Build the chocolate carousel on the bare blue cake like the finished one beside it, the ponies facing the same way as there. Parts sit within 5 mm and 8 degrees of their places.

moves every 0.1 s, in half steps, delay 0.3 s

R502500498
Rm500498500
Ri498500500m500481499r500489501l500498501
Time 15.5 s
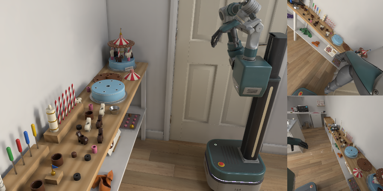C528 R610601579501600501400501507096t515488623i521606624m504606625r487607622l472604602e635573659

Ri496500500m500456485r500458494l502476507
Ri495500500m502446462r502437467l506446496
Rm502461457r503451448l507440468
Ri498500500m502484470r502479458l505464455
Rl501490466
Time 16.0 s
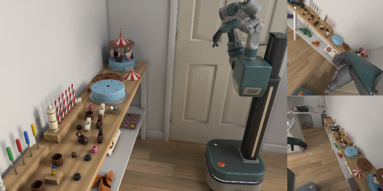C528 R610601579501600501400501507085t515488623i518605624m504570616r487575619l473587608e635573658

Rm500499494
Rm500500496r500500498l500502495
R500500500r500500498l500501497
R494504501r500500498l501500498
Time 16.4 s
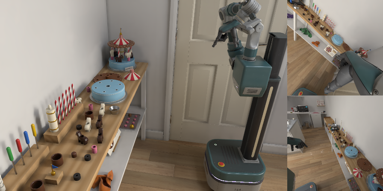C528 R610601579501600501400501507072t515488623i515605624m506544578r490539570l478538564e635573658

R483512504502502502500r500500498
R469520507504504502500e476510501
R457526510504506502500e464516502
R444536512504506504500r500501499e457520506
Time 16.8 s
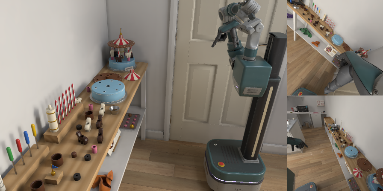C528 R609602580501600501400501507072t515488623i515606624m506544575r490539568l479539560e634573659

R436546515506506505500e451526509
R430556519508506505500e443532508
R423568520507508507500e437538509
R421578520507506507500e432546511
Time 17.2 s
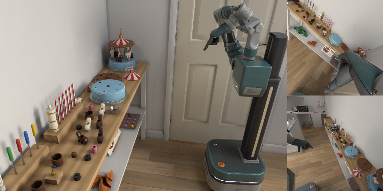C528 R598608583498600504401498511072t515488623i515606624m506544575r490540567l479539560e627576660

R423588520509504507500e429556511
R427600523509502509500e426566512
R431610521509500509500e428574515
R440616518507498509500e430582513
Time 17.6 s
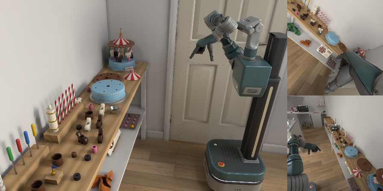C528 R581624587495599510401493515072t515488623i515606624m506544575r490540567l479539560e614584662

R452622513505494509500e432592513
R465628510503492508500e436600513
R479630506501490508500e444604512
R491628505499488506500e452612515
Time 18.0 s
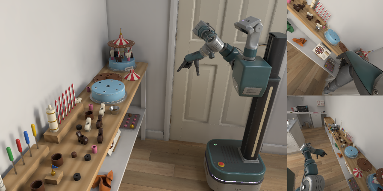C528 R566648592488598515402486514072t515488623i515606624m506544575r490540567l479539560e598600664

R497620510496490500500e461616524
R496612518494494495500e473616531
R500606522493498493500e482618536
R508604523493500493500e490622535
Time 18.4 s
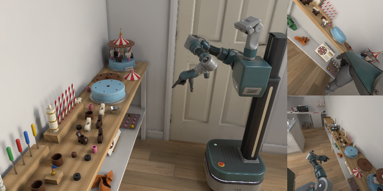C528 R561676594483598514402482506072t515488623i515606624m506544575r490540567l479539560e586623667

R516602522495500493500e500616534
R524600523495500491500e511606533
R528592521495500491500e519606532
R532584519495500493500e525596529
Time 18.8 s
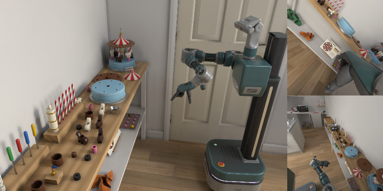C528 R562700598488599509401488505072t515488623i515606624m506544575r490540567l479539560e581649675

R536580518497500494500e527586527
R539570516496500496500e530576523
R539562514496502496500e532572521
R537554512496502496500e532562519
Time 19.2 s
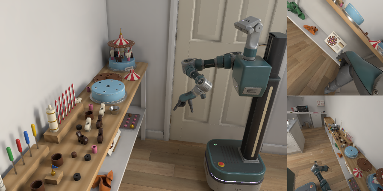C528 R569719603494600504400494505072t515488623i515606624m506544575r490540567l479539560e585671681

R533544510496502496500e530552517
R529536509498500496500e527542515
R525530507498500496500e523532512
R520522504e517524508
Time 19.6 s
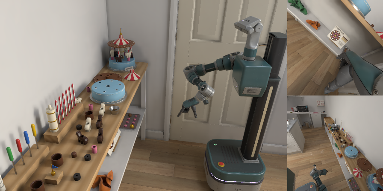C528 R577732606497600501400497506072t515488623i515606624m506544575r490540567l479539560e592687686

R514512503
R508506501
R502500498500502500500
R500500498
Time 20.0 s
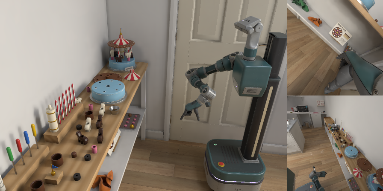C528 R582738607500600500400500507072t515488623i515606624m506544575r490540567l479539560e597694688

hold
hold
R502498500
R502494498e502494502
R500486498e502488502
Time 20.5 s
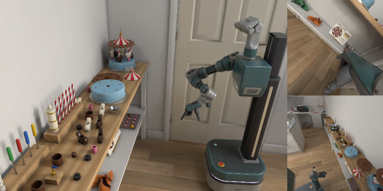C528 R582739607500600500400500507072t515488623i515606624m506544575r490540567l479539560e597695688

R500480498e500478502
R502474498e500472502
R502466498e500466502
R500460498e500462502
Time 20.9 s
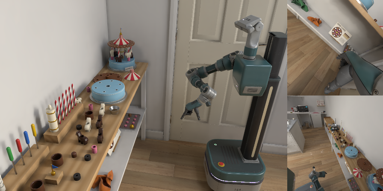C528 R582736608500600500400500507072t515488623i515606624m506544575r490540567l479539560e597694688

R500454498e500458502
R502448498e498454502
R502448498e498454502
R500454498e500456502
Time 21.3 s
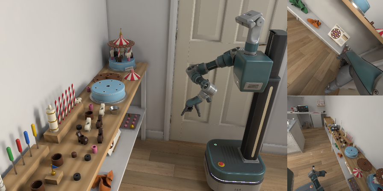C528 R582729608500600500400500507072t515488623i515606624m506544575r490540567l479539560e597687688

R500458500e500456502
R502458500e500458502
R502458498e500460502
R500460498e502460500
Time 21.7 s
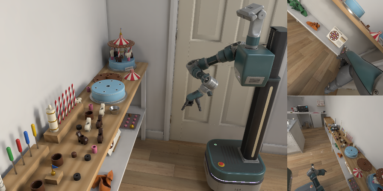C528 R582718607500600500400500507072t515488623i515606624m506544575r490540567l479539560e597677688

R500460498e502458502
R502458498e500456502
R502456498e500456502
R502454498e500456502
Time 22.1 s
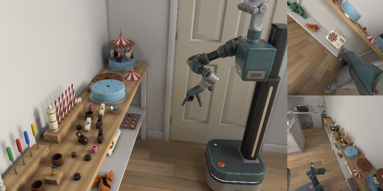C528 R582709608500600500400500507072t515488623i515606624m506544575r490540567l479539560e597668688

R502456498e500456502
R500456498e500456502
R500458498e500458502
R502460498e500460502
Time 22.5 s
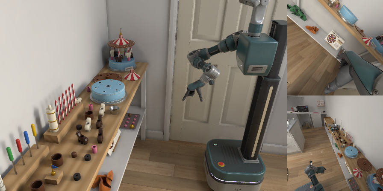C528 R582699608500600500400500507072t515488623i515606624m506544575r490540567l479539560e597658688

R502462498e502460502
R502458498e502458502
R502454498e500456502
R502456498e500456502
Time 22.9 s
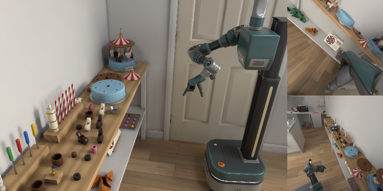C528 R582690608500600500400500507072t515488623i515606624m506544575r490540567l479539560e597649688

R500458498e500456502
R500458498e500456502
R502456498e500458502
R502456498e500458502
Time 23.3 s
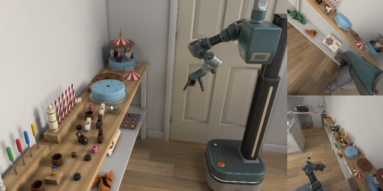C528 R582680608500600500400500507072t515488623i515606624m506544575r490540567l479539560e597640688

R502458498e500458502
R502460498e500458502
R502462498e502460502
R500458498e502458502
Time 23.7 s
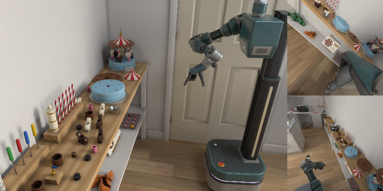C528 R582671608500600500400500507072t515488623i515606624m506544575r490540567l479539560e597630688

R500456498e500456502
R502456498e500456502
R502458498e500458502
R502458498e500460502
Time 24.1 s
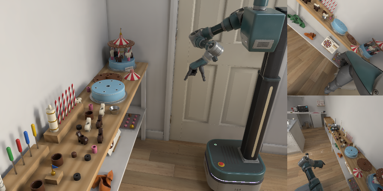C528 R582662608500600500400500507072t515488623i515606624m506544575r490540567l479539560e597621688

R502462498e500462502
R502468498e502464502
R500476498e504466502
R502482498e502476502
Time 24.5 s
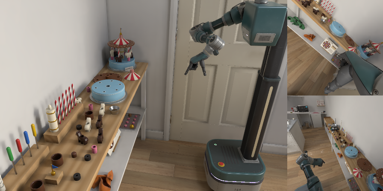C528 R582653608500600500400500507072t515488623i515606624m506544575r490540567l479539560e597612688

R502490498e500488502
hold
hold
hold
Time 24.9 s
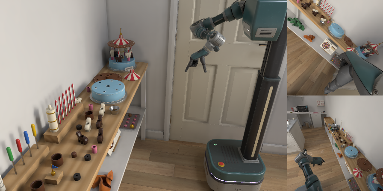C528 R582648608500600500400500507072t515488623i515606624m506544575r490540567l479539560e597605688

hold
B502502500
R502498496 B505506501
B509512502
B514517503
B518522503
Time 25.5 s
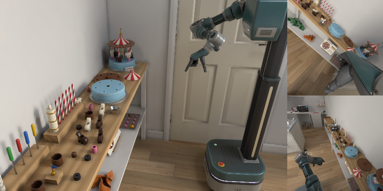C528 R582648608500600500400500507072t515488623i515606624m506544575r490540567l479539560e597605688

B522526504
B526531504
B529535505
B532539506
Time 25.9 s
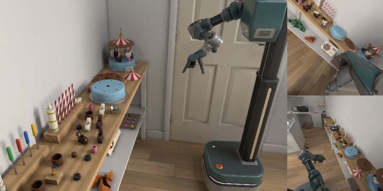C528 R576648600500600500400500507072t515488623i515606624m506544575r490540567l479539560e590605681

B535543507
B537546507
B539549507
B541551507
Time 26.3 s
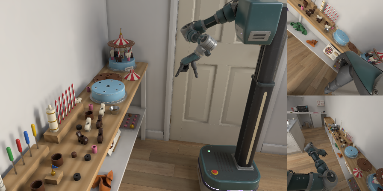C528 R563648585500600500400500505072t515488623i515606624m506544575r490540567l479539560e576605666

B544553508
B545554508
B545555508
B545556508
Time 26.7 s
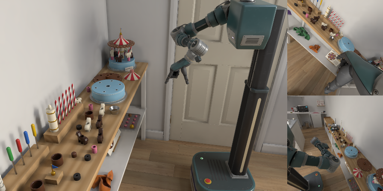C528 R545648562500600500400500503072t515488623i515606624m506544575r490540567l479539560e557605643

B546556509
B546556508
B545555508
B543554508
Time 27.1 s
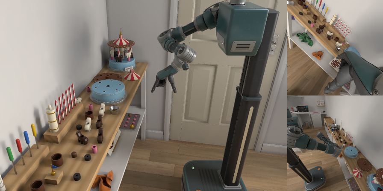C528 R525648536500600500400500501072t515488623i515606624m506544575r490540567l479539560e535605618

B542552508
B540549507
B538546507
B535543506
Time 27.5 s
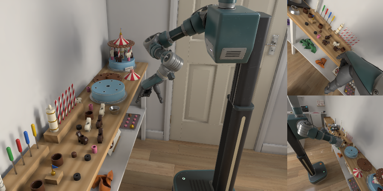C528 R506648509500600500400500498072t515488623i515606624m506544575r490540567l479539560e514605591

B533540506
B530536505
B526532505
B522527504
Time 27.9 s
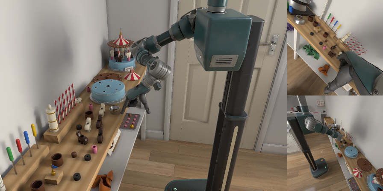C528 R490648486500600500400500496072t515488623i515606624m506544575r490540567l479539560e496605569

B518522503
B515518502
B511513502
B507508502
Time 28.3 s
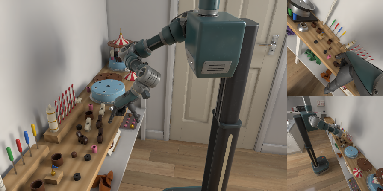C528 R479648470500600500400500494072t515488623i515606624m506544575r490540567l479539560e484605552

hold
hold
R500500502
R486510503t500506502i500495502
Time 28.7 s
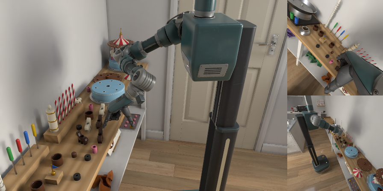C528 R475648463500600500400500494072t515488623i515606624m506544575r490540567l479539560e479605545

R463522506t500511502i500489502
R434540513t500511501i500489501
R411554521t500511500i500488500e506490537
R401564526t500509499i500490499e505490533
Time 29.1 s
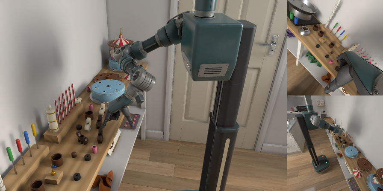C528 R474649464500600500400500494070t515489623i515604624m506544575r490540567l479539560e479605546

R405564524t500510500i500489500e504494523
R432552517t500511500i500488500
R461536510t500511500i500495500
R484518502500498502500t500503500i500495500
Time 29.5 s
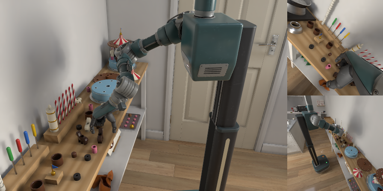C528 R456660468500600500400500494047t515504625i515588625m506544575r490540567l479539560e480603553

Rt500502500
R502500498t500502500
Rt500506499i500494499m500500499r500500499l500500499
Rt500501500i499500500m500499500l500501500
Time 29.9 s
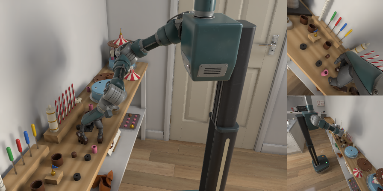C528 R445669471500600500400500493030t515516625i515578625m506544575r490540567l479539560e481604554

Rt499500500m500499500
Rt500499500m500500501
Rm500501500
Rl500499500
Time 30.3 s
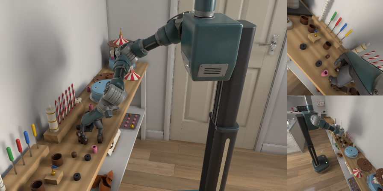C528 R445669471500600500400500493026t515518624i515574625m506543574r490540566l479539559e481604554

hold
R502498496
R503498494
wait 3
R504516496t500505500i500495500
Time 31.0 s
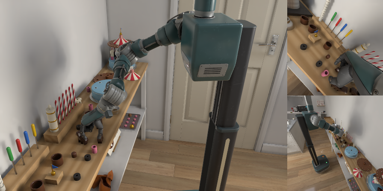C528 R445669470500600500400500493027t515518624i515576625m506544574r490540566l479539560e481604554

R507532493
R507550493i500495500
R505558494t500504500i500494500e510522485
R504550496
R502532498t500504500i500494500
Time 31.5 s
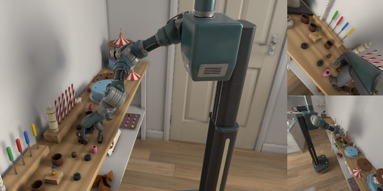C528 R446672469500600500400500493022t515521624i515573625m506544574r490540566l479539560e482606553

Rt499504500i500494500
R502502498t500504500i501494500
Rt500504500i501494500
Rt500504500i500494500
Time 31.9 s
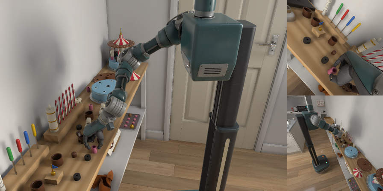C528 R446682469500600500400500493015t515525624i515567626m506544574r490540566l479539560e484610550

R502500498t500503499i500496498
Rt501507498i501492497m500500497r500501498l501501498
Rt501509497r500500497
R502496498t501510498i501492498m500500497r500500497l501500497
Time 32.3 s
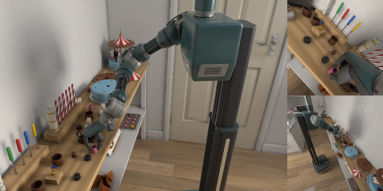C528 R446683469500600500400500493010t515528625i516561626m506544574r490540566l479539560e484610550

R502482500m500500497r500500497l500500497
R502464504m500500497r500500497
R505440527500494500500m500500497r500500497l500500498
R508424555500486500500t500508498m500500497r500500497l501501498e496446574
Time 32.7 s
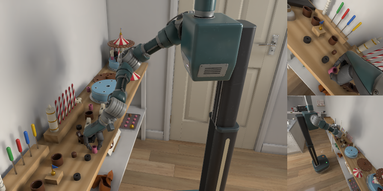C528 R446683469500600500400500493009t515529624i515561625m506544572r490540563l479540557e484610550

R511428586502478500500e509432604
R515442604502472498500m500500497r500501498l500501498e534432620
R518456615500470498500e555432624
R518466617500470500500i502491497m500500497r500501498l500501498e570430620
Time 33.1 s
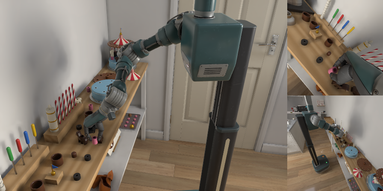C528 R447671475500600500401499488009t515529624i515561626m506544568r490540560l479540554e483604560

R518476618500468500500e581428609
R518480620500468500500e591428596
R517484622500468500500m500501499r499501499l500500499
R518488620500468498500
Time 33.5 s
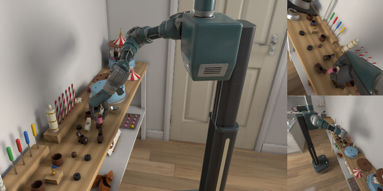C528 R450661500500600500406500467009t515529624i516561626m506545565r490541557l479541552e494589586

R515492608502472498500
R514494596502474500500
R513496588500476500500
R511498584500478500500
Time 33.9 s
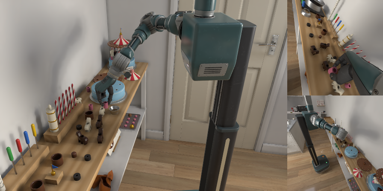C528 R454657526500600500416500445009t515529624i516561625m506545563r490542556l478542551e514574604

R514500580502478500500
R514500580502478500500
R515502584500476498500
R517502590500474498500t502509498r500501500
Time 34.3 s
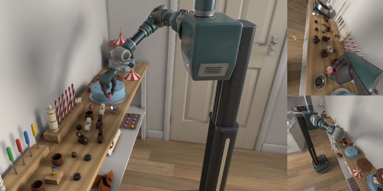C528 R456657547500600500427500431009t515529624i516561625m506546563r490542556l478542551e528567609

R514502596500472500500
R516506600500472500500
R513506584500476500500
R510506555500482500500
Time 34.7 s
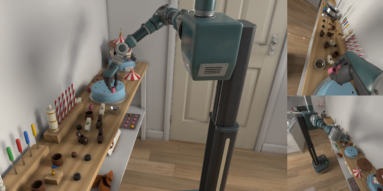C528 R459657566500600500440500420009t515529624i516561625m506546563r490542556l478542551e536565611

R507506527502490500500
R503502508
hold
hold
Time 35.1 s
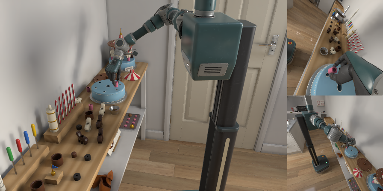C528 R461659584500600499455499411009t516529624i516560625m506546563r490543556l478541551e537565611

hold
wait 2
R502506496
R502516496502500502500
R502520496
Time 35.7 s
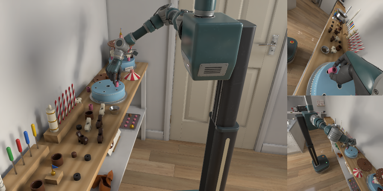C528 R461659586500600500456500410009t516529624i516560625m506546563r490543556l478541551e537566611

R502520496
R502516496
R500510498
R502504498
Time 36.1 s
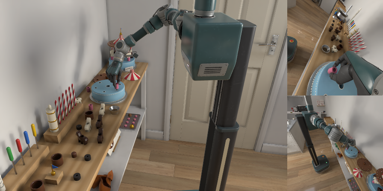C528 R461663585499600501456500410009t516529624i516560625m506546563r490543556l478541551e535566611

hold
hold
hold
hold
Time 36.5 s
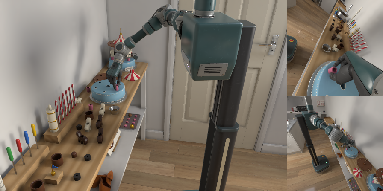C528 R461665585499600501456500410009t516529624i516560625m506546563r490543556l478541551e534567611

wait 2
Rt500505499i500496499
R502496498t500501500i500499500
Rt500499500i500501500
Rt500498500i500501500
Rt500498500i500502500
Rt500497500i500503500
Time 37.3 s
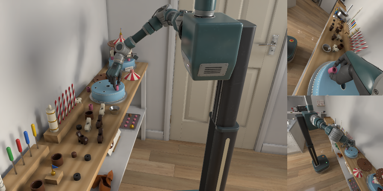C528 R461665585499600501456500410010t516528625i516561626m506546563r490543556l478541551e534567611

Rt500493500i500510500m500498503r500500503l500499503
R502496498t500493500i500510500m500499504r500499504
R500482496i499508500m500498507r500498507l501498506
R499466490m500499507l501499503
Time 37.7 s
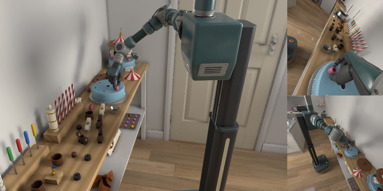C528 R461665585499600501456500410014t516526625i516564626m506546563r490543556l478541551e534567611

R492452465m500500506r500501503
R481446436500502500500r500500502l500500502
R469458408500504500500m500500502r500500502l500499502
R463476390500504500500m500500501r500499502l500499502
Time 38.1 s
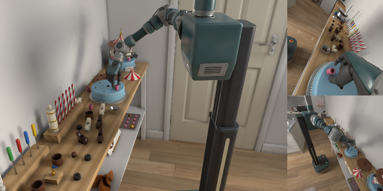C528 R461661585499600501456500410024t515519625i515574626m506543570r490541563l479539556e536566611

R460490379500504500500l500500502
R460496379498504500500e430508481
R460502381498504500500
R460506381500504500500l501500500
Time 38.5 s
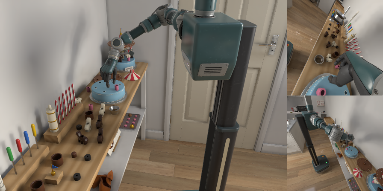C528 R454653567499600501454501411025t515519625i515574626m506543574r490541565l478539558e532566611

R464512380500506500500
R462512381498506502500
R462516381498504502500e412506442
R464518382500504500500
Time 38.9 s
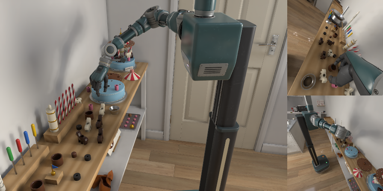C528 R445654541500600501452501412025t515519625i515574626m506543574r490540566l478539560e515568605

R462520383500504500500
R464522386498504502500
R467524390498504502500
R470524400500504502500e446524422
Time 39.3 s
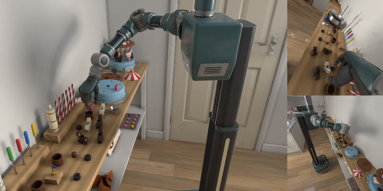C528 R437657516500600501449501414025t515519625i515574626m506543574r490540566l479539559e495570592

R477520427500504502500
R488514457
R496506481
R501500494
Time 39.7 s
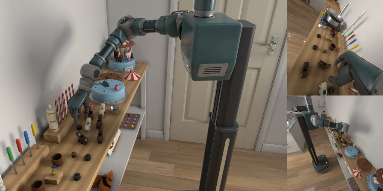C528 R428663492500600500447500415025t515519625i515574626m506543574r490540566l479539559e480576574

hold
hold
hold
R504516498500502500500t500506500i500494500
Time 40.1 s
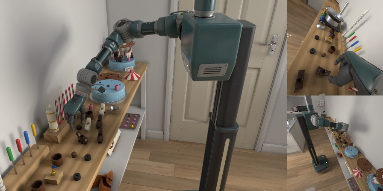C528 R426665487500600500446500416025t515519625i515575626m506543574r490540566l479539559e478578569

R506534499500502498500
R506552499t500505500i500493500
R504560498502502500500t499505500i500493500
R504552500t499505500i500493500
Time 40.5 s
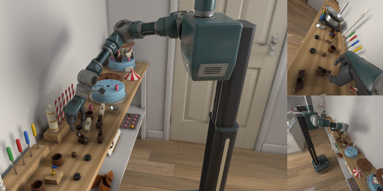C528 R427667487500600500445500417021t516522625i515572626m506543574r490540566l479539559e478579569

R504532498t499505500i500493500
R502514498t500505500i501493500
Rt500505500i501493500
Rt501504499i501494498
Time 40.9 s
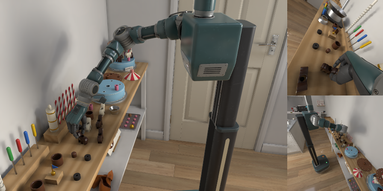C528 R427679487501600500444501417010t515528625i515563626m506543574r490540566l479539559e478586566

Rt501511496i501489495m500500498r500500498l500500498
Rt502518494i503483493m500500497r500500497
Rt502519494m500500497r500500497l501500497
Ri503483494m500500497r500500497
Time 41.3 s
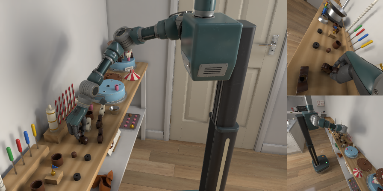C528 R427680487500600500444500417007t515529625i516559626m506543574r490540566l479539559e478587565

R504496498m500500497r500500497l501501497
R504482500m500500497r500500497e498486504
R505466507e499474514
R513446530500504500500m500500497r500501497l500500498
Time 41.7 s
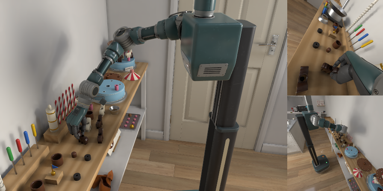C528 R427680487500600500444500417006t515531624i516559626m507544570r490540562l479539556e478587565

R522434559500510500500
R529436586500514500500m500500497r500501498l500501498
R534448598500516500500
R535456604500516500500m500501498r499501499l500501499e568466582
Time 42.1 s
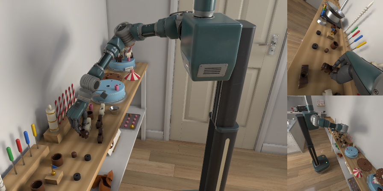C528 R428671491500600500442500418006t515531624i516559626m507544567r490541558l479540553e479582570

R537462606500516500500e574464576
R537468608500516498500
R539474611500518498500m500500499r500501499l500501499
R538476613500518500500
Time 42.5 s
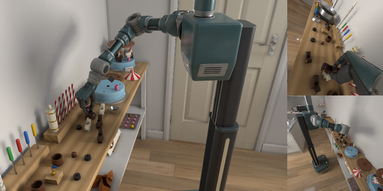C528 R435660514500600500433500426006t515531624i516559626m507545564r490542557l479541552e492575589

R536478612500518500500
R536480612500518498500
R536484612500518498500
R538486613502518500500
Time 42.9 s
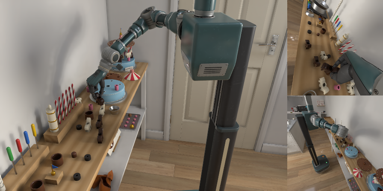C528 R443654539500600500424499436006t515531624i516559626m507545563r490543556l478542551e512569603

R538488613502518500500
R538490613500518500500
R538494613500518500500
R536498612500518500500e564494503
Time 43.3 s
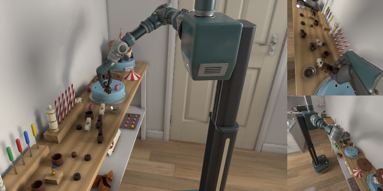C528 R450651564500600500415500447006t515531624i516559626m507545563r490543556l478542551e533565611

R536502612502518500500
R535512606502516500500
R532520594500514500500
R522524563500510500500
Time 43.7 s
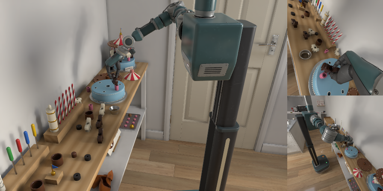C528 R458650589500600499409499459006t515531624i516559626m507545563r490543556l478542551e549563613

R511522531
R505514509502502498500
hold
hold
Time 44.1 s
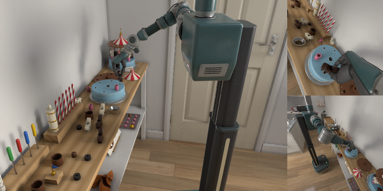C528 R464655607500600499405499467006t515531624i516559626m507545563r490543556l478542551e555562612

hold
hold
hold
Rt503518494
hold
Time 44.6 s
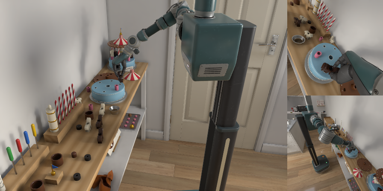C528 R464656608500600500405500468006t515531624i516559626m507545563r490543556l478542551e554563613

hold
hold
hold
R500496496
hold
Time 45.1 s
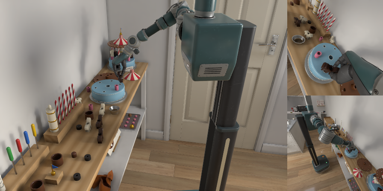C528 R464656608500600500405500468006t515531624i516559626m507545563r490543556l478542551e554563613

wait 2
R498506496496500500500
R496512496494498499500
R494516497
R498518498498500500500
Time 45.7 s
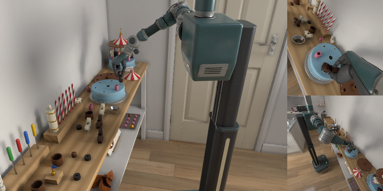C528 R464656608500600500405500468006t515531624i516559626m507545563r490543556l478542551e554563613

R500514496
R502508496
R502502496
hold
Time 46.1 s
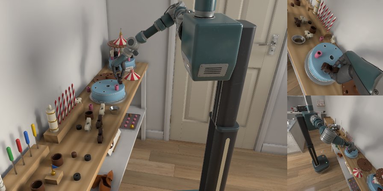C528 R463660607501600497406500467006t516531624i516559626m507545563r490543556l478542551e551564613

hold
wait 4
Rt501509498i501491497
Rt499500500i500499500
Rt500499500i500501500
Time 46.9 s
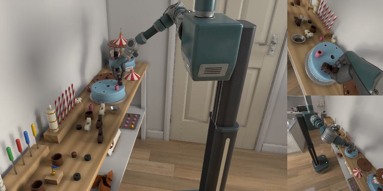C528 R463662607501600496405499467006t516531624i516559626m507545563r490543556l478542551e550564613

Rt500499500i500501500
Rt501499500i500502500
Rt501498500i500502500
Rt500492499i499510499m500499504r500500503l500498503
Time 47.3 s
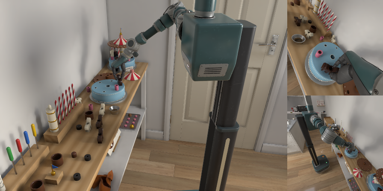C528 R463662607501600496405499467009t515529625i516561626m507545563r490543556l478542551e550564613

R502492496t499488500i499514499r500499504
R502480498t499491500m500498505r500497504l501498506
R505468494500502498500t500496500m500500506r500498505l500500504
R511472471502510498500i500501500m500500506r500499505l500500502
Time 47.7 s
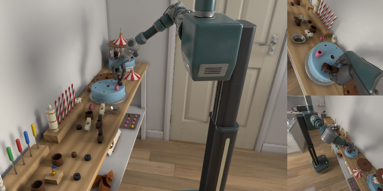C528 R463661607501600496405499467017t515524624i515567626m507544565r490542558l478541552e550564613

R518482448502520500500m499501505r500501503l500500502
R512490441502522502500r500500502
R502496446500522500500m500500501r500500502
R493502449500520500500l501500501
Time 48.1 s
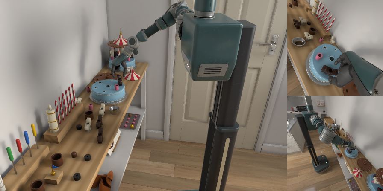C528 R464657604501600497404501472027t515518624i515576625m507543572r490540564l478540557e553563613

R489504451500520500500
R489504453500520502500
R489504451500520500500l500499501
R470508439500528500500
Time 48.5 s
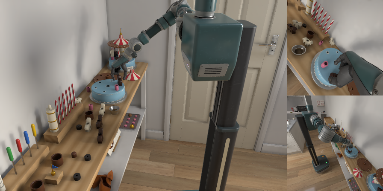C528 R464656593501600498401501487027t515517624i515576625m506543574r490540566l479540559e554560613

R444514424502538500500
R420516417502542502500
R404520422502542502500
R397524431502538500500
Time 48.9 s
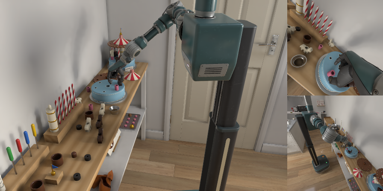C528 R459658581500600498400501507027t515517624i515576625m506543574r490540566l479539560e548563613

R397528443502532500500
R416526459500524500500
R446524474500516500500
R475516489
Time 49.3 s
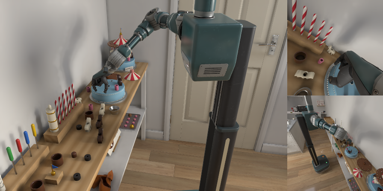C528 R437663565500600499406500535027t515517624i515576625m506543574r490540566l478539560e519571606

R492506497
hold
hold
hold
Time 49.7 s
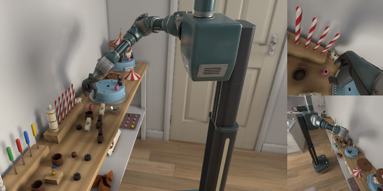C528 R427668561500600500410501544027t515517624i515576625m506543574r490540566l478539560e504577598

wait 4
R504500500
hold
hold
hold
R499514494t500505500i500495500
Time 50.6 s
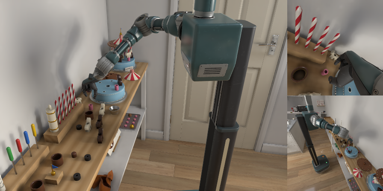C528 R427668561500600500410500544027t515517624i515576625m506543574r490540566l478539560e504577598

R497532490
R497550490i500495500
R499556494t500504500i500495500
R500548496i500495500
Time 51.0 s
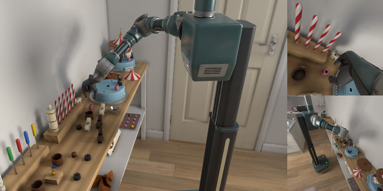C528 R427671561500600500410500544023t515520624i515573625m506543574r490540566l478539560e503578597

R502530498t500504500i500495500
R504514498t500504500i500495500
R502502498t500504500i500495500
Rt500504500i501495500
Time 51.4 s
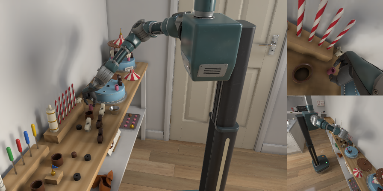C528 R426682560500600500410500544016t515524624i515567625m506543574r490540566l478539560e500584593

Rt500504500i501495500
Rt500501500i500498500
Rt500505499i500494498m500500499r500500499l500501499
Rt500508498i501492497m500500497r500500497l501500497
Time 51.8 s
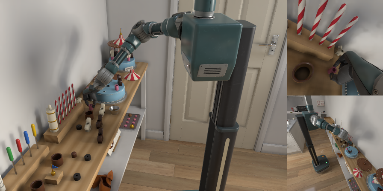C528 R426683560500600500410500544010t515528624i516562626m506543574r490540566l478539560e500585593

R502496498l501501497
R502482498500502500500t500510498i501491498m500500497r500500497
R502462502500504500500t501510498m500500497r500500497l501501498
R504432519500510502500m500500497r500500497l500500498e516464522
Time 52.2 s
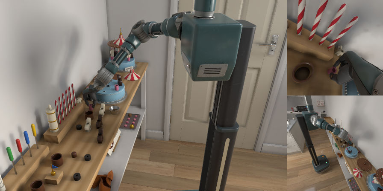C528 R426683560500600500410500544009t515529624i516561625m507543572r490540564l479539558e500585593

R506410541500518502500m500500497r500500497l500500498e527452531
R509414571500532500500
R512430594500544498500m500500497r500501497l500501498
R513452604500548498500
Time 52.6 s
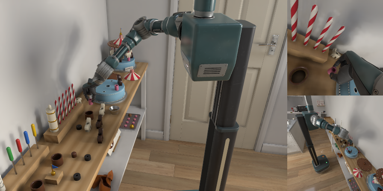C528 R426672563499600500413499549008t515529625i515561626m507544568r490540561l479540555e502581595

R511472602500546500500m500500497r500501498l500501498
R510492577500536500500
R507502545500522500500m500501498r500501499l500501499
R504504519502512500500
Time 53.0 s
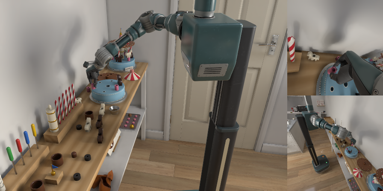C528 R428659584500600500433500574008t515529625i515561626m507544565r490541558l478541553e510573602

R502500504502504500500
Rr499501499
R502498498
hold
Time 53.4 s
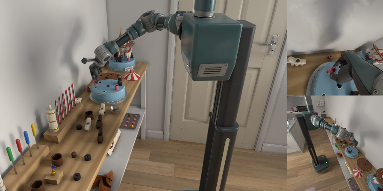C528 R429659593500600500445500583009t515529625i515561626m507545563r490542557l478542551e512573603

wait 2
R502508500
R502516502498500502500e494500497
R504520502
R502518500
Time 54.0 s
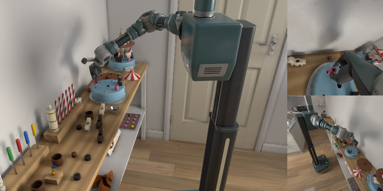C528 R429659593500600500444500583009t515529625i515561626m507545563r490542556l478542551e512573603

R502518498
R502512496
R502504498
hold
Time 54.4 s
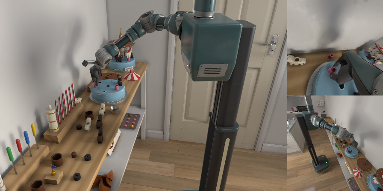C528 R429664594499600499444501583009t515529625i515561626m507545563r490542556l478542551e511574602

hold
hold
hold
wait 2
Rt501505499i501495499
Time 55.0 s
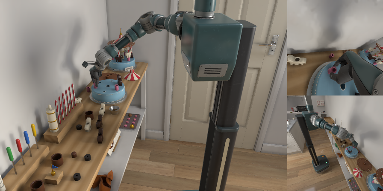C528 R429665593499600499444500583009t515529625i515561626m507545563r490542556l478542551e510575602

R504500498t499500500i500499500
Rt500499500i500501500
Rt500498500i500501500
Rt500498500i499502500
Rt500497500i499503500
Rt500493499i500509499m500499504r500500503l501498502
R502494498t500490499i500512499r500499504l500499503
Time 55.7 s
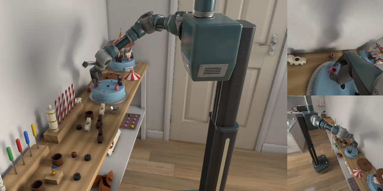C528 R429665594499600499444501583012t515527625i515563626m507545563r490542556l478542551e510575602

R502484498t500493500m500498505r501497504l500498505
R500470500t500497500m499500506r500499505
R491460513m499500506r500499504l500500503
R481462530m500501505r500501503l501500502
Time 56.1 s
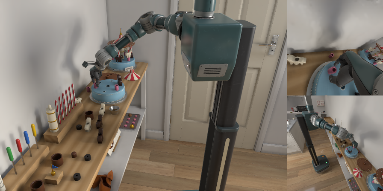C528 R429665594499600499444501583025t515519624i515573625m507544567r490541559l478541554e511575602

R466486555r500500502
R452514573r500500502l501500501
R452536575502500498500l500500501
R459544564e453524467
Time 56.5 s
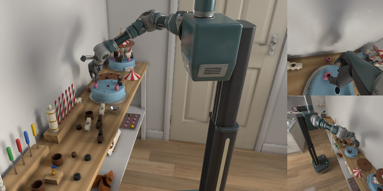C528 R426658599499600499444501583027t515517624i515576625m506543574r490540564l478540558e512572603

R471538543l500499501
R485526525
hold
R502502500
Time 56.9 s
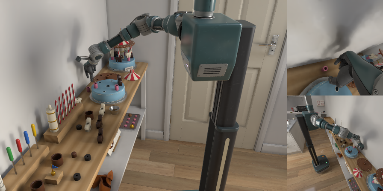C528 R415666614501600499445501583027t515517624i515576625m507544574r490540566l478540559e505576598

hold
hold
hold
R497514494502500500500t500505500i500495500
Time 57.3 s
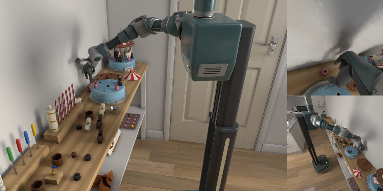C528 R414668616500600499444501583027t515517624i515576625m507544574r490540566l478539560e502578596

R491532489
R491550489i500495500
R495556493t500503500i500495500
R500546496t500503500i500495500
R502530496t500503500i500495500
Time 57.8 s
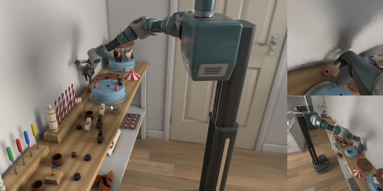C528 R413672615500600500444500583022t515521624i515572625m507544574r490540566l478539560e500581593

R504512498t500504500i500495500
Rt500504500i500495500
Rt500504500i501495500
R502498496t500504500i501495500
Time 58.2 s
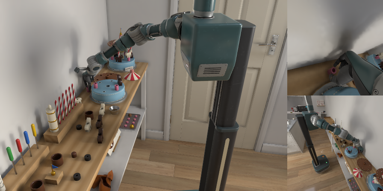C528 R412682615500600500444500583016t515524624i515567625m507544574r490540566l478539560e496588588

Rt500501499i500498499
Rt500505499i500494498m500500498r500500499l501500499
Rt501508498i501492497m500500497r500500497l501500497
R504494498m500500497
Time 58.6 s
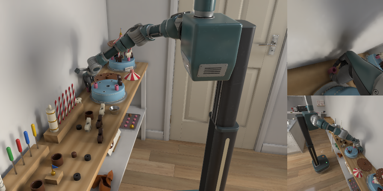C528 R412683615500600500445500583010t515528624i516562626m507544574r490540566l478539560e496588588

R504482498t501509498m500500497r500500497l501500497
R504464498m500500497r500500497l501501497
R514436497500502500500m500500497e519458530
R528414501500504500500m500500497r500500497l500500498
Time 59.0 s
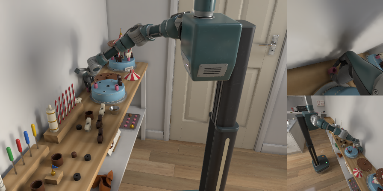C528 R412683615500600500444500583009t515528624i516560625m507544572r490540563l479539557e496588588

R554408504500510500500m500500497l500500498
R580420504500514500500m500500497r500501497
R600442506500518500500
R610466505498522500500m500500497l500501499
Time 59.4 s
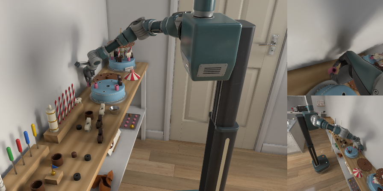C528 R414670615500600500446500584009t515528624i516561625m507544568r490540560l479540554e501579595

R610488505498522500500
R600504506498518498500t502508498m500501498r499501499l500501499
R572512504498514498500
R544514501
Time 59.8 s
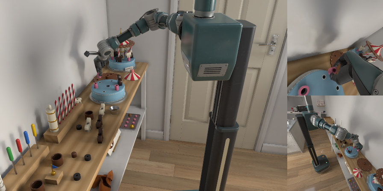C528 R434657617499600500458499591009t515528624i516561625m507544564r490541557l479540552e519571606

R520510500500504500500t501508498r500501499l500501499
hold
hold
R502498496
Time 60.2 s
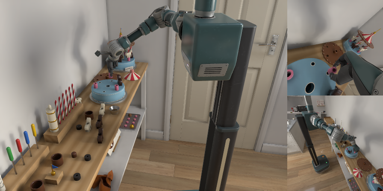C528 R450659618500600500467500594010t516529624i516561625m507545563r490542557l478541551e530569610

hold
hold
hold
R500506498498500498500
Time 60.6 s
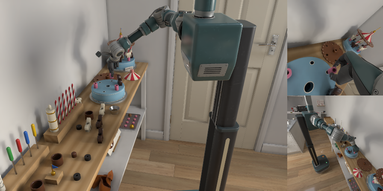C528 R451660618500600500468500595010t516529624i516561625m507545563r490542556l478542551e530569610

R500514498
R500520498
R502520500498500500500
R504516498
R502510498
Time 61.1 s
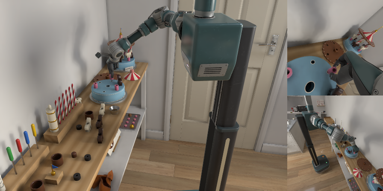C528 R450662618501600499468501595010t516529624i516561625m507545563r490542556l478542551e529569610

R502504498
hold
hold
hold
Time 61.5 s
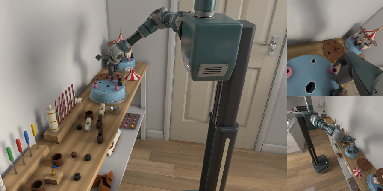C528 R450665618501600498468502595010t516529624i516561625m507545563r490542556l478542551e527570609

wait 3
Rt500504499i500496499
R502500498t500501500i500499500
Rt500499500i500501500
Rt500498500i500502500
Rt500498500i500502500
Rt500497500i500503500
Rt500492500i500510500m500499504r500500503l500499503
R502494498t500494500i500510500m500499506r500499504
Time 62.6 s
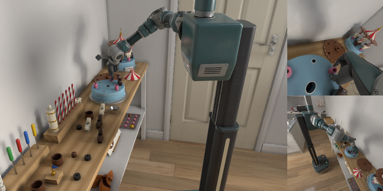C528 R450665618501600498468503595012t515527624i516562625m507545563r490542556l478542551e527570609

R502480496m499500506r500498507l501498506
R503462488502498500500m499500506l500499503
R503450456502488500500m500499505r500500504l500500503
R502448422500478500500m500499504r500500502l500500502
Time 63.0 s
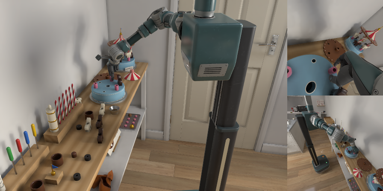C528 R450665618501600498468502595022t515520624i515571625m507544566r490542558l478541553e527570609

R501460394500470500500r500500502
R501476377500466500500e486496499
R500490369500464500500r500500501l501500501
R500496367500464500500r500500501
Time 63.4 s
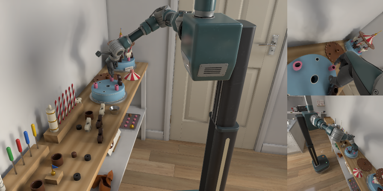C528 R451656609501600499460502592024t515519624i515574625m506543573r490541564l478540557e531568610

R504504370500464500500
R502506369500464502500l500499501
R502510369500464500500
R502510369500464500500e433520467
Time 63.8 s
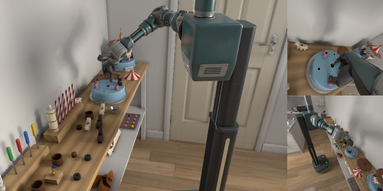C528 R450653582501600499437501578024t515519624i516574625m506543574r490540566l479540559e526569609

R502512369500464500500e430518462
R500514369500466500500e428528454
R502516369500466500500e429530448
R501518371500464502500e432530443
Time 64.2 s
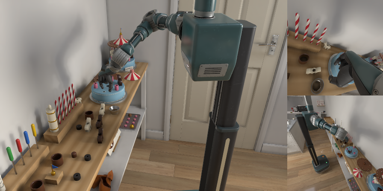C528 R451654554501600500418501558024t515519624i516574625m506543574r490540566l479539560e513573603

R501520371500464502500e434530437
R503522372498464500500e439530431
R503520378498466500500e445528428
R502520388500470500500e453526433
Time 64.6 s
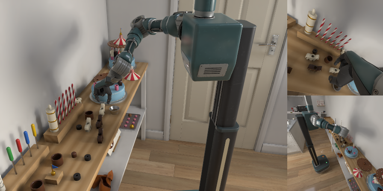C528 R450658526500600500406500534024t515519624i516574625m506543574r490540566l478539560e497580591

R503518416500478502500e467520446
R503516448500486502500
R502508478
R503502494500498500500
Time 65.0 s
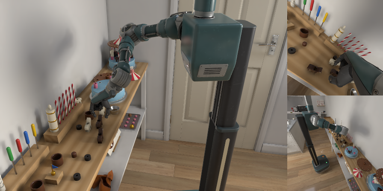C528 R450663500500600500400500510024t515519624i516574625m506543574r490540566l478539560e484586575

hold
hold
hold
R500514498t500502500i500498500
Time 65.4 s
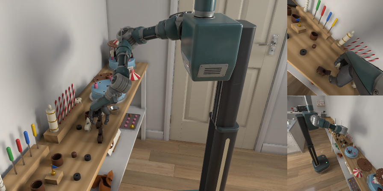C528 R451665493500600500400500503024t515519624i516574625m506543574r490540566l479539560e481588570

R498532498t500505500i500496500
R500552498
R502560498t500504500i500496500e505528490
R502550498t499503500i499496500e503520492
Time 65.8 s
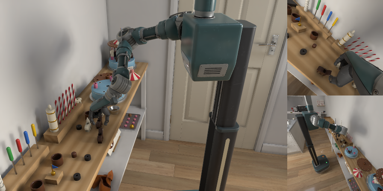C528 R450667493500600500400500503023t515520624i516573625m506543574r490540566l479539560e481589570

R502532498t499503500i499496500
R502516498500498500500t500503500i500496500
Rt500504500i500496500
Ri500495500
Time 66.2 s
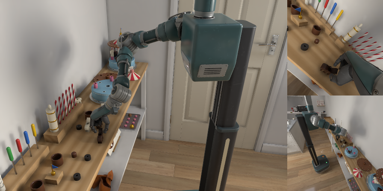C528 R450678493500600500400500503015t515525624i515568625m506543574r490540566l479539560e482594568

Rt500504500i500496500
Rt500504500i500495500
Rt500504500i500495500
Ri501496499
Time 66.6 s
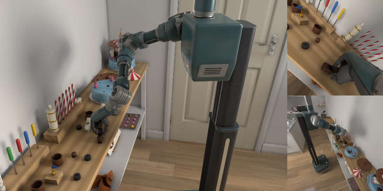C528 R450680493500600500400500502009t515529624i515563625m506543574r490540566l479539560e483595567

R502498498t501509497i502490496m500500498r500500497l500501498
R502484500500502500500t502516495i503485494m500500497l501500497
R501466506500504500500t502517494i502485494m500500497r500500497l501501497
R501446528500518500500t502517494i502484494m500500497r500500497l501501497
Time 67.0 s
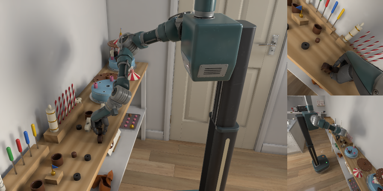C528 R450679493500600500400500502007t515530625i516561626m506543574r490540566l478539560e483595567

R500432556500534500500m500500497r500500497e512466541
R499436582500548500500m500500497r500500497l500500498e519464550
R500448600500558500500m500500497r500500497l500500498e529472553
R498460612500564500500e535478552
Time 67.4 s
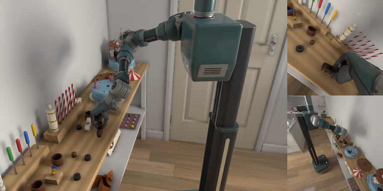C528 R450671497500600500401500512005t515532624i516560625m506544570r490540562l479540555e483593570

R496468614500568500500m500500497r500501497l500501498e537482550
R496476616500570500500e537482546
R498482618500570500500m500500497l500501498e538482542
R498484618502568500500m500501498r499501499
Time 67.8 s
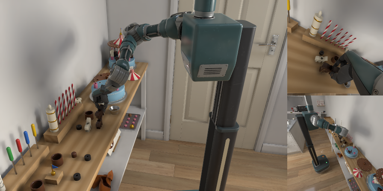C528 R449660520500600499415500553005t515532624i516560625m506544567r490540559l479540553e489586582

R500486619502568500500
R498490618500568500500
R498492616500568500500r500502499e530484525
R498496612500566500500e522486518
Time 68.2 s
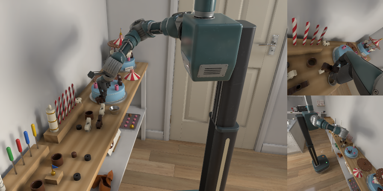C528 R448657546500600499453500588006t515532624i516560625m506544563r490542556l478542551e497582591

R498498600500560500500e519492514
R498502572502542500500e511500507
R502504542502526500500e504500502
R502504518
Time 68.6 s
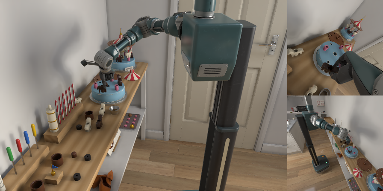C528 R447656571499600499502501600006t515532624i516560625m506545563r490543556l478542551e505580597

R502500504500504500500
hold
hold
hold
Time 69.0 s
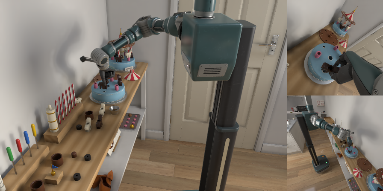C528 R447657580500600500519500598006t515532624i516560625m506545563r490543556l478542551e506579598

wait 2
R502506496502500504500
R502512496501502508500
R502516498
R502518498500502504500
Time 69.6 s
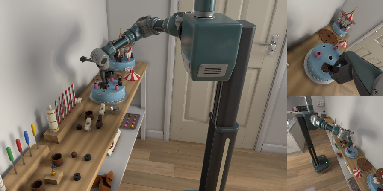C528 R447657580499600500519501598006t515532624i516560625m506545563r490543556l478542551e506579598

R502516498
R502510498
R502504498
hold
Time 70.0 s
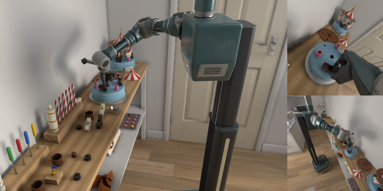C528 R447661580496600500521501598006t515532624i516560625m506545563r490543556l478542551e506581598

hold
hold
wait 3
Rt501508498i501492498
R502496498t500499500i500499500
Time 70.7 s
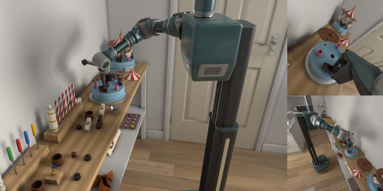C528 R447662580496600500521501598006t515532624i516560625m506545563r490543556l478542551e506581598

Ri500501500
Rt500499500i500501500
Rt500499500i500502500
Rt500498500i500502500
Rt500492500i500509500m500498503r500498504l500499503
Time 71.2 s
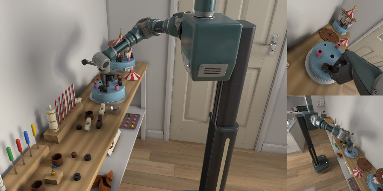C528 R447662580496600500521501598008t515530624i515561625m506545563r490543556l478542551e506581598

R502496498t500491500i499510500m500497505
R502482498i499508500m500499507r500498507l501498506
R500460496500498500500i500504500m500500506r500500504
R499428486500492500500t500498500m500501505r500500503l500500503
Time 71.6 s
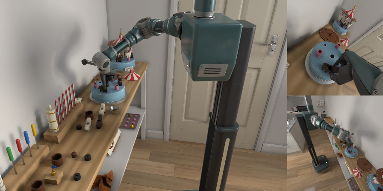C528 R447662580496600500521501598013t515527624i515566625m506544564r490543557l478541551e506581598

R497406472500482500500m500501504r500500502l500500502
R490416441502458498500r500500502
R481442410502434498500r500500502e481480492
R475478389502418498500l501500501
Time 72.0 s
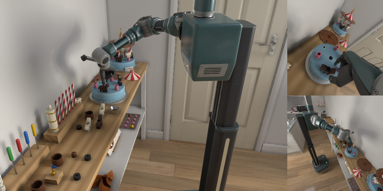C528 R446653579495600500518501598023t515520624i515574625m506543572r490541563l479539557e508578599

R472510380502412498500r500499501
R474534381502410498500
R474546383500412498500e469516473
R476556385502416498500e467518470
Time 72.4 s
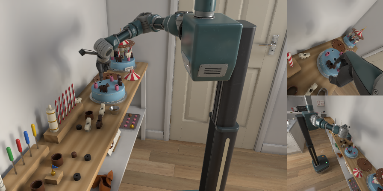C528 R442640561497600499474500597025t515519624i515574625m506544574r490541565l479539559e504575598

R477562389502418500500e467522466
R479566397502422500500
R481564410500432500500
R489552434500452500500
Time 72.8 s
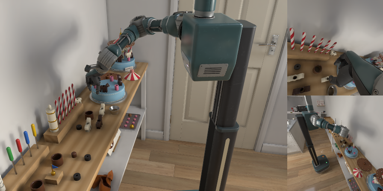C528 R436649536500600499420500560025t515519624i515574625m506544574r490540566l479539559e496579591

R494536459500470502500
R498518482498486502500
hold
R502500500
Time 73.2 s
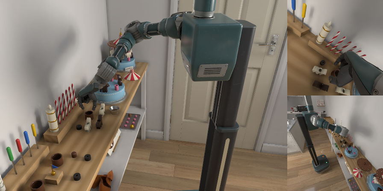C528 R432662517500600500401500515025t515519624i515574625m506544574r490540566l479539559e490584584

hold
hold
R500516496502500500500t500505500i500495500
R500534496
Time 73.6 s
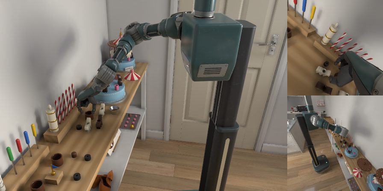C528 R432665515500600499400500509025t515519624i515574625m506544574r490540566l479539559e490585583

R502552496i500495500e494518485
R502558498500498500500t500504500i500495500e494520483
R500550498i500495500e499524486
R502532498500500500500t500503500i500494500
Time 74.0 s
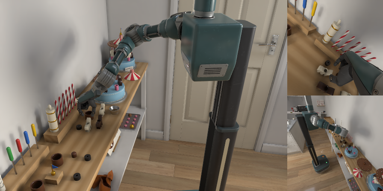C528 R432670515500600500400500509019t515523624i515570626m506544574r490540566l479539559e490587582

R502514498t500504500i500494500
Rt500504500i500494500
Rt500504500i500494500
Rt500499500i500498499
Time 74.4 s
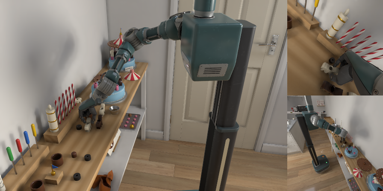C528 R432680514500600500400500508012t515527624i515564626m506544574r490540566l479539559e489592579

Rt500506498i501493497m500500499r500500499
Rt501513496i502487495m500500497r500500497l500500498
Rt502518494i503484494
R502496498t502517495m500500497r500500497l501500497
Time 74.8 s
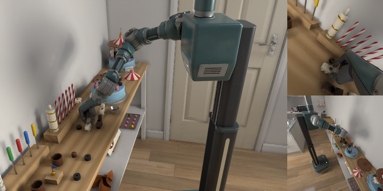C528 R432680514500600500400500508009t515528624i516560626m506544574r490540566l479539559e489592579

R502480500m500500497r500500497
R504460504500498500500m500500497r500500497l501501498
R507432527500488500500m500500497r500500497l500500498
R511412553500478500500e537432566
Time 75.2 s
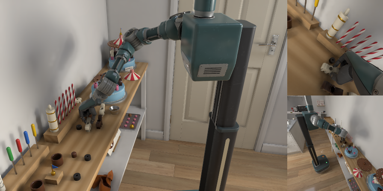C528 R432679515500600500400500508006t515530624i516558625m507544571r490540562l479539556e489592579

R514412582500468500500m500500497r500501497l500500498
R518424598500460500500
R521438607500456500500m500500497l500501498
R521450607500454498500e587436557
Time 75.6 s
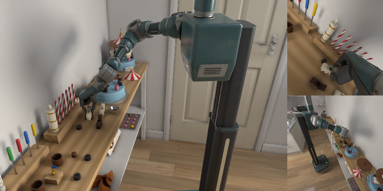C528 R433664523500600500400500497006t515530624i516558625m507544567r490540559l479539554e494583588

R516464594502458498500m500501498r499501499l500501499
R512472580500466500500
R513478572500470500500
R515480572502470500500t503516495m500500499r500501499l500501499
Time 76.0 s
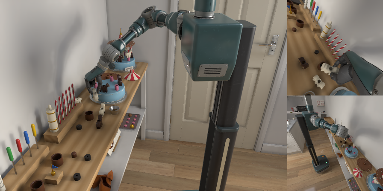C528 R437651546500600500406500465006t515530624i516558625m507544564r490541557l479541552e513568604

R516482574502468500500
R516484574500466500500
R516484576500464498500
R517486590500460498500
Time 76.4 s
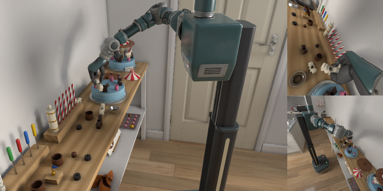C528 R439647563500600501417500444007t515530624i516558625m507545563r490542556l478542551e525564609

R519486607500454500500
R522490619500448500500
R524494621500446500500e457502489
R520504613500450500500
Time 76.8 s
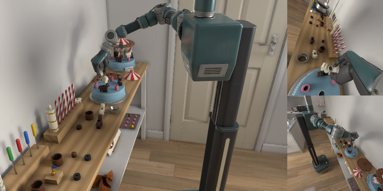C528 R442644582500600500435500424007t516530624i516559625m507545562r490542556l478542551e530564610

R517512602502454500500
R516522574502464498500
R510526543502478498500
R506522517
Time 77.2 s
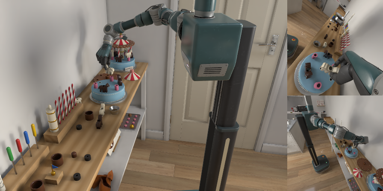C528 R446644609499600499468499405007t516530624i516559625m507545562r490542556l478542551e524565608

R506510503502496500500
R504500496502498500500
hold
R502498496
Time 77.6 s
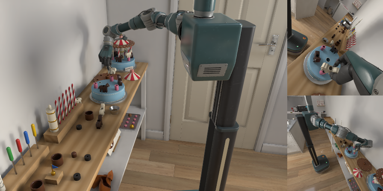C528 R447649618500600499481499402007t516530624i516559625m507545562r490542556l478542551e513570604

hold
hold
hold
hold
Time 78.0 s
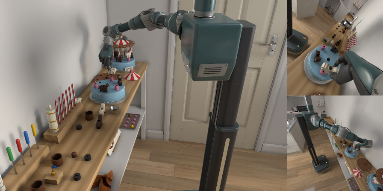C528 R447649618500600500482500402007t516530624i516559625m507545562r490542556l478542551e512571603

hold
hold
R505496494
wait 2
R502498496
R501504494500502496500
R499512492499502494500
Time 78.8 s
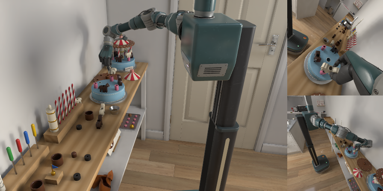C528 R447649618500600500482500402007t516530624i516559625m507545562r490542556l478542551e513570604

R501516492499500494500
R503518494500500496500
R504514496
R504510496e491524491
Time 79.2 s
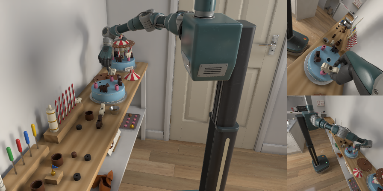C528 R447651617503600499481500402007t516530624i516559625m507545562r490542556l478542551e510572602

hold
hold
hold
hold
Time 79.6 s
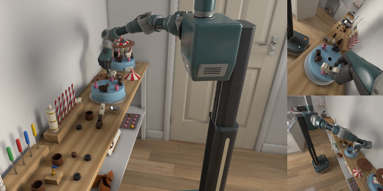C528 R446654617504600499481500402007t516530624i516559625m507545562r490542556l478542551e508575600

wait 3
Rt501508498i501492498
Rt500501500i500499500
Rt500499500i500501500
Rt500498500
R504496496t500498500i500502500
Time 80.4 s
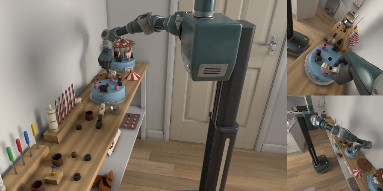C528 R446654617504600499481500402007t516530624i516559625m507545562r490542556l478542551e508576601

Rt500498500i500502500
Rt500492500i499511500m500499504r500500503l500499503
R503494494t500491500i499512500r500499504
R503480494t500494500m500500506r500497504l501498506
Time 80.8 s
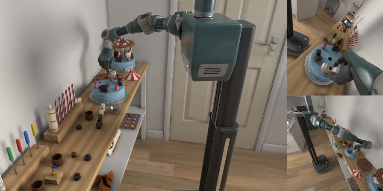C528 R446654617504600499481500402011t516527624i516561626m507545562r490542556l478542551e508576601

R505462494m500500506r500499505l500499503
R505434486500494500500m499500506l500500503
R503412472500484500500i500501500m499500505r500500504l500500502
R502420440500464502500m500500503r500500502
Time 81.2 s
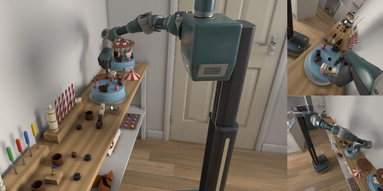C528 R446653617504600499481500402024t515519624i515573626m507544567r490541560l478540555e509575601

R501446410500444502500r500500502
R500482389500430500500l501500501
R497512379500424500500r500500501
R499534379500424500500
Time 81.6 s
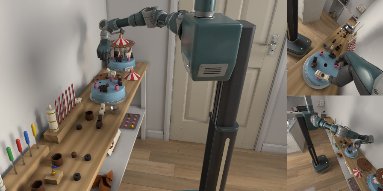C528 R447637611503600500495500400025t515519624i515575626m506544574r490540565l478540558e514567605

R500546383498426502500l500499501
R502554388498428502500
R502556390498430500500e433522449
R499562393500432500500e432522441
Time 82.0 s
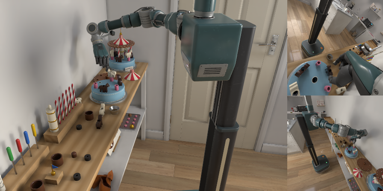C528 R446638586502600502548501412025t515519624i515575626m506544574r490540566l479540559e507568601

R499564397500436502500e436528437
R500566403498440500500e445534434
R501562414498446500500e449536432
R502550438500460502500e461528446
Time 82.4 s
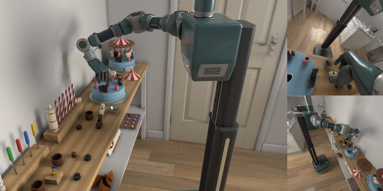C528 R445651562501600501586500449025t515519624i515575626m506544574r490540566l478539560e494573590

R502532464500476502500
R502514484
R503502494500498500500
R502498498
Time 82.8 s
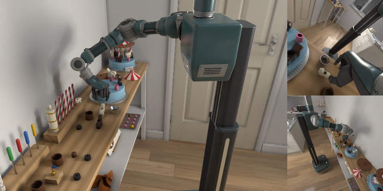C528 R445664544500600500599500487025t515519624i515575626m506544574r490540566l478539560e483579577

hold
hold
hold
hold
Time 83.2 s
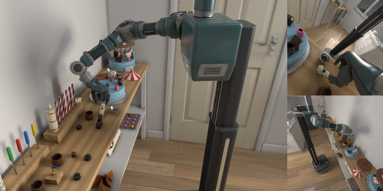C528 R445666542500600500600500491025t515519624i515575626m506544574r490540566l478539560e482581575

R500498500
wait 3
R502514502t500504501i500494500
R502532504
R502550504t500505500i500494500
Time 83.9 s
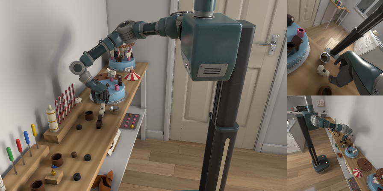C528 R445666543500600500600500491025t515519624i515575626m506544574r490540566l478539560e482581575

R502560502t500506500i500494500
R502550500t500506500i500494500
R502530498t500505500i500494500
R502512498t499505500i500494500
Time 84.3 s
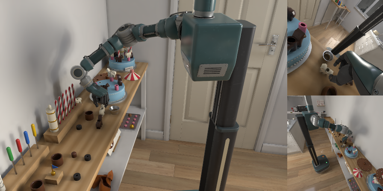C528 R445675544500600500600500491017t515524625i515568626m506544574r490540566l478539560e482584573

Rt499505500i500494500
Rt500501499i500497499
Rt501507497i501492497m500500499r500500499l501500499
Rt501514495i502487495m500500497r500500497l501500497
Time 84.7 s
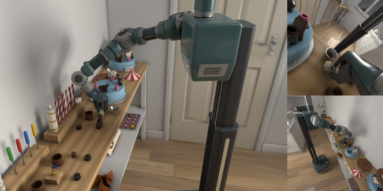C528 R444681544500600500600500491008t515530625i515561626m506544574r490540566l478539560e481589570

Rt502519494i503483494
Rm500500497r500500497l501500497
R502496498m500500497r500500497
R502482498t502517495m500500497l501501498
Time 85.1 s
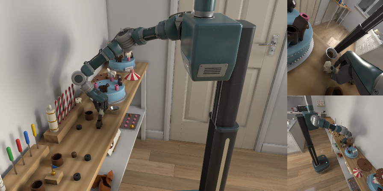C528 R444681544500600500600500491006t515531624i516559625m507544572r490540564l479539558e481589570

R506462501m500500497r500500497l500500498
R521436514500508500500e515458546
R535416530500516500500m500500497r500501497l500500498e533446570
R551414554500526500500e557450586
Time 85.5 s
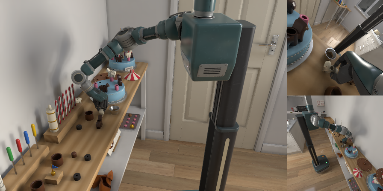C528 R445678544500600500600500491006t515531624i516559625m507544569r490540561l479540555e481588570

R557422572500536500500m500500497r500501498l500501498e575454590
R553432588498542500500e584460583
R544444595498546498500m500501498r499501499l500501499e583470569
R530456602500546498500e573478552
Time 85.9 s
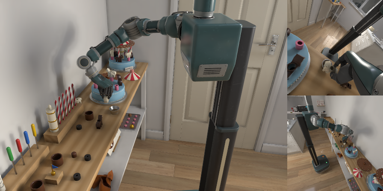C528 R453662553499600500597501477006t515531624i516559625m507544566r490541558l479540553e489578585

R514468598500542500500e553486534
R502484573500532500500m500500499r500501499l500501499
R497498544500520500500
R496502520
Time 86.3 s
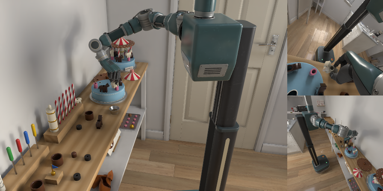C528 R460650574500600500584500446006t515531624i516559625m507545563r490542557l478541551e508571601

R500500504502502500500
hold
hold
hold
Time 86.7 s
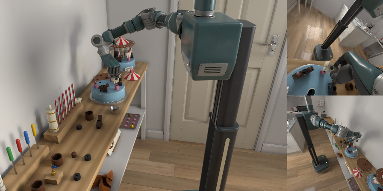C528 R459650583500600499576500435006t515531624i516559625m507545563r490542556l478542551e512570603

hold
hold
R502506498500504496500
R502514498503508492500
R502522498503508494500
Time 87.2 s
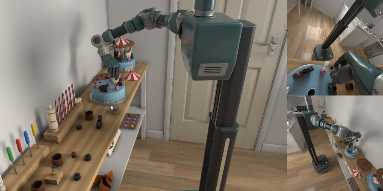C528 R459650583500600500576500435006t515531624i516559625m507545563r490542556l478542551e512570603

R502522500500504498500
R504518500
R502512498
hold
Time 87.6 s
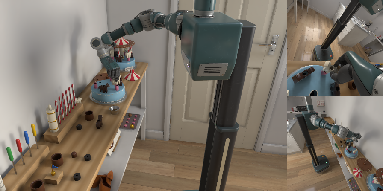C528 R459654583504600501573498432006t515531624i516559625m507545563r490542556l478542551e510571602

hold
hold
hold
Rt503517495r500501500
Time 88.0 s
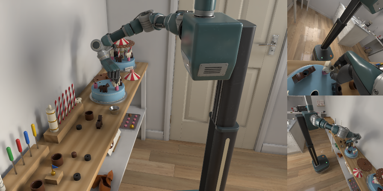C528 R460656583504600500573498432006t515531624i516559625m507545563r490542556l478542551e509572601

hold
hold
Rt501508498i501491497
R504498498t499500500i500499500r500499500
Rt500499500i500501500
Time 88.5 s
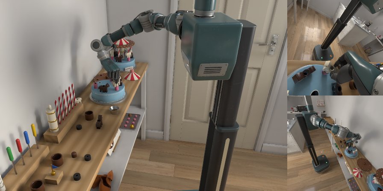C528 R459656583504600501573498432006t516531624i516559625m507545563r490543556l478542551e509573601

Rt500499500i500502500
Rt500499500i500502500
Rt500498500i500503500
Rt500492500i500509500m500499504r500499503l501498502
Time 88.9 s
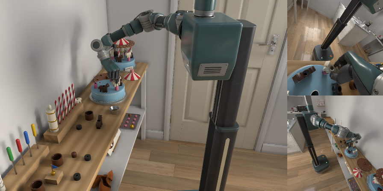C528 R460656584504600501573498432009t515529624i516561626m507545563r490542556l478542551e509572601

R502496498t500490500i500512500r500499504l501498505
R502482498t500493500m500498507r500497505l500499504
R501466494m499499507r500499506l500499506
R499458476500496502500m499500506
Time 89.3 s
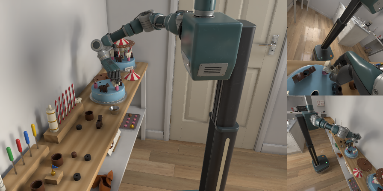C528 R460656584504600501573498432017t515524624i516568626m507544565r490541558l478540552e509572601

R495460453498490502500i499500500m500501504r500501503
R486478422493482505500r500500502e473494487
R479498395491474507500m500500501l500500501
R476514383491470507500
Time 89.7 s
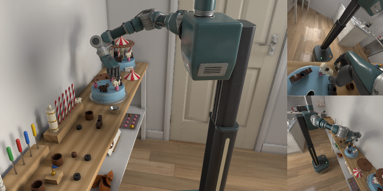C528 R459649580503600500575498433025t515519624i516575626m506543573r490540564l478539558e511571602

R478524383491470507500
R480532385491472507500e441522452
R480534385489472507500e441524446
R480536387489472507500e438528437
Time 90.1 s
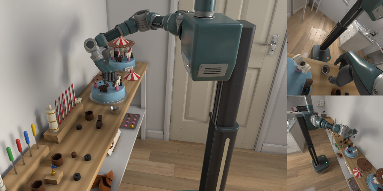C528 R454649558499600494586498449025t515519624i515575626m506543574r490540566l478539559e503571598

R479540389489472505500e441532429
R479540395489474505500e444534424
R482540406490478503500
R489532432494484503500
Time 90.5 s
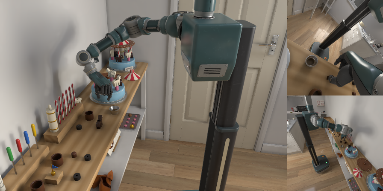C528 R449657533496599486595499469025t515519624i515575626m506543574r490540566l478539560e490576586

R496522459496490504500
R500510482
hold
R502498498500500500500
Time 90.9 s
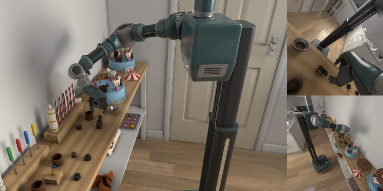C528 R445665515497598480599500484025t515519624i515575626m506543574r490540566l478539560e480583571

hold
hold
R502516500t500505500i500493500
R502534502502498500500
R502552500t500505500i500493500
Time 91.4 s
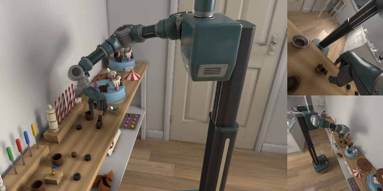C528 R445666514497598479599500485025t515519624i515575626m506543574r490540566l478539560e479585569

R500558500t500504500i501493500e497530474
R502550500t500504500i501493500e496522477
R502530498t500504500i501493500
R502514498t499505500i500493500
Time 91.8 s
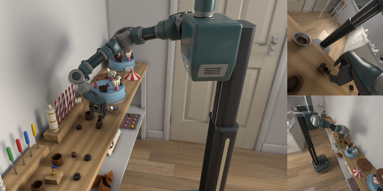C528 R445673515497598480599500485017t515524624i515568626m506543574r490540566l478539560e479588566

Rt499505500i500493500
Rt500502499i500495498
Rt502509497i502489496m500500498r500500499l501501499
R502500498t502516495i503484493m500500497r500500497l501501497
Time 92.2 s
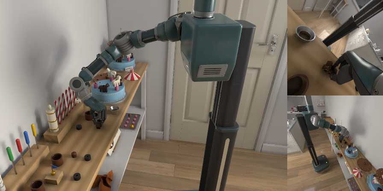C528 R445681515497598480599500485009t515528625i516560626m506543574r490540566l478539560e479592563

Rt502519494i503484493m500500497
Ri503483493m500500497r500500497l501500497
R502496500m500500497r500500497
R502484504500504500500t502518495m500500497r500500497l500500498
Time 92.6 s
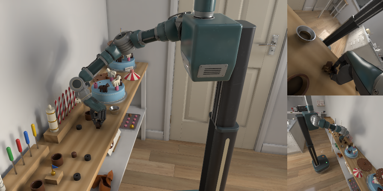C528 R445681515497598480599500485007t515529624i516557626m506544572r490540565l479539558e479592563

R501470512500514500500
R500460534500540500500m500500497r500500497l500500498
R500452560500566500500
R498448576498582502500m500500497r500501498l500501498e564462603
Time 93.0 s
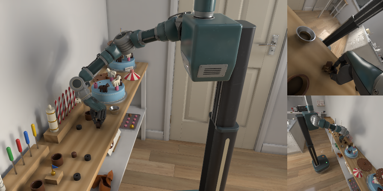C528 R445680515497598480599500484006t515529624i517557625m506544569r490540561l479540555e479591564

R498448580498588502500
R496450580498592500500m500501497r499501499l500501499
R494450580498592500500
R494452580500590500500
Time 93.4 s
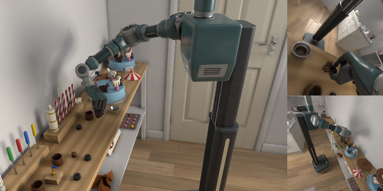C528 R444670527488598483583500444006t515529624i517557625m506544566r491540558l479540553e489585582

R496456580500590500500r500501499l500501499e585458557
R494458580500592500500e582458547
R494460580500592502500e577466536
R494464576500586502500i502483494r500502499e568472527
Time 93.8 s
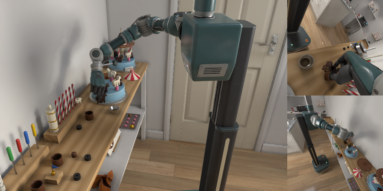C528 R442660545480598494528500404007t515529624i517558625m506545563r490541557l478541552e508577600

R495468570498580502500e554476520
R493470566498576500500
R494472562500574500500
R494476560500572500500
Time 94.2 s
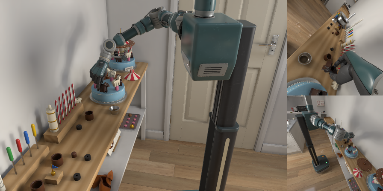C528 R440651564481598508462500408007t515530624i516558626m506545563r490542556l478542551e525569609

R494480562500572500500
R493482566500574500500
R493484570500580500500
R492488576500588500500
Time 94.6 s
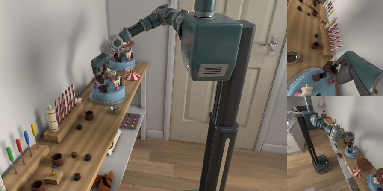C528 R438646578488598516419500442007t515530624i516558626m506545563r490543556l478542551e534566611

R489496581500592500500
R489508583502592500500
R490532577502584500500
R493558564502572500500e438518481
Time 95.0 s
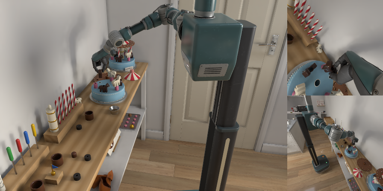C528 R437643594500598520400500498007t515530624i516558626m506545563r490543556l478542551e535565611

R497564544502552500500
R500552520502526500500
R504534504
R504512500500502500500
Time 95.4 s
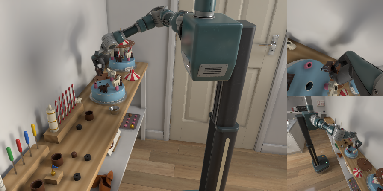C528 R435650611512598516417500556007t515530624i516558626m506545563r490543556l478542551e525568608

hold
R502498496
hold
hold
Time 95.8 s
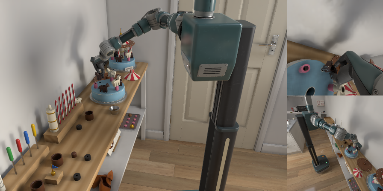C528 R434658614513598515424500565007t515530624i516558626m506545563r490543556l478542551e520571607

hold
R498506496498498502500
R497514494498498504500
R498518496
R500518498498500502500
R502516498
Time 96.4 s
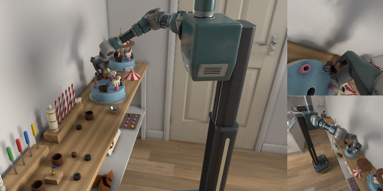C528 R434658614513598515424500565007t515530624i516558626m506545563r490543556l478542551e520571607

R502510496
R502504496
hold
hold
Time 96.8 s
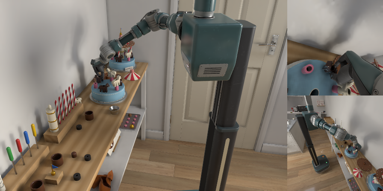C528 R433663613512598513424500565007t515530624i516558626m506545563r490543556l478542551e518573606

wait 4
Rt501509498i502491497
R502496498t500499500i500499500
Ri500501500
Rt500499500i499502500
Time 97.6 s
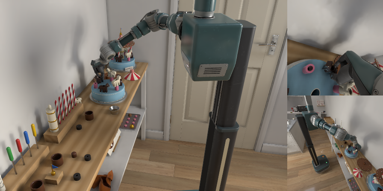C528 R433663613511598513424500565007t515530624i516558626m506545563r490543556l478542551e518573606

Rt500499500
Rt500498500i499502500
Rt500492500i499511499m500499504r500498504l501498502
R502496498t500489500i499514499l500499503
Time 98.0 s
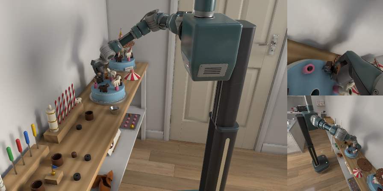C528 R433663613512598513424500565010t515528624i516560626m506545563r490543556l478542551e518573606

R502482498t500493500i500511499m500499508r500498507l500498506
R500462496t500498500l500499504
R492440483496496504500t500501500m500500506r500500504
R479430468491492507500r500500502l501500502
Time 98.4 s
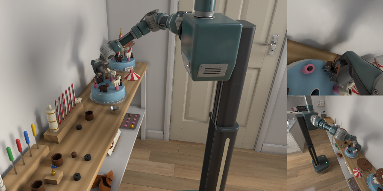C528 R433663613511598513424500565021t515521624i515570625m506544566r490541559l478540553e518573606

R460452440485486512500r500500502
R442484416478482516500m500500501
R431518406476480516500r500500501l500500501e458510481
R431540408474480517500l500500501
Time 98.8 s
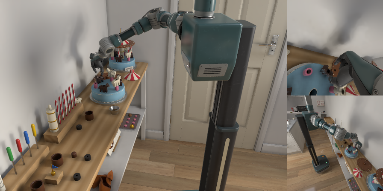C528 R431652610508599510422500562025t515519624i515575625m506543573r490541564l478539557e521570607

R438552415476482516500
R451560429479484512500
R469554452485488508500
R487540474493494505500
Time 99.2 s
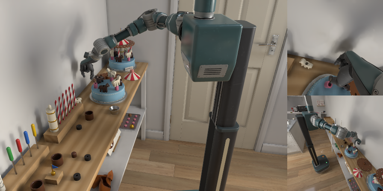C528 R416654590496600493414500551025t515519624i515575625m506543574r490541566l479539559e513572604

R497520490
hold
hold
hold
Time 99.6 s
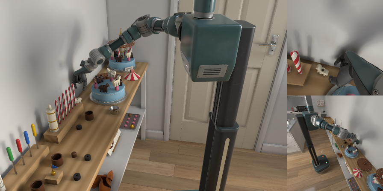C528 R408666579492598481410500543025t515519624i515575625m506543574r490541566l479539559e505579598

hold
R495514489t500505500i500496500
R488532481
R490550479498500500500t500505500i500496500
R493558487t500504500i500496500
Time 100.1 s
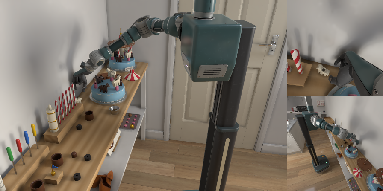C528 R408666579491598481410500543025t515519624i515575625m506543574r490541566l479539559e505579598

R499548494t500504500i500496500
R502530496t500504500i500496500
R504514498t500505500i500496500
Rt500505500i500496500
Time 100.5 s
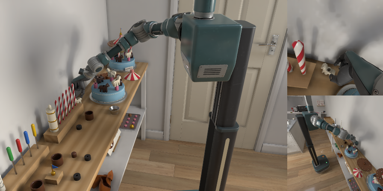C528 R405677576492598480410501543017t515525624i515570625m506543574r490541566l479539559e501585593

Rt500504500i500496500
Rt500505500i500496500
Rt500505500i500496500
Rt500504499i500496499
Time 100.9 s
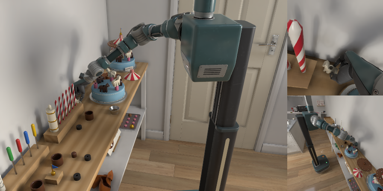C528 R405681575491598480410501543009t515530625i515565625m506543574r490541566l479539559e500588591

Rt501510497i502490497m500500498r500500498l500500498
R502496498t502516494i503484494m500500497r500500497
R504482498m500500497l501500497e498486502
R506462501500496500500t501517494i502483494m500500497r500500497
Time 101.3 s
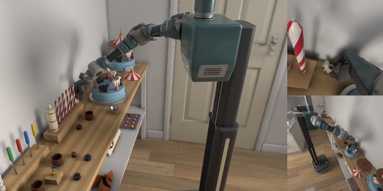C528 R405681575491598480410501543006t515533625i515564626m506543574r490541566l479539559e500588591

R519434512502482500500m500500497r500500497l501501498
R534418526502468500500m500500497r500500497l501501498
R541426532500464500500m500500497r500500497l500500498e540438540
R539446530498464500500t502517494m500500497l500500498
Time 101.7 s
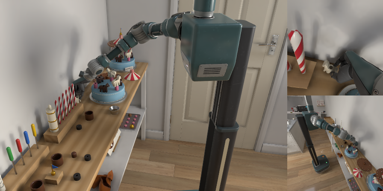C528 R405677576492598480409501542004t515534624i516562625m506543571r490541562l479539556e500585593

R535454528500464500500m500500497r500501497l500500498
R537458528500464500500
R541458530500460500500m500501498l500501498
R547460535500456500500m500501498r499501499e546516517
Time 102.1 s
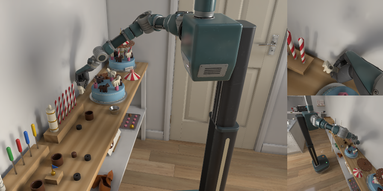C528 R413663583496598479402500518004t515534624i515562625m507544567r490540559l479540553e509573601

R547462535500454500500e539518512
R541474530500460500500
R528482521500468500500
R517492510500480500500
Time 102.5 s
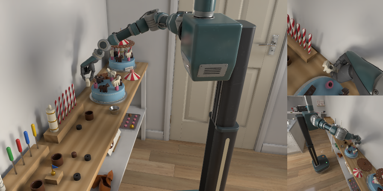C528 R421654590502598479401500489004t515534624i515562625m507545564r490542557l479541551e519573606

hold
hold
hold
hold
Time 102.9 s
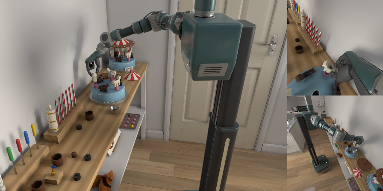C528 R427650595507598480406500466005t515534624i515562625m507545563r490542556l478541551e522574607

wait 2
R502506498500506500500
R504514500498510500500
R504518500498508498500
R504518500498506498500
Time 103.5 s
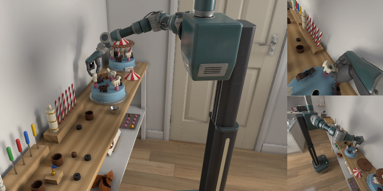C528 R427650596507598480406500466005t515534624i515562625m507545563r490542556l478541551e522574607

R502516496
R502510498
hold
hold
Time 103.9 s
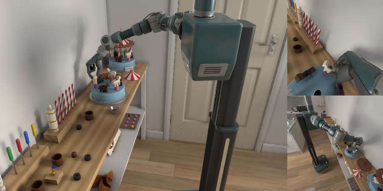C528 R428655596507597478404501472005t515534624i515562625m507545563r490542556l478541551e522575607

hold
hold
R502500496
hold
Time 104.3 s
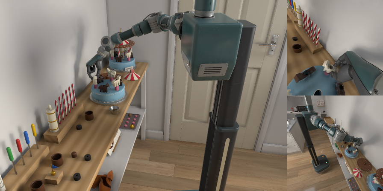C528 R428656596507597478404500472004t515534624i515562625m507545563r490542556l478541551e521576606

hold
Rt501513496i502487496r500501499
R502498496t500504499i500496499r500501500
Rt500499500i500501500r500499500
Rt500499500i500501500r500499500
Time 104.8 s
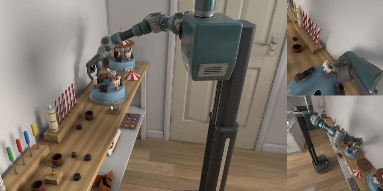C528 R427656596507597478404500472005t515534624i515562625m507545563r490542556l478541551e521576606

Rt500499500i500502500
R502498498t500498500i500502500
Rt500493500i500506500m500500502r500500502l500499501
R502494498t500490500i500507500m500499505r500499504l500499503
R502480498i500505500m500498507
R503462494502500502500t500496500m500499507r500499506l501499506
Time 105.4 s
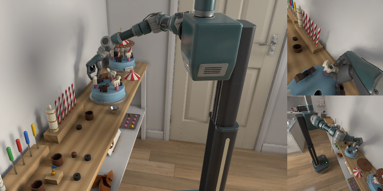C528 R427656596507597478404501472009t515531624i515565625m507545563r490542556l478541551e521576606

R498432480m499500505
R492408461504502502500m499501503r500500504l500500503
R486398440508504503500r500500502l500500502
R482400424510504503500m500500502r500500502
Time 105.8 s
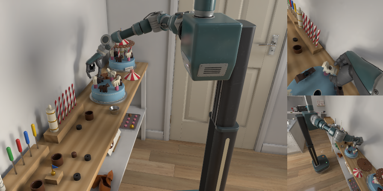C528 R427652596507597478404500472020t515522624i515572625m507543570r490540561l478540555e523574607

R479404413512504503500
R479408411512506503500
R477412409512506503500e465484490
R478416407512506501500
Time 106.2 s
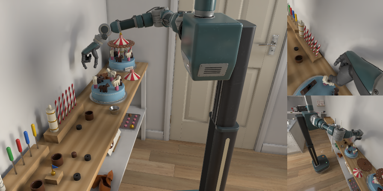C528 R424632584504599483404500474021t515522624i515572625m506543573r490540565l478539559e526568609

R477420409512506501500
R481428416512506503500
R487446436508504503500
R494466459504502500500
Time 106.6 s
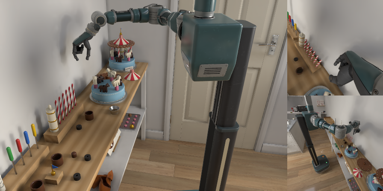C528 R419613566502600493403500478021t515522624i515572625m506543574r490540566l479539559e518565606

R498484480502500500500
hold
hold
hold
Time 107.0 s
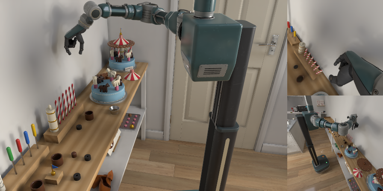C528 R415601552500600499402500481021t515522624i515572625m506543574r490540566l479539559e509563602

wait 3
R504500498
hold
hold
R502498496
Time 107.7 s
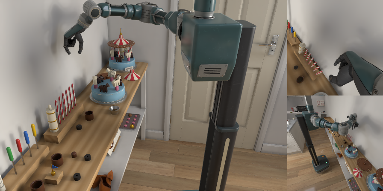C528 R415600552500600500402500480021t515522624i515572625m506543574r490540566l479539559e508563602

hold
R502502496
R502512498e500512500
R504528498e500526500
R502540498e502536502
R502546498e500542500
R502544496e500546500
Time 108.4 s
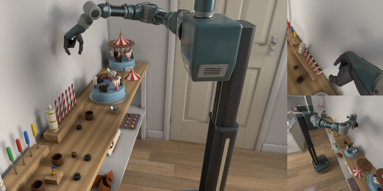C528 R415602551500600500402500480021t515522624i515572625m506543574r490540566l479539559e508564602

R504544496e500546500
R502542496e500544500
R502540498e500542500
R502540498e500542500
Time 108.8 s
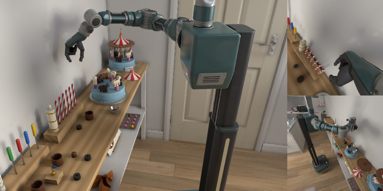C528 R415612552500600500402500480021t515522624i515572625m506543574r490540566l479539559e508572602

R502538498e500542500
R502538498e500542500
R502536498e500542500
R502528496e500540500
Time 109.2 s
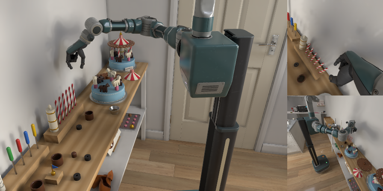C528 R415621551500600500402500480021t515522624i515572625m506543574r490540566l479539559e508582602

R502516496e500526500
hold
R504498498
hold
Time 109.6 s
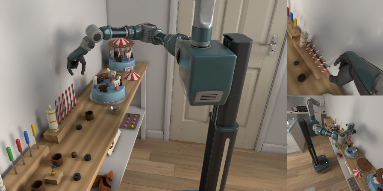C528 R415629551500600499402500480021t515522624i515572625m506543574r490540566l479539559e508590602

hold
hold
R484502502
R465504504
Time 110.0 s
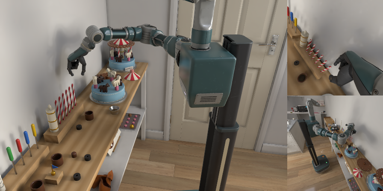C528 R415630551500600500402500480021t515522624i515572625m506543574r490540566l479539559e508591602

R461512506502500500500
R467518505
R484512502
R496502500
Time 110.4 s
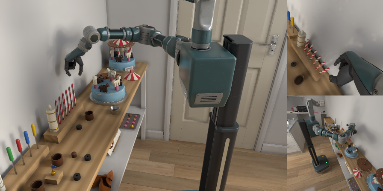C528 R410631552500600500402500480021t515522624i515572625m506543574r490540566l479539559e506592600

hold
hold
hold
hold
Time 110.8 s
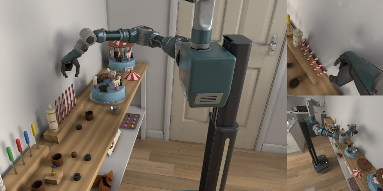C528 R407633553500600500402500480021t515522624i515572625m506543574r490540566l479539559e503593598

hold
R501514494t500505500i500495500
R499532492
R499552492t500505500i500495500
R501560494t500505500i500495500
R502550496t500504500i500495500
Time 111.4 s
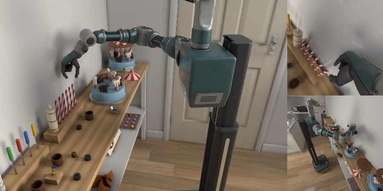C528 R406635553500600500402500480017t515524625i515570625m506543574r490540566l479539559e503593598

R502532496t500505500i500495500
R502514498t500504500i500495500
Rt500505500i500495500
Rt500505500i500495500
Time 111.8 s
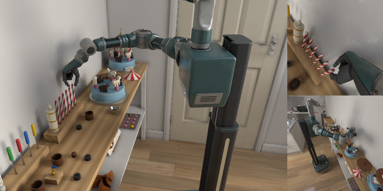C528 R406646552500600500402500480009t515530625i516564626m506543574r490540566l479539559e502597598

Rt500505500i501494500
Rt500502499i500497499
Rt500506497i501493497m500500498r500500498l500500499
Rt501509496i502491496m500500497r500500497l501500497
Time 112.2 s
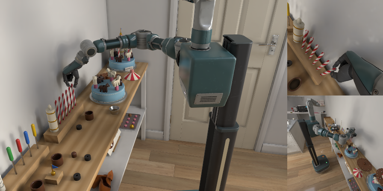C528 R406648552500600500402500480002t515535625i516559626m506543575r490540566l479539559e502598598

Rt501509497i501492497m500500497r500500497
R502488496t501509498m500500497r500500497l501501497
R502472496m500500497r500500497
R502448496m500500497r500500497l500500498
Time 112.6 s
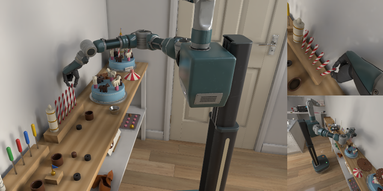C528 R406648552500600500402500480000t515535624i516557625m506543572r490540564l479539557e502598598

R504426498m500500497r500500497l500500498e496474500
R506406501e498466502
R512396505m500500497r500501497l500501498
R528402519
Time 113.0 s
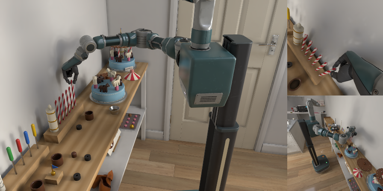C528 R406640552500600500402500480000t515535624i516557625m506544569r490540560l479540554e502596598

R546414537m500500497l500501498
R562430557
R569444568m500501498r500501499l500501499
R572458576
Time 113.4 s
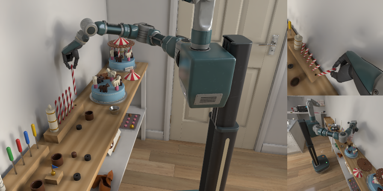C528 R410619555500600501402500480001t515535624i516557625m506544566r490541557l479541552e504589599

R572468580
R570478582m500500499r499502499
R567484585
R563488591
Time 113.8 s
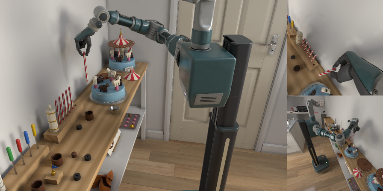C528 R424608571499600500402499480001t515535624i516557625m506545564r490542556l478542551e518588606

R558492595
R554498596
R550502596
R541504587
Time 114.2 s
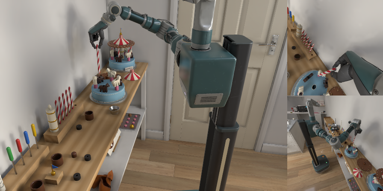C528 R438605591499600500402500480001t515535624i516557625m506545563r490543556l478542551e534589611

R531508574
R519510550
R511508529
R505504511
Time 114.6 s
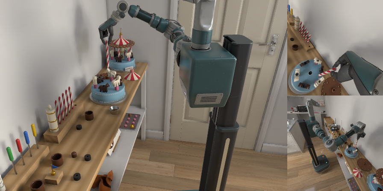C528 R448606611500600500402500480001t515535624i516557625m506545563r490543556l478542551e545590612

hold
hold
hold
hold
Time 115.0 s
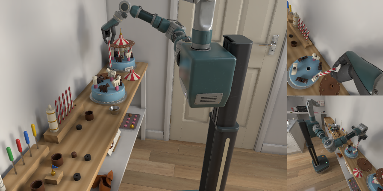C528 R449608617500600500402500480001t515535624i516557625m506545563r490543556l478542551e548590613

hold
hold
Rt502509497i501493498
hold
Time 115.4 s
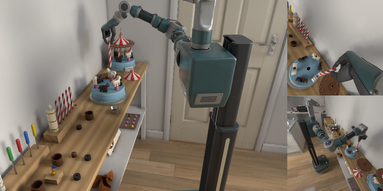C528 R449608617500600500402500480001t515535624i516557625m506545563r490543556l478542551e548590613

R502496498
hold
hold
hold
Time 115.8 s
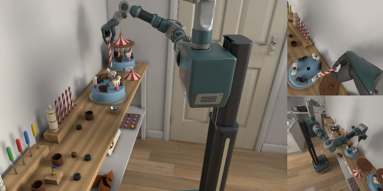C528 R449608617500600500402500480001t516536624i516558626m506545563r490543556l478542551e548590613

R504508498500502504500
R508518499499502506500
R508522499499500506500
R506524499
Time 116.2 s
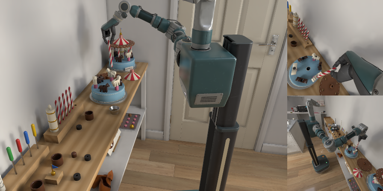C528 R449607617499600500402499480001t516536624i516558626m506545563r490543556l478542551e547590613

R502524498e506508501
R502518498
R502508498
hold
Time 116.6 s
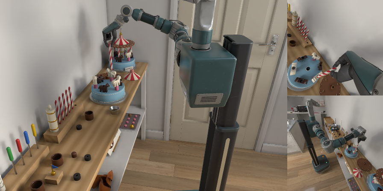C528 R450613617496600500402496481001t516536624i516558626m506545563r490543556l478542551e552590613

hold
Rt500507498i502491497
hold
hold
R502524498500500502500
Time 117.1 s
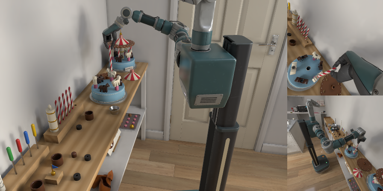C528 R450615617496600500402496481001t516536624i516558626m506545563r490543556l478542551e553591613

R504548498500500504500
R504558498
R502558496
R500558496
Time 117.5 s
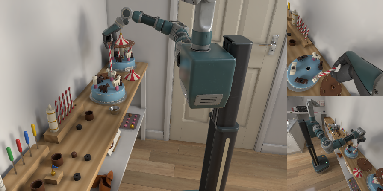C528 R450617617496600500402496481001t516536624i517558625m506545563r490543556l478542551e553591613

R502558498
R502558498
R502556498
R502538498
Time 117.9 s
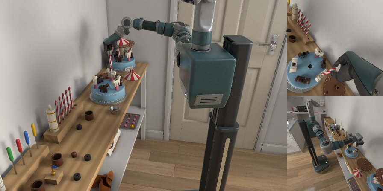C528 R450630617495600499402495481001t516536624i517558625m506545563r490543556l478542551e557591612

R502518498
hold
hold
Rt500506498i500494498
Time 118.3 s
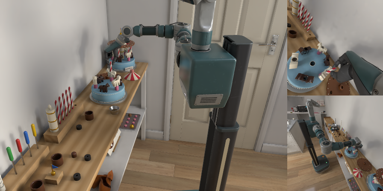C528 R450642617495600499402495481001t516536624i517558625m506545563r490543556l478542551e557591612

Rt500502499i500498499
Rt500499500i500501500
Rt500499500
Rt500498500i500502500
Rt500498500i500502500
Rt500495500i499506500m500500502r500499501l500499501
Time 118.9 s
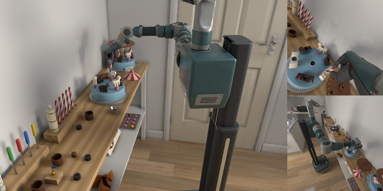C528 R450642617495600499402494481002t516535624i516559625m506545563r490543556l478542551e557591612

R501496494t500489500i499511500r500499502
R497488486m500499507r500498506l501498505
R495480469m500499504r500499504l501499503
R484476438m500500506r500499507l501499506
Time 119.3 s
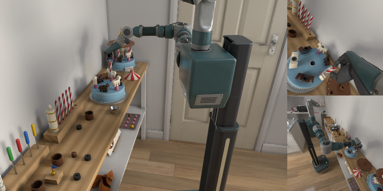C528 R450642617495600499402494481007t515532624i516562626m506545563r490543556l478542551e557591612

R472478407500498498500m500500505
R457480389m500500505r500499503l500499504
R448482384500500498500m500500502r500500502
R444484386m500500501r500500501
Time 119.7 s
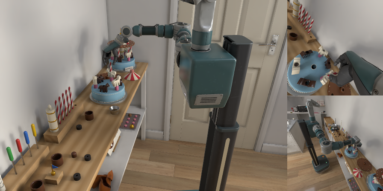C528 R448639611494600499402494481020t515522624i515571625m506544569r490541562l479540556e556591612

R439486387500500498500e410502491
R435486391500500498500
R431488392500500498500
R428490396500500498500
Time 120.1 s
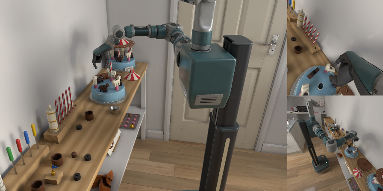C528 R437635587496600499402496480021t515522624i515572626m506544574r490540566l478539560e543592612

R426490400500500498500
R425492406
R428496416
R446500440502500500500
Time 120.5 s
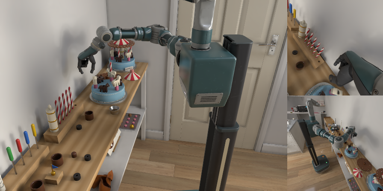C528 R422633564499600500402498480021t515522624i515572626m506543574r490540566l478539560e520593607

R468502464
R488500485
hold
hold
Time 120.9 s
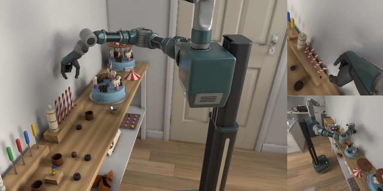C528 R407633546500600500402500480021t515522624i515572626m506543574r490540566l478539560e500595596

hold
hold
hold
hold
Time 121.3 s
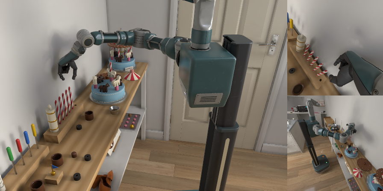C528 R405633545499600501402500480021t515522624i515572626m506543574r490540566l478539560e498595595

R499514494498500500500t500504500i500495500
R497534490
R497554492t500504500i500495500
R499560494t500503500i500495500
R502550496t500503500i500495500
R504532498500502500500t499503500i500494500
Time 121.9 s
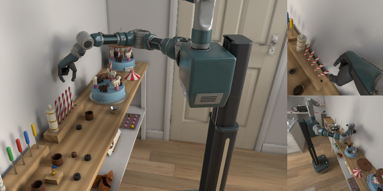C528 R404636543500600499402500480016t515525624i515568626m506543574r490540566l478539560e498597594

R502514498t499503500i500494500
R502504498t500504500i501494500
Rt500504500i501494500
Rt500504500i501494500
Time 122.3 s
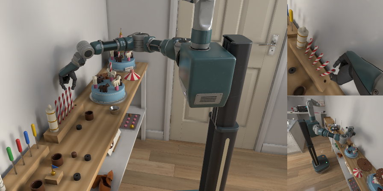C528 R404647543500600499402500481010t515528624i516562626m506543574r490540566l478539560e498601594

Rt500499500
Rt501504499i501495498r500500499l501500499
Rt501509497i501491496m500500497r500500497l501500497
R502496498t501510497i501493497
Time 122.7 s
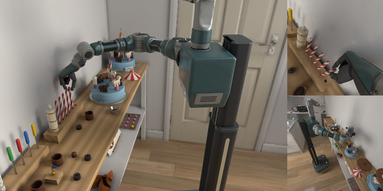C528 R404648543500600499402500481003t515532624i516556626m506544574r490540566l478539560e498601594

R502486498t501511497i501492497m500500497r500500497l501500497
R502470498t500509498m500500497r500500497l501501497
R502444496m500500497
R504422496i502491497m500500497r500500497l500500498
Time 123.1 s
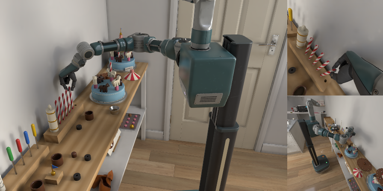C528 R404648543500600499402500481002t515532624i516555626m506544572r490540564l479539557e498601594

R506410501500498500500t501509498m500500497l500500498e496468500
R511408507m500500497r500501497l500500498e502462504
R531418527500494500500
R553432550500490500500m500500497r500501498l500501499
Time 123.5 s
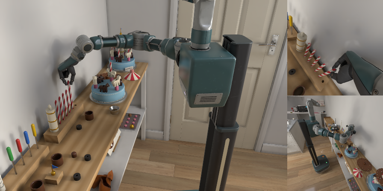C528 R404637543500600499402500481002t515532624i516555626m506544568r490540560l479540554e497598594

R569448568500488500500
R578464577500486498500
R582474579500484498500m500501499r500501499l500501499
R582480579500484500500
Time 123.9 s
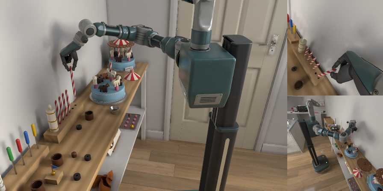C528 R410620549500600499403500477002t515533624i517555626m507544565r490541557l479540552e502591598

R582488579502484500500
R582492581502486500500
R582494581500486498500
R582498581500484498500
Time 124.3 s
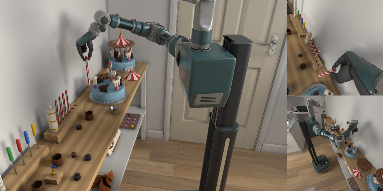C528 R427613567500600500406500466002t515533624i517555626m507545563r490542556l478541551e521591608

R582502581500484500500
R580502581500484500500
R573506572500486498500
R562508559500488498500
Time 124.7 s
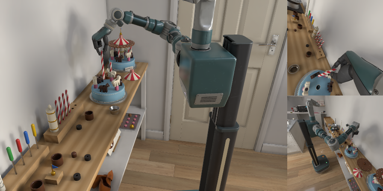C528 R445613585500600500411500455002t515533624i517555626m507545563r490542556l478541551e542590612

R544508541500492500500t502509498r499501499
R526508523502496500500
R511504507
R504500500
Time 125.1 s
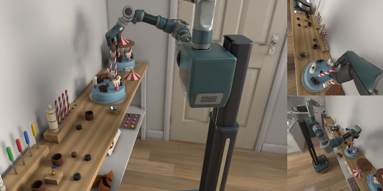C528 R460614601500600500416500446002t515533624i517555626m507545563r490542556l478541551e557589612

hold
hold
hold
hold
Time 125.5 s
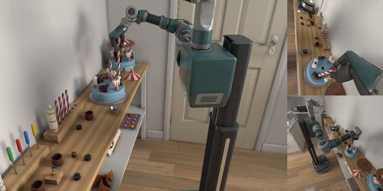C528 R463615604499600500417500445002t516533625i517555626m507545563r490543556l478541551e560588612

hold
R502508496500498500500
R501518494502498500500
R501524494
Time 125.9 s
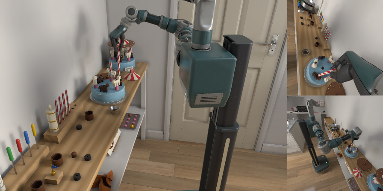C528 R463615604500600500417500445002t516533625i517555626m507545563r490543556l478541551e560588612

R502526496e506506501
R502522496
R502518496
hold
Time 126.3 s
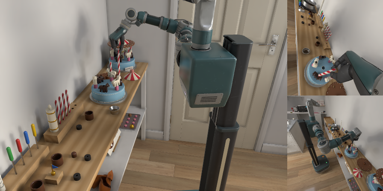C528 R463618604500600501417500444002t516533625i517555626m507545563r490543556l478541551e561588612

R502502498
hold
hold
hold
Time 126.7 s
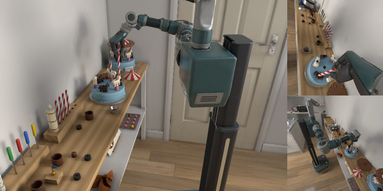C528 R463623604500600501417500444002t516533625i517555626m507545563r490543556l478541551e562589612

R502522498
R502546500
R502556500
R502554500
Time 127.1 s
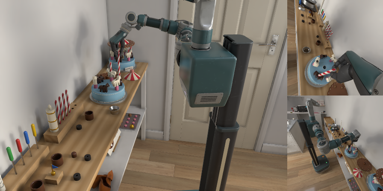C528 R463623604499600501417500444002t516533625i517555626m507545563r490543556l478541551e562589612

R502554498
R502550498
R502536498
R502518498
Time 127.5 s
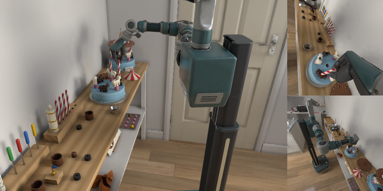C528 R464635604500600501417500444002t516533625i517555626m507545563r490543556l478541551e563588612

R502506496
hold
hold
hold
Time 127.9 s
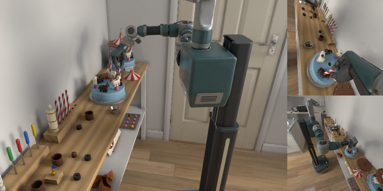C528 R464642604500600501417500444002t516533625i517555626m507545563r490543556l478541551e563588612

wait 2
R500500498
hold
R500500498
R500500498
hold
Rt502507498i500494498
Rt501502499i500498499
R500498498t500499500i500501500
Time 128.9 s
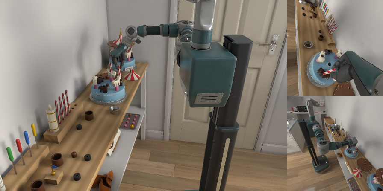C528 R463642604500600501417500444002t516533625i517555626m507545563r490543556l478541551e563588612

Rt500499500
Rt500498500i500502500
Rt500498500i500502500
Rt500495500i500507500m500500502r500499501l500499501
Rt500490500i499512500r500499502l501498503
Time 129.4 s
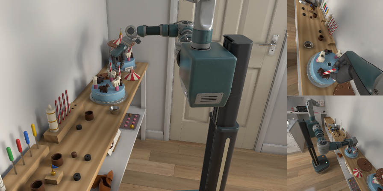C528 R463642604500600501417500444005t516531625i517557626m507545563r490543556l478541551e563588612

R502494496i499513500m500499507r500498506l501498505
R502482496t500496500m500499504r500499504
R503466492m500500506
R503442472500504500500t499500500i499501500m500500505r500500502l500500502
R499426450500508500500m500500505
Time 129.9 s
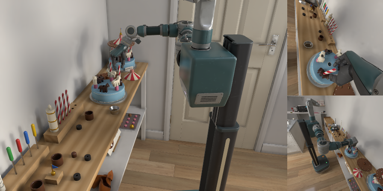C528 R463642604500600501417500444019t516522625i516568626m507544566r490541559l479539554e563588612

R490430423500510500500r500500502l500500502e490506503
R476446401500514500500r500500502
R459464393500516500500r500500502l501500502
R449480394498516500500r500500502
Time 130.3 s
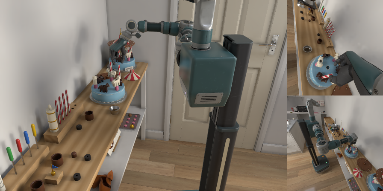C528 R463631599499600501415500447022t515521625i515572626m507544573r490541562l478539557e564588611

R436490399498516500500
R428498402498516500500
R421504407500516502500
R417506413500514502500
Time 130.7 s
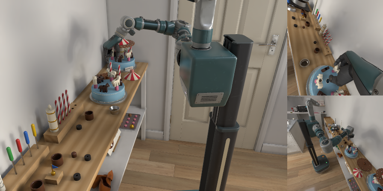C528 R455622577500600501410500456022t515521624i515572626m507544574r490541565l479539559e553588613

R414510421498514500500
R411514426498514500500
R407518432500512502500
R404520436500510502500
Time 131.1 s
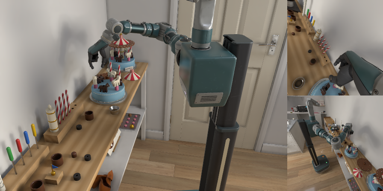C528 R438623558500600501406500467022t515521624i515572626m507544574r490541565l479539559e529591610

R409524444500510502500e413510445
R418526455502510502500e429502448
R443522472502506502500e452508461
R467518485e474510477
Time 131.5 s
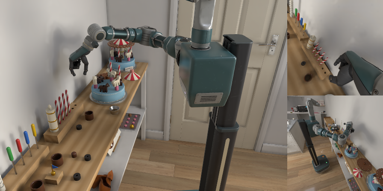C528 R417627543500600500403500475022t515521624i515572626m507544574r490541565l479539559e505595599

R488512495500502502500
hold
hold
hold
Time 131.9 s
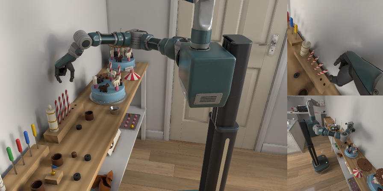C528 R403632535500600500402500480022t515521624i515572626m507544574r490541565l479539559e493596591

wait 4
R502498498
hold
R504498498
hold
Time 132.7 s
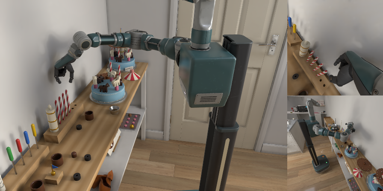C528 R403633536500600500402500481022t515521624i515572626m507544574r490541565l479539559e493596590

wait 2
R501514494t500506500i500493500
R499532490
R499552492t500505500i500492499
R499560494t500505500i500492500
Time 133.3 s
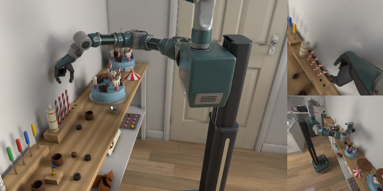C528 R403633536500600500402500481022t515521624i515572626m507544574r490541565l479539559e493596591

R500550496t500504500i501494500
R502532496t500505500i501494500
R504514498t500505500i501493500
Rt500505500i501494500
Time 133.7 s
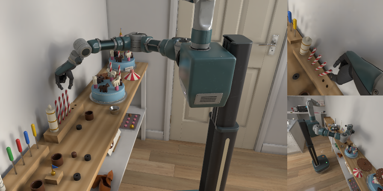C528 R403643534500600500402500481011t515528625i515563626m507544574r490541565l479539559e493600590

R502498498t500501500
Rt501505498i501494497m500500499
Rt501510497i501490496m500500497r500500497l500500498
Ri501492497l501500497
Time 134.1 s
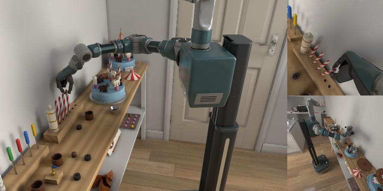C528 R403647534500600500402500481003t515532625i516557627m507544574r490541565l479539559e493602590

Rt501510497i502491497m500500497r500500497
R502496498m500500497r500500497l501501497
R502486498i501490497m500500497
R502470498m500500497r500500497l500500498
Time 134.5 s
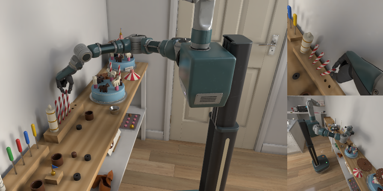C528 R403648534500600500402500481002t515533624i516556626m507544572r490541563l479539558e493602590

R502444496m500500497r500501497l500500498
R504420498e494464499
R506398503m500500497r500501498l500501498
R509390511500500498500
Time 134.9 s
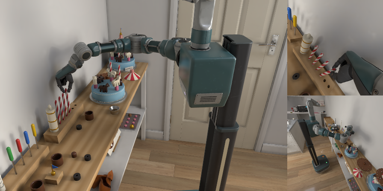C528 R402645534500600500402500481001t515534624i516556626m507544568r490541560l479540555e493601590

R516398536
R526412561m500501498r500501499l500501499
R535430584
R540444595
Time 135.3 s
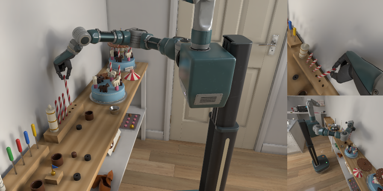C528 R403625536500600500402500481001t515534624i516556626m507544565r490542557l478540552e492593590

R542460601
R542472603500500500500e562492539
R543482605
R543488607
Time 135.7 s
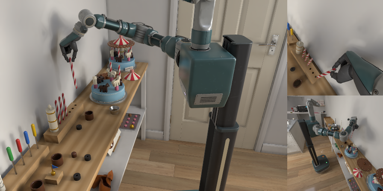C528 R410609553500600500402500481002t515534624i516556626m507545563r490543556l478541551e501589597

R543496607
R543504607
R543512605
R542520603
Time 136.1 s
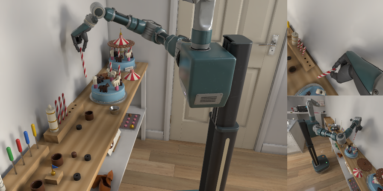C528 R418605576500600500402500480002t515534624i516556626m507545563r490543556l478541551e514588605

R537528588
R531536570
R520534542502500500500
R510526517
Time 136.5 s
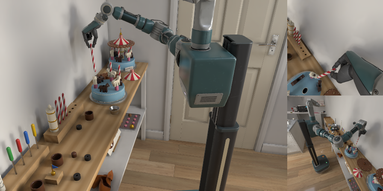C528 R427607600500600500402500480002t515534624i516556626m507545563r490543556l478541551e526590609

R504514502
hold
hold
hold
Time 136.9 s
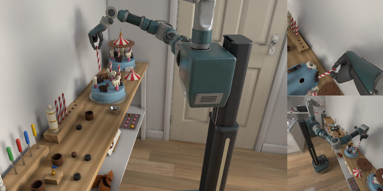C528 R431615611500600500402500480002t515534624i516556626m507545563r490543556l478541551e533590611

Rt500508498i502490496r499501499
hold
hold
R502506496499500506500
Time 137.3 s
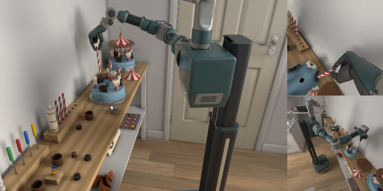C528 R431615611500600500402500480002t515534624i516556626m507545563r490543556l478541551e533591611

R503514494499500512500
R504520496
R504522496500500504500
R502520496
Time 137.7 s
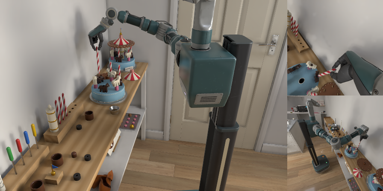C528 R431616611498600500402498480002t515533624i517555626m507545563r489543556l478541551e534591611

R502516496
R502510496
hold
hold
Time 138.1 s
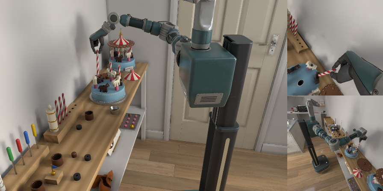C528 R431621610494600500402494481002t515533624i517555626m507545563r489543556l478541551e538591612

R502502500500500500500
hold
hold
hold
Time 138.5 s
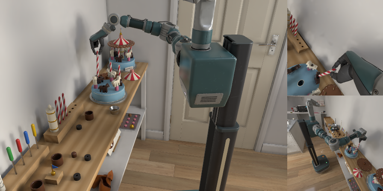C528 R431622610494600500402494481002t515533624i517555625m507545563r489543556l478541551e538591612

R502492496
R502484496
R502484498
hold
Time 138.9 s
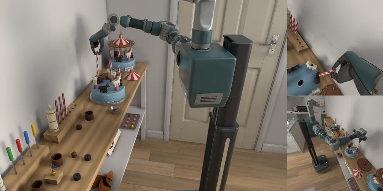C528 R431622610494600499402494481002t515533624i517555625m507545563r489543556l478541551e538591612

hold
R502498496
hold
hold
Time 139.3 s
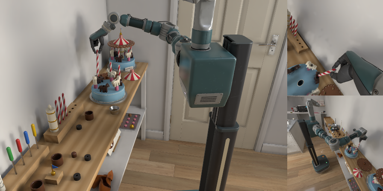C528 R431620611494600500402494481002t515533624i517555625m507545563r489543556l478541551e538591612

Rt501510497i501492497
hold
hold
R500498496503500494500
R498500496505500488500
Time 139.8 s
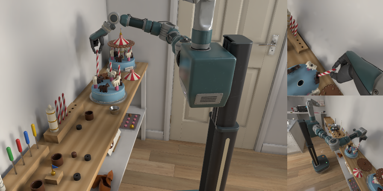C528 R431620610494600500402494480002t515533624i516555626m507545563r489543556l478541551e538591612

R498508496
R500512498
R504508498
hold
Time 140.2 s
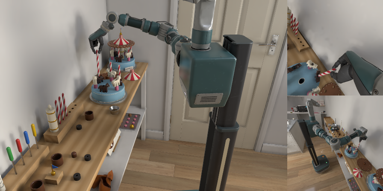C528 R431620610499600502402499480002t515534624i516556626m507545563r489543556l478541551e535591611

hold
hold
hold
R504522498
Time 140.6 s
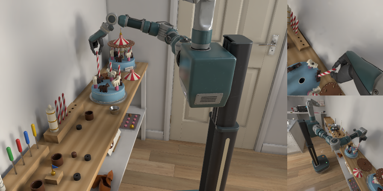C528 R431622610499600502402499480002t515534624i516556626m507545563r489543556l478541551e535591611

R504546498500500502500
R504556498
R504556498
R504554498
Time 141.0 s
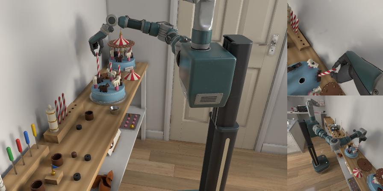C528 R431626610499600502402499480002t515534624i516556626m507545563r489543556l478541551e535591611

R504552498
R502536498502500502500
R502518498
R502504498
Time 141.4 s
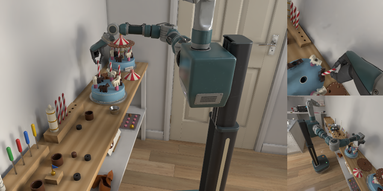C528 R431638610499600501402499480002t515534624i516556626m507545563r489543556l478541551e538592612

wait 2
Rt501505499i501495499
R502496498t500499500i500499500
Ri500501500
Rt500498500i500501500
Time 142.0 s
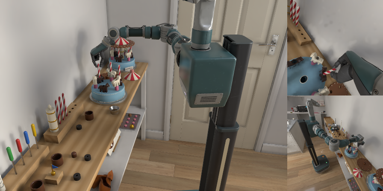C528 R431642611498600502402498480002t515534624i516556626m507545563r489543556l478541551e538592612

Rt500498500i500502500
Rt500498500i499503500
Rt500493500i499510500m500499504r500498503l500499502
R503496494t500490500i499513500r500499503l501498505
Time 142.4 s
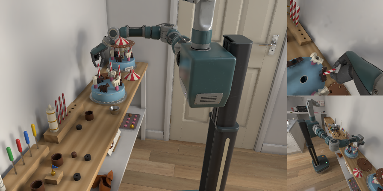C528 R431642611498600502402498480005t515531624i516557626m507545563r489543556l478541551e538592612

R502488484t500493500m500499507r500498506l500499504
R501480468r500500504
R495478431500500500500m499501504r500500502l500500502
R489478396i500501499m499500502r500500502
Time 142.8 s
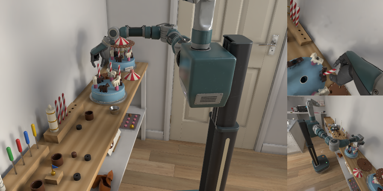C528 R431642610498600502402498480018t515523625i515568626m507544567r490542559l478540554e538592612

R481480377498500498500m500500502l501500502
R475482373m500500502r500500502e449504491
R469486372m500500502r500500502l501500502e437502487
R465486374
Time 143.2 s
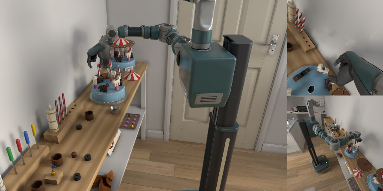C528 R430637594498600502402498481021t515521624i515572625m506544572r490541563l478540557e536592611

R459486375m500500501
R455488377498500500500r500499501l500499501
R450490380
R446490384
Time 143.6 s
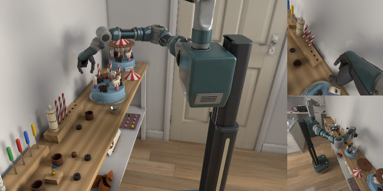C528 R422634566499600501402499481022t515521624i515572625m506544574r490541565l479540559e523594608

R443492389500500500500e408500436
R444496398e417496433
R458500425
R475504455
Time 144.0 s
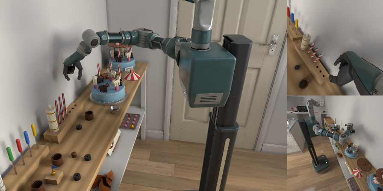C528 R410632541500600501402500481022t515521624i515572625m506544574r490540566l478539560e502596598

R490502483
R498500496
hold
R502498496
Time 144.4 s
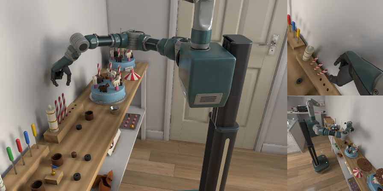C528 R402633527500600501402500481022t515521624i515572625m506544574r490540566l478539560e489595586

hold
hold
hold
R501514494498500500500t500505500i500496500
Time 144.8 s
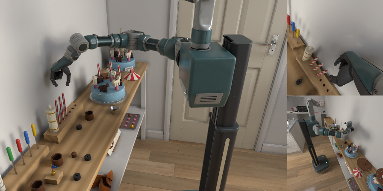C528 R401633527500600501402500481022t515521624i515572625m506544574r490540566l478539560e488596586

R497534490
R497552492t500505500i500496500
R499560494500498500500t500505500i500496500
R502550496t500504500i500496500
R504532498500500500500t500504500i500496500
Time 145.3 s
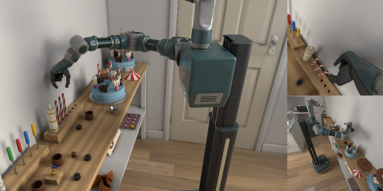C528 R401636526500600500402500481017t515525625i515570625m506544574r490540566l478539560e488597585

R502514500t500504500i500496500
R502504498t500505500i500496500
Rt500505500i500496500
Rt500505500i500496500
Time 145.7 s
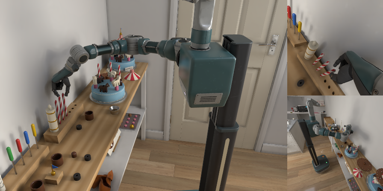C528 R401647525500600499402500480010t515530625i515565625m506544574r490540566l478539560e488602585

Rt500505500i501496500
Rt500501500i500499500
Rt500504498i500496498r500500499l501500499
R502496498t501509497i501491497m500500497r500500497l501500497
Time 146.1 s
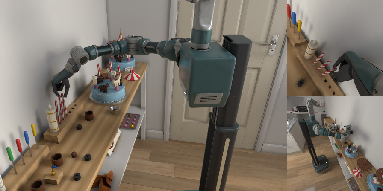C528 R401648525500600499402500480002t515536625i516561625m506544574r490540566l478539560e488602585

R502486498
R502470498m500500497r500500497l501501497
R502444498m500500497r500500497l501501497e496474500
R504424498m500500497e492466497
R506422501m500500497r500500497l500500498e496466500
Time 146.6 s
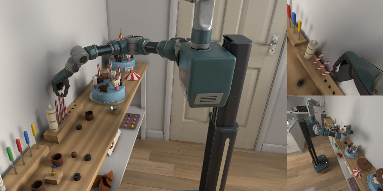C528 R401647525500600499402500480000t515537624i516559625m506544572r490540563l479539557e488602585

R511434507
R531448527m500500497r500501497l500500498
R553460550
R569466568
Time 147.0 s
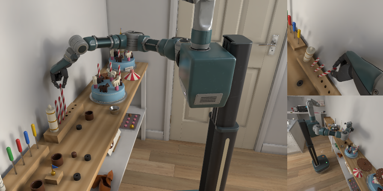C528 R401633525500600500402500480000t515537624i516559625m506544568r490540560l479540554e487595585

R579466575m500500497r500501498l500501499
R580466577
R580468579
R582470579m500501499r500502499l500501499
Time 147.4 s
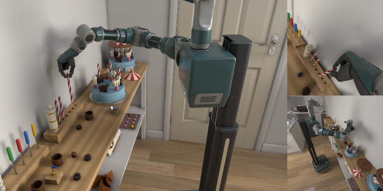C528 R411624536500600500402500480000t515537624i516559625m506544566r490541558l479540552e497592594

R582470579
R582470579
R582470579
R582472579
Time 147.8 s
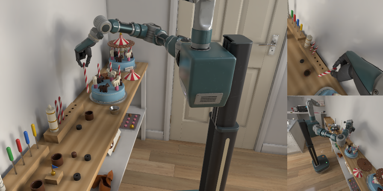C528 R428617553499600500402499480000t515537624i516559625m507545563r490542556l478541551e517591606

R580476577
R573478570502502500500
R562484561e574506504
R544492543
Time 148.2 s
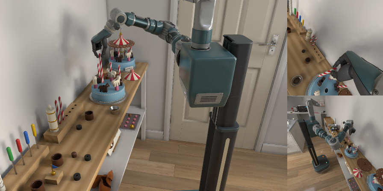C528 R446611571500600500402500480000t515537624i516559625m507545563r490543556l478541551e539589612

R528498525
R513500509
hold
hold
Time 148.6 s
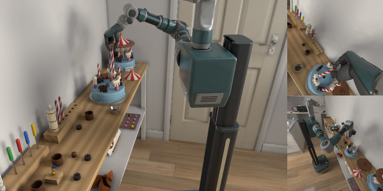C528 R459607585499600500402499481000t515537624i516559625m507545563r490543556l478541551e555590612

hold
hold
hold
hold
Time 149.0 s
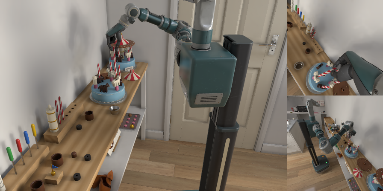C528 R460608586500600500402500481000t515537624i516559625m507545563r490543556l478541551e557590612

R508508497500498502500
R515518495500498504500
R513524495500500504500
R509524495500500504500
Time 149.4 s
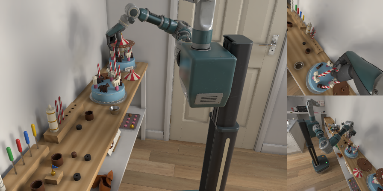C528 R460608586499600500402499481000t515537624i516559625m507545563r490543556l478541551e557590612

R502522496
R500518498
R500510498
hold
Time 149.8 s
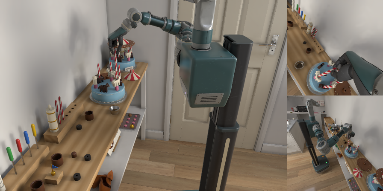C528 R462613586497600500402497480000t515537624i516559625m507545563r490543556l478541551e563590612

hold
hold
hold
hold
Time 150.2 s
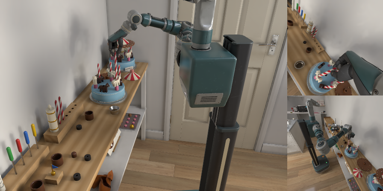C528 R462615586497600500402497480000t515537624i516559625m507545563r490543556l478541551e564590612

hold
R500500496
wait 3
R500524498
R500548498
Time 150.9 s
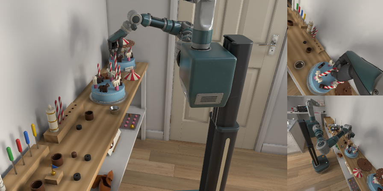C528 R462615586497600500402497480000t515537624i516559625m507545563r490543556l478541551e564590612

R502558498
R502558498
R500558498
R500558498502500500500
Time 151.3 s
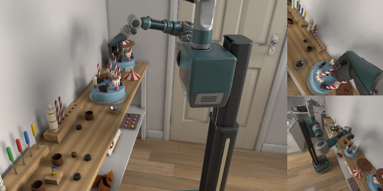C528 R462622586497600500402497480000t515537624i516559625m507545563r490543556l478541551e565590611

R500558498e502504500
R502556498
R500538498
R502520498
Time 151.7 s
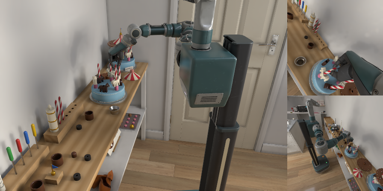C528 R462635586497600500402497480000t515537624i516559625m507545563r490543556l478541551e567588611

hold
hold
hold
hold
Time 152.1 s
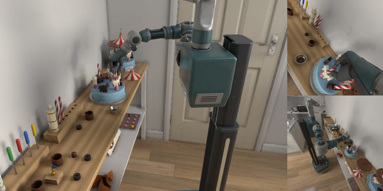C528 R462642586497600500402497480000t515537624i516559625m507545563r490543556l478541551e566589611

Rt501504499i501496499
R500498496t500501500i500499500
Rt500499500i500501500
Rt500498500i500502500
Rt500498500i500502500
Rt500497500i499503500
Rt500490500i499508500m500498503r500498504l500499503
R500496498t500488500i499510500m500499503
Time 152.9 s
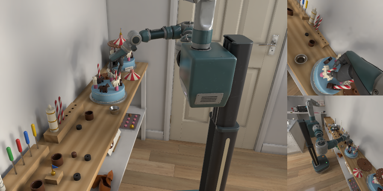C528 R462642586497600500402497480003t515535625i516561625m507545563r490543556l478541551e567589611

R501484494i500507500m500499507r500498507l501498506
R495470485m500500506r500500504
R480460458500502500500m500500506r500500504l500500503
R461458428500504500500m500500505l500500502
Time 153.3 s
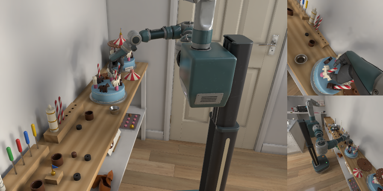C528 R462642586497600500402497480015t515527625i515569625m507544565r490542559l478541553e566589611

R445466408500506498500m500500502r500500502
R434476401500506498500m500500502
R428484402r500499501l501500501
R426488404500504500500
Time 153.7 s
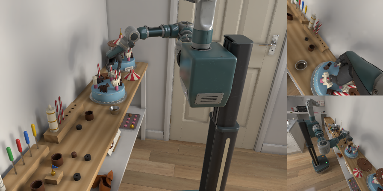C528 R457635577497600500402497482021t515522625i515572625m507544573r490541564l478539558e559589612

R423492406500506500500r500499501
R421494407500506500500e375502461
R419496411500506500500e382498451
R417498413500504500500e389496444
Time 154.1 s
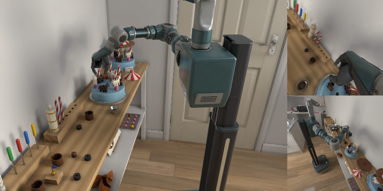C528 R442631557498600500401498485021t515522625i515572625m507543574r490540565l479539559e532591611

R414502417500504500500
R414502421500504500500
R417506425500504500500
R422506436500504500500
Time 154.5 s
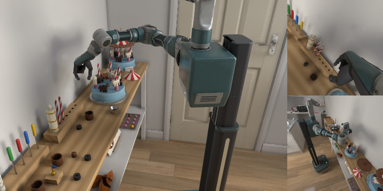C528 R423631537499600500401499489021t515522625i515572625m507543574r490540566l479539559e505592600

R444508454500504502500
R467508472
R487504489
R498500498
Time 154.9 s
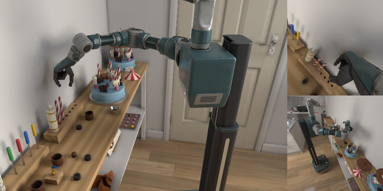C528 R405632521501600500400501492021t515522625i515572625m507543574r490540566l479539559e486592584

R502500500500500500500
hold
hold
hold
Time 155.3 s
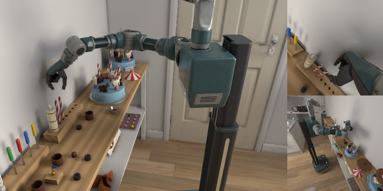C528 R400633518500600500400500493021t515522625i515572625m507543574r490540566l479539559e483593579

hold
hold
hold
R504498498
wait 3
R501514494t500506500i500495500
R499532492
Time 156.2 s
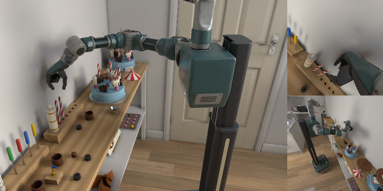C528 R400633518500600500400500494021t515522625i515572625m507543574r490540566l479539559e483593579

R497552494t500506500i500495500e500518498
R498560496t500505500i500495500e500522498
R500550496t500505500i500495500e500522498
R502534498t500505500i500494500e502518500
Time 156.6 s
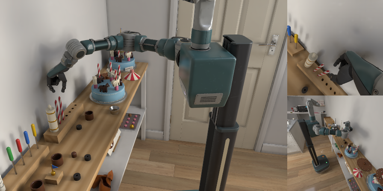C528 R399638517500600500400500493014t515527625i515568626m507543574r490540566l479539559e482595579

R502512498t500505500i501494500e500504500
R504502498t500505500i501494500
Rt500506500i501494500
R502498498t500503499i500497499
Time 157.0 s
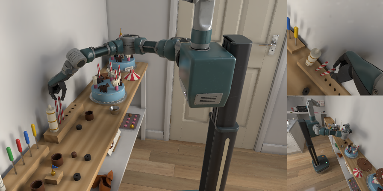C528 R399648517500600500400500494005t515533625i515561626m507543574r490540566l479539559e482598579

Rt501507497i501493497m500500498r500500498l500500499
Rt501509496i502491496m500500497r500500497l500500497
Ri501491497m500500497
R502496498t501510497m500500497r500500497l501500497
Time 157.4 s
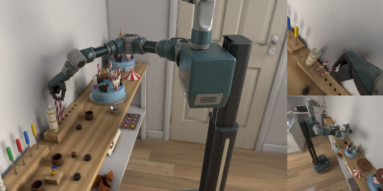C528 R399648517500600500400500494001t515535625i516559626m507544574r490540566l479539559e482598579

R502486498m500500497r500500497
R502472498m500500497l501501498
R504448498m500500497r500500497l500500498
R504428498
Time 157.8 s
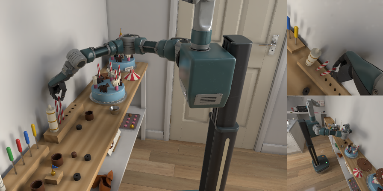C528 R399647517500600500400500494000t515536624i516558625m507544570r491540562l479539556e482598579

R504412500m500500497r499501497l500500498
R507408507
R515412530t501509498m500500497e514466518
R524424557i502490497m500500497r500501499l500501499e532466538
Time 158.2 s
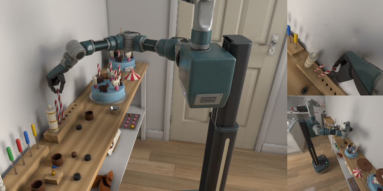C528 R399635517500600500400500494000t515536624i516558626m507544567r491540559l479539553e482594579

R534440578
R541454591
R540462597i501491497m500501499r500501499l500501499
R540470599
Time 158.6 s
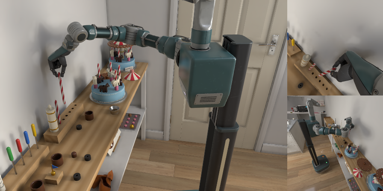C528 R403617526500600500400500494000t515536625i516558626m507544563r490541557l479540552e486587583

R542476599
R544480601
R544484603
R544488601
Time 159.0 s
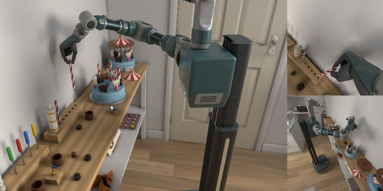C528 R411610548500600500400500493001t515536625i516558626m507545562r490542556l478542551e499586595

R542492601
R542494599
R539498591
R532500574
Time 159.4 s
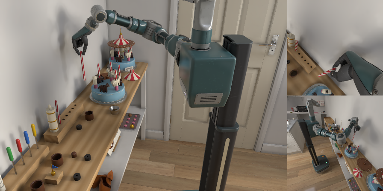C528 R420607571500600500400500493001t515536625i516558626m507545562r490542556l478542551e513587604

R523502551
R513504528
R507502511
hold
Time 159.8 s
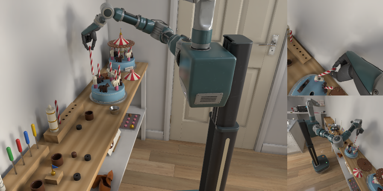C528 R427607589500600500400500493001t515536625i516558626m507545562r490542556l478542551e525589609

hold
hold
hold
hold
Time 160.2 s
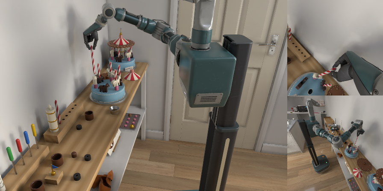C528 R428608592500600500400500493001t515536625i516558626m507545562r490542556l478542551e528589610

hold
R502508500500500502500
R502516502
R504522502
R502522500500500502500
R502522498
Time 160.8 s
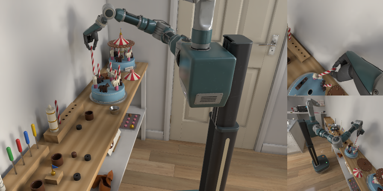C528 R428609592499600500400499493001t515536625i516558626m507545562r490542556l478542551e528589610

R502518498
R502510498
hold
hold
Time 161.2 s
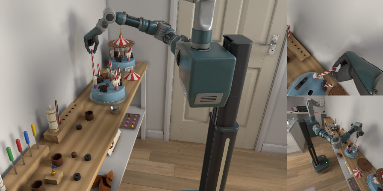C528 R428614593499600500400499493001t515536625i516558626m507545562r490542556l478542551e530590610

hold
hold
R504522496
R504548496
R504560496
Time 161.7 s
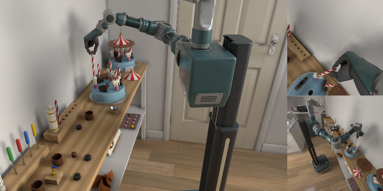C528 R428615593498600500400498493001t515536625i516558626m507545562r490542556l478542551e531590610

R502558496
R502558498
R502558498
R502558496
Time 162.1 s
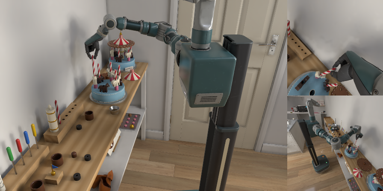C528 R428624593499600500400499493001t515536625i516558626m507545562r490542556l478542551e533591611

R502554496
R502538498
R502518498
hold
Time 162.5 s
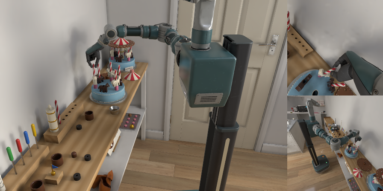C528 R428637592499600499400499494001t515536625i516558626m507545562r490542556l478542551e534592611

hold
hold
Rt501507498i501493498r500501500
Rt500502499i500498499
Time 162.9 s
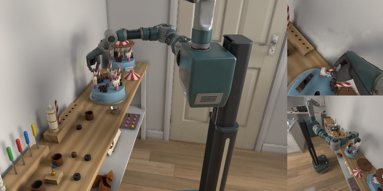C528 R429642592498600499400498494001t515536625i516558626m507545562r490542556l478542551e535593611

Rt500499500i500501500r500499500
Rt500499500i500501500r500499500
Rt500498500i500502500
Rt500498500i500502500
Rt500494500i499505500m500500502r500500501l500499501
R503496494t500490500i499510500r500498503
R504488484t500490500i499510500m499500505r500499506l500499504
R501478468m499499508r500499504
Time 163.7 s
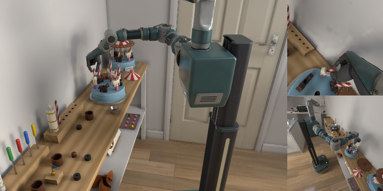C528 R428643592499600499400498494005t515533625i516560626m507545562r490542556l478542551e535593611

R495476433m500499508r500500503l501499506
R487478398r500500502l501499504
R481482377m500500502l501499504
R475482373m500500502r500500502
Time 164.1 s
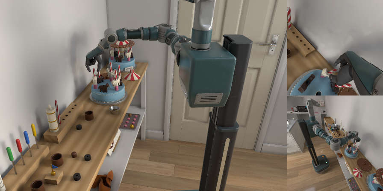C528 R429640589498600499400498494020t515523625i515571626m506544568r490540561l478540554e534593611

R469484374r500500502l500500501e415488471
R463484373r500500502
R459484377500500500500
R455490377
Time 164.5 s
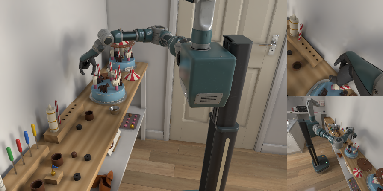C528 R424636565499600500400499494021t515522625i515572626m507544573r491540564l479539559e522595608

R448490380
R446490384500500500500e408492422
R443492389
R444494400
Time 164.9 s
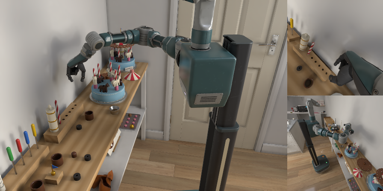C528 R415634539499600500400499494021t515522625i515572626m507544574r491540565l479539559e501593597

R459500427
R474502457500500500500
R490502481
R499500494
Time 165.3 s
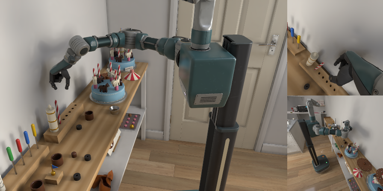C528 R402632515500600500400500494021t515522625i515572626m507544574r491540565l479539559e482592579

hold
hold
hold
hold
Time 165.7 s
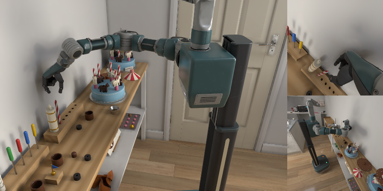C528 R398633509500600500400500494021t515522625i515572626m507544574r491540565l479539559e478592573

hold
R500514496t500506500i500494500
R497534492
R497552492502498500500t500506500i500493500
R499560494t500506500i501493500e498522496
R502550498t500505500i501493500
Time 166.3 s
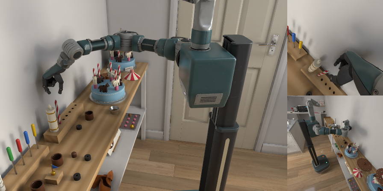C528 R398635509500600500400500494017t515525625i515569626m507544574r491540565l479539559e478593573

R502532498t500506500i501493500
R502514498t500506500i501493500
Rt500506500i501493500
Rt500503499i500496499
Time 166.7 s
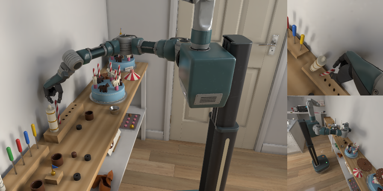C528 R397646508500600501400500493006t515531625i516561626m507544574r491540565l479539559e478597572

Rt501507497i501492496m500500498r499500499l500500499
Rt501510496i502490495m500500497r500500497l501500497
Ri502491497m500500497r500500497
Rt501511497i501490497m500500497r500500497l501501497
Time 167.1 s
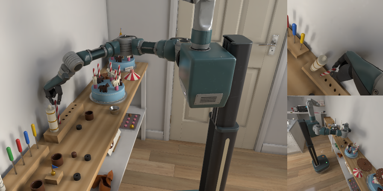C528 R397648508500600500400500493002t515534625i516557627m507544574r491540565l479539559e478598572

R502496498i501490497m500500497r500500497
R502486498m500500497r500500497l500500498
R502470498m500500497r500500497l500500498
R504446498
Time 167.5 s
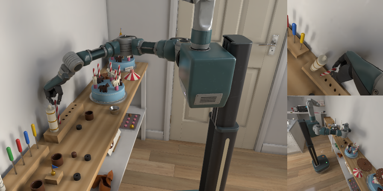C528 R397648508500600501400500493000t515535624i516557626m507544570r490540562l479540556e478598572

R504428498m500500497r500501498l500501498
R504424500
R509432507m500500497r500501498l500501498
R523450531e519474528
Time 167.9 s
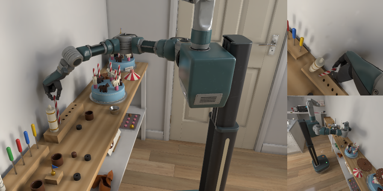C528 R397639508500600501400500493000t515535624i516557626m507544567r490540559l479540554e478596572

R540466557
R554474580t502510497m500501499r499502499l500501499
R561476591
R562478595
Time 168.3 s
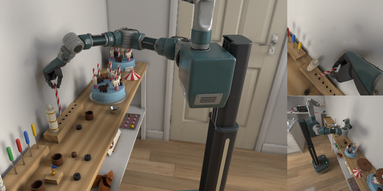C528 R400627513500600501400500493001t515535624i516557626m507544564r491541557l478541551e480590575

R563480593
R563480593e584494563
R562480595500502498500
R562480595
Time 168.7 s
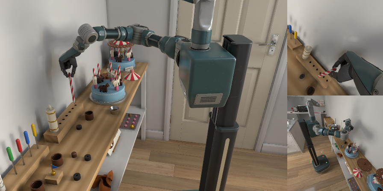C528 R413622533499600500400499493001t515535624i516557626m507545563r490543556l478542551e494589591

R562482595
R562484595
R563486593
R558488584
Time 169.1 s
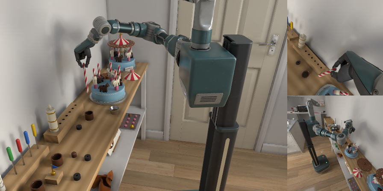C528 R426618554500600500400500494001t515535624i516557626m507545563r490543556l478542551e513588604

R549490569
R533496548
R521500528
R509502511
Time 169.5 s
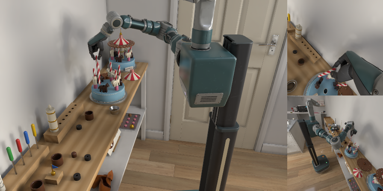C528 R439615574500600500400500494001t515535624i516557626m507545563r490543556l478542551e533589611

R504500502
hold
hold
hold
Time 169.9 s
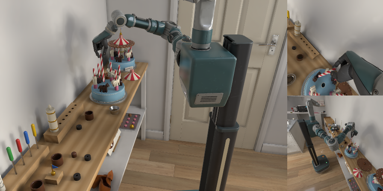C528 R442615580500600500400500494001t515535624i516557626m507545563r490543556l478542551e540590612

hold
hold
R504506496500500504500
R509516495499500506500
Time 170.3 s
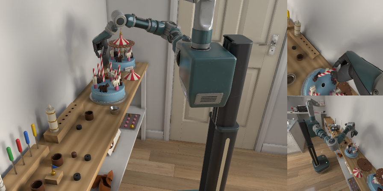C528 R442616580500600500400500494001t515535624i516557626m507545563r490543556l478542551e540590612

R508520497499500506500
R506520499
R502520498
R502518498
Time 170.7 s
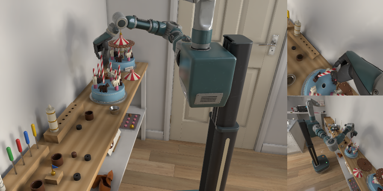C528 R443618580498600500400498494001t515535624i516557626m507545563r490543556l478542551e542590612

R502510496
R502502496
hold
R502498498
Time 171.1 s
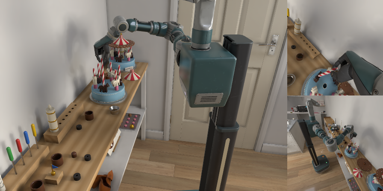C528 R443622580497600500400497494001t515535624i516557626m507545563r490543556l478542551e545590612

hold
hold
R502522498502500500500
R502546496504500500500
R502556496
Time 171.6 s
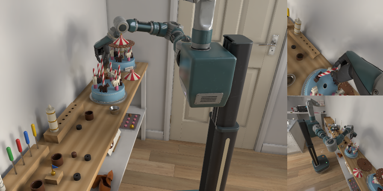C528 R443622580497600500400497494001t515535624i516557626m507545563r490543556l478542551e545590612

R502556498
R502554498
R502552498
R502536498
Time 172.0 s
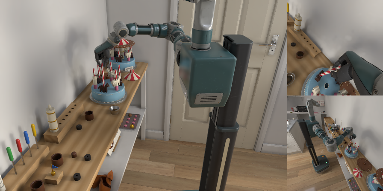C528 R443631580497600501400497493001t515535624i516557626m507545563r490543556l478542551e546590612

R502518498
R502506498
hold
hold
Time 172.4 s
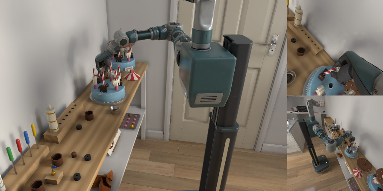C528 R443641580497600501400497494001t515535624i516557626m507545563r490543556l478542551e546590613

R502498498t501505499i501495499
R502496498t500499500i500499500
Ri500501500
Rt500499500i500501500
Rt500499500i499502500
Rt500497500i499503500
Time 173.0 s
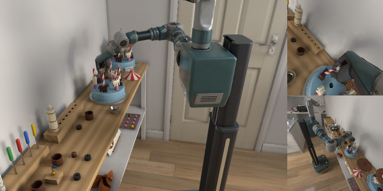C528 R443642580496600501400497494002t515534625i516558626m507545563r490543556l478542551e546590613

Rt500492500i499509499m500498503r500500503l500498503
R500496496t500488500i499513499m500498505r500499504l500499503
R497490488t500485500i500516500m499499508r500498507l501498506
R489482473t500484500i500516500l501500503
R474480445t500490500m500501505r500500503l500500503
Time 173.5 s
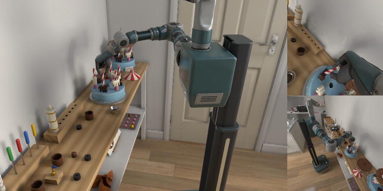C528 R443642580496600501400497494009t515530625i515562626m507544564r490543557l478541551e546590613

R456482417500500498500m500500503r500500502l500500502
R446484398r500500502
R443484391m500500501
R443486391500500500500r500500502l500500501e393496465
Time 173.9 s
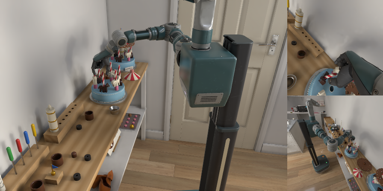C528 R440639574496600501400496494036t515512625i515581626m506543572r490541563l478540557e541591612

R443488391e396490457
R443488389500500500500e397492447
R445490390l501499501
R445490392498500500500
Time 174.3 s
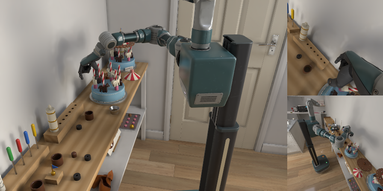C528 R428636552498600501400498494038t515511625i515583626m506543574r490541565l478540558e517593606

R445492392498500500500
R443492391
R443494391500500500500e423494411
R447496396e433492407
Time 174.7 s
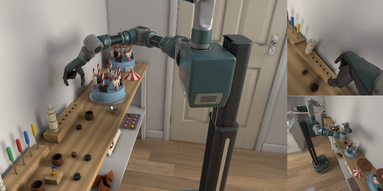C528 R415634528499600501400499494038t515511625i515583626m506543574r490541566l479539560e495592592

R453496407500500500500e447496414
R467502432e463502434
R480504458e480504460
R494502481e492504481
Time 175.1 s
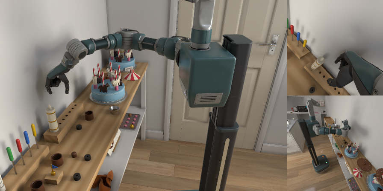C528 R402633505500600501400500494038t515511625i515583626m506543574r490541566l479539560e478591573

R501500494e498504496
hold
hold
R502498498
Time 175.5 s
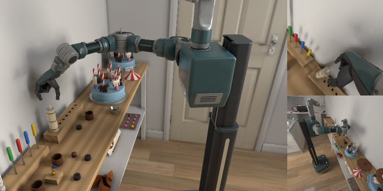C528 R396634495500600501400500494038t515511625i515583626m506543574r490541566l479539560e473591563

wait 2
R498516498t500503500i500495500
R494536497
R494556497t500504500i500495500
R496562498i500495500
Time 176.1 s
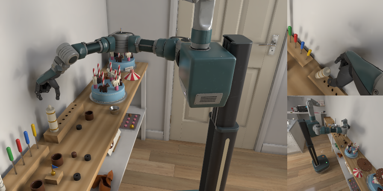C528 R396634495500600500400500494038t515511625i515583626m506543574r490541566l479539560e473591563

R500552498500498500500t500504500i500495500e500520498
R502534496i500494500
R502514498t500504500i500494500
Rt500505500i500494500
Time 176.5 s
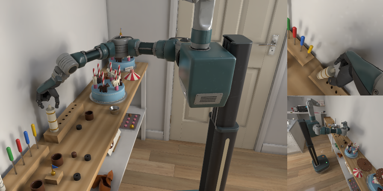C528 R395646495500600500400500494030t515515625i515576626m506543574r490541566l479539560e472596562

Rt500506500i500494500
Rt500502500i500499500
Rt501507498i501493498r500500499l500500499
Rt501513497i502486496m500500497r500500497l500500497
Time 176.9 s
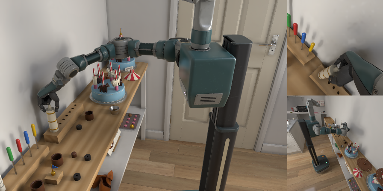C528 R395649494500600500400500493022t515519625i515570626m506543574r490541566l479539560e472598562

Rt501518496i502482495l501500497
Rt501518496m500500497r500500497
Rt501519496m500500497r500500497l501501497
R504496498i503483495m500500497
R502480498m500500497r500500497l500500498
R502458498m500500497r500500497l500500498
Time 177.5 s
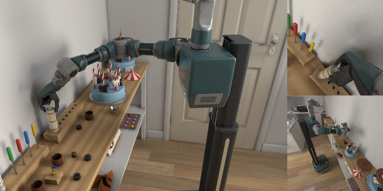C528 R395650495500600500400500493020t515521624i515567625m506544571r490540563l479539557e472598562

R502428496
R504408500m500500497r500501497l500501498
R506416519500502500500
R508434543500504500500e515470530
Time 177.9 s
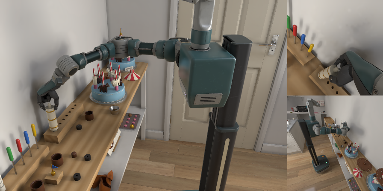C528 R395646495500600500400500493020t515521624i515567625m507544567r490540560l479540554e472596562

R512444576500506500500t502518496m500501498r500501499l500501499e527474551
R520442599500506500500e541476569
R531444612500508500500
R535444612500508500500r499501499
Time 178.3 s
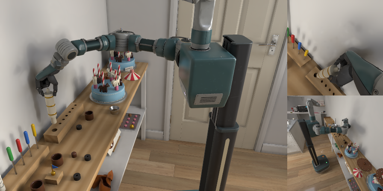C528 R395629499500600500400500494020t515521624i515567625m507544564r490541557l479541552e474589565

R539446611500508500500
R545452611500508498500
R551458612500508498500e570492566
R555460612502508500500e574492562
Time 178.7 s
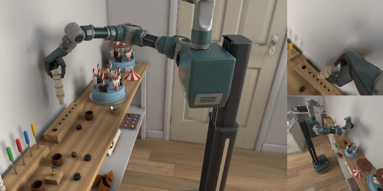C528 R401617523499600500400499500020t515521624i515567625m507545563r490542556l478541551e484585581

R559466611502508500500e575502556
R563472609500508500500e581506553
R567482608500510498500
R571488606500508498500
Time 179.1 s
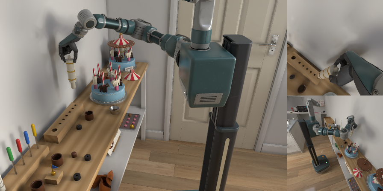C528 R411608548499600500400499506020t515521624i515567625m507545563r490543556l478542551e499583595

R576500604502508500500
R578514601502508500500
R577536592500508500500
R572558580500506500500
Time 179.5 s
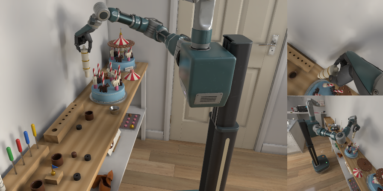C528 R425604572500600500401500512020t515521624i515567625m507545563r490543556l478542551e518585606

R558582560500504498500
R540592538500504498500
R522576518
R510550505
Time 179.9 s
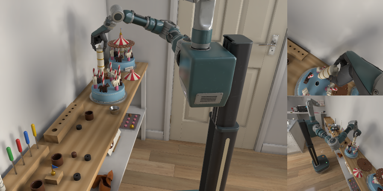C528 R441612593499600500402499518020t515521624i515567625m507545563r490543556l478542551e541590612

R502524498
R502506498
hold
hold
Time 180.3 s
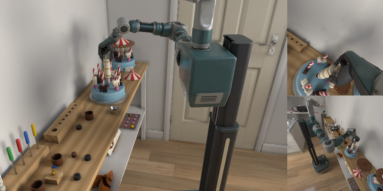C528 R447628599500600500402500520020t515521624i515567625m507545563r490543556l478542551e551590613

hold
hold
hold
R500502498502500502500
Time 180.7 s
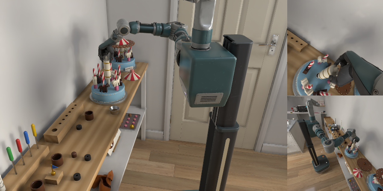C528 R447629599500600500402500520020t515521624i515567625m507545563r490543556l478542551e551590613

R498506498e500506502
R498512498e500506502
R500512498e502502502
R502516498e504500502
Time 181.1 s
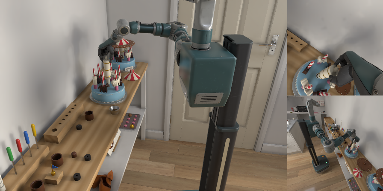C528 R446630599499600501402499520020t515521624i515567625m507545563r490543556l478542551e551590613

R502520498e504500502
R502532498e504500502
R502538498e504500502
R502532496e502500500
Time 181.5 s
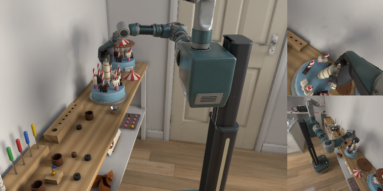C528 R446633599499600501402499520020t515521624i515567625m507545563r490543556l478542551e551591613

R502520496e502500502
R502512498e502500500
R502506498e502500500
R502502498e502500500
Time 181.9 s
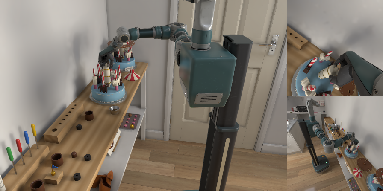C528 R446641599499600501402499520020t515521624i515567625m507545563r490543556l478542551e552591613

Re502500500
hold
hold
R502498498t502509498i501491498
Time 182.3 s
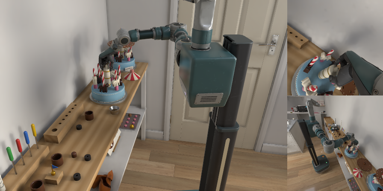C528 R446643599499600501402499520020t515521624i515567625m507545563r490543556l478542551e552591613

Rt500501500i500499500
Rt500499500i500501500
Rt499499500i500501500
Rt499498500i500502500
Rt500497500i500502500
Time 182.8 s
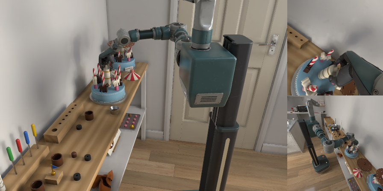C528 R446643599499600501402499520023t515519625i515569626m507545563r490543556l478542551e551591613

Rt500493500i500509500m500499504r500500503l500500502
Rt500496500m500498507r500499504l500499503
Rm500498507r500498507l501498506
Rm500500506
Rm500501505r500501503l500500503
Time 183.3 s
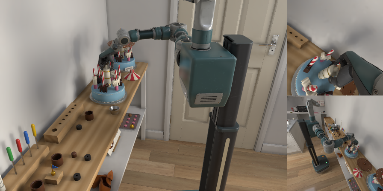C528 R446643599499600501402499520028t515516625i515573626m507544564r490542557l478542551e551591613

Rt500501500r500500502l500500502
Rr500500502
hold
R502488498r500499501l501500501
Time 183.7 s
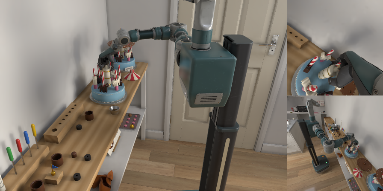C528 R446643599499600501402499520033t515514625i515579626m507543572r490541563l478540557e551591613

R504474500
R508466515500502500500
R514466540500508500500
R517484570500514500500
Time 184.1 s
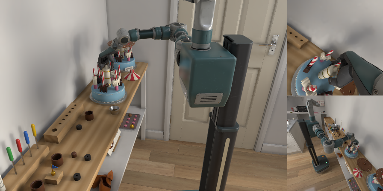C528 R446641599499600501402499520032t515514625i515579626m507544574r490540566l479539559e551591613

R516512594500518500500
R511534606500518500500
R503546607500518500500e494504501
R495552602500518500500e477506504
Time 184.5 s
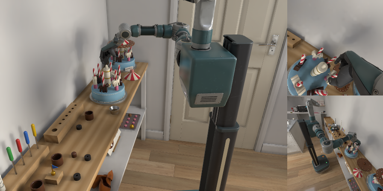C528 R448637610499600500404499527032t515514625i515579626m507544574r490540566l479540559e554591613

R490556599502518500500e464504502
R484558599502518500500
R478562596502518500500
R475560590502516500500
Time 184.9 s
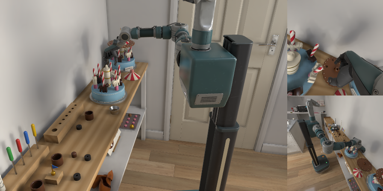C528 R448648634500600500408500540032t515514625i515579626m507544574r490540566l479540559e554591613

R471558583502514502500
R475546566502512502500
R482532540502508500500e437512485
R490518517e459506488
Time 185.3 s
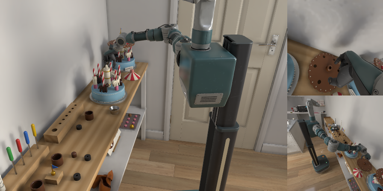C528 R443661655500600500414500551032t515514625i515579626m507544574r490540566l479540559e541593612

R498504504
hold
hold
hold
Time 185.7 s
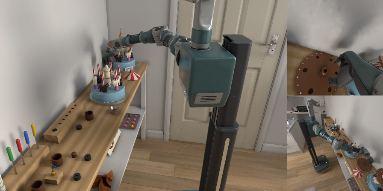C528 R439668664500600500416500555032t515514625i515579626m507544574r490540566l479540559e528595610

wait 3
R501496494
R501496492
hold
hold
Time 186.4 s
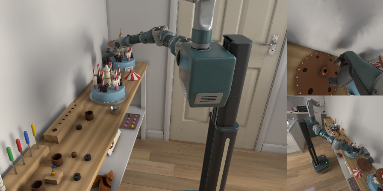C528 R439668664500600500416500555032t515514625i515579626m507544574r490540566l479540559e528595610

hold
R499514492t500505500i500495500
R493532487
R491550487t500505500i500494500
R495560489498502500500t500505500i500494500
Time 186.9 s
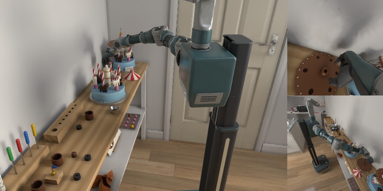C528 R439668663500600500416500555032t515514625i515579626m507544574r490540566l479540559e528595610

R501550492t500504500i500494500
R505530494t500505500i500494500
R504512496t500505500i500494500
Rt500505500i500494500
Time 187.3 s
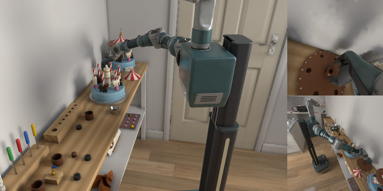C528 R437679662500600499417500555023t515520625i515572626m507544574r490540566l479540559e523599608

Rt500500499
Rt500506498i500494498
Rt501512497i502489496m500500497r500500497l500500498
Rt501517496i502486495
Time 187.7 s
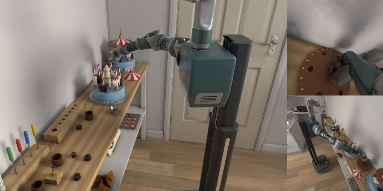C528 R437683662500600499417500556016t515524625i515566626m507544574r490540566l479540559e521601607

Rm500500497r500500497l501500497
Rm500500497r500500497
Rm500500497l501500498
R503494494m500500497r500500497l500500498
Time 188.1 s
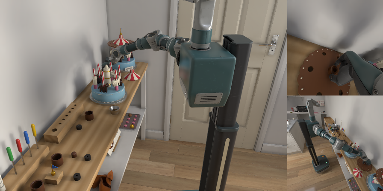C528 R437683662500600499417501556014t515525624i515564625m507544571r490540563l479540557e521601607

R503482494
R503466494m500500497r500501497l500500498
R505442494
R505418492m500500497r500501498l500501498
R506396485
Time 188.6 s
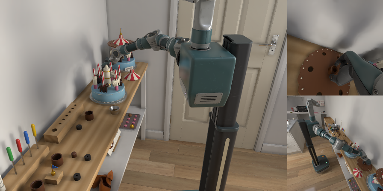C528 R437683662500600499417501556014t515525624i515564625m507544568r490540560l479540554e521601607

R506384479
R507380471m500501498r500501499l500501499
R508382463
R509386451
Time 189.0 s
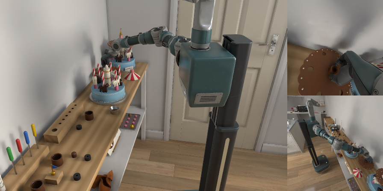C528 R437667661500600500417500556014t515525624i515564625m507544564r490541557l478540552e528595610

R510390441r499501499
R511398431
R512406421498498500500
R514418407
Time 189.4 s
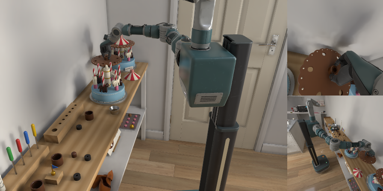C528 R438642653500600500417500556014t515525624i515565625m507545562r490542556l478541551e538591612

R517432397
R516450387500498500500
R516468383
R516494381
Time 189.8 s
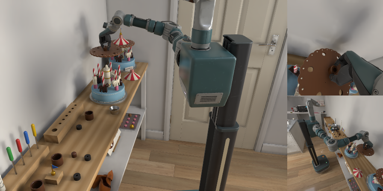C528 R441622637500600500417500555014t515525624i515565625m507545562r489542556l478542551e543590612

R516516385
R514540407
R509554437
R506548466
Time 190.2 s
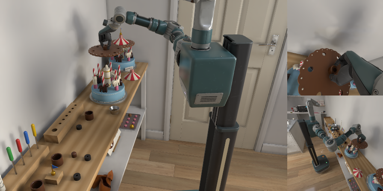C528 R444615613499600501417499555014t515525624i515565625m507545562r489542556l478542551e545590612

R504530484
R503514492
hold
hold
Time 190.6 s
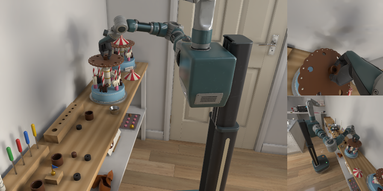C528 R446625599500600501416499555014t515525624i515565625m507545562r489542556l478542551e545591612

hold
hold
hold
hold
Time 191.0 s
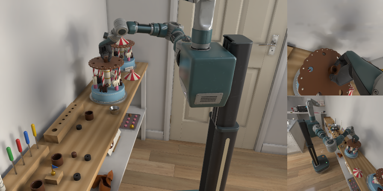C528 R446627598500600500416500555014t515525624i515565625m507545562r489542556l478542551e546591612

hold
R502496498
R502496500
hold
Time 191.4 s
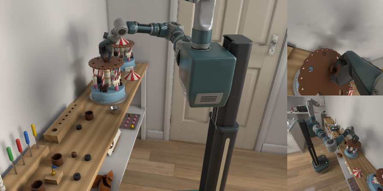C528 R446627598500600500416500555014t515525624i515565625m507545562r489542556l478542551e546591612

hold
R502496498
hold
hold
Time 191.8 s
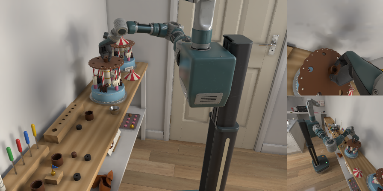C528 R446627599500600500416500555014t515525624i515565625m507545562r489542556l478542551e546591612

R500500498
R500504500
R500512500
R502518498
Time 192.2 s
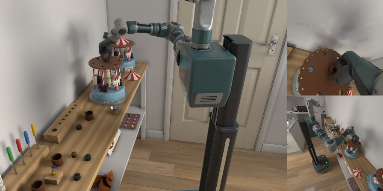C528 R446627599500600500416500555014t515525624i515565625m507545562r489542556l478542551e546591612

R502518498
R502514498
R502512498
R502514498
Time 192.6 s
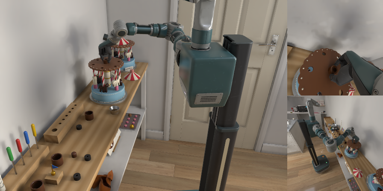C528 R446630599500600500416500555014t515525624i515565625m507545562r489542556l478542551e546591613

R502514498
R502514498
hold
hold
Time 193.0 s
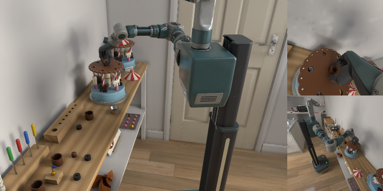C528 R446634599500600500416500555014t515525624i515565625m507545562r489542556l478542551e546591613

hold
hold
hold
R502502498t501507498i501493498
Rt500499500i500499500
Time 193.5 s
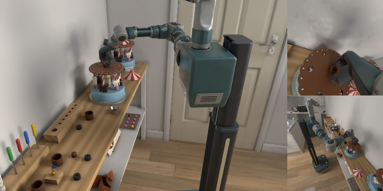C528 R446636599500600500416500555015t515525624i515565625m507545562r489542556l478542551e546591613

Ri500501500
Rt500499500i500502500
Rt500498500i500502500
Rt500498500i500503500
Rt500493500i500509500m500499504r500500503l500499501
Rt500495500m500499506r500499504l501498505
Rm499500506r500498507l500499504
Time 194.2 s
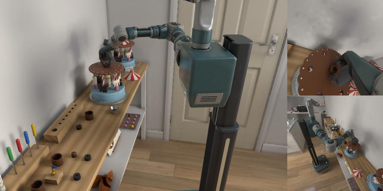C528 R446636599500600500416500555018t515523624i515567625m507545562r489542556l478542551e546591613

Rm499500506l500499503
R502496496m500500506r500500503l500500502
Rr500500502
R504488500r500500502l501500502
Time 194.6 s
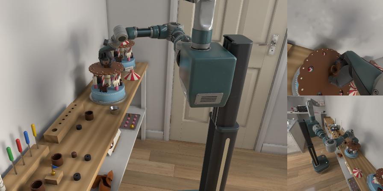C528 R446636599500600500416500555027t514518624i515576625m507544568r490541561l478540555e546591613

R507474507r500500502
R519472532l501500502
R537482566
R551500594
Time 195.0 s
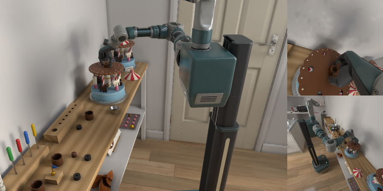C528 R446635599500600500416500555028t514517624i515576625m507544574r490540564l478540557e546591613

R557516609500502500500
R559528613e563502495
R559536611e555504492
R559540611e543502492
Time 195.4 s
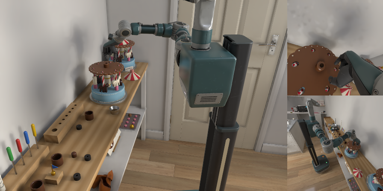C528 R452632612500600500416500555028t515517624i515576625m507544574r490540566l479540559e556590612

R557544609e533502493
R555548606e519504496
R555552604e506506501
R554554602e494506503
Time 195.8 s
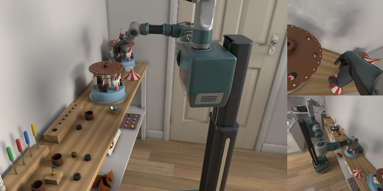C528 R465640637500600499417500555028t515517624i515576625m507544574r490540566l479540559e568590611

R548558596e481510504
R538554574
R525542545
R512524519
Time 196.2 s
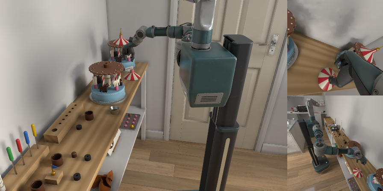C528 R476651661500600499417500555028t515517624i515576625m507544574r490540566l479540559e570591610

hold
R500500496502500500500
hold
hold
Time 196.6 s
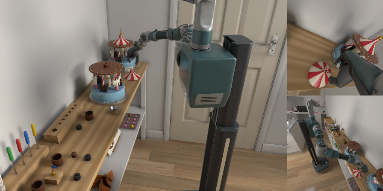C528 R482661673499600499417500555028t515517624i515576625m507544574r490540566l479540559e567593611

hold
hold
hold
R498498496
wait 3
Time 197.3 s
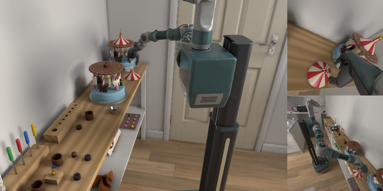C528 R482661673499600500417499555028t515517624i515576625m507544574r490540566l479540559e567593611

R493516491t500505500i500495500
R487534487500500498500
R487552489i500495500
R493560491t500504500i500495500
R497550494i500495500
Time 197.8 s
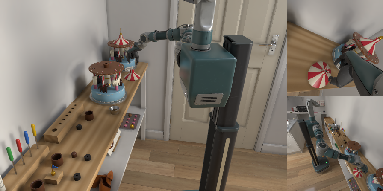C528 R482662673499600500417499555026t515518624i515575625m507544574r490540566l479540559e566593611

R500532496t500504500i500495500
R500514496t500504500i500495500
Rt500499500i500495500
Ri500495500
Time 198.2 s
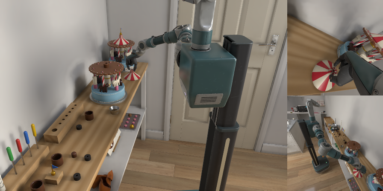C528 R479674671500600500417500556018t515524624i515568625m507544574r490540566l479540559e561594612

Ri500494500
Rt501503500i501497499
Rt501509499i501494498m500500499r500500499l500500499
Rt501514497i502490496m500500497r500500497l500500497
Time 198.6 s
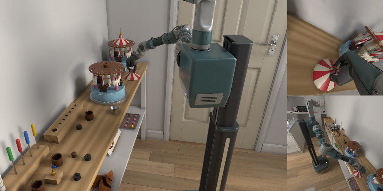C528 R479676672500600500417500555014t515524624i515563626m507544574r490540566l479540559e560594612

Rt501513497i502489496l501500497
Rt501514497i502487496m500500497r500500497
R503494494t501513497m500500497r500500497l501501498
R503480494m500500497l500501498
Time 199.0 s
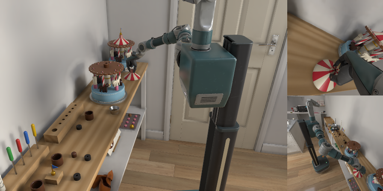C528 R479676671500600500417500556012t515526624i516560625m507544573r490540565l478540558e560594612

R501458494m500500497r500500497l500500498
R497428488m500500497l500500498
R496400481m500500497r500501497l500501498e529496495
R491386469e531498495
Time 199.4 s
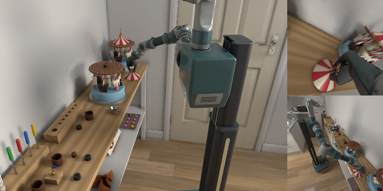C528 R480675671500600500417500556011t515526624i516560625m507544569r490540561l479540555e561594612

R482384456m500500497r500501498l500501498
R474390443
R469398432
R464408420m500501499r500501499
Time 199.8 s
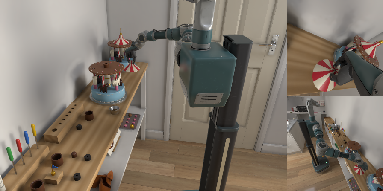C528 R478656668500600500417500556011t515526624i516560625m507544565r490541558l478541552e568592611

R461418411
R456430405e477502506
R452438400498498502500e467506507
R451446394
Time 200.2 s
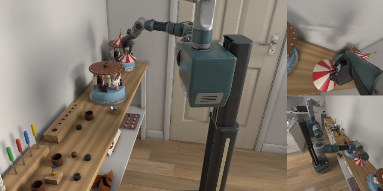C528 R472634654500600501417500556011t515526624i516560625m507545563r490542557l478542551e570590610

R451456390
R449466388
R449474388
R451486392
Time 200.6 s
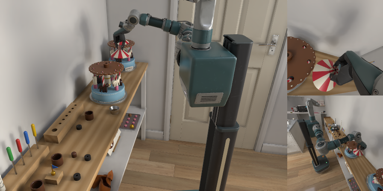C528 R462620633500600500416500555012t515526624i516560625m507545562r490542556l478542551e564590612

R456498403
R469508430
R484514458
R496510481
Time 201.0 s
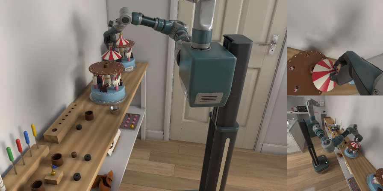C528 R451615609500600500416500555012t515526624i516560625m507545562r490542556l478542551e550589613

hold
hold
hold
hold
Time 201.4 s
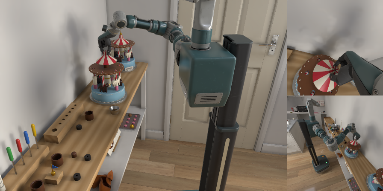C528 R446618599500600500416500555012t515526624i516560625m507545562r490542556l478542551e543590612

hold
hold
hold
hold
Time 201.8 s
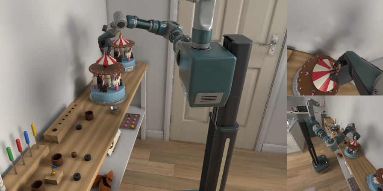C528 R446618599500600500416500555012t515526624i516560625m507545562r490542556l478542551e543590612

R504496498
hold
R504496498
hold
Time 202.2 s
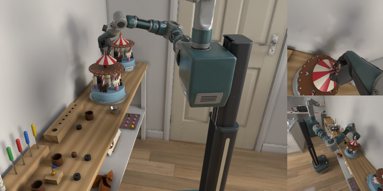C528 R446618599500600500416500555012t515526624i516560625m507545562r490542556l478542551e543590612

hold
R500502500
R500508500502502500500
R500512500
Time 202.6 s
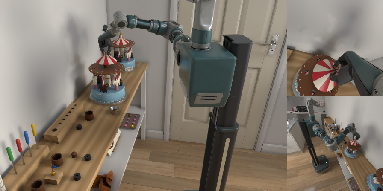C528 R446618599500600500416500555012t515526624i516560625m507545562r490542556l478542551e544589612

R500512498
R502514498
R504518498
R502522498
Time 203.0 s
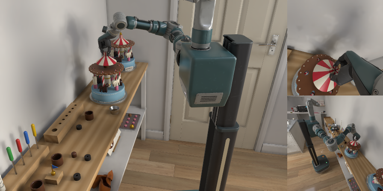C528 R446620599500600501417500555012t515526624i516560625m507545562r490542556l478542551e544590612

R502524498
R502518496
R502510496
hold
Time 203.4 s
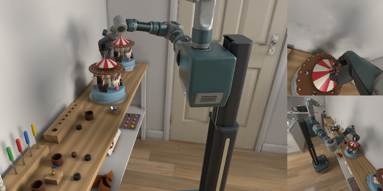C528 R446624600500600501417500556012t515526624i516560625m507545562r490542556l478542551e545590612

hold
Rt501510498i501491497r500501500
R502498498t500503499i500497499
Rt500499500i500501500r500499500
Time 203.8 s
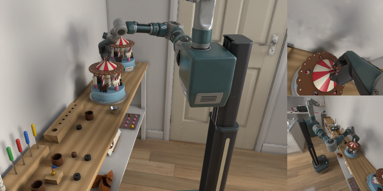C528 R446627599500600501417500556012t515526624i516560625m507545562r490542556l478542551e545590612

Rt500499500i500501500r500499500
Rt500498500i500502500
Rt500498500i500502500
Rt500495500i500507500m500500502r500500501l500499501
R502496496t500495500i499509500r500498503
R501488490500502500500t500498500m500498507r500499506l501498505
R498482478t500501500i500504500m499498508l501499504
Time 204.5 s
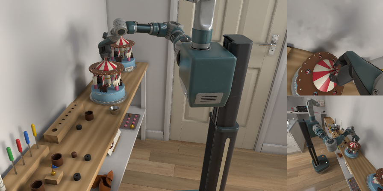C528 R446627600500600501417500556016t515523624i516563626m507545562r490542556l478542551e545590612

R493482447498506502500m499499508r500500503
R489486416498510504500m500500502r500500502l500500502
R485492396498510502500m500500502r500500502
R483496390496510502500m500500502r500500502l500500502
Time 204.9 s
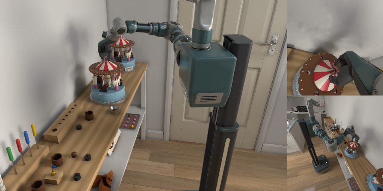C528 R445625598500600500417500556023t515520624i515572626m507543569r490541562l479540555e543590612

R485498394496512502500r500500502l500500502
R488500404498512502500r500500502
R491500429498508502500l500500502
R497498455
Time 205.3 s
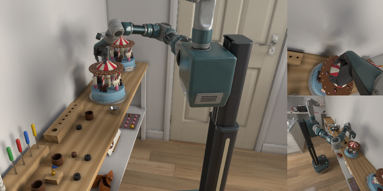C528 R442623577498600498422499562022t515521624i515573626m506543573r490541564l478540557e529591610

R500498480l501500501
Re500488502
hold
hold
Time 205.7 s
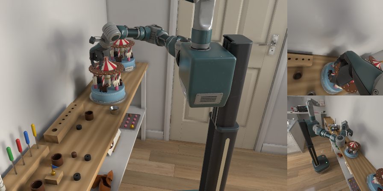C528 R439623562497600497426500567022t515521624i515573626m506543574r490541566l478539559e516593606

B501502500
B503510500
B505523501
B507533501
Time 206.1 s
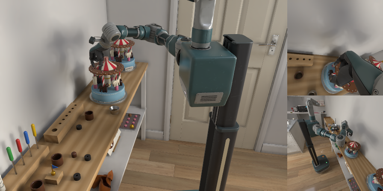C528 R439623561497600497426500567022t515521624i515573626m506543574r490541566l479539560e516591605

B508534501
B506523500
hold
hold
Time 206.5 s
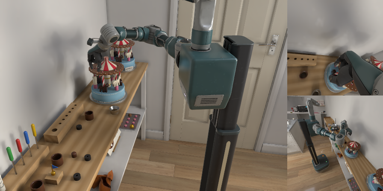C528 R438624553497600497426500567022t515521624i515573626m506543574r490541566l479539560e514591597

hold
hold
hold
hold
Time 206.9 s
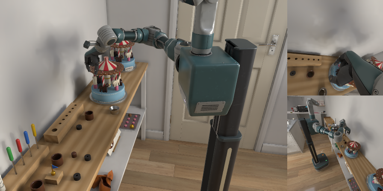C528 R437623546497600497426500567022t515521624i515573626m506543574r490541566l479539560e514591591

hold
hold
hold
hold
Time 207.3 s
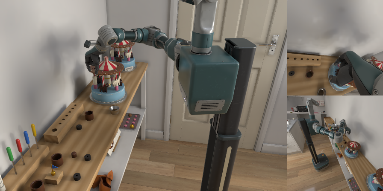C528 R437623547497600497426500567022t515521624i515573626m506543574r490541566l479539560e513591591

R498490484496498498500
R493484467490494495500
R487484436483490490500
R481492410477488486500
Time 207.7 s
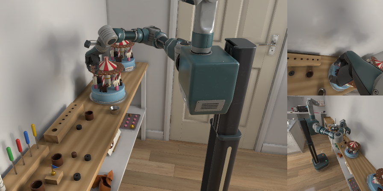C528 R437623547497600497426500567022t515521624i515573626m506543574r490541566l479539560e513591591

R477502391474490483500
R478514383473494485500
R482526383477498488500e435510449
R484534386481502488500e436512443
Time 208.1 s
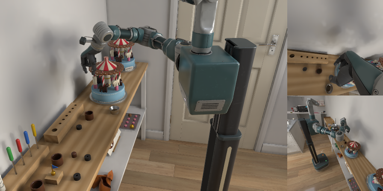C528 R434621534505599485422513561022t515521624i515573626m506543574r490541566l479539560e504591587

R486540386485506490500e438518439
R486546386489510493500e439524431
R488548388491512493500e443524428
R489552390494514495500
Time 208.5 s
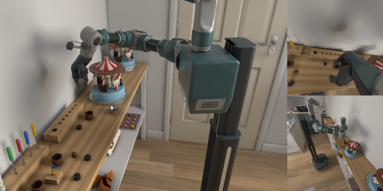C528 R430626508516594469423532556022t515521624i515573626m506543574r490541566l479539560e489593575

R489554390500516498500
R491556391504518500500
R492556389510522503500
R491556391514526505500e461516377
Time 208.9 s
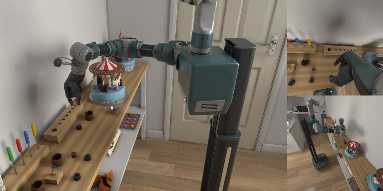C528 R426637484518590461430540560022t515521624i515573626m506543574r490541566l479539560e476599559

R490554388519528510500e470510366
R490552388523528514500e480510347
R490546388528530521500
R489538396530530525500
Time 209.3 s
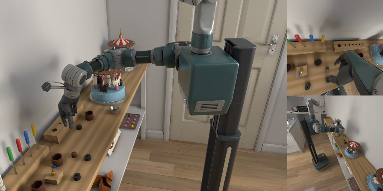C528 R424649460511593465441535573022t515521624i515573626m506543574r490541566l479539560e466604535

R492526423526522523500
R497516455518514518500
R498508482509506511500
hold
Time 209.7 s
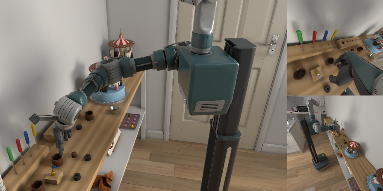C528 R420660437492598484456511589022t515521624i515573626m506543574r490541566l479539560e465606500

hold
hold
hold
hold
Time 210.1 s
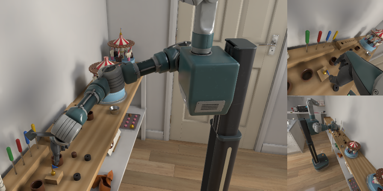C528 R418662431482598493461499592022t515521624i515573626m506543574r490541566l479539560e468606487

hold
hold
hold
R504500504
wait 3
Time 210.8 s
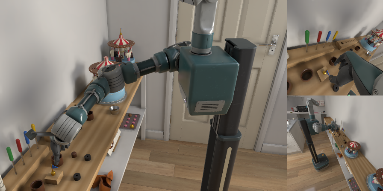C528 R418662431482598493461500592022t515521624i515573626m506543574r490541566l479539560e468606488

R490516497500492500500t500503500i500497500
R481538494500484500500t500505500i500494500
R481560494500484500500t500505500
R488570497500490502500t500505500i500494500e511528491
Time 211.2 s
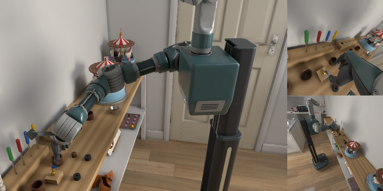C528 R418663432483598493460500592022t515521624i515573626m506543574r490541566l479539560e468607488

R496558498500494502500t500504500i500494500
R502538498t500504500i500494500
R502518500t500504500i500494500
R502504502t500504500i500494500
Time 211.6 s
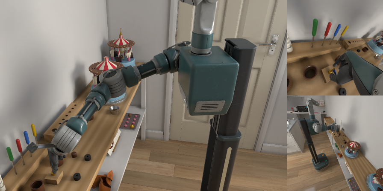C528 R414676431483598491452500587012t515528624i515566626m506543574r490541566l479539560e469611487

Rt500505500i501493500
Rt500501500i501496500
Rt500505499i501494498m500500499r500500499l500500499
Rt500505498m500500497r500500497l500500497
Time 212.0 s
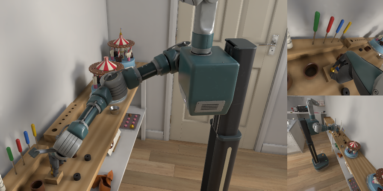C528 R414679431483598491451500587005t515531625i516559626m506543574r490541566l479539560e470614486

Rt501508498i501493498
R502498500m500500497r500500497l500500498
R502482500
R502464500m500500498r499501498l500501498
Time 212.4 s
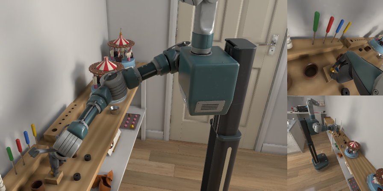C528 R414679431483598491451500587004t515531625i516557626m506543572r490541564l479540558e470614486

R504446504
R505438513500496500500
R510444543500488500500
R516454578500480500500
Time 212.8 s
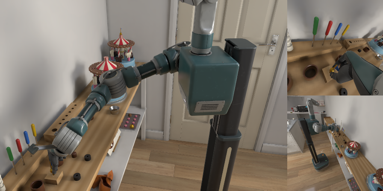C528 R414674431483598491451500587003t515532625i516557626m506543570r490541561l479540556e470612487

R519458605498474500500
R522456615500470500500
R524456619500468500500e506468649
R524458617500468498500e522464651
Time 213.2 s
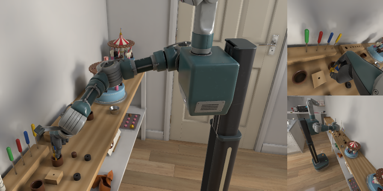C528 R417663442484598489442500581003t515532625i516557626m506543569r490541561l478541555e465607502

R524460617500470498500e537466645
R524460617500470500500e553468642
R524460617502468500500e570482638
R524460617502468498500
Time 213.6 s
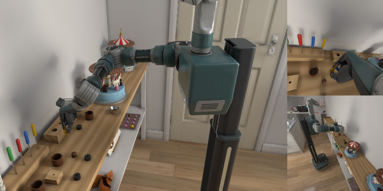C528 R421654469487598485424500565003t515532625i516557626m506543569r490541561l478541555e466601536

R522460617500470498500
R522460617500470500500
R524460617500468500500
R524460617502468500500
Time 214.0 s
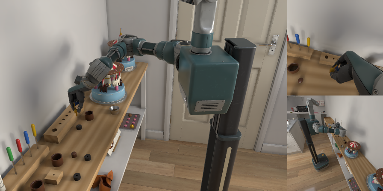C528 R426645495491598482411500546003t515532625i516557626m506543569r490541561l478541555e481596566

R524460617502470500500
R524462617500470498500
R524462619500468498500
R524460619500468500500
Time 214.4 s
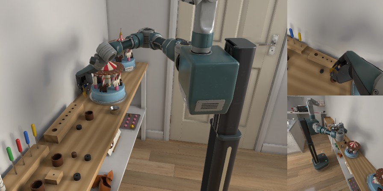C528 R431637520496598481403500524003t515532625i516557626m506543569r490541561l478541555e506592588

R524462617502468500500
R524462617502468500500
R524462617500468500500
R524464615500468500500
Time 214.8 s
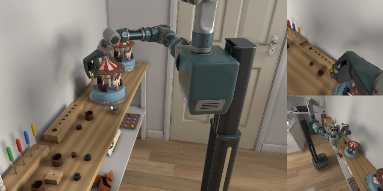C528 R436628546501598480400501501003t515532625i516557626m506543569r490541561l478541555e530590597

R524464615502468500500
R524464615502468500500
R525468609502468498500
R522472599502470498500
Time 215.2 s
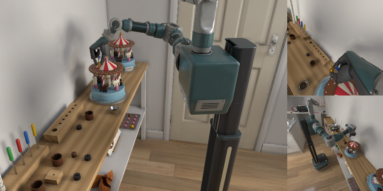C528 R441621572505598480403501477003t515532625i516557626m506543569r490541561l478541555e541589598

R516480574500478500500
R511488545500486500500
R508494519
hold
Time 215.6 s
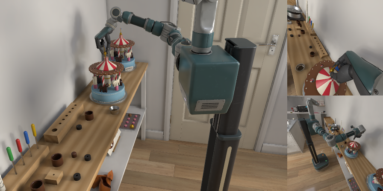C528 R445614596509598482410501457003t515532625i516557626m506543569r490541561l478541555e538589598

hold
R502500498502500500500
hold
hold
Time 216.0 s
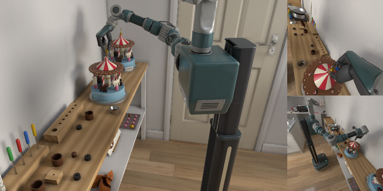C528 R446613600510598483412501453003t515532625i516557626m506543569r490541561l478541555e536589598

hold
hold
R502498496
Rt502507499m500501499
R502498496
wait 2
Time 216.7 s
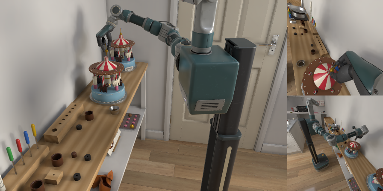C528 R446613600510598483412501453003t515532625i516557626m506543569r490541561l478541555e536589598

hold
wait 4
R498500498496506504500
R496504500493512505500
R498506502496510504500
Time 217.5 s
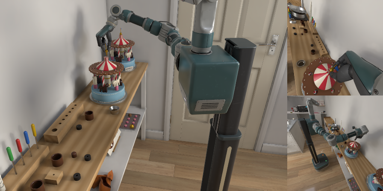C528 R446613600510598483412501453003t516532625i516557626m506544568r490541561l478541555e536589598

R500508500498504502500
R500512496
R502516496
R504518498
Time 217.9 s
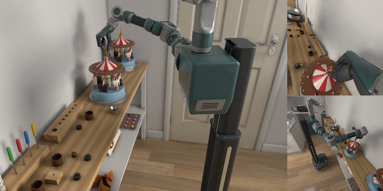C528 R445614601507598479409498458003t516532625i516557626m506544568r490541561l478541555e537589598

R504518498
R502516498
R502512496
Rt500506498
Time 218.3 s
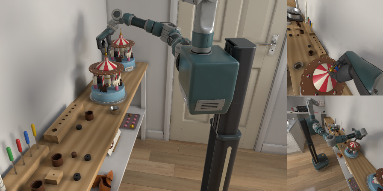C528 R445618601507598479409497458003t516532625i516557626m506544568r490541561l478541555e538589598

R502500498
hold
hold
Rt500505499i501495499
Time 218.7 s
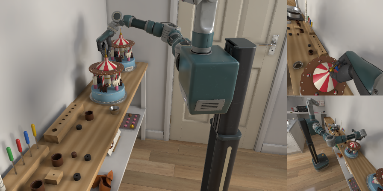C528 R445621600507598479409497458004t516532625i516557626m506544568r490541561l478541555e539589598

Rt500502500i500498500
Rt500499500i500501500
Rt500499500
Rt500498500i500502500
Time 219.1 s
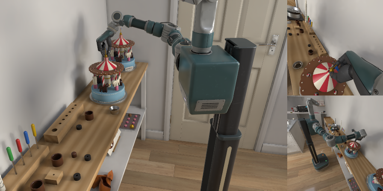C528 R445621601507598479409497458004t516532625i516557627m506544568r490541561l478541555e539589598

R502498496t500498500i499503500
Rt500495499i499507499m500500501r500500501l500500501
Rt500491499i499511499m500499503r500500502l500499502
Rt500488499i500514499m500499504l501498503
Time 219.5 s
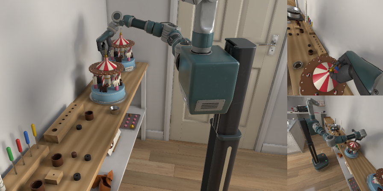C528 R445621601507598479409497458007t516530625i516559627m506544568r490541561l478541555e539589598

Rt500492500r500500502l501499503
Rt500498500i500505500m500500502r500500502
Rt499501500m500500502r500500502
Rl500500501
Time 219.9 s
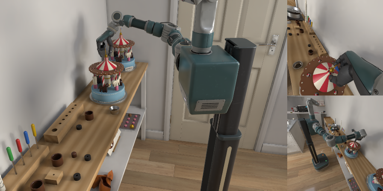C528 R445621600507598479409497458023t516520624i515572625m506543572r490541563l479539558e539589598

Rr500499501
R502494498
R502480498
R502466496
R506446499
R512432505
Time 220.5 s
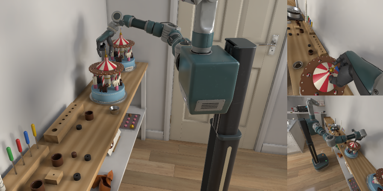C528 R445621601507598479409497458025t515519624i515575626m506543574r490540566l478539560e539589598

R529432527
R551442552
R565458567
R565472567
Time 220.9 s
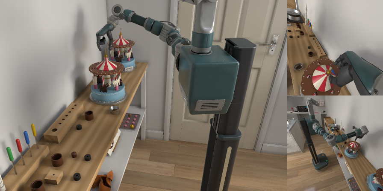C528 R446610601506598479409497458025t515519624i515575626m506543574r490540566l478539560e537589598

R549484549
R531490527
R515496512
R506498501
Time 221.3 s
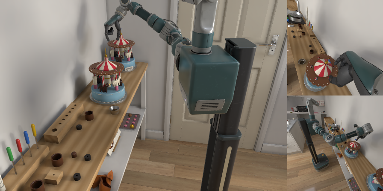C528 R458600615506598479409497458025t515519624i515575626m506543574r490540566l478539560e538588598

hold
hold
hold
hold
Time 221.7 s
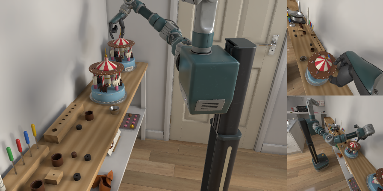C528 R462599619506598479409497458025t515519624i515575626m506543574r490540566l478539560e538588598

hold
hold
hold
hold
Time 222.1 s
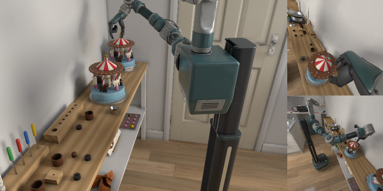C528 R461599619507598479409497458025t515519624i515575626m506543574r490540566l478539560e538588598

hold
hold
hold
hold
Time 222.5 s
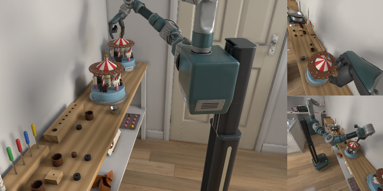C528 R461599619507598479409497458025t515519624i515575626m506543574r490540566l478539560e538588598

done
